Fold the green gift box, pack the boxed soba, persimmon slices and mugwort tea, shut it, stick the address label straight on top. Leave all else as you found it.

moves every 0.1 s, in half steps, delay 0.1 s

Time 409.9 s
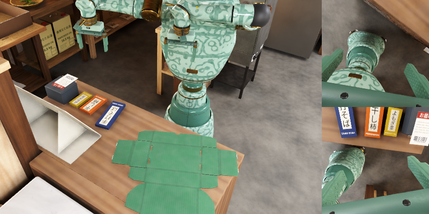C541 R425675551499600500402499520110e412644619 L523675533500600500402500519110e594618520

hold
B501501498
B504504494
B509509489
L501500499 B514514483
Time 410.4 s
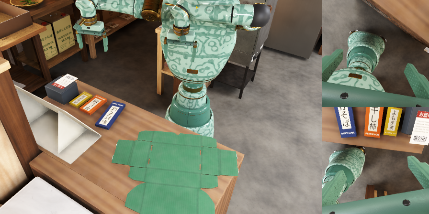C541 R424675552499600499402499521110e413644619 L522675532500600500402500521110e594618519

R503498497 L503500497 B518518478
B522521473
B525524469
B527527465
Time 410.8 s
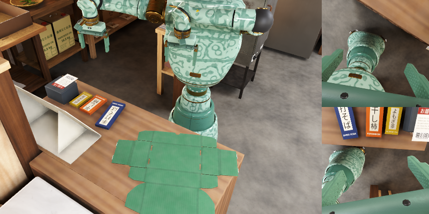C541 R427675551499600500404499527110e418644619 L523675525500600500404500527110e593618508

R501500499 B529528463
B531529462
B532530462
B530529463
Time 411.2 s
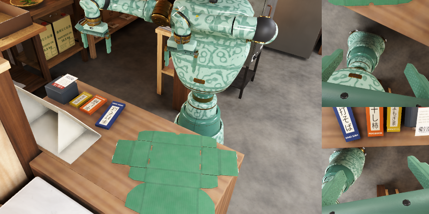C541 R429675550499600500407499537110e428644619 L522675513500600500407500537110e590618490

B529528464
B527526467
B524523470
B521520474
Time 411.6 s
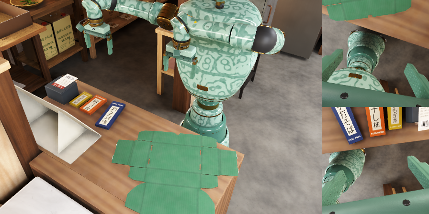C541 R432675549499600500411499546110e438644617 L521675503500600500411500546110e586618472

B517516479
B512512484
B507508490
hold
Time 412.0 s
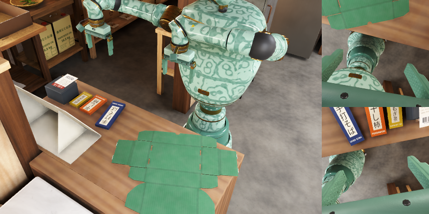C541 R433675548499600500414499551110e444644616 L519675497500600500414500551110e582618462

hold
hold
hold
hold
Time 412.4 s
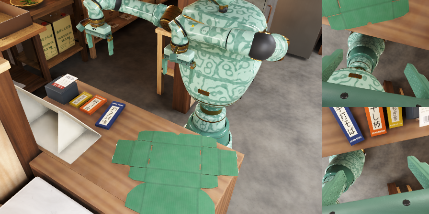C541 R433675548499600500414499552110e445644616 L519675497500600500414500552110e582618461

R502500501
R500510500e497518496 L500510500e502492505
R500528500e495540493 L500528500e504494511
R500544500e495560493 L501544498e502508510
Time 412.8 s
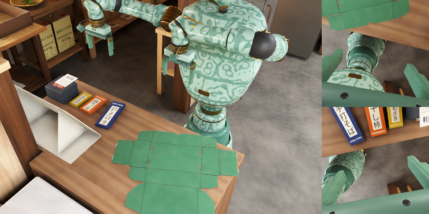C541 R433677548499600500414499552110e444645616 L519677497499600500414500552110e582617461

R498552499e494566495 L499554497e498520504
R498558499502500501500e496562496 L499558497e496526500
R499552502e497556496 L500552500e496528500
R501546503e496554498 L502546501e496528498
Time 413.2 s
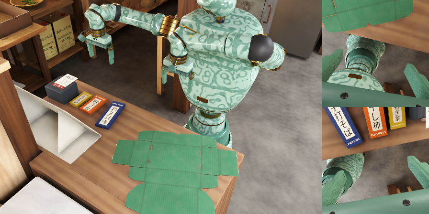C541 R433688548499600501414499552110e443658615 L519688497500600500414500552110e582621462

R501538503e496550498 L502538501e497524501
R501526503e496546496 L504528502e501520503
L503510504e502506505
R504500502 Le502498505
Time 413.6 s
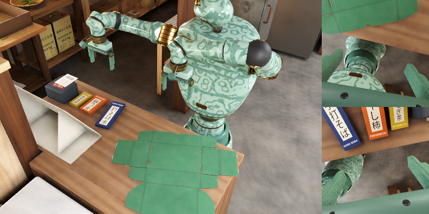C541 R433695548499600501414499551110e443669614 L519696497500600500414500552110e581626462

hold
hold
hold
E502500
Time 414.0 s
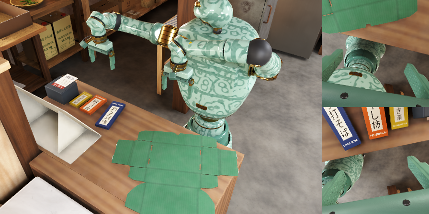C541 R433695548499600501414499552110e442670614 L519695497499600500414500552110e581625463

E519498
E547494
E578490
E596487
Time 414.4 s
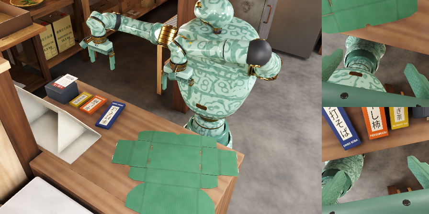C541 R433695548499600501414499552110e442670614 L519695497500600500414500552110e581626463

E593488
E568491
hold
hold
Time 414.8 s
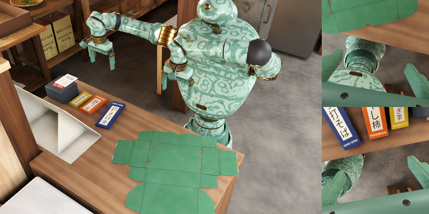C541 R433695548499600501414499552110e442670614 L519695497500600500414500552110e581626463

hold
hold
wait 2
R512508462497498500495 L518516463497492502493
R528520424496496501491 L536530426495484503486
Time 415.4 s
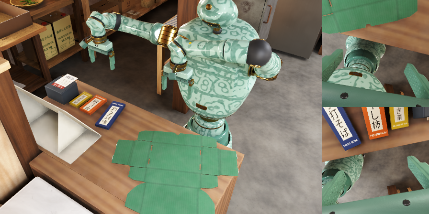C541 R433695548499600500414499552110e442669613 L519695497499600500414500551110e583626462

R536524402496494501500 L546538405496480505500
R536524402494494499495 L547538406496480505493
R534524405492494499500 L545538410493480505500
R534526405492494499496 L543536411493480505493
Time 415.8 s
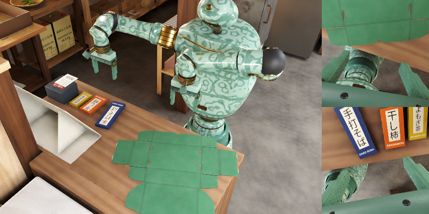C541 R439700531499600498413500549096e438664602 L527703480496600497409498540089e593629454

R534526403493494500500 L543538409493480505500
R534524403493494500495 L545538407493480505494
R534524405493492500500 L543538409493482505500
R534524405492492499496 L543536411493482505493
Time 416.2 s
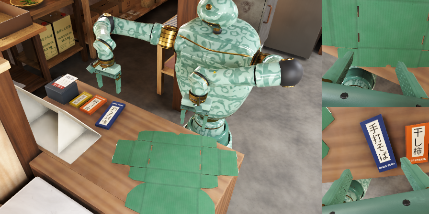C541 R446705511500600494411502545087e435661586 L536711461494599492404496527076e606635448

R534524403492494499500 L545536410493480505500
R534524403493494500495 L545538407492480506493
R536526404493494500500 L543538409492480506500
R534526405493494500495 L543538409493480505493
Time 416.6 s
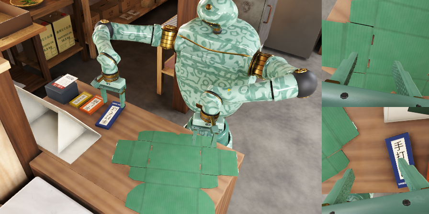C541 R453710491501600490408505540078e436661568 L545719442491599487401493514062e618642443

R533526404493494500500 L543536409493480505500
R534524403493494500496 L541534415493482505500
R536524404492494499500 L525522446495488503500
R534526405492494499495 L511506480
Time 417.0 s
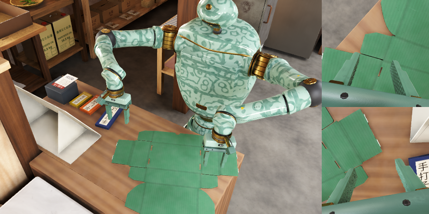C541 R460716471502599487407507536069e440663549 L554726423490598482401490500055e627650441

R532526407493494500500
R534524405493494500496 L500498503
R534524403493494500500
R536526404493494500495
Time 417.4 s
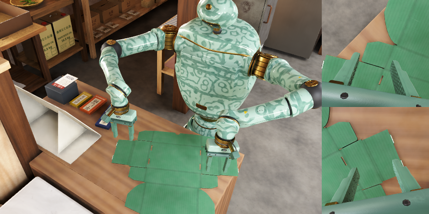C541 R468721452504599483405509531060e449668532 L555727420490598480401489498055e628651441

R534526405493494500500
R531522412493494500500
R520514445
R507504478
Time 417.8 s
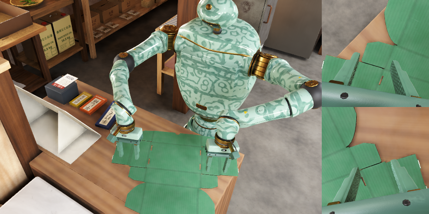C541 R475727432505598480404511526055e465673516 L555727420490598480401490498055e628651441

hold
R498498501497500500500
hold
hold
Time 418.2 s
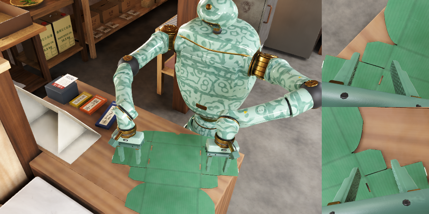C541 R476727430505598479404511525055e468674514 L555727420490598480401489498055e628651441

R515518497499500498500 L487518502500500503500
R528536495499500496500 L475538503501500504500
R535548495501500494500e514520492 L470548502502500506500
R534546493499500496500 L470546502500500507500
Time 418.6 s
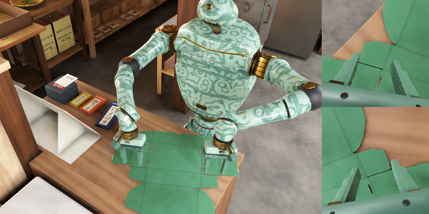C541 R478731429507597478404512525055e469676514 L552731420489597481401488498055e626653440

R535544495498498494500 L471544503500498507500
R531542495 L475544506
R516536499 L485536503500500503500
R507528500 L494528502
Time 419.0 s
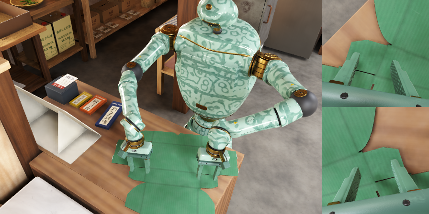C541 R485741428511597478404516524055e472681512 L546741421485597481401484497055e620659439

R501514502 L500514500
hold
R501508502500500497500
hold
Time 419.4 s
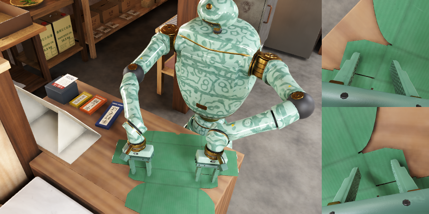C541 R486744427510597477404516524055e473683512 L546744421485597481401484497055e619661438

hold
R485506520502512499500 L477508494501514502500
R467506540502524499500 L450508488501526502500
R456508553500530497500 L434510485500532503500
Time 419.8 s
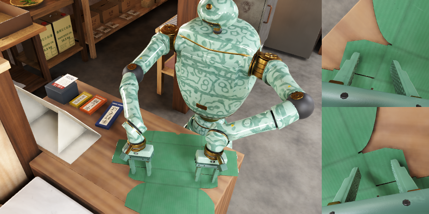C541 R485744429510597477405516527055e471683513 L545744420485597482401485500056e618661438

R455508554500532497500 L430508488500534503500
R460508555502532499500e444484549 L432508489501534504500
R462508558502532499500 L432510489499534506500
R464508560502532499500 L432508494499532506500
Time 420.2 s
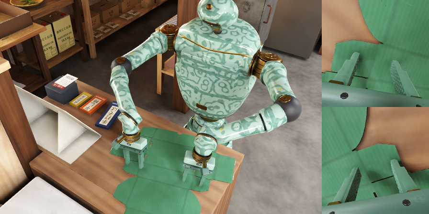C541 R476743440504597475414516549055e455679525 L530744418481597487405485526056e606666438

R464508560503532498500 L432508497501532504500
R466508560503532498500 L436508499501530504500
R471506559500530497500 L445506502501524504500
R482498537500520497500 L465500502500516503500
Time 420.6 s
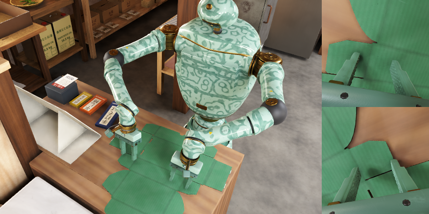C541 R470744451499597475426516565055e449677533 L519744417478597491411485543056e598670439

R489490515502506499500 L487494499500506503500
R483488500505492504500 L529490489498494501500
R474490498506484508500 L564488480495484496500
R476498497505484507500 L570496478495484493500
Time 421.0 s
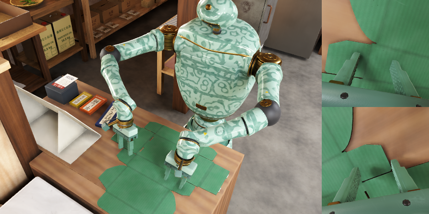C541 R466743456498597476430516569055e446675537 L517743417478597491413485548055e596670439

R479506498503488505500 L555508484497488495500e533488494
R487518499 L530520491498492497500
R497522500501498502500 L510522498
R500514500 L501516502
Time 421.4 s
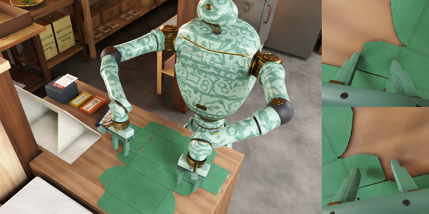C541 R462744455496597478423511563055e446676536 L528744413482597486409489540055e604667438

hold
R502508499
hold
L503514500
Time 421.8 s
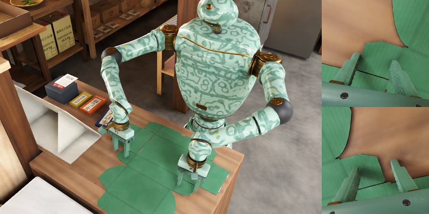C541 R462745455495598478423510563055e447677536 L528744413483597485409490540055e603668438

R502508499 L503506493503502500500
L502500486503504500500
L502506482
L498514487
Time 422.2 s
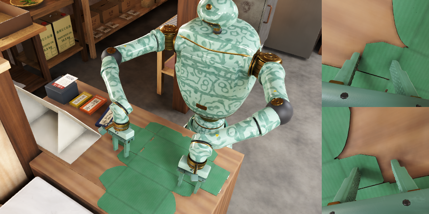C541 R462745455495598479423510563055e447677536 L528744411483598487409490541055e604668438

L498512494500502500500
hold
hold
R508508494 L490510497500502503500
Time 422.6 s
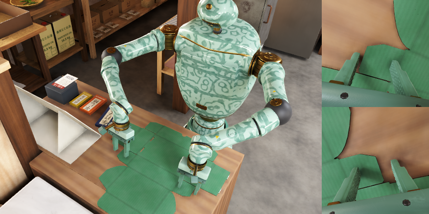C541 R462745455495597478423510563055e447677536 L529745411484598487409490541055e603669438

R514506488499504498500 L484508501
R519506485 L478506503
R519504482498504497500 L475506506
R515504487 L479504505
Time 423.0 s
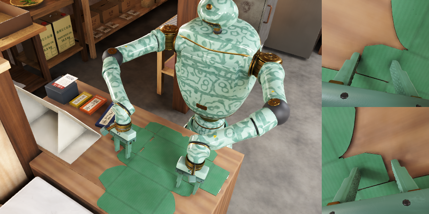C541 R464745453494598479425509565056e448677533 L526745411484598487409491541056e600669439

R510502490498502497500 L485502506
R507500493 L486500505
R507496493498500497500 L486496505
R511484492 L484484509
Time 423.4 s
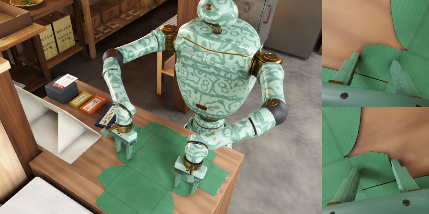C541 R464745452494598479425509566057e449677533 L525745411484598486409491542057e600669439

R518470490 L482470513
R525454487 L478456518
R533448481497500495485 L470450523503502505485
R543448475 L460450530
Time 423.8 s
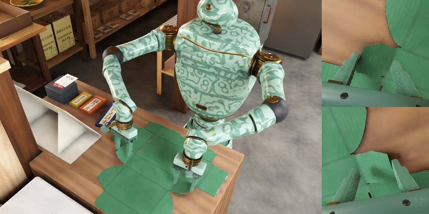C541 R466738451493598479425508566057e449674532 L524738412485598485410492542057e600666439

R554456469494500492470 L449454538506500508470
R566484461490500482500e517496479 L436482548511500516500
R565512457486500473500e511518485 L433514544517500525500e486518500
R558538461483500473500 L440538540519500528500
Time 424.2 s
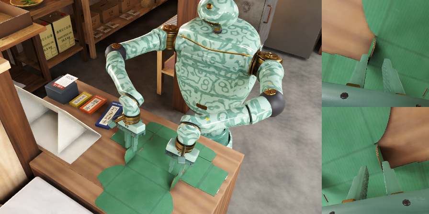C541 R476728446499597475426516565026e453668528 L514728419478597489411484542026e596661441

R547558470483500473500 L453560530518500526500
R526578482487500478500 L473578517515500521500
R514558488487500482500 L484558509511500516500
R501510504495500493500 L502510503505500507500
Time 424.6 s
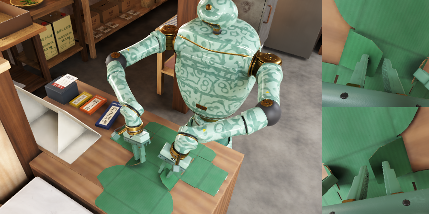C541 R484740440515593466430535562026e453678527 L506740424463593500415465539026e595670440

R491458511501500504500 L514458495496500498500
R479426515505500511500 L522426487493500493500
R471422525508500511509 L535422483494500487508
R475438544512500511500 L551438493494502485500
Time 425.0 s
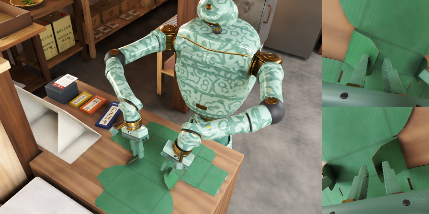C541 R481731442512593467429532563028e452675529 L509731423464593498414468540026e598668439

R484460568514500510506 L568462513495502482515e539450500
R497484590517498510500 L585486534498502480500e548460498
R506502603519498509504 L591502546501502480519e553468499
R516520603515498507500 L589518555501502484500
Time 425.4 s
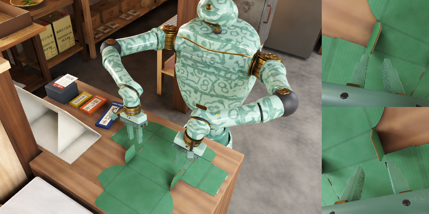C541 R479724457505597476426520565045e447667536 L524724426476597495411480542029e605658439

R523528599511500505504 L583528559499500488506
R526536597507500503500 L579536564
R528538595505500504504 L575538565498500494503
R529542594505500504500 L575542565
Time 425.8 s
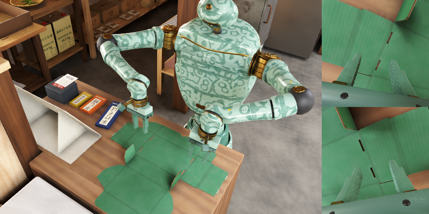C541 R483731477502598481426514565053e442665546 L540730438482598494410486542053e618656439

R530542591503500505500 L572540564499500496500
R526544579 L563544556499500496500
R521548561504500502500 L547548543499500496500
R511546534 L524546524
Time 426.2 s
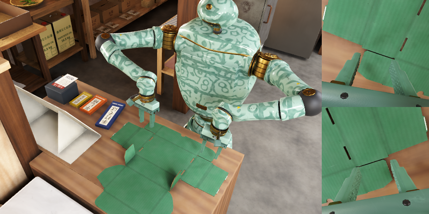C541 R488739494499598483425511566053e438668553 L554739450485599493410489542053e627658440

R505538511503500500503 L509538509500500497503
R503522500 L502522503
R501508502
hold
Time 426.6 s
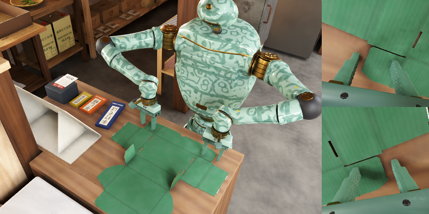C541 R489745497498599484425509566056e438672553 L556745452486599492410491542056e627662439

L501506502501500502500
R501506502499500498500
hold
hold
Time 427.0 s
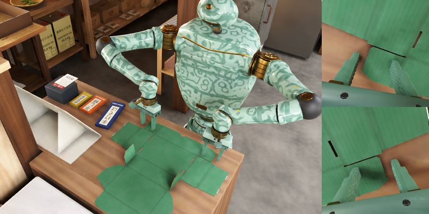C541 R489745497498599484425509566056e438672553 L556745452486599492410491542056e627662439

R508506497 L491506504
R514506492499502498500 L483506507503502500500
R519504489 L476506507
R521504488499504496500 L473504507502502503500
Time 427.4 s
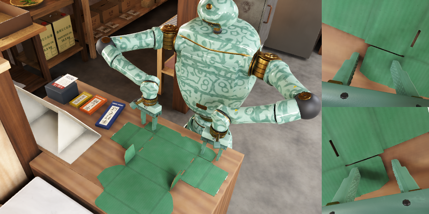C541 R490745496497599484425508566057e439672551 L554745453488599493410492543056e625661439

R515504490 L478504503
R509502491 L485502503
R507498493497500495497 L488500504502502506500
R509494491 L488494504
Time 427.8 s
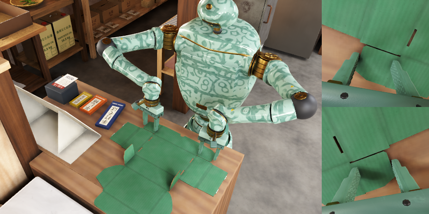C541 R492746495497599486426507567058e440672548 L552745453489599492410493543058e622661438

R512484489 L485484506
R516470489 L482472510
R524456486 L478456518
R531448481497500495484 L472448522503498508483
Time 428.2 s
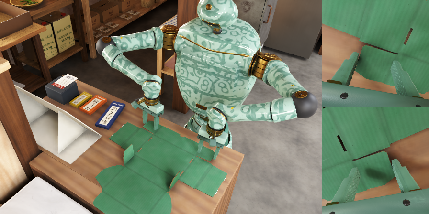C541 R492740495496599486426506567058e441668548 L551740453489599491411494545059e621658439

R542448473494500492500 L460448530
R555458464491502487480 L447458540509498513470
R565482460486502480500 L437484546515500519500
R566512454484502474500 L434514546520500525500
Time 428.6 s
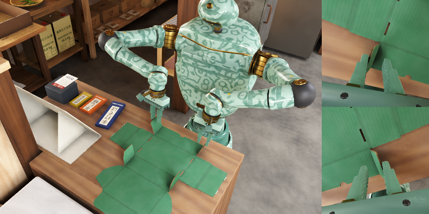C541 R500729490498599484426509567026e443661543 L545729458486599492411491544026e617651440

R557536460482502471500 L443538540521498529500
R546558468480500472500 L454558532520498528500
R526576482484500477500 L474576518518500522500
R513558491486500483500 L485556510513500518500
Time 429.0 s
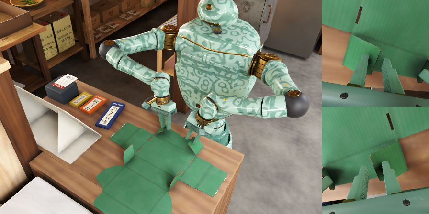C541 R511737483516595473430530565025e444670540 L534736466469595505414470541025e614659438

R501508504494500495500 L504508502503500508500
R488454511501500504504 L514456492496500498504e515462504
R474420516507500510500 L523422481491500491500e515428511
R460416523509500513509 L535418470491500487509e529428514
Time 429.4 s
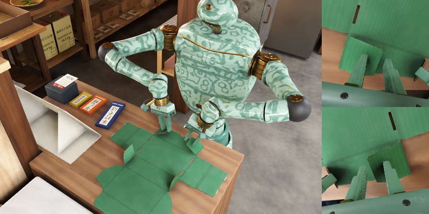C541 R510735484518594471431533564029e443674543 L535735465466594506415467541029e617663438

R435438526510500515500 L548438450490500482500
R412468528511500516508 L557466428490500482508
R396496522513500515500 L557494411491500484500
R391514515511500512504 L553512404491500487504
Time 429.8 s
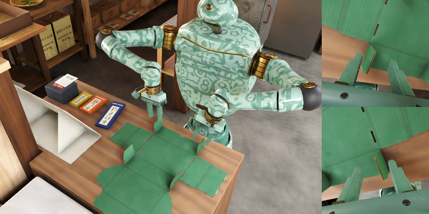C541 R495725489508597477428521566046e440663550 L545725454476597499412479543046e625653440

R391530508507500510500 L544530403492500489500
R392540502506500508503 L539540402494500492503
R392544500505500507500 L535546400495500493500
R398546498505500507500 L533546404495500493500
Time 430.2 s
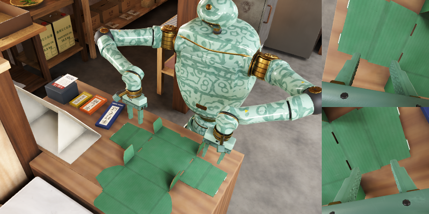C541 R473731489502598482427513567053e436667561 L553731433483598495411487544053e632657441

R420552500 L528552424
R445556502501502504500 L519556450496500498500
R471552501 L509554474
R492544499501500502500 L501542492497500500503
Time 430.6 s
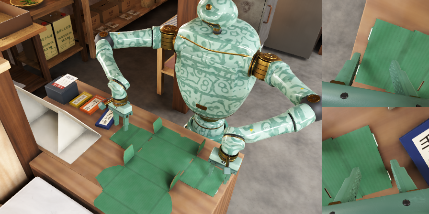C541 R458742489499599484427510567053e435673566 L558742419486599494411490544053e633664440

R502526499 L500524500
hold
hold
hold
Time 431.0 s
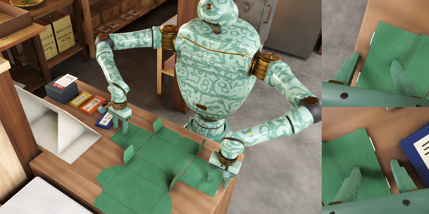C541 R458745489498599484426509567053e435675564 L558745419486599492411491544056e632667439

hold
R508508494 L495508503
R514506485 L489508505
R521506478e503496481 L483506507
R522504475 L479504508503500505497
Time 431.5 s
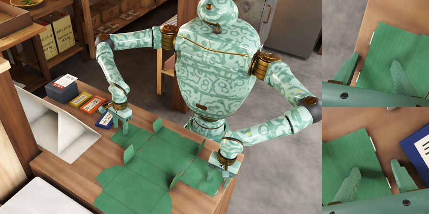C541 R458745488497599485426508567054e435675563 L558745419487599491411492544058e631666439

R516502481 L482504505
R511502488 L486502505502500503500
R506498491 L489500505
R507494493 L489494505
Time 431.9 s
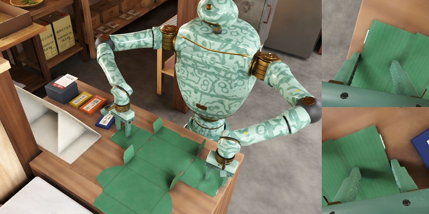C541 R461745486497599486426508567055e436674559 L556745420488599492410492544056e629666439

R510480490 L486480508
R519464489496498498500 L485464513
R529448485496494498500 L476450522502506503500
R539442480496488498500 L466444529502512503500
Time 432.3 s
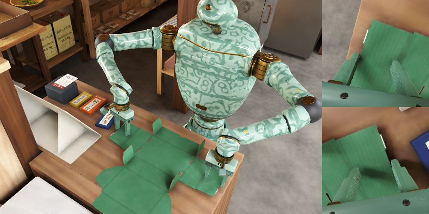C541 R461742485496599486426507567056e436672559 L555742420488599492411493544057e629665439

R552444473498482497500 L455446537501518504500
R555452471498478497500 L453452540501520504500e477472502
R537456486495476496500 L475458527502522503500e492478503
R512456506492476496500 L502458513503526500500e511484505
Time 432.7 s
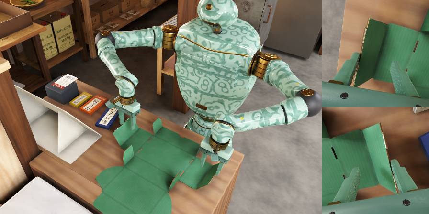C541 R468730481497599485418506558054e438666554 L549730425488599491416494554055e625658439

R511456512490470497503 L512460514500530500500e521490505
R527464500492464499508 L503468525500534500504e510492503
R538482485493462500500 L499486530500536497500e498496501
R541494471493462500504 L495494528499536496500
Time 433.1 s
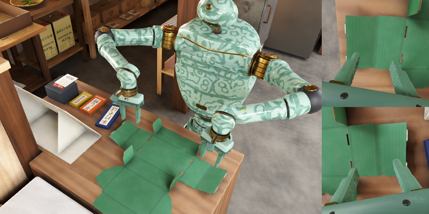C541 R472722482502598480408509538061e437664557 L549722429487599494429494571059e627655440

R544498465490462500500 L496496529499538496500
R544500465490462500505 L497500531499538496505
R544498462491462501500 L498500528499536496500
R544500462493462500505 L498502528499536496503
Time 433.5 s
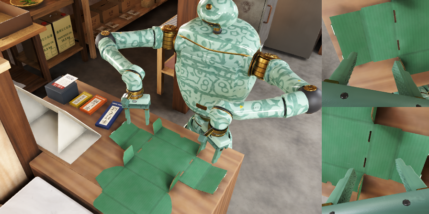C541 R481721475508597475401511511070e439666551 L548722435489599497451497587064e626655440

R544500462493462500500 L499502530499536496500
R544500465490462500505 L499500530500538497503
R544498465490462500500 L498500528500538497500
R544498465491462501505 L498502528499536496503
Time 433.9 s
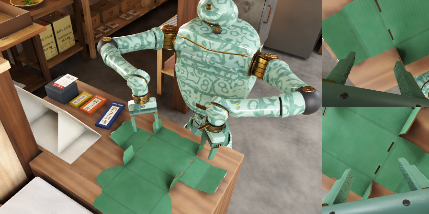C541 R490721467514595474402510483080e442669543 L548722441491600499475499597070e624656440

R542500463491462501500 L498502528498536497500
R544500465491462501505 L498500528498536497503
R545500466490462500500 L498500528499536496500
R544498465490462500505 L498500528499538496503
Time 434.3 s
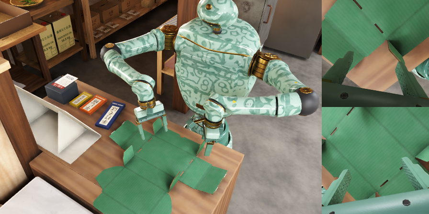C541 R499721460521594473411508456090e447673535 L547722446494600500502500600076e622657439

R544500465493462500500 L498502528499538496500
R544498465493462500504 L498500528499536496500
R545502466491462501500 L498500528499536496500
R543508467490464500500 L498502528498536497505
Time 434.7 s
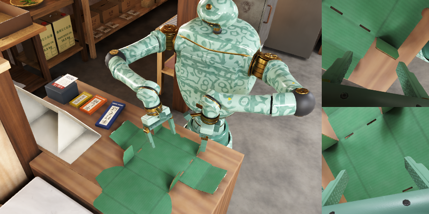C541 R508721452529593475426505432099e453676527 L547723452497600501528500596079e619657439

R540524470493470500500 L498506528499538496500
R538546474496480501500 L498514526500534497500
R534572476 L500542517499522498500
R532586480497498500503 L500566510500510500500
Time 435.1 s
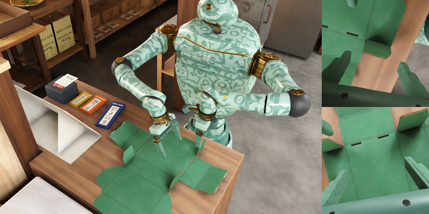C541 R517726446534592478443501418099e461682520 L546724458500600500552500585084e615659438

R519560489 L501550504
L501520502
R498500501 L501500502
hold
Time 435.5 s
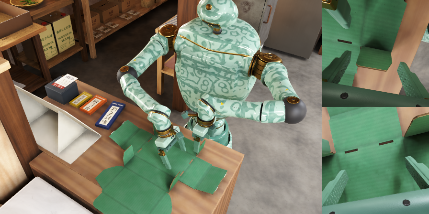C541 R521738442534591477444501417102e465689518 L546734459500600500556500583084e614665438

hold
hold
hold
hold
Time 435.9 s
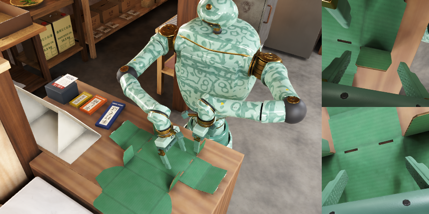C541 R521738443534591477444500417102e465689518 L546734459500600500556500583084e614665438

hold
R500524500 L499510498
R499546498 L499520498
R497548500 L498524497
R494530502 L498522497500498500500
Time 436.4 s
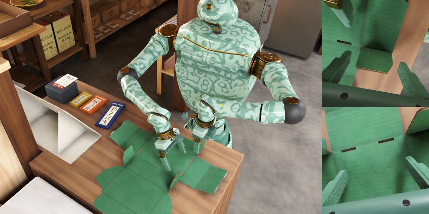C541 R521743442534591477444500417102e466692519 L546736458500600500556500583084e613667437

R496522505501498502500 L493512490
L488500479
R496522505 L482480474
L479464471
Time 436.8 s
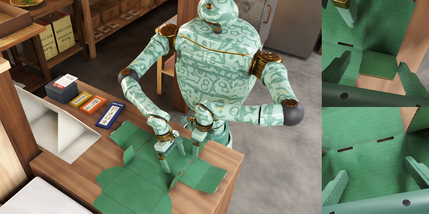C541 R521744442535591476444500417102e466693519 L545738456500600500555500583084e613668437

L474460462
L471464455
L467474450
L465482446
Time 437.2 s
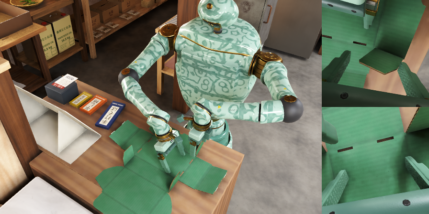C541 R521744442535591476444499417102e466693519 L541731451501600502555498583085e610665438

L465492446
L465500446
L466510448
R496516505 L468516451
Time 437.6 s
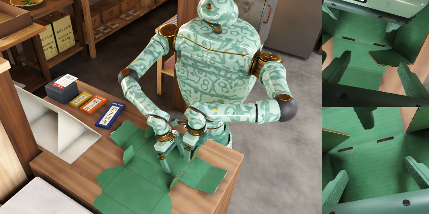C541 R521744442535591476444500417102e466694519 L534728441501600502555498583084e605664438

R495482506 L479514471
R494440509
R496404508 L498502497
R502400510500500500477
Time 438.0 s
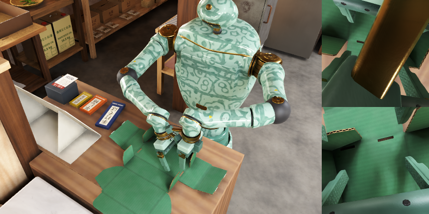C541 R520740443534591477444500417102e464690519 L530729435501600502555498583084e601667439

R519424523
R540454540502500499460
R558482555502500499468e492476503
R567500558500500500479e497486500
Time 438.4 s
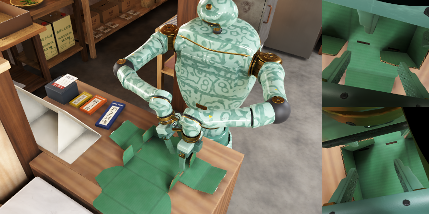C541 R523724448534591477444500417051e462681520 L530729435501600501555499583084e601667439

R559530542
R541556520502498499494
R522572507502498499500
R507570503
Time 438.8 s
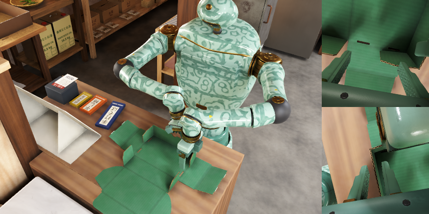C541 R535730457534591477444500417024e462683519 L530729435500600501555499583084e601667439

R501546502
R500516500
hold
R500500500500500500476
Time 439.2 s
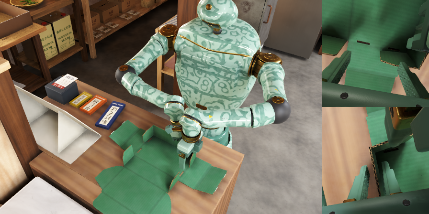C541 R536739457534591477444500417024e464689519 L530729435500600501555499583084e601667439

hold
hold
hold
hold
hold
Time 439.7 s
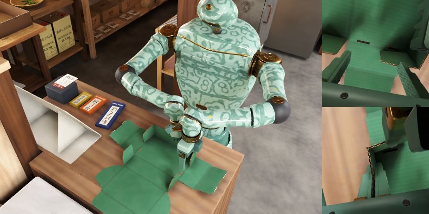C541 R536739457534591477444500417003e464689519 L530729435501600501555498583084e601667439

L492488486496502501500
L481476469494504502500
R501500502 L462478449490504507500
L450490432487502509500
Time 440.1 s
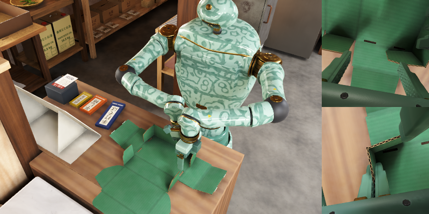C541 R536739457534591477444500417003e463689519 L527726431500600499557501582084e600666439

L447506425480500514500
L451520430475500517500e477520506
L467546452479500515500
L484566477
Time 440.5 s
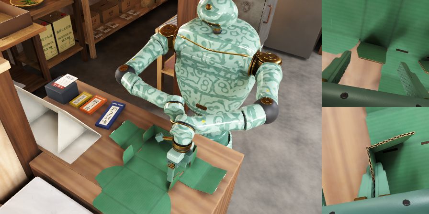C541 R536739457534591477444500417003e464689519 L517729416491599486556517581084e593669441

L497568495495500503500
L502552503
L510524515
L516502523
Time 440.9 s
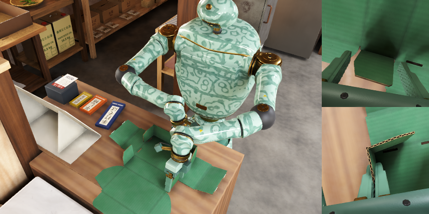C541 R536739457534591477444500417003e464689519 L517741415489598483556520581084e593677441

L516482523502500499500
L514472524507500495500
L517464527511500492500
L522462536515500490500
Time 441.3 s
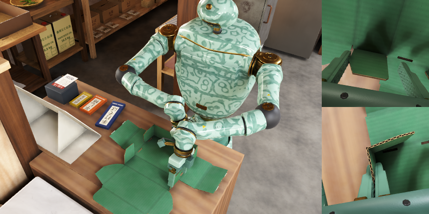C541 R536739457535591478445501416003e464689519 L519737419490598485556518581085e595674440

L527464542518500487500
L532470549521500485495
L534480552520500486500
L537494552516502489490
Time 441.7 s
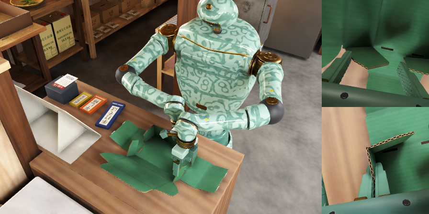C541 R536739458535591479445502416003e464689519 L524729426497600495556506582081e597668440

L536510551511502492500
L532524546508500494500
L521524529
L510520510
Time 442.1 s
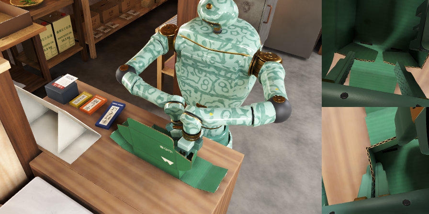C541 R536739458535591478445501416003e464689519 L531728436500600499557501582071e602666439

hold
L503516500
hold
R497500495498504501519
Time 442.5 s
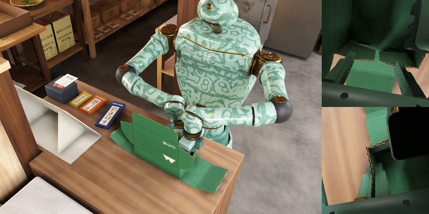C541 R536739457535591478445501416003e464689519 L531729437500600499557501582071e603666439

hold
R497500495500502500500
hold
R497494500501500502500 L502516499505500497493
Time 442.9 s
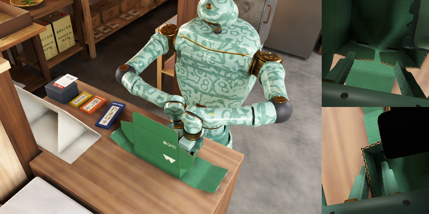C541 R536739457534591477444500417022e464689519 L531729437500600500557500582071e603666439

R487460509505500507500 L503516500
R472426520508500511505 L504518502503498498486
R456414524507506510500 L505518504503496498500
R443426523505512507507 L506520505
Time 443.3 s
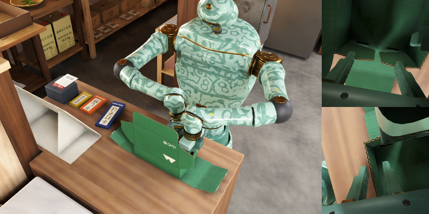C541 R532729460529594480444500417027e462682519 L531729437500600500556500583071e603666438

R433446523502520499500 L501520509
R431466519501526492508 L496516512505498497500
R433484520504530485500 L490516514
R439498518509532481508 L489516515
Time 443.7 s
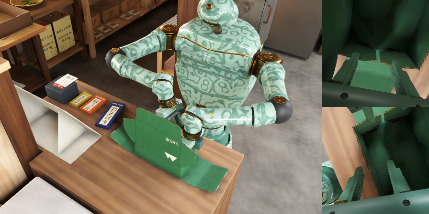C541 R518719464528593477432502427042e453673527 L531729437500600500555500584057e603666438

R443504516510532479500 L492516510
R444502515508530480508 L497516507
R444502515508530480500
R444504515509530481508
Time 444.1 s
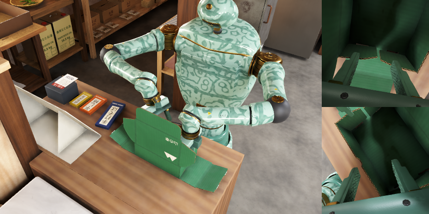C541 R507720467536590475419517444058e445676539 L530729438501600500554500584057e601666439

R444504515508532480500
R446504513508530480508
R446502513508530480500
R444502515509530481508
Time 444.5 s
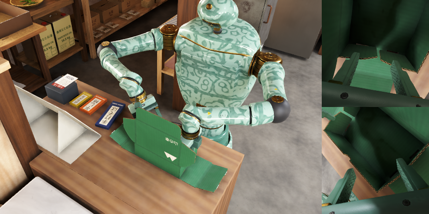C541 R495720470543586471412532465074e440678550 L530729438501600500554500584057e601666439

R444504515508530480500
R443504513508530480508
R443502513508532480500
R443502513508532480507
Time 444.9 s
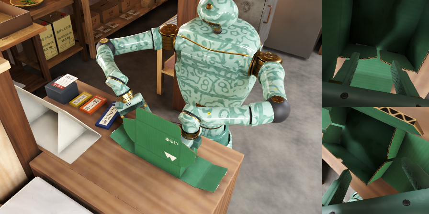C541 R484721473548581466412547487090e436680560 L530729438501600500554500584057e601666439

R443504513508530480500
R443504513509530481508
R444504515509530481500
R446506513508530480503
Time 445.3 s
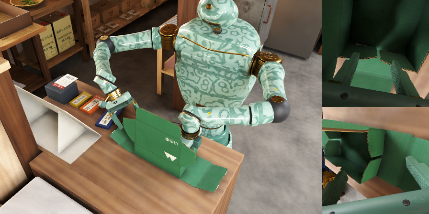C541 R472721476551576460420559509105e435681569 L530729438501600500554500584057e601666439

R450512516508530480500
R453520516508532480500
R458530520508532480500
R462534519509528481500
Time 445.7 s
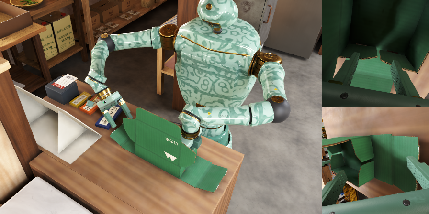C541 R462724479552571452434569530108e435682577 L529729438501600500554500584057e601666439

R476522512505518489500
R491508504
hold
hold
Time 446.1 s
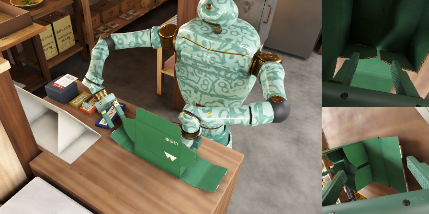C541 R458728481551569449442572538108e435684582 L529729438501600500554500584057e601666439

R503520500498500494500
R510534498495500489500
R530530484493500490500
R549508468494500492500
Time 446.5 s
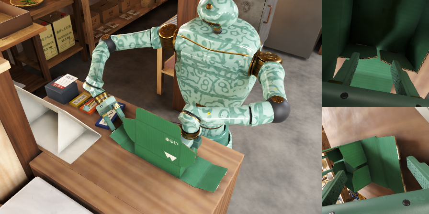C541 R459732481555565447446576537108e435686582 L529729438501600500554500584057e601666439

R557492463493500490500
R552480466490500485500e501506477
R533464477485500479500
R517452486480500472500
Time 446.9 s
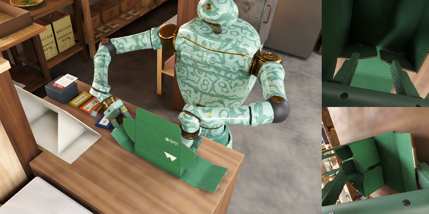C541 R470730474560557444452582532108e436688578 L529729438500600500554500584057e601666439

R516450489478500469500
R525452483477500467500e511544505
R536460475478500464500e518564495
R546472468478500464500e526578484
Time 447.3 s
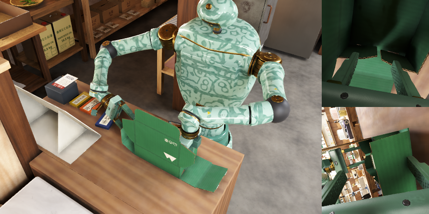C541 R473720472570534437471594519108e436693579 L529729438500600500554500584057e601666439

R550490467478500469500e532580480
R552508466480500472500e537582476
R534518476e530562484
R513522491495500493483e520536493 Le497502500
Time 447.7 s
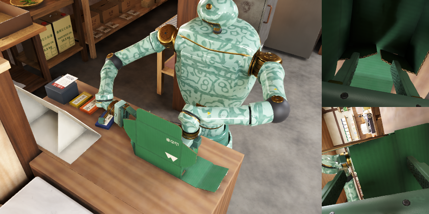C541 R483719465575510434492599506107e444710575 L529729439500600500555500584057e601666439

R502522499500500500500e512520499
R502522499502500503465e509514499
R505516497509500513500e499498498
R510510493517502525497e488478494
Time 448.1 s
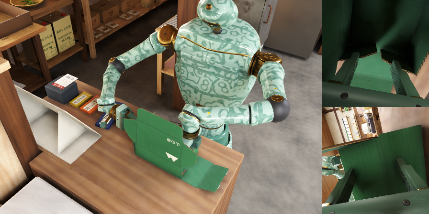C541 R483722465574512434490599507072e445713574 L529729439500600500555500584057e601665439

R511508492519504531500
R510506493520502532497
R508508494520502532500
R508508494520504532500
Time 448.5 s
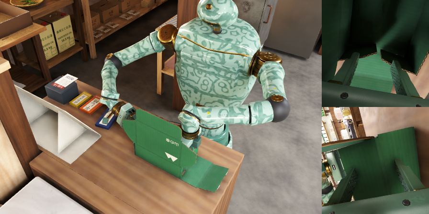C541 R485724464568537436469593520066e442707572 L529729439500600500555500584057e601665439

R507508495520504532500
R505508494519506533495
R505510494515508536500
R507512495512508535500
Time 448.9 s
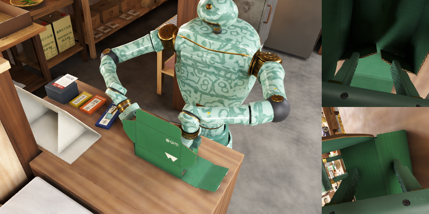C541 R487726463554559440449579533062e439697567 L529729439500600500555500584057e601666439

R505512497512508535500
R505512497514508537495
R505512497514508537500
R505512497512508535500
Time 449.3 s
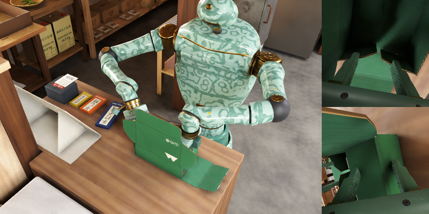C541 R487728463532576443433561543057e438691561 L529729439500600500555500584057e601666439

R505514497511508536500
R503514498506508537494
R503516498505508538500
R503518500505506538496
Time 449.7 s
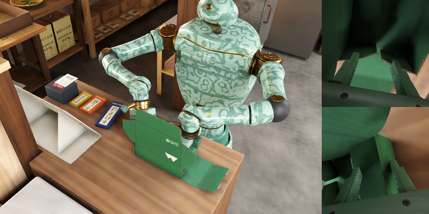C541 R488730462508584446423540550051e440687552 L529729439500600500555500584057e601666439

R502518499505506538500e518488453
R499518498502504538496e521488453
R496518498500504539500
R496520498499502537496
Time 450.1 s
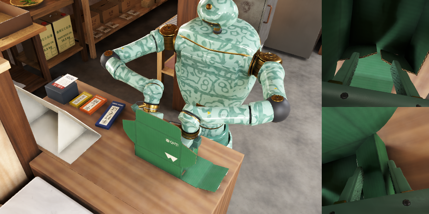C541 R488734462482583447418517554043e444685543 L529729439500600500555500584057e601665439

R496528498496502532500
R494536499492502527496
R494542502494502516500
R496540501499500506500
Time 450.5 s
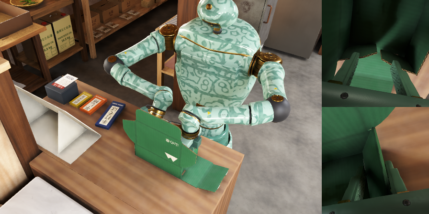C541 R487739462464574444417501555035e448687536 L529729439500600500555500584057e601665439

R497542502
R497538502
R494520502
R492496503494500502497
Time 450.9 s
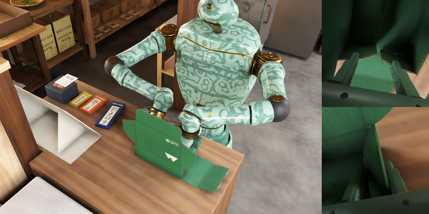C541 R487740462464576446416500555035e449688535 L529729439500600500555500584057e601666439

R486486505
R480488509492500503493
R480494509495500503467
R487498506
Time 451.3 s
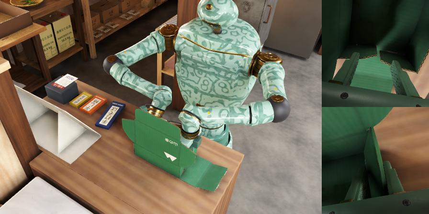C541 R485738464464575444417501555022e447688537 L529729439500600500555500584057e601666439

hold
hold
R499506498
R499516498
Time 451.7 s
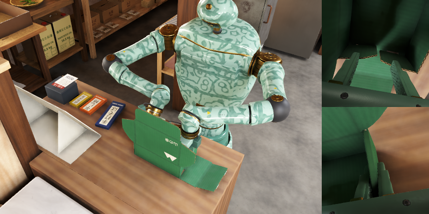C541 R484738464464575444416501554010e446688539 L529729439500600500555500584057e601665439

R498518497
hold
R500518497
hold
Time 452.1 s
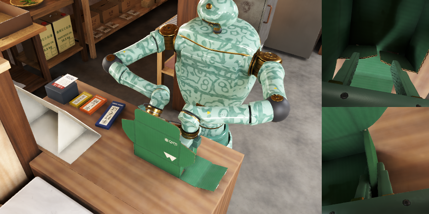C541 R484739465464574443416501554008e446688540 L529729439500600500555500584057e601666439

hold
hold
R499516496
hold
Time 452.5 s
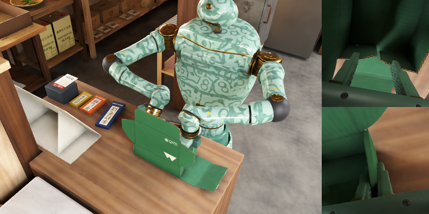C541 R484739465464574443416501554008e446688540 L529729439500600500555500584057e601666439

hold
R496530498507504510508e513506481 L504516502
R494542499513504518500e521510471 L503516505
R494544499511504516508e520514473
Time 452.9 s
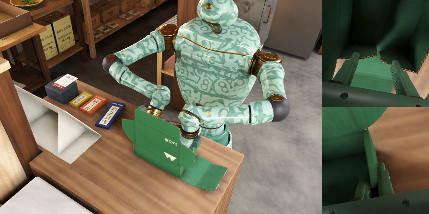C541 R483739465462574444416497553010e446688539 L529729439500600500555500584057e601666439

R496540501508504511508 L505512507503500498506
R496538498506506508508 L508494504
R496536498503506508500 L515474494504500499497
R496534498500506507508 L527458479510498508500
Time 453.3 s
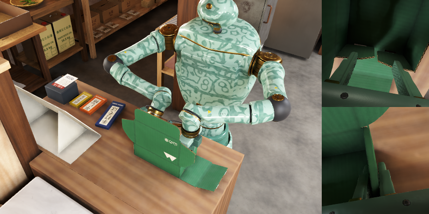C541 R483740465461575447415493553012e447687537 L531727439500600501555499584060e602664439

L537460469515492514505
L535478470519480513500
L526492477520472508508
L519500482521468505500
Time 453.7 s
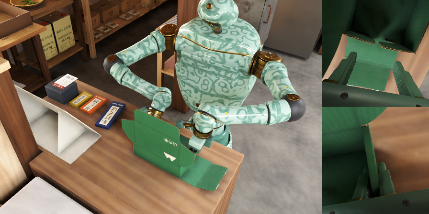C541 R483741465460575447416493553013e447687537 L537721435491599510547495588070e612664438

L516502481519466503507
L515502482519466503500
L515504482518466505505
L515504482519466506500
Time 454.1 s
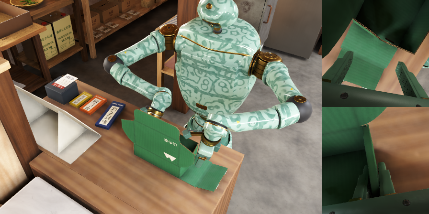C541 R483741465460575448416493553013e448687537 L541721432484597521525483595082e618665438

L513504481521466505506
L513504481519466503500
L512504482518466505506
L513504481519466506500
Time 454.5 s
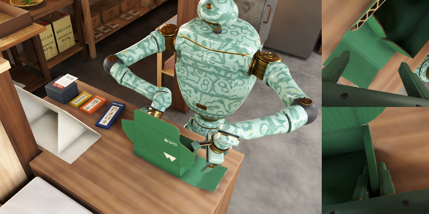C541 R483741465460575448416493553013e448687537 L544721429475592529502471596094e624668438

L513504481519466506506
L513504481521466505500
L512504482519466503506
L512506482518466505500
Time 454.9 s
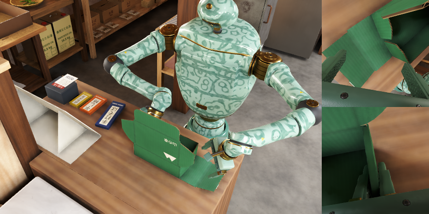C541 R483741465460576448416493553013e448687537 L547722425463587534481457588106e631670439

L513508484518466505500
L515508482519466506500e529506507
L512508482519466506500
L510512483519466506500
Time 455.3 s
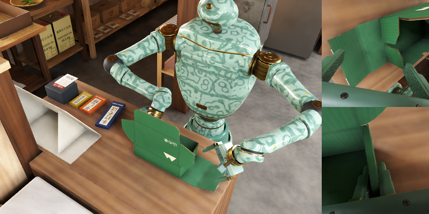C541 R483741465460576448416493553013e448687537 L550723422451580534462445575106e637672440

L511514485521468505500
L511516485521468505500
R496530498499504508500 L510516486518466505500
L510518486518466505500
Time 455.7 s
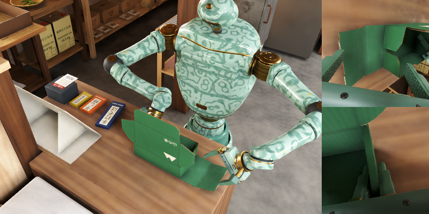C541 R483741465460576448416492553013e448687537 L552725419440573532449434555106e642674442

L510516486518468505500
L506512488512480504500
hold
hold
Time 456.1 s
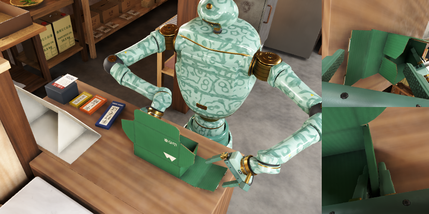C541 R483741465460576448416492553013e448687537 L554728417433569528442428538106e647677444

L499502498
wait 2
L499504496
L498504494
hold
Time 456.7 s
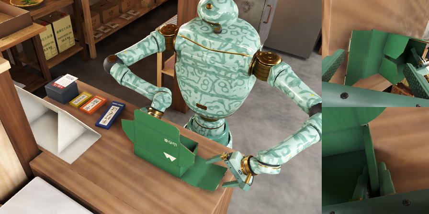C541 R483741465460576448416492553013e448687537 L554728417433569528442428539106e648677444

L498502497
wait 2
L496520501503498505500
L489536505506498508500
L469530519507500510500
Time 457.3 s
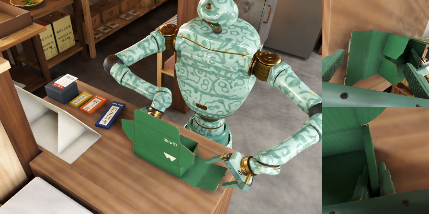C541 R483741465460576448416492553013e448687537 L554729417432568528443427538106e647678444

L449510531506500508500
L440492537507500510500e482520495
L447482532510500515500e487530499
L464466518516500523500e499540506
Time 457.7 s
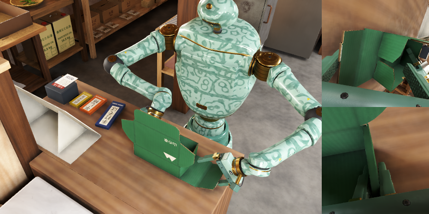C541 R483741465460576448416492553013e448687537 L544731424427560532449421534106e644684443

L480454509521500529500e508544511
L481450508520498532500e508548514
L475452513521500534500e500552514
L462462522524500534500e488562514
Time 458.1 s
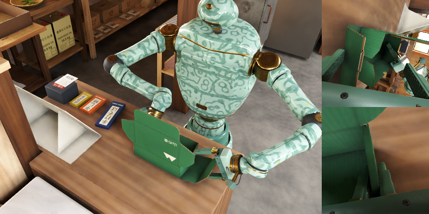C541 R483741465460576448416492553013e448687537 L540723426418543537463410524106e645690445

R495528496497504507508 L452476526524500534500e479570515
L449492531520500532500e471572518
L445512533518500526503e463574521
L464514518513500518500e474554518
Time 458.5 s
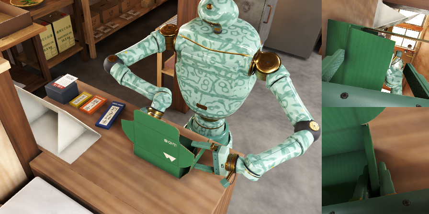C541 R483741465460576448416492553013e448687537 L533717432411518542485402510106e641703448

L486522505505500507483e486532512
L498524497e494520509
L496524498498500497473e496514508
L494520502491498487500e500500500
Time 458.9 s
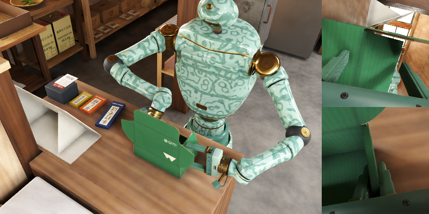C541 R483741465460576448416492553013e448687537 L529720434410510543492400505090e638711451

L489512505483498475500e501484492
L486512505478498469500
L487512506479498466495
L489512505480498468500
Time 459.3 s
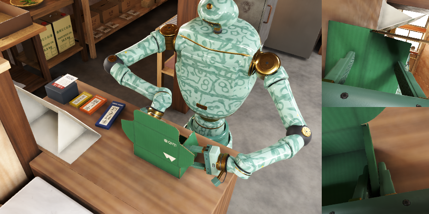C541 R483741465460576448416492553013e448687537 L527723435412527539477404516072e638708449

L488510504478498469497
L490510502477496470500
L490510502475494471497
L491512504474492474500
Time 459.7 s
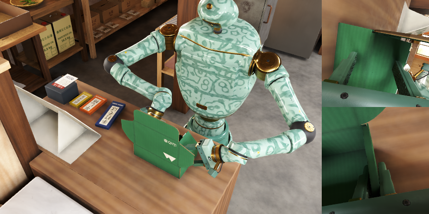C541 R483741465460576448416492554013e448687537 L526725436420552531456415529064e637699445

L491514504474492474500
L491516504473492475500
L492516503473492475495
L492516503473492475500
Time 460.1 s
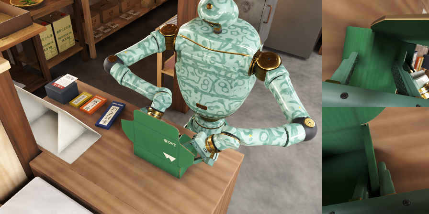C541 R483741465460576448416492554013e448687537 L525727437431571514439432541061e634692442

L492514503473492475500
L492516503472492478500
L494518502471492479494
L496522501469492480500
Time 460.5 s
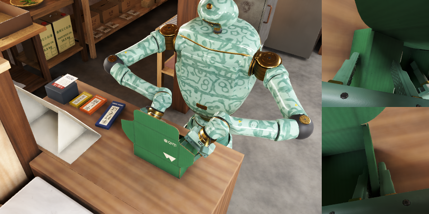C541 R483741465460576448416492554013e448687537 L524729437443582494426453549057e627687439

L494522502469494483496
L494524499468494486500
L493524500468496486494
L493526497468498486500
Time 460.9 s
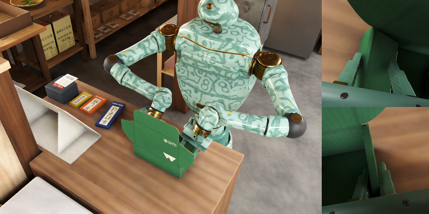C541 R483741465460576448416492554013e448687537 L524731437455584470419476553048e619685438

L492530496468498489495e458504500
L494536495471498493500
L494544495474500498494
L497548495
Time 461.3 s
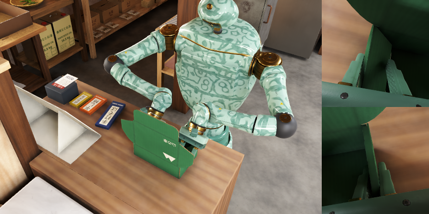C541 R483741465460576449416492554013e448688536 L524735436464578449416497554040e611686438

L497550500497502502497
L497542500
R497528495 L497538500
L499516498
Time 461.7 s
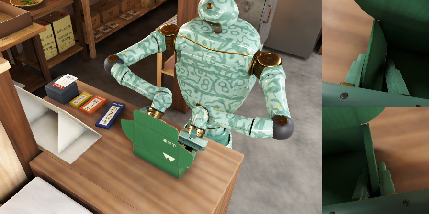C541 R483741465459576449416492554013e448687536 L525739435464575444416500555036e611689439

L501494494497500502490
L506490488
L508488487493502505490
L508494487493502505490
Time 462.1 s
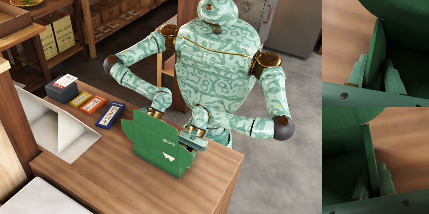C541 R483741465460576449416492554013e448688537 L526739435465576446416500554029e611688439

R498528497497502510508 L505496489495500503490
L503496490497500502490
L500496493497500502491
L498496494496500501492
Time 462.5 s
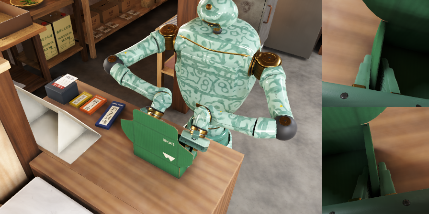C541 R483741465460576449416492554014e448688537 L527738434464576445416500555013e614688439

R498528497497502507508 L498500497496500501494
L498508497497500502495
L498518497497500502495
L498516497498500501495
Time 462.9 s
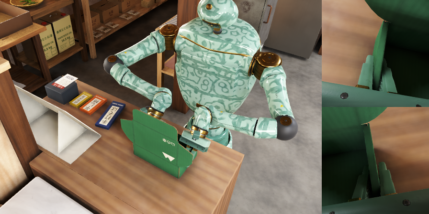C541 R483741465459576449416491554014e448688536 L527739434464575445416500555009e614688439

hold
hold
hold
L496514498
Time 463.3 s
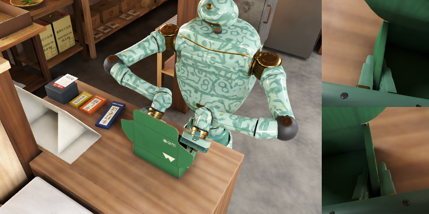C541 R483741465459576449416491554014e448687536 L527739434463575445417500555009e614689439

hold
hold
L496516498497500500508
L499530496491500491500
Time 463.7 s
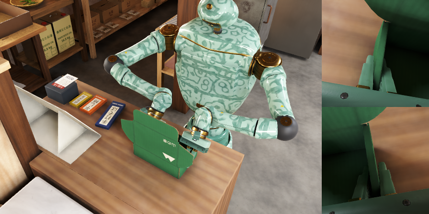C541 R483741465459576450416491554014e448687536 L527739434464575445416500555008e614689439

L503544493487500482508e469512505
L504548495490498482508
L502544496495498489508
L502540496495496493508
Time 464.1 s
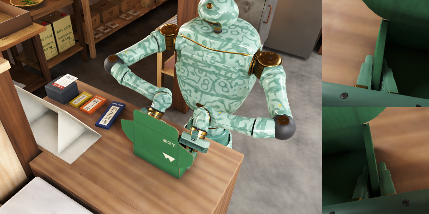C541 R483741465459576450416491554014e448687536 L528740433466574442418507556012e612688439

L501538494494496495508
hold
hold
hold
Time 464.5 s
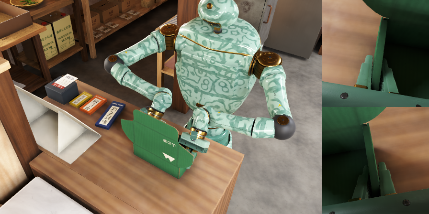C541 R483741465459576450416491554013e448687536 L528740434468575443418508557013e612688439

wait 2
R497508492492502503513 L497514492497494502514
R498486494489502498514 L495490493500496507515
R503446500486502498500 L500450500497496510500
R508414514488502496505 L508418511497498510500e513456494
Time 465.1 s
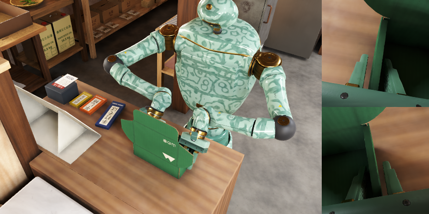C541 R483740465461576449416494555027e447687537 L527740434467576445418505556028e613688439

R505412535495500493500 L515408521499502506500
R493432549506498491510 L513420515497508500500
R471462567516494489500 L506440505493518493500
R454486584524492486510 L502454499488526489500
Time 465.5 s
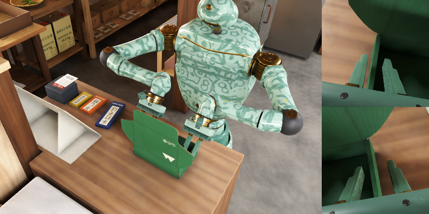C541 R483724471465577446416500554042e443678542 L529723436462574444419502558028e616679437

R444498595529492485500 L500460497485530486500
R444498598530490484511 L502460496486532483500
R446498597530490484500 L501462494487532485500
R446498597530490484510 L501462494485532486500
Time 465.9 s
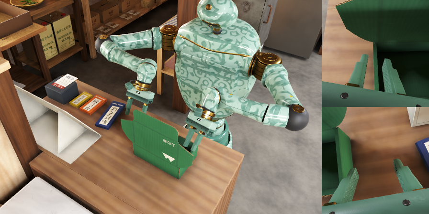C541 R473722489476588459413499549063e435675564 L530713436458573446433516573028e619673437

R444496598530492484500 L502462496485530486500
R446496597530492484510 L502462496485530486500
R444496598530490484500 L501464494485530486500
R446496597530490484511 L503468493487530485500
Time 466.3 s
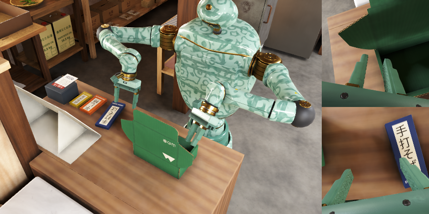C541 R460721511489597479409499542083e435672590 L530704435453572448456532584028e624668438

R444494598530490484500 L503466490487530485500
R449494592529492485500 L505468489485532486500
R468496559519494492500 L505472487485532486500
R488498525 L507476485485532486500
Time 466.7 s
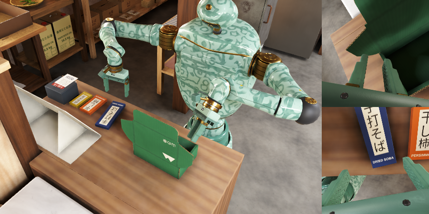C541 R450720528499600496407500536094e437672601 L530698433450572451476543587028e627666438

L507480483485530486500
R500500500502500499500 L509482481485530486500
L510484479487530485500
L512488475487532485500
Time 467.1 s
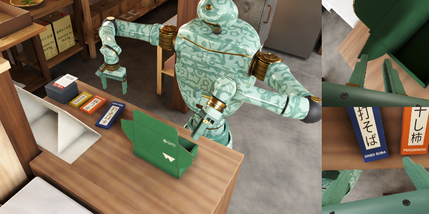C541 R448720531500600499406500535094e438672603 L532693430447572455501553585028e631665439

L514494471485532486500
L515498470485532486500
L516500467485530486500
L516500467485530486503
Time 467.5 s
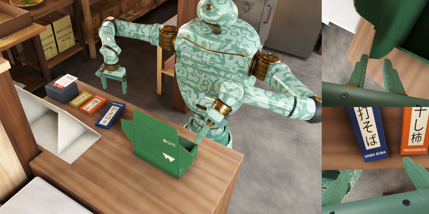C541 R448720531500600500406500535094e438672603 L535692424446574460525560576028e635667440

L516502464485530486500
L518500466485532486540
L518500466485532486540
L515500470486528488519
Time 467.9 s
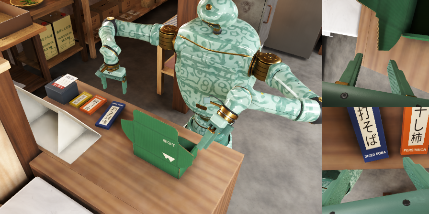C541 R448720530500600500406500535094e438672603 L538692417445576465548563561061e638668441

L511500480491518491500
hold
hold
hold
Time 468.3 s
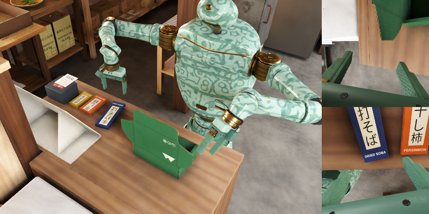C541 R448720530500600500406500535094e438672603 L540692412445577467559563550080e639669441

L500500500
hold
L501498502
hold
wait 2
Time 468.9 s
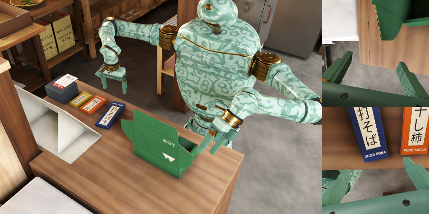C541 R448720531500600500406500535094e438672603 L540692412445577467559563550080e639669441

R490528472
R480558443
R476574431
R478574437e489518439
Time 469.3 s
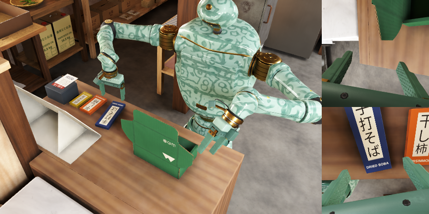C541 R445727523500600500406500535094e436673597 L540692412445577467559563550080e639669441

R483572455498498501500e494518453
R492568474
R496558491
R499544498
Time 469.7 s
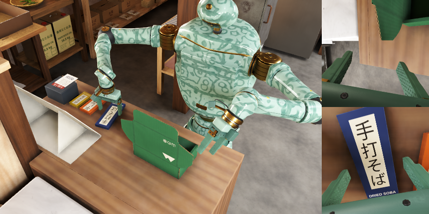C541 R443742515501600500406500534094e435677587 L540692412445577467559563550080e639669441

R501524502
R501508502
hold
R500500500
R500500500500500500495
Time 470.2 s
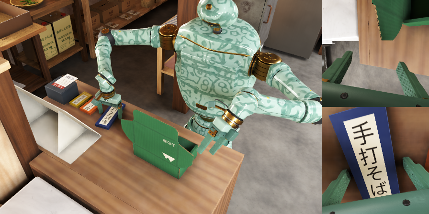C541 R443746515500600500406500534094e435680587 L540692412445577467559563550080e639669441

hold
R501498502500500500495
R501498502500500500495
R501500502500500500495
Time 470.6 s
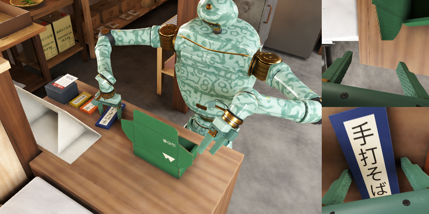C541 R443746515500600500406500534088e435680587 L540692412445577467559563550080e639669441

R500500500500500500495
R500500500500500500495
R500498500500500500495
R501498502500500500495
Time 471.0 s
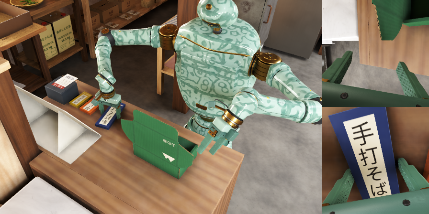C541 R442746515500600500406500534078e435680587 L540692412445577467559563550080e639669441

R501498502500500500495
R500500500500500500495
R500500500500500500495
hold
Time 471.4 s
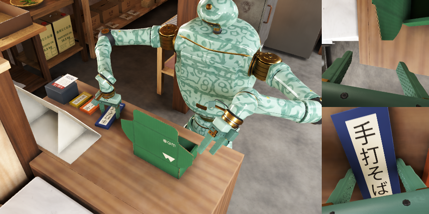C541 R443746515500600500406500534070e435680586 L540692412445577467559563550080e639669441

hold
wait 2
R502468499
R505436497500498500500
R515418487500490500500 L501498502
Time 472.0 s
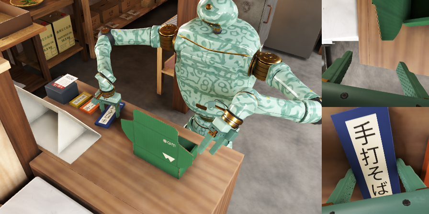C541 R443742514500600500406500534070e435679587 L540692412445577467559563550080e639669441

R528422478500480500500
R542430463500470500500
R554442455500464500500
R562458449500462500500
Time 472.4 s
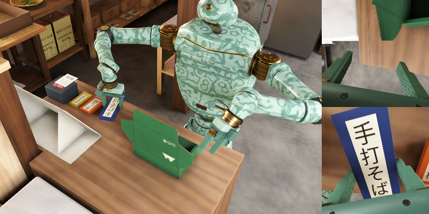C541 R449728509500600500402500518070e434674582 L540692412445577467559563550080e639669441

R566470444500460500500
R571482441500460500500
R572488440499462498500
R575494440499462498500
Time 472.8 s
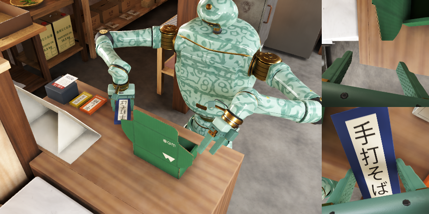C541 R463722497500600500401500490070e435672567 L540692412445577467559563550080e639669441

R574496438499462498500
R574498438498460501500
R574498438498460501500
R575498440499462498500
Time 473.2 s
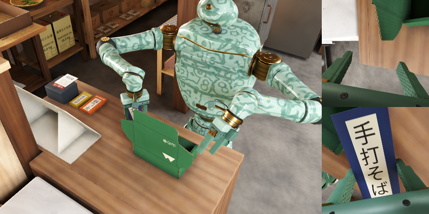C541 R479722485500600500407500463070e440672549 L540692412445577467559563550080e639669441

R575498440499462498500
R574498438497462500500
R574500438497462500500
R574500438499462498500
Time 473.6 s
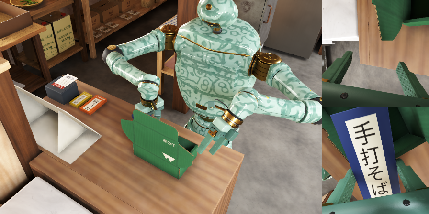C541 R494722472500600500421500438070e449673532 L540692412445577467559563550080e639669441

R572500440499462498500
R565504442497466500500
R550510450498472501500
R522524462498482501500
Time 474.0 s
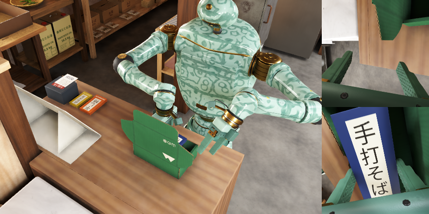C541 R509723460500600501440501420070e462675518 L540692412445577467559563550080e639669441

R500540476
R491554487
R492564496e503552505
R497568500
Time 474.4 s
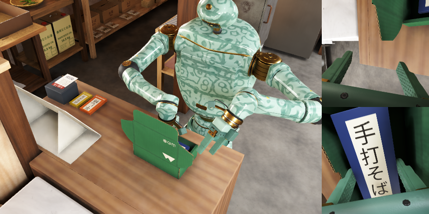C541 R510732455500600500444500417070e468681515 L540692412445577467559563550080e639669441

R500568503
R500552503
R500538503
R498518501
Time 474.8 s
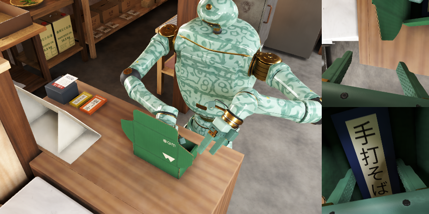C541 R510744455500600500444500417070e469690516 L540692412445577467559563550080e639669441

R498506501500500500512
hold
hold
hold
hold
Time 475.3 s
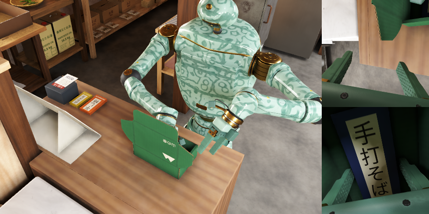C541 R510745455500600499444500417081e469692516 L540692412445577467559563550080e639669441

hold
R501468502
R502432506
R505404511
R503404522500502500500
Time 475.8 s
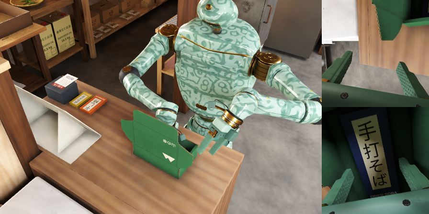C541 R510737455500600500444500417082e468688516 L540692412445577467559563550080e639669441

R486422536500512500500
R462448551502524499503
R440474564502532499500
R427488573502536499500
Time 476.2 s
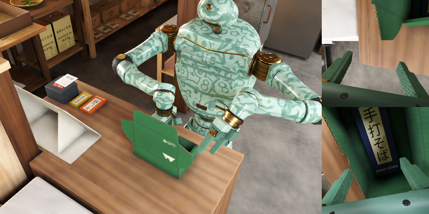C541 R505723464500600499435500424085e461676519 L540692412445577467559563550080e639669441

R423496578502540499500e430492581
R421496579503540500500e436494586
R420498578503540500500
R420496578503540500503
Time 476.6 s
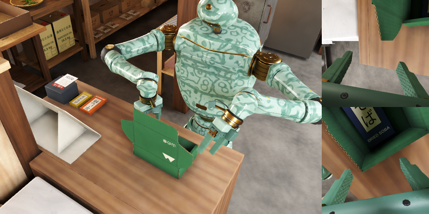C541 R489722479500600499417500444085e447674536 L540692412445577467559563550080e639669441

R421496579503540500500
R421496579501540502500
R422496577500540500500
R420498578502540499500
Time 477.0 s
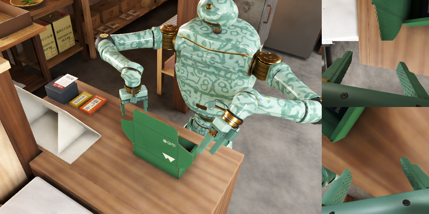C541 R473721494500600499405499470088e437671556 L540692412445577467559563550080e639669441

R421498579503540500500
R421496579503540500503
R420496578503540500500
R420496578501540502500
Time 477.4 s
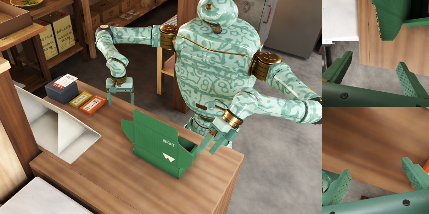C541 R456721510500600499400500498091e434671577 L540692412445577467559563550080e639669441

R423498578501538502500
R423496578500540500500
R422496577502540499500
R422496577503540500503
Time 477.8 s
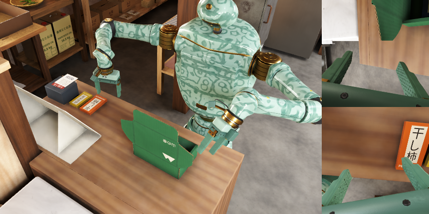C541 R440720526500600499404501526091e436671597 L540692412445577467559563550080e639669441

R422498577501538502500
R428498572501536502500
R454498547501524502500
R484498519
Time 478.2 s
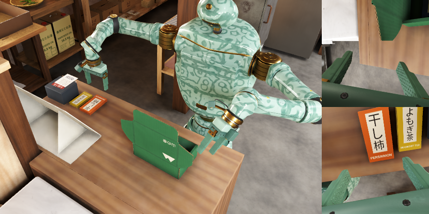C541 R424720540500600500414501551094e441672610 L540692412445577467559563550080e639669441

R498498501
hold
hold
hold
R490530482500500500495
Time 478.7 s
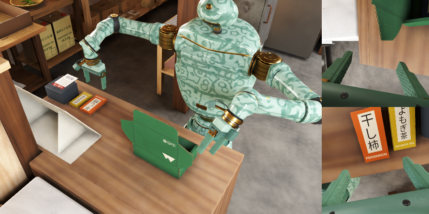C541 R423720541500600500415500552094e441672612 L540692412445577467559563550080e639669441

R482562464
R477578457500500500495
R479574463
R488564479
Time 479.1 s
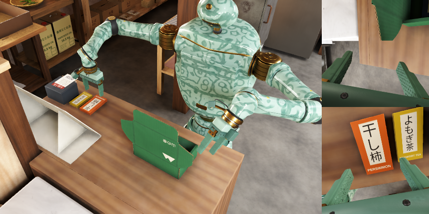C541 R420730535500600500415500552084e439673606 L540692412445577467559563550080e639669441

R497552492
R499532498
R500512500
hold
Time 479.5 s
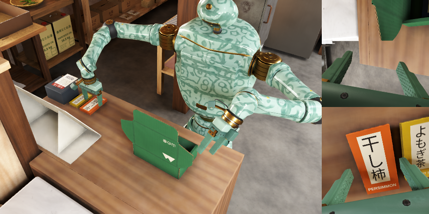C541 R419741532500600500415500552084e438675602 L540692412445577467559563550080e639669441

hold
hold
hold
R502504499
R503510498
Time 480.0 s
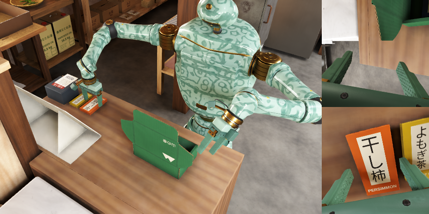C541 R419741532500600500415500552084e438675602 L540692412445577467559563550080e639669441

R504514499
R503518500
R501518502
R500518500
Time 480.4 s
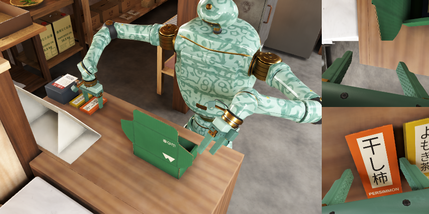C541 R419744532500600500415500552084e438676602 L540692412445577467559563550080e639669441

R500510500
hold
R501500502500500500495
hold
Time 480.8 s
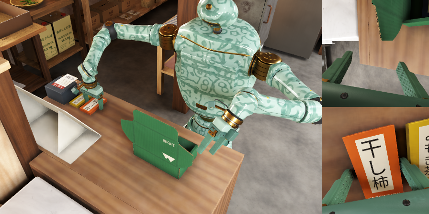C541 R419747532500600500415500552084e437677601 L540692412445577467559563550080e639669441

hold
R500500500500500500495
hold
R500500500500500500495
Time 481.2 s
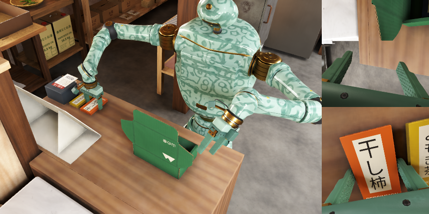C541 R419747532500600500415500552074e437677601 L540692412445577467559563550080e639669441

hold
R500500500500500500495
hold
hold
R500500500500500500505
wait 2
R503468500
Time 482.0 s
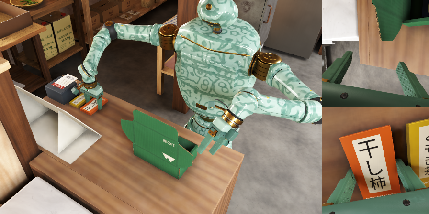C541 R419747532500600500415500552069e437677601 L540692412445577467559563550080e639669441

R505436497500498500500
R519420485500490500500
R537426472500478500500
R552432456500470500500
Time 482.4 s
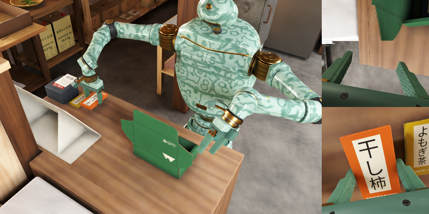C541 R422735530500600499412500548069e437675602 L540692412445577467559563550080e639669441

R564442445500464500500
R572454440502462499500e487484446
R577468436502460499500
R579480435500462500500
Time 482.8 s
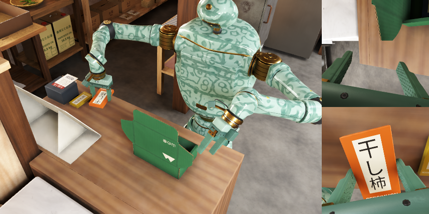C541 R435724519500600500403500524069e435672594 L540692412445577467559563550080e639669441

R583488434499462498500
R585494433499462498500
R584498431499460498500
R584500431499460498500
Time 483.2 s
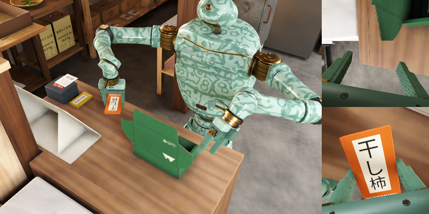C541 R452722505500600500400500496069e434671578 L540692412445577467559563550080e639669441

R584498431499462498500
R584498431498462501500
R584498431498462501500
R586500430499462498500
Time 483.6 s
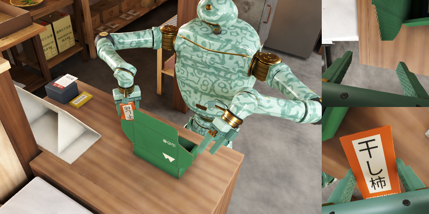C541 R470722491499600500405500468069e436671559 L540692412445577467559563550080e639669441

R585498433499462498500
R585498433497462500500
R584498431497462500500
R584498431499462498500
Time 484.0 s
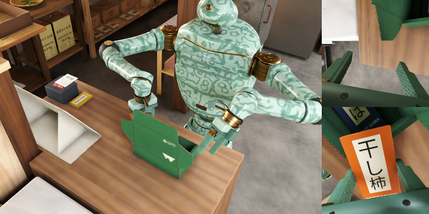C541 R488722477500600500417500444069e445671539 L540692412445577467559563550080e639669441

R584498431499462498500
R584500431497462500500
R578502433497464500500
R551512447498474501500
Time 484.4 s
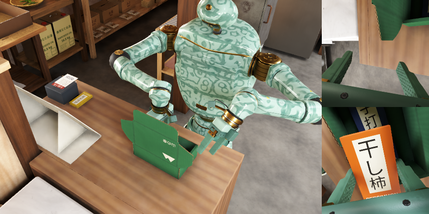C541 R505722463500600501436501423069e458672522 L540692412445577467559563550080e639669441

R522526462498484501500
R500542476e518542490
R492554486
R494564495
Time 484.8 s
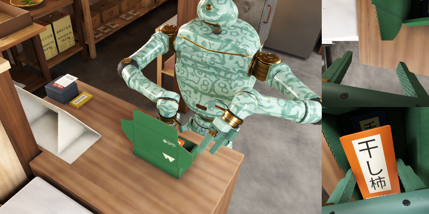C541 R510728455500600500444500417069e467677514 L540692412445577467559563550080e639669441

R494564499
R497554502
R498538501
R500518503
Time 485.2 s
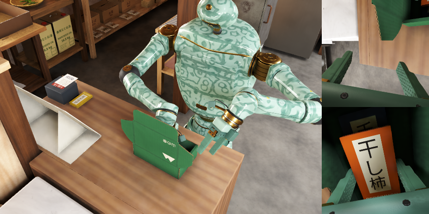C541 R510741455500600500444500417069e468686515 L540692412445577467559563550080e639669441

R501504502500500500513
hold
hold
hold
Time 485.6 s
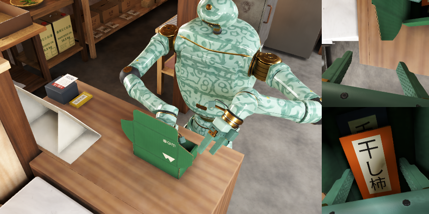C541 R510742455500600500444500417082e469688515 L540692412445577467559563550080e639669441

hold
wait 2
R502464503 L537500484500492500500
R502430506 L575498467500486500500
R501410516 L596498460500482500500
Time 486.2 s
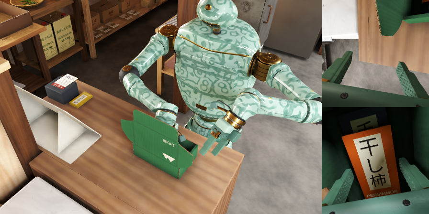C541 R510738455500600500444500417082e468687515 L545692410447577465557563552080e641669442

R494416526499504498500 L595498461500480500500e566496532
R463440538496516498500 L592500460500480500500
R436468548496528498500 L587498464500482500500
R416486554494536499500 L556500478
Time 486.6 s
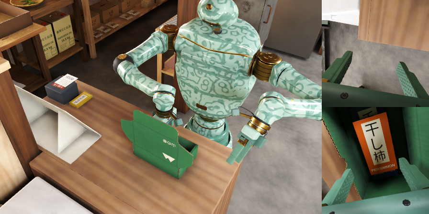C541 R505723461501600498438498422082e462675519 L565692401451577458549564559080e655669448

R407494555493536497497 L520498491
R403496556493536497500e431506590 L502500499499498498500
R404496558495536496500
R405496557493538497500
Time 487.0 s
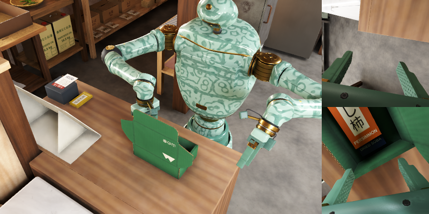C541 R484722473502600491418496443079e444675540 L569692399453577456548564561080e659670451

R405496557494538499500
R404498558494536499500
R404496558493536497497
R404496558493536497500
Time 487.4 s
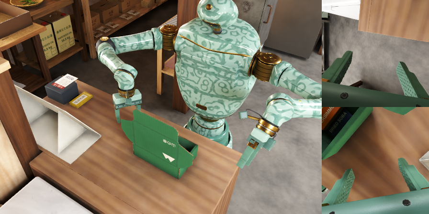C541 R466721483501599487407496463078e438675555 L569692399453577456547564561080e659670451

R405496557494536499500
R405496557494536499500
R405496557493536497500
R405496557493536497500
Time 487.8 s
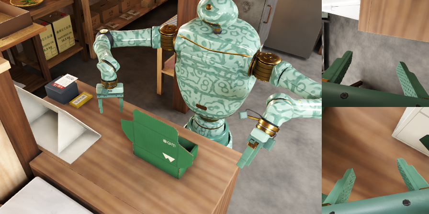C541 R447720495498598482401496489076e434675574 L569692399453577456548564561080e659670451

R405496557494536499497
R405494557494536499500
R405494557493536500500
R405496557493536500500
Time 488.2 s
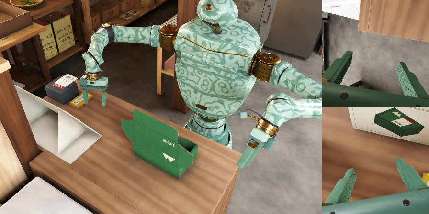C541 R424719507494597477402499518073e435675592 L569692399453577456548564561080e659670451

R413496554494534499500
R444496535496522498500
hold
hold
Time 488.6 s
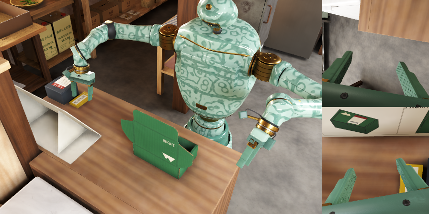C541 R412719515492597475406501534073e436674598 L569692399453577456548564561080e659670451

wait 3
L500498503
hold
hold
L500498500
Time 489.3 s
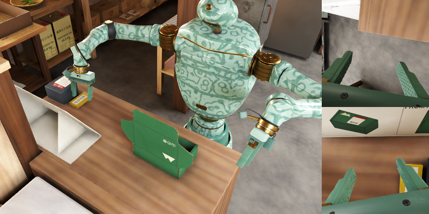C541 R412719514492597476406500534073e436674598 L569692400453577456548564561080e659670451

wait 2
B499500495
B494500481
B487499463
R499498506498500501500 L502496506500500500500 B482499449
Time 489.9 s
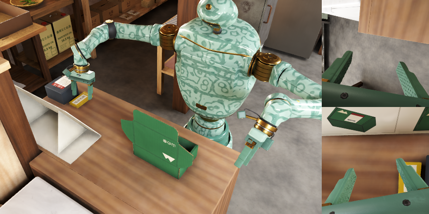C541 R411719518491597476407500536073e437674601 L566692400452577458549563560080e657670450

B481499444
L501498502 B483499447
B487499460
B493500479
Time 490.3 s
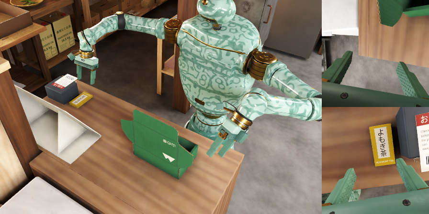C541 R410719550487596477413500549073e448674628 L545691410446577465557563552080e642670445

hold
hold
hold
hold
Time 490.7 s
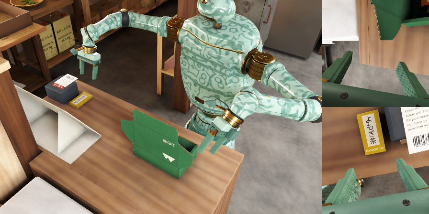C541 R410719557486596478415500552073e452674634 L541692412445577467559563550080e639670444

hold
hold
R495536487
R491574478
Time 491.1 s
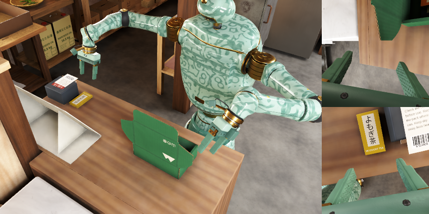C541 R410719558486596478415500552073e452674634 L541692413445577467559563550080e639670444

R488588472
R489580473500502500500
R491570478
R489560482
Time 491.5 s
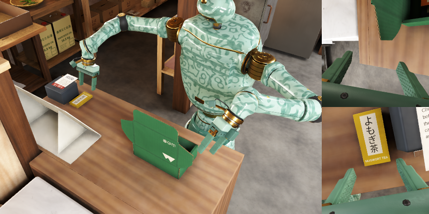C541 R408735552487597478415501553073e449679629 L540692413445577467559563550080e639670444

R491544489500500503500
R496530493
R498514496
hold
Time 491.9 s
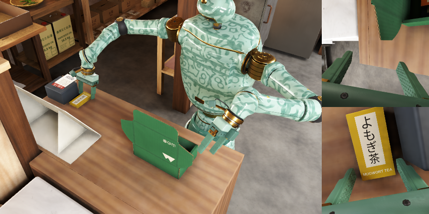C541 R406745549486597478415500553073e448683625 L541692413445577467559563550080e639670444

hold
R501498501500500500494
hold
R500498500500500500494
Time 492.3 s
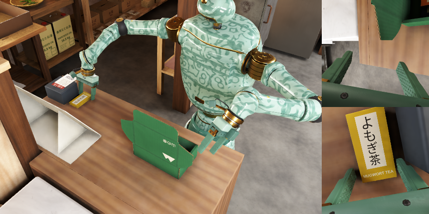C541 R406746549486597478415500553067e448683625 L541692413445577467559563550080e639670444

R500500500
R500500500500500500494
hold
R501498501500500500494
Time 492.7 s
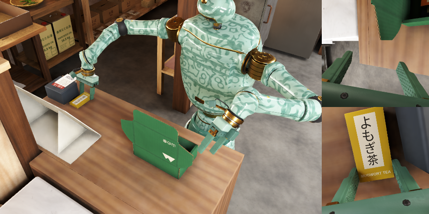C541 R406746549486597478415500553058e448683625 L541692413445577467559563550080e639670444

hold
R500498500500500500494
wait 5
R500498503
hold
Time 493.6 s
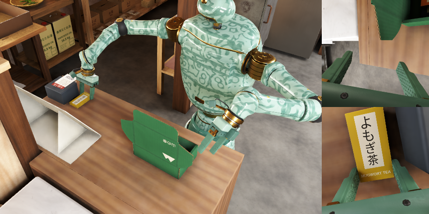C541 R406746549486597478415500553057e448683625 L541692413445577467559563550080e639670444

hold
R501498501
hold
R503494500
R512470493
R525444482500498500500
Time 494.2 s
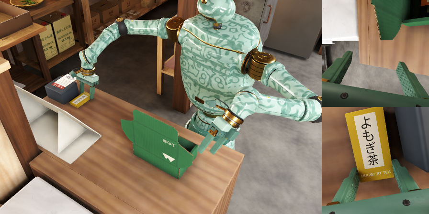C541 R406745549486597478415500553057e448683625 L541692413445577467559563550080e639670444

R537430472500490500500
R547430462500480500500
R555436450499472499500
R563442441499466499500
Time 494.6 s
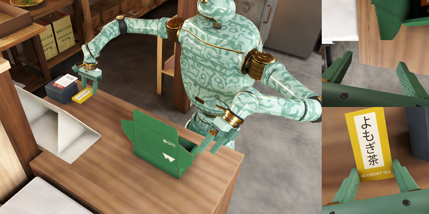C541 R413732544487597477412499547057e448679624 L541692413445577467559563550080e639670444

R570452437501464499500e487486458
R573464434501464499500e487486452
R575478431499464499500
R577488430499462499500
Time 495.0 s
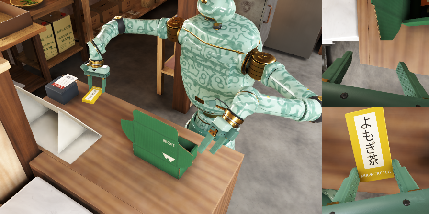C541 R427722531493597475403500524057e445677616 L541692413445577467559563550080e639670444

R578492428500462500500
R580496427500464500500
R581498428499464499500
R581500428499464499500
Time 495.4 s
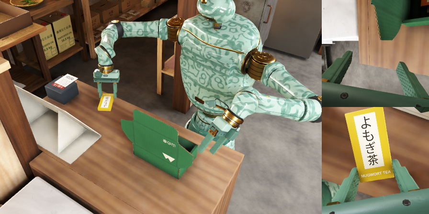C541 R444721517500597475400500497057e444677603 L541692413445577467559563550080e639670444

R581500428499464499500
R581500428500464500500
R581498428500464500500
R581498428499464499500
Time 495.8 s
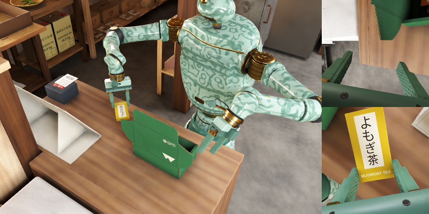C541 R460721502507597476404500471057e445678587 L541692413445577467559563550080e639670444

R580498429497464500500
R580498429497464500500
R581498428497464500500
R580498429499464499500
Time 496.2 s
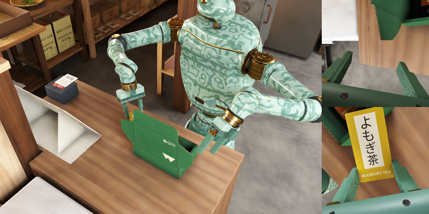C541 R479721485514597479417500444057e452679564 L541692413445577467559563550080e639670444

R580500429499464499500
R580500429499464501500
R580500429499464501500
R576498434497466500500
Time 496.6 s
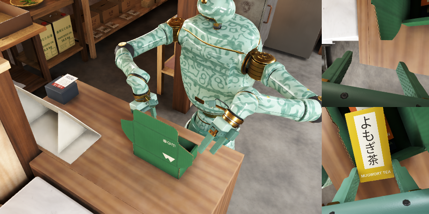C541 R494721472519597483432501427057e461680550 L541692413445577467559563550080e639670444

R547498459497478500500
R516498485
hold
hold
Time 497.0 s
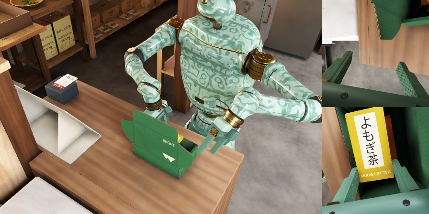C541 R505721463521597486445500416057e471679540 L541692412445577467559563550080e639670444

hold
hold
hold
R499498499
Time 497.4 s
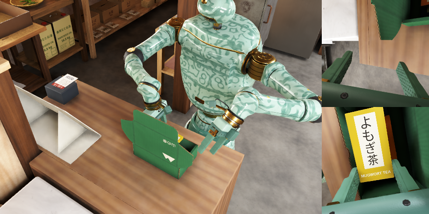C541 R504721463521597485445500417057e471680540 L541692413445577467559563550080e639670444

hold
hold
hold
R500500503
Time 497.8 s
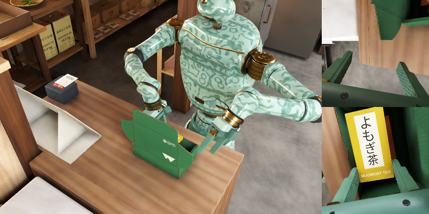C541 R504721463521597485445500417057e472679540 L541692413445577467559563550080e639670444

R499508499
R493522490
R491534486
R491540489
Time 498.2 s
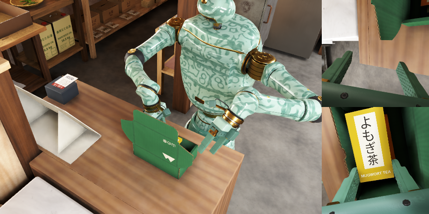C541 R503724461522597486445500417057e472681539 L541692413445577467559563550080e639670444

R494546495
R499548499
R500544500500500500500
R500532500
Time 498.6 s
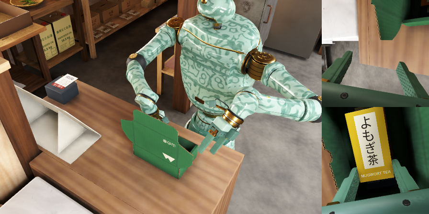C541 R502734460521597486445500417057e474686539 L541692413445577467559563550080e639670444

R501520501
R501508501
R501502501500500500513
hold
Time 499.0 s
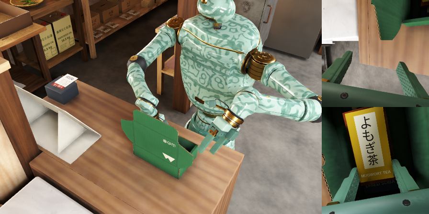C541 R502737460521597485445500417057e475689539 L541692413445577467559563550080e639670444

hold
hold
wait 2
R502468504
R503436506
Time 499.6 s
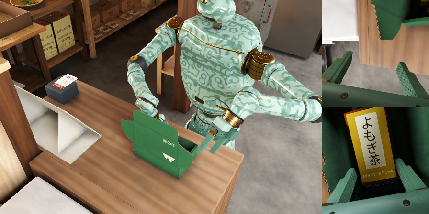C541 R502737460521597486445500417070e475689539 L541692413445577467559563550080e639670444

R506418508497500503500
R507424510493502507500
R503434506486502515500
R496444496480504522503
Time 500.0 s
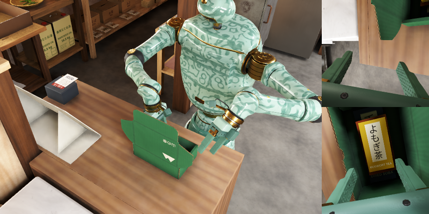C541 R503721462518597482444495417070e472681540 L541692413445577467559563550080e639670444

R493450490475504526500
R491452486475504526500
R491454486474504525500
R490454488474506525500
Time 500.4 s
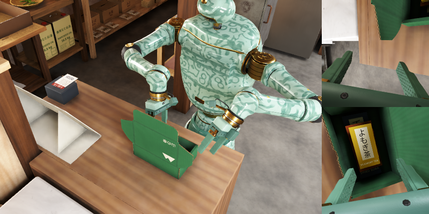C541 R502711459500594465445471422073e469675542 L541692413445577467559563550080e639670444

R490452488474506528500
R491452489475504526500
R493450488475504526500
R490452488475504526503
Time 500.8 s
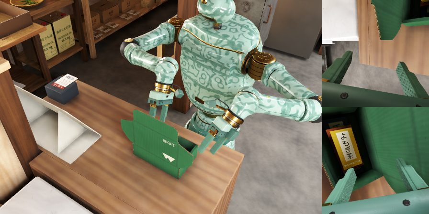C541 R500702457481584449450447432073e468670543 L541692413445577467559563550080e639670444

R491450489474504528500
R491450489474506528500
R491448489475506526500
R493448490475504526500
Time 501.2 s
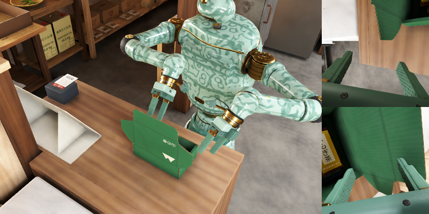C541 R498691454464568435460427445076e468665543 L541692413445577467559563550080e639670444

R493448490474504528500
R494452492477504525500
R497468494485504516500
R499488499
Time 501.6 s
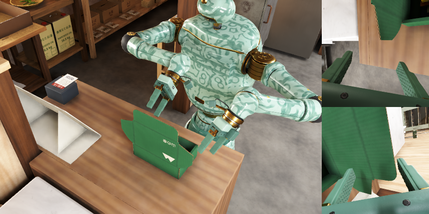C541 R496681452452548427473412460076e469662542 L541692413445577467559563550080e639670444

hold
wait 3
R500500503
hold
hold
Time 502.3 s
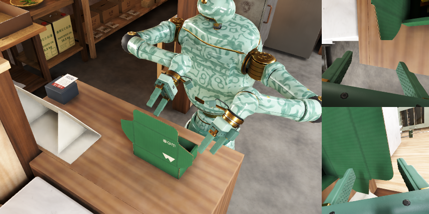C541 R496681452451547427474412461076e470661542 L541692413445577467559563550080e639670444

hold
R481514474
R463528449500500500496
R461534448
R475526463499500501496
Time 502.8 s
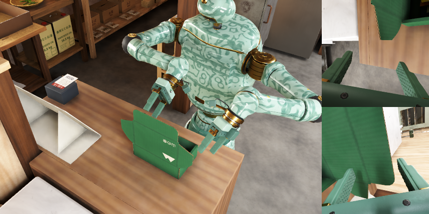C541 R492684447451547427474412461072e470664541 L541692413445577467559563550080e639670444

R487518482489500509500
R497516497479500513497
R504514507474500516500
R507520512475500518495e492526506
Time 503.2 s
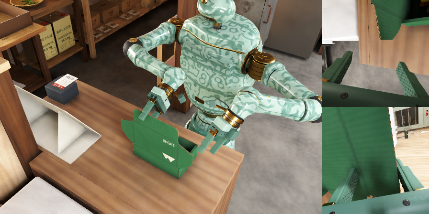C541 R489687442448539424478408468066e471668540 L541691413445577467559563550080e639670444

R515526522481500515500e492528506
R522538532486500509493e493534507
R525550537e495538506
R524550536501500499492
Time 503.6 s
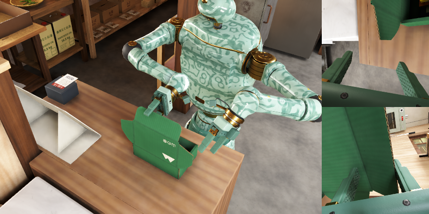C541 R492689447445520419489402484058e469674542 L541691413445577467559564550080e639670444

R521552530508500497500
R513556518510500495493
R499560499
R491554486 L499502499
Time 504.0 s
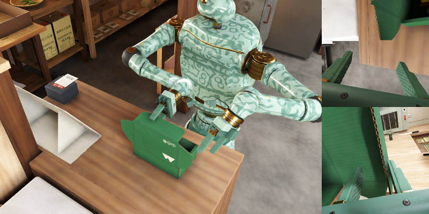C541 R496699453445522419488402482044e469681542 L541691413445577467559563550080e639670444

R503516503e500500500 L493506496
R519472529506498497506 L487510493
R517432529508500494500 L486510492
R499416516514500491500 L486510492
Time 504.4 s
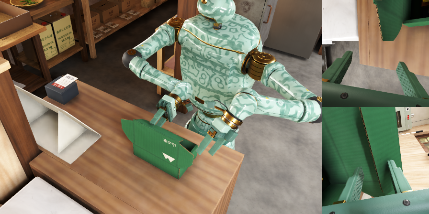C541 R497702454446524419487403480046e469682543 L539693412445577467559563550080e638670443

R471428514521492487500 L484512491
R443454523526484484496 L483512492500500500503
R425472531528480482500 L481510494
R422478531529478481495 L483510492
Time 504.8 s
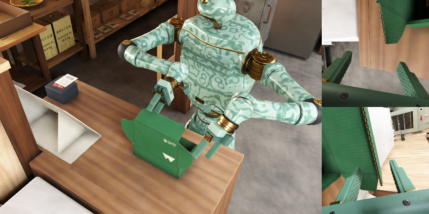C541 R492689458453539421480408466050e462673549 L536695410445577467559563550083e635671442

R425482528529478481500 L486512492
R423490524529478481520 L486512492
R423506515528478482500 L484512493500502500500
R424524505526478481526 L483512492
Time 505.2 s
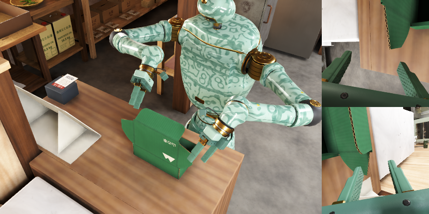C541 R476686463471561426476421444054e452668564 L533698408445577467559563550083e631672441

R429540491525480482500 L485512489
R438550478521482487503 L484510491
R455562458512490493500 L484510491
R470566444 L486510492
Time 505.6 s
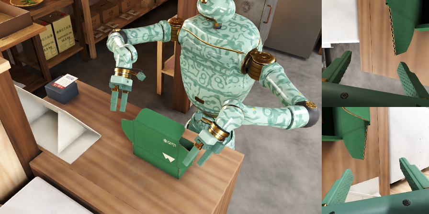C541 R461693462490576435476435428083e451671566 L529700406445577468560563550083e628673440

R484546458 L491508495
R495518485
hold
hold
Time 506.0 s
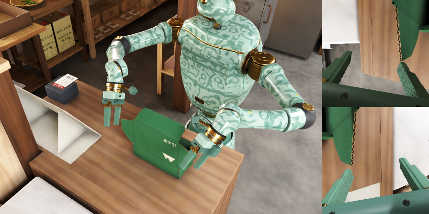C541 R457702453492577437476437426083e455676560 L527702404445577468560563550083e626674440

hold
hold
R503498500 L501498501
hold
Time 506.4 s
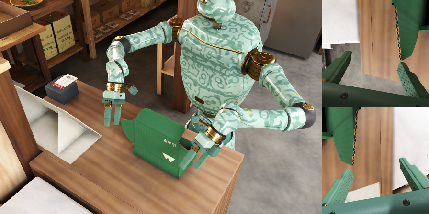C541 R457702454492577437476437426083e454676560 L527702405445577468560563550083e626674440

R501498499
hold
hold
R501498501
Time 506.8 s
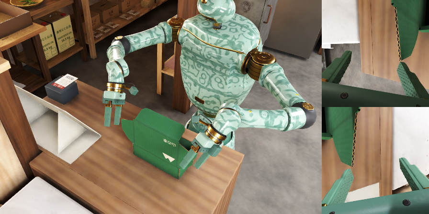C541 R457702453491577437477437426083e455676559 L527702405445577468560563550083e626674440

R510500498 L496500507
R522502494 L485502516
R534502499 L484504529500502500500
R539500511e496492507 L496500540
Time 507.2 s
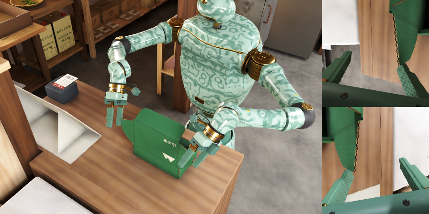C541 R460703452491577437477437426083e455676559 L525702407445577468560563550083e625674440

R547498520 L503498552
R561496519 L496496562
R565498512 L488498563
R562498504 L482498557
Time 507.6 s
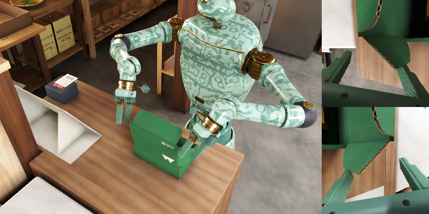C541 R469702457491577437478437426083e454674560 L526702417445577468561563548083e626673440

R561496494 L474498555
R558494488 L469496548
R547504494499500499484 L479506543501500501485
R534524513 L500522535
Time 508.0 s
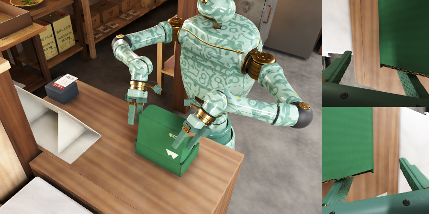C541 R480702456491577437477437426080e456673557 L520702427445577468560563549083e622672439

R523538525499500499490 L514536529501500501476
R518548525 L515546525
R513554518500502497495 L512552519501498501496
R509556514 L510556515
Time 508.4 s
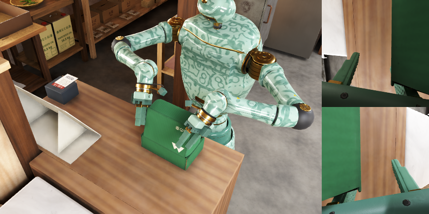C541 R484709460491577436477436426052e455676559 L523709432445577468561563548053e624675440

R506558511 L507558510
R502568507503500500500 L507566504503500500500e511520502
R499576504 L506568500
R494506492501500499500 L494506492501500499500
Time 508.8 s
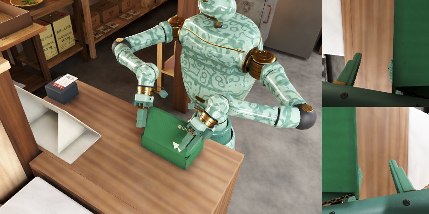C541 R484713463490575434477434428048e454680561 L525713433443575466558566548049e627677440

R494504489 L493504490
L493504493499500501500
L499508504499500501497
hold
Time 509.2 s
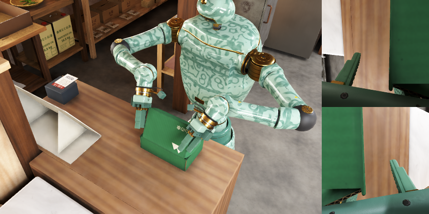C541 R483713462491576435476435428052e454680561 L525713432443575467558565549053e627677440

hold
R504504498500500500497
R504504498500500500506 L499506501500500500509
R493496499 L504498493
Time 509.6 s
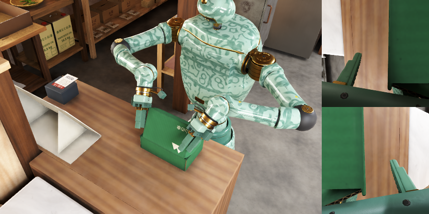C541 R483713462491575435477435428053e454680561 L525713432443575467558565548051e627677440

R477486501503500500508 L515492478503498497509
R462474503503500500500 L521478465
R458470504503500500509 L524472462500498497508
R455470507 L527472462
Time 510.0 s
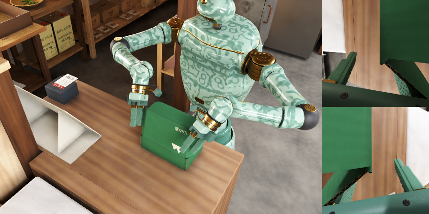C541 R478710462491576436477436427075e453678563 L527710427444576468559564549074e630676441

R452474507500500500508 L527474459501500499509
R452478507 L525478458
R452480507 L525480458
R463484507 L519484468
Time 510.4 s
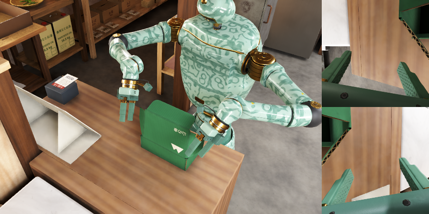C541 R468704463491577436477436426083e451676566 L533704419445577468559563550083e634674442

R483492503 L509492484
hold
hold
L501500501
hold
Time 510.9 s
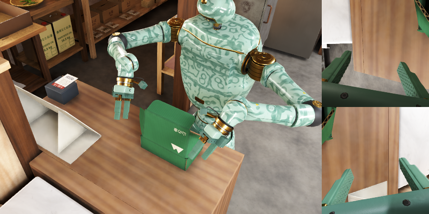C541 R465703463491577436477436426083e450675568 L535703416445577468559563550083e636673443

hold
L501500501
hold
L501500501
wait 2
R518500516501498499500 L506498522500498500500
R535500530 L513498545
R542498534 L513496556
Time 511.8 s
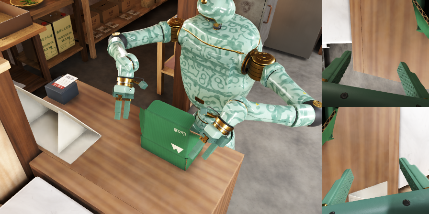C541 R466703464492577437477437426083e450675568 L535703417445577468559563550083e636673443

R543498527 L509496552
R537500513 L497500541
R534500499 L487500532
R532500495 L483500527
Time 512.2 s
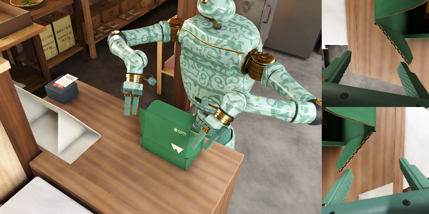C541 R474703470492577437477437426083e449674570 L537703427445577467559564550083e638673444

R532498497 L484498529e483488495
R532498497 L485498530e480490495
R534498496 L484498529
R534500493 L483502527
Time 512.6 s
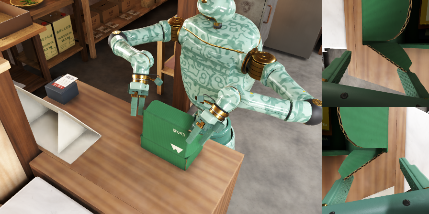C541 R481703469492577437478437426083e451673567 L533702433445577467559563550083e634671442

R532498489 L478498526
R529498489 L478498523
R528498491 L480498522
R520498494 L485500516
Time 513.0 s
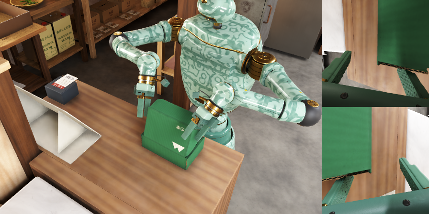C541 R487703467492577437478437426083e453672563 L529703438445577467559563550083e629671441

hold
hold
hold
R499500477 L480498489
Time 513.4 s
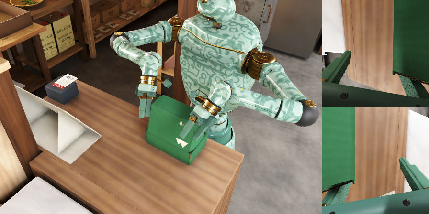C541 R488703467490578438480437425083e453671562 L528703439447578466561563549084e627671440

R486500459 L466498471
R480502448 L459500459
R478504447 L459502459503498506500
R478502447 L459502459
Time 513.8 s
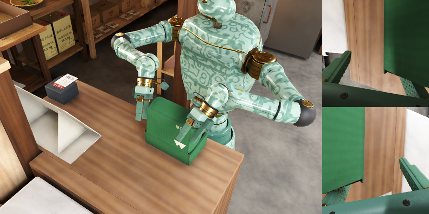C541 R484702461491578438480438424083e455672559 L524702433447578467561562549084e624671440

R477502448 L460500457
R477500448496502496500 L462500459
R476500456 L466500460
R473498483499502501500 L493498466497498500500
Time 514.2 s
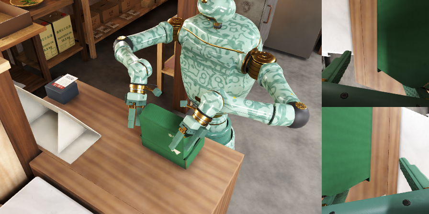C541 R478703452491578438479438424083e459673553 L518702424447578467561562549084e618672439

R467498515502504507503 L522496474494500495503
R462496535506504511500 L542494479490500488500
R466494537509504514504 L542494484488500483500
R474494531512502519500 L535496486485500481500
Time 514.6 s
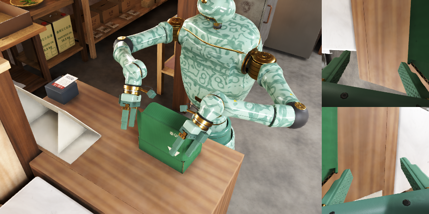C541 R470702453486579441482439423088e458672555 L521702418452580463565561546087e619671439

R480496525516500524500 L529496489485500478504
R487494523519500526500 L525494493484500476500
R488494522518500525500 L524494498485500478500
R493494513510500515500 L516494498490498485500
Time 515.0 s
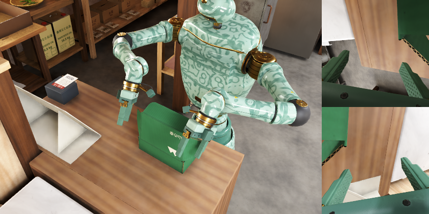C541 R467702458474582449490445417088e458668555 L527701416463582456573555540091e619669439

L506498500
hold
hold
R518498525503504506500 L509498525496504496500
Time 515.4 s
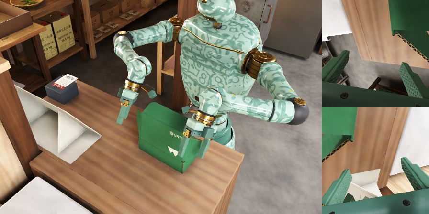C541 R466701459469582453494448415088e459666554 L529701415469582452576552538091e617668439

R535498544506506508500 L514498546494506492500
R542496534506504508500 L506496549494504492500
R541498511e514476485 L490500540497502494500e477482501
R541502497e516482482 L483502536
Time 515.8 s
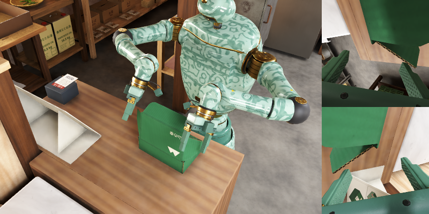C541 R471701465464582456494450414088e459663555 L530701422470581450579550534091e617667439

R541502497 L484502537503500503500
R545502498498500496500 L484502540506500505500
R545500496494500492500 L484500537506500508500
R541498492490500488500 L480500533509500514500
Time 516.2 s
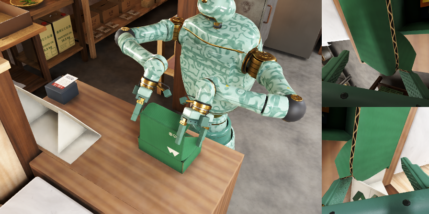C541 R480701465464582456493451413088e462660551 L527701430470582451579550535091e613664439

R536498490487500482500 L480498530513500518500
R527498492482500475500 L484498523519500523500
R518498495479500472500 L489498515519500526500
R507498498485500481500 L495498509512500519500
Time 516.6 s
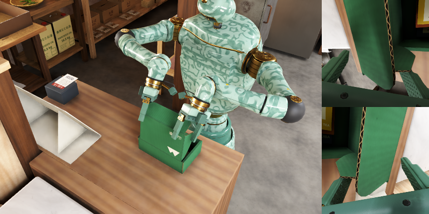C541 R487701463474582449487444418089e461663552 L523701435460582458573556539091e614666439

hold
R503498500
hold
R501500501 L501500501501500501500
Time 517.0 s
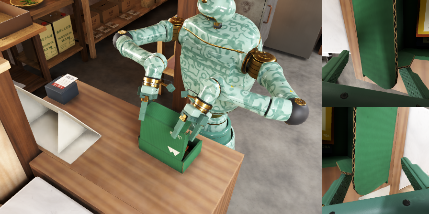C541 R488701463481580443482441422088e458666554 L522701436453580462568560542091e617668439

R500506506497500494500 L504506501506498505500
R500514508494500489492 L509514505509498511490
R500520511491500486500 L512520508507498512500
R503524514491500489489 L513522509507500512489
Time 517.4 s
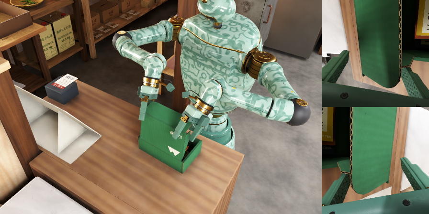C541 R488702463484580442480440423080e457668556 L523702437451580465566561545081e620670439

R505526518493500490500 L513524512507500510500
R509528520496500493489 L515528514506500508488
R509530517496500496500 L512530514
R507532512499500499496 L512532511501500501496
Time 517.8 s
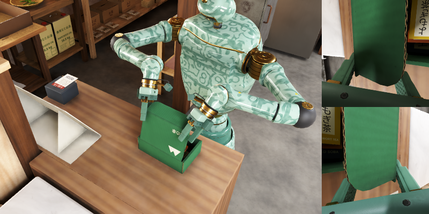C541 R489707467489578438476437426058e454673561 L526707439445577468561563548058e626673440

R505532510 L509530508
R502532507 L506530505
R502528504 L504528504
R502526504 L504526501
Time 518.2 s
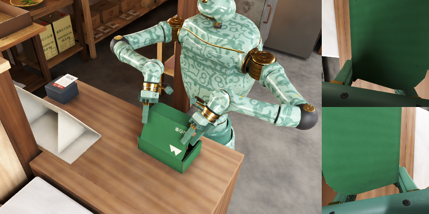C541 R490714469490577437476437426054e453677563 L528713441445577469561563548054e628676441

R500516503 L503516500
R500508500499500499497
R500500500
R500500500500500500500 L499500501500500500497
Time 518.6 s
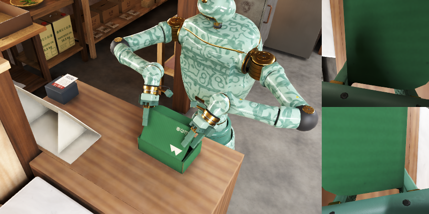C541 R490717470490577437475437426052e453680564 L529717441445577469561563548054e629678441

hold
hold
hold
R497506500 L501506499
R496514502500500500497 L503514497
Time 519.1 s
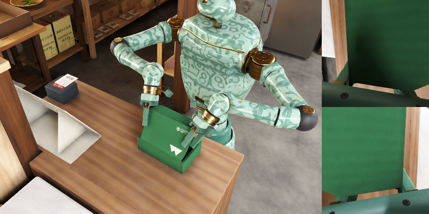C541 R490717470490577437476437426051e453680564 L529717441445577469561563548051e629678441

R493520502 L504520496499498501497
R493522502 L504518496
R496524502 L504508496
R499526501 L503498497
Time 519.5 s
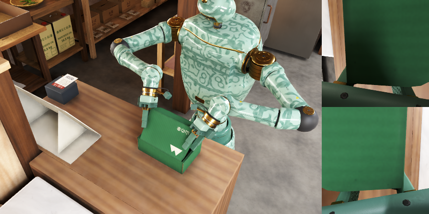C541 R489721470490577437476437426049e453683565 L529720440445577468560563548048e630679441

R499526501
hold
hold
hold
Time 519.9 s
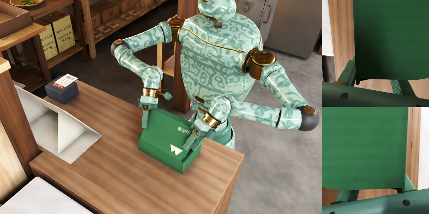C541 R489722471490575435476435428050e452684566 L530720440445577468560564548048e631679442

hold
hold
L497500497
L496500496
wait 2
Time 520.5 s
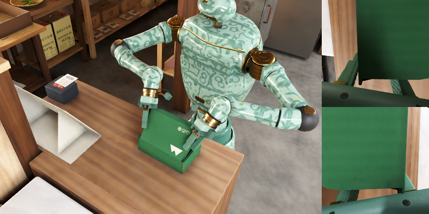C541 R489722470490575435476435428050e452684566 L530720440445577468560564548048e631679441

hold
L507480496501500501519
L520458494501500501523
L538436500
L547428511501500499500
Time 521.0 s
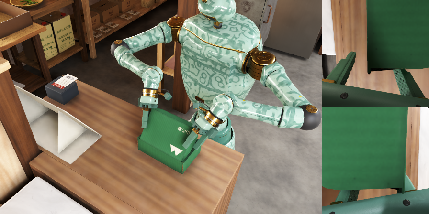C541 R489722470490575435476435428050e452684566 L532716439444577468560564549071e633677442

L539436517505496494500
L522452518511490491500
L506466517518486487500
L498476517524482484500
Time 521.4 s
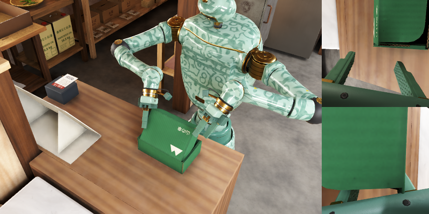C541 R489722470490575435476434428050e452684566 L540703443447579469560560553071e638671444

L491484519526480484500
L485486519526478484500
L481486520525478482500
L477488525525480482500
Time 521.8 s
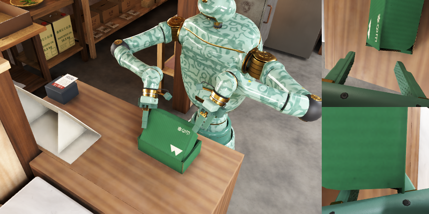C541 R489722470490575435476434428050e452684566 L539698447460589478557543570071e629666441

L467492529521484487500
L454496534514490491500
L436502545507494496500
L421508552
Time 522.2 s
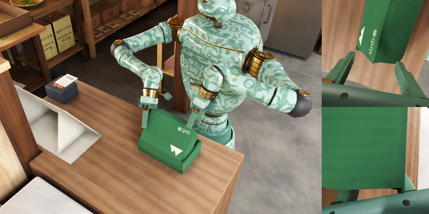C541 R489722470490575435476434428050e452684566 L532696453471595487552527581071e616660440

L413510555500500500500
R496518499507500498505 L418512552
R496516496 L446526532
R496514493507500498507 L476544508499500501496
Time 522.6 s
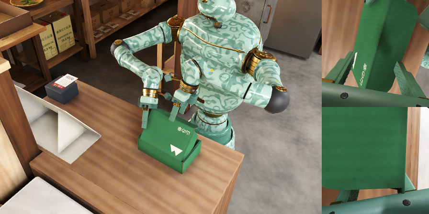C541 R489722470490575435476434428053e452684566 L516698465472595488551525582071e596657441

L494554495
R497512492504500498505 L498554493501500501493
R497512492 L497554494
R495512490 L497556494500502500496
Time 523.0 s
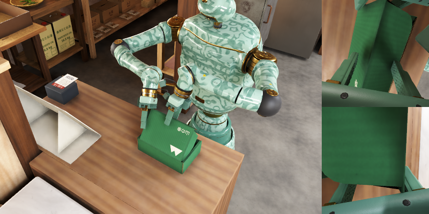C541 R488721470491576436476436427064e452683565 L513707466472595488551526582060e593662441

R497512492 L500558500500502500500
R500508494 L504556504
R497498500 L512552514
R494490503 L513548518500500500497
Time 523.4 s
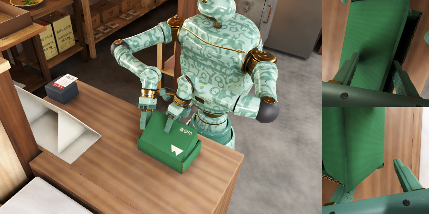C541 R488722469491577437476437426064e453683565 L513718466472595488551526582057e593669440

R494488503 L510532512
hold
hold
hold
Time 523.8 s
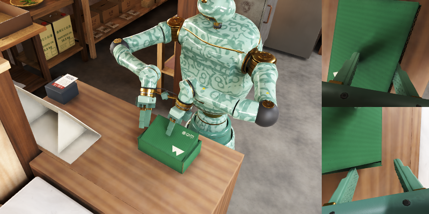C541 R487720470491577437476437426065e452682565 L514724468471595486551528581056e593672440

L507506510
L509508517504498498512
L511508521
R500498500500500500503 L509510520504498498517
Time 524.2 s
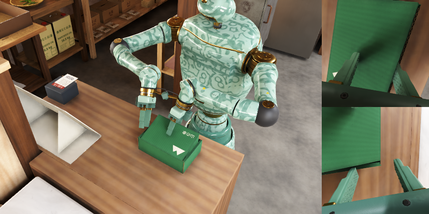C541 R487720469491577437476437426065e452682565 L515725470471595486551527582069e593672440

R499488507 L509516517
R495474517500498500504 L506518511
R491462530 L506522508
R489454539 L504524507
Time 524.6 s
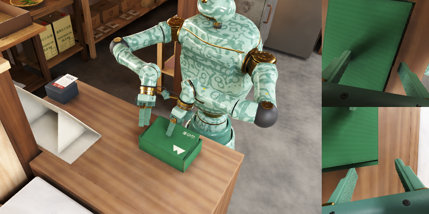C541 R486718471491577437476437426069e451680567 L516727472471595487550526583085e593673440

R489448547 L503524506
R487448549 L503520503
R491466533 L501514501
R496486513
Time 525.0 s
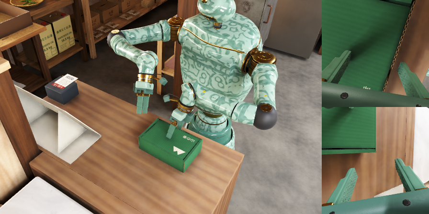C541 R484708480491577437477437426069e448674575 L517731472471595487550527582085e593676440

hold
hold
hold
hold
R499500499
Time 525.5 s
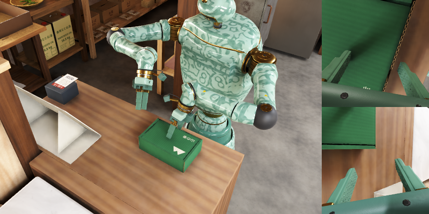C541 R483706482491577437477437426069e447673576 L517731472471595486550528582085e593676440

hold
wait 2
R470498529499498501497 L510488507
R438496560497498500493 L519466512
R421496579496496502500 L520446516
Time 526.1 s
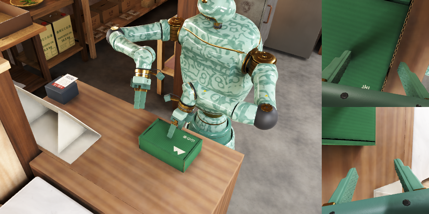C541 R479706485491577437478437426062e446673579 L518730473471595487550526582084e593675440

R424496582497496503497 L519444515
R425496578497496503500 L513466507
R425496575499498501497 L504488501
R423498576499498501500 L501498501
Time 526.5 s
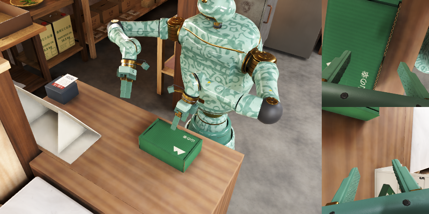C541 R463705501492575434480434427056e444675603 L521721475472595488550526583084e595668440

R422498578497496503497
R423496579497496503500
R425496578499496501496
R423496576499496501500
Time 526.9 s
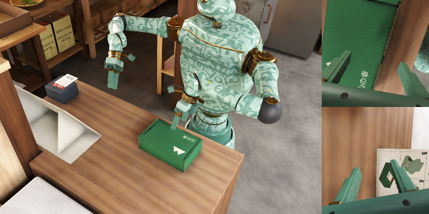C541 R445704519493574433483433428049e449675628 L521721475472595488550525583084e595668440

R423496576497498503497
R425494578497498503500
R426496576497496503497
R425496575497496503500
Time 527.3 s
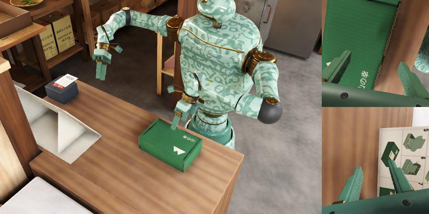C541 R431703533493572431486431429043e454674639 L521721475472595488550525583084e595668440

R423496576497496503497
R425496578
R425496578497496503496
R426496576
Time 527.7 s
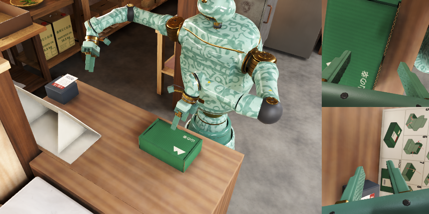C541 R415703548493571430488429430036e459672646 L521721475472595488550525583084e595668440

R425496578497498503497
R425496578497496503500
R423496576497496503497
R425496575
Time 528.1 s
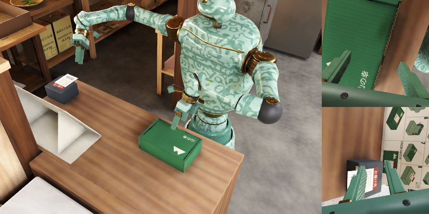C541 R398702564494569428492427432030e460672648 L521721475472595488550525583084e595668440

R425498575499498501496
R425496575497498503500
R429496570499498504500
R456498544500498503500e477500460
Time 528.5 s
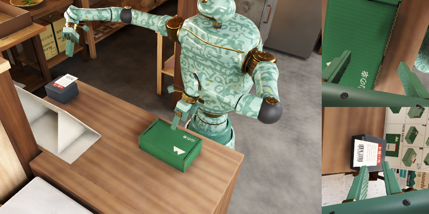C541 R382701580495567426494426433026e456673642 L521721475472595488550525583084e595668440

R485500516e489494482
hold
hold
hold
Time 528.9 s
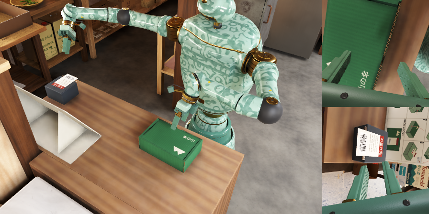C541 R379701584495567426495426433026e453673636 L521721475472595488550525583084e595668440

hold
hold
L503498503
hold
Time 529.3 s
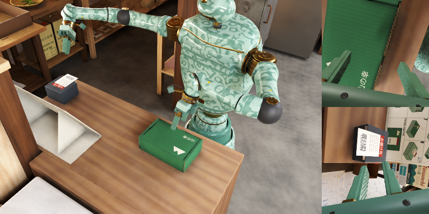C541 R378701584495567426495426433026e453673636 L521721475472595488550525583084e595668440

R500500500
hold
hold
R507516496486500500500
R511532491473500502500
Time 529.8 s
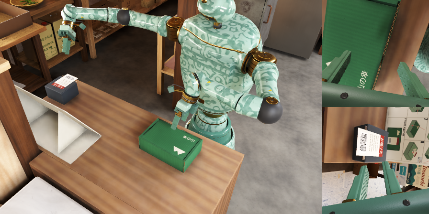C541 R379702583495565424495424435026e453674637 L521721475472595488550525583084e595668440

R510532493472500504500
R507522493477500504500
R507518493482500502500
R507518496483500501500e504548501
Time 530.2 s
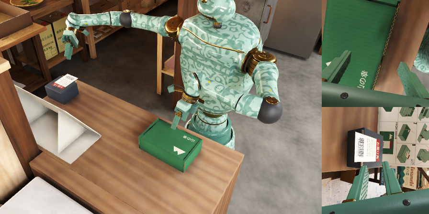C541 R380708581494552415497414448026e455678641 L521721476472595488550525583084e595668440

R508526494477500501500e507560498
R511536494470500502500e514574497
R513540495465500503500e515580490
R513542498463500504500e516580480
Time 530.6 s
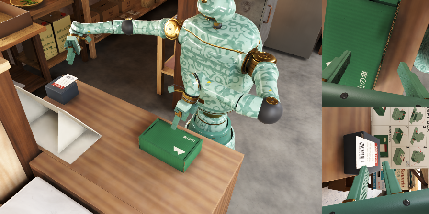C541 R382714581493536407497407464026e457690641 L521721476472595488550525583084e595668440

R513540495463500504500e513578468
R512540493465500503500e511572459
R511538485468500503500e505560453
R508532477473500502500e501546449
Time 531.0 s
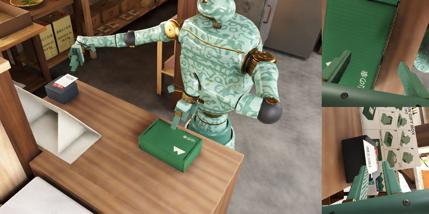C541 R385724579492508401500400492026e461709632 L521721476472595488550525583084e595668440

R504520463483500501500e500534453
R501512449e499526460
R498504452e499518469
R497500462500500500500e499514472
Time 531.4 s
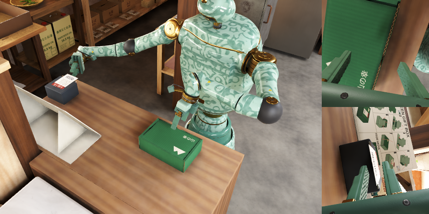C541 R385727571493500400500400500026e461714625 L521721476472595488550525583084e595668440

R498498479e499508483
hold
hold
hold
R501498501500500500474
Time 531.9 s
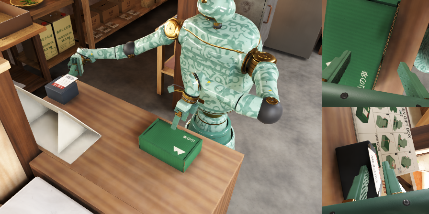C541 R385727567493500400500400500026e460716622 L521721476472595488550525583084e595668440

hold
hold
R500494500
hold
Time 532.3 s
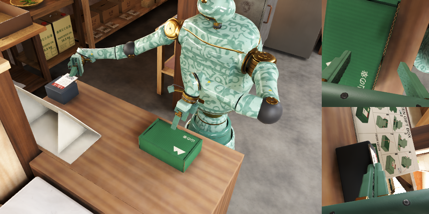C541 R385727567493500400500400500000e460716622 L521721476472595488550525583084e595668440

hold
R507484512
R515466525e519514521 L498496496500500500479
R522450532e525520523 L479480478500500506500
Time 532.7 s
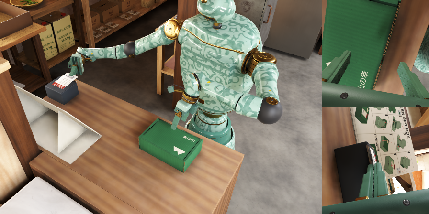C541 R385725569493500400499400500000e461716623 L521721475472595488550525583084e595668440

R526444527e525522518 L457464455502498510460
R534452502e530530515 L444456440503498511479
R543464469 L441452440505498513477
R553474437 L444452442505498513500
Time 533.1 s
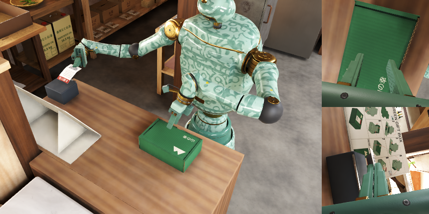C541 R391715572492501400500400499000e467721627 L512714466466594489548527584027e596668440

R558480420 L444452440503498514479
R561484412499500501500 L444452440502498513500
R559486410 L446456444502498513500
R559486410 L466470466
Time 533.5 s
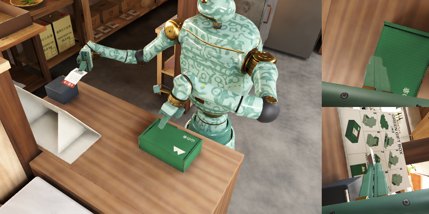C541 R403711555492501400500400499000e475730625 L501704454459591492545528585000e593667440

R559486410499500499500
R561484412
R561484412500502500500
R559484413 L500500500
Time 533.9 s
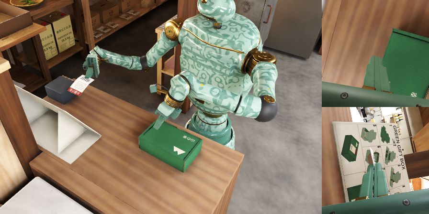C541 R415708537491501400500400499000e481737618 L498701451457590492544529585000e591667441

R559484413
R559486413
R561486414
R564486417e521516446
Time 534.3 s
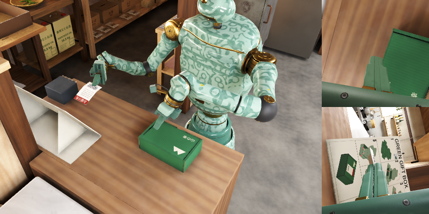C541 R428705518490501400500400499000e484740610 L498701451457590492544529585000e591667441

R567486420500502500500e528516441
R570486423e531516441
R572486425e532514442
R577488429e539514441
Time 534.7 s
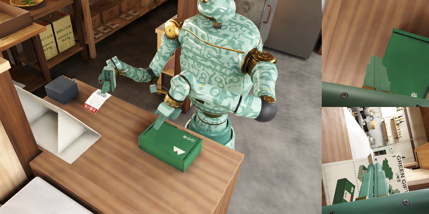C541 R442702502490501401500400499000e489744599 L498701451456590492544529585000e591667441

R580486432500502500500e548512440
R584488436e556510440
R586488438e563506441
R589490443e569504444
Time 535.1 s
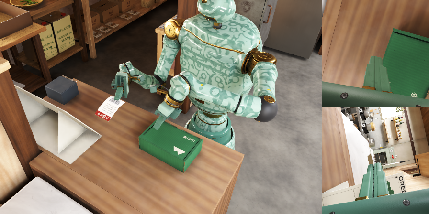C541 R458699488488501401500400499000e499746586 L498701451456590492544529585000e591667441

R592492446e575502449
R592496452500502500500e575502461
R592498457e555502483
R591504467e530504506
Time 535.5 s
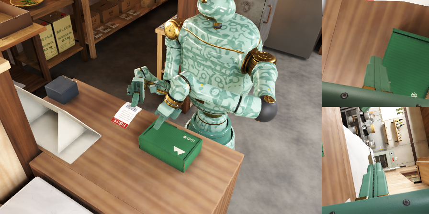C541 R477698477487501401500400500000e514747575 L498701451457590492544529585000e591667441

R590512474e518506519
R591520484501502501500e514510529
R593528494e515510536
R595536507e521512547
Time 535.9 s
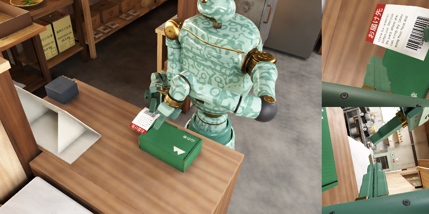C541 R496701472486501401500400499000e519748578 L498701451456590492544529585000e591667441

R595544515e532512554
R594550519499500501500e532510557
R587546521e526506551
R556528514e514504532
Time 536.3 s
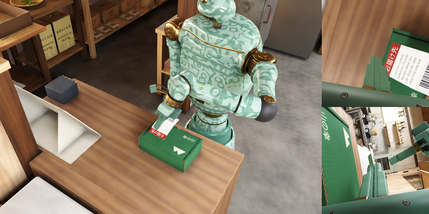C541 R517711475485500401500400499000e527750591 L498701451456590492544529585000e591667441

R521510506e503500511
Re497500500
hold
R497500497 L501502501
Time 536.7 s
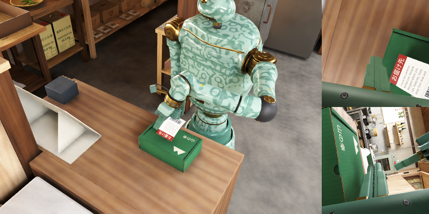C541 R520713476486500401500400500000e528750593 L498701451456590492544529585000e591667441

R490506490 L503516506
R484512482500502500500 L504536507
R479516478 L506548508
R482516478 L507548510
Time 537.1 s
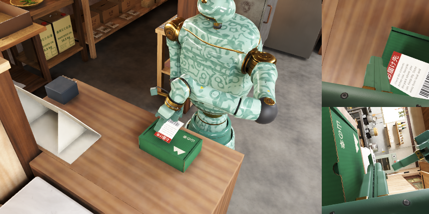C541 R517715473485500401500400500000e526750591 L498707452456590492544529585000e592670440

R490522490 L509548511501502501500
R497526503 L506546511
R502530510 L506546511
R503530511 L506546511
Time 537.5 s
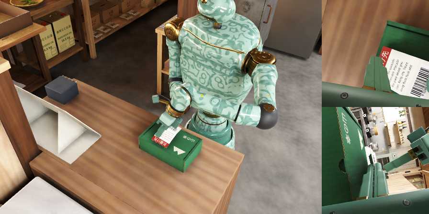C541 R516719472485500401500400499000e525750591 L500716453456589493544529585000e593675440

R502520507 L506544505
L503540503
L501532501
L500524500
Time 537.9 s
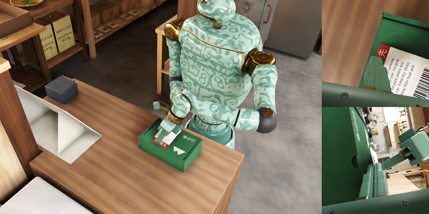C541 R516723473485500401500400499000e525751594 L500725454456589492544529585000e594680440

L500512500
R503498503500500500510
hold
R502502504
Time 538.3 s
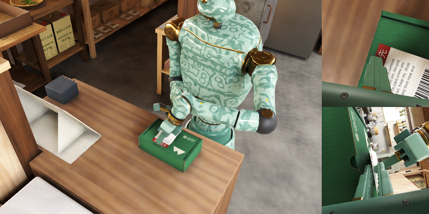C541 R516722473485500401500400500010e525751594 L500726455455589493544529585000e595682440

R502502518
R507502539
R510502559
R509498569500500500519 L501506501
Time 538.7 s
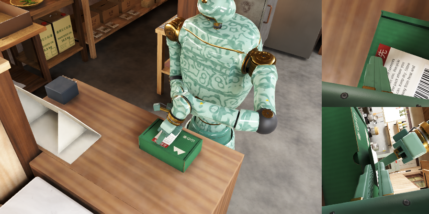C541 R517722478485501401500400499010e526751598 L500727455455589493544529585000e595682440

R492482564 L504492504
R475466553500500500540 L509478511503502497514
R465456546 L516478524511506491500
R466456542 L524488539519508485520
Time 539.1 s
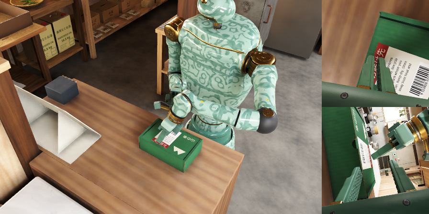C541 R514718490485501401500400499050e524750610 L501724456457590494545527585014e595680440

R478472526 L530498547525510482500
L531500548526512484508
L530506544522510485500
L525512537517508488500
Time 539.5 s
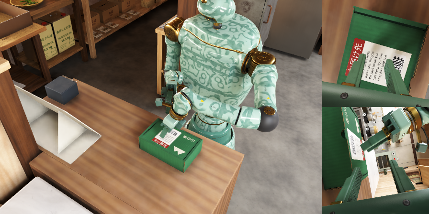C541 R511714495485501401500400499050e518750613 L507724465467594512553508584035e595678440

L516516524510504493500
L507516510
L501514501
L500512500
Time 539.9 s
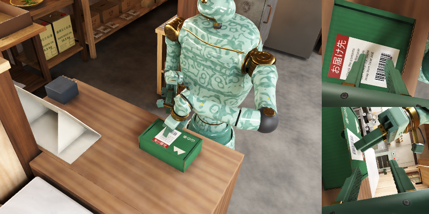C541 R511714495485501401500400499050e518750613 L510727469472594519556500583035e595680440

L499508501
hold
R500500500
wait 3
R484496502500500500510 L500484500501500499504
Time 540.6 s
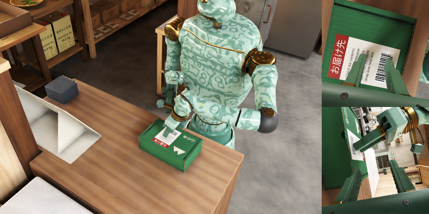C541 R511714495485501401500400499050e518750613 L510727469471594518556501583034e595680440

R469492504500500500520 L506460497501500499515
R462490506 L522446488
R465490508500500500510 L545450479499500501512
R466490507 L564456467497500503500
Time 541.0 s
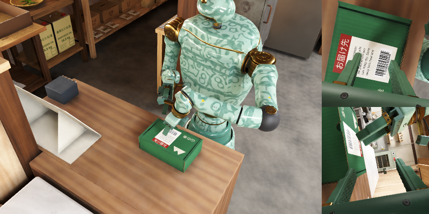C541 R505713496485501401500400499080e511749613 L513720468472594518556501583061e600675439

R465492505500500500510 L575462461497498503513
R465492505 L581464458496498502500
R463490507500502500510 L581464458496498502513
R463490507 L581464458496498502500
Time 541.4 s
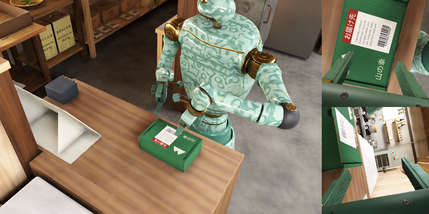C541 R499711497485501401500400499090e505748614 L526713460469594516555504584074e613673438

R465492505500500500510 L581464458496498502513
R465492505 L579464456
R466492507 L574466459497500500500
R479494505 L549480474497500500500
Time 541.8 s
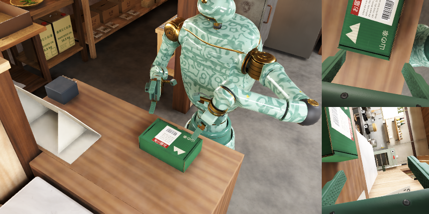C541 R491709498485501401500400499110e497745616 L543705452467594513553507584100e631670441

L520492491
hold
hold
hold
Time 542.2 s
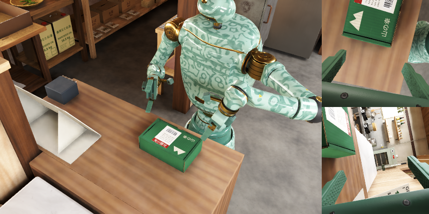C541 R488709499485501401500400499110e494744617 L549703448467594511553508584100e637669443

hold
hold
hold
hold
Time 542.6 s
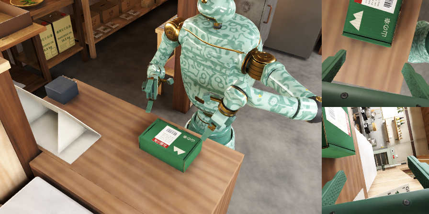C541 R489709499485501401500400499110e494744617 L549703448467594511553508584100e637669443

hold
hold
hold
hold
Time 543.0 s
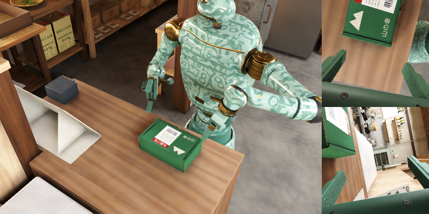C541 R489709499485501401500400499110e494744617 L549703448467594511553508584100e637669443

done
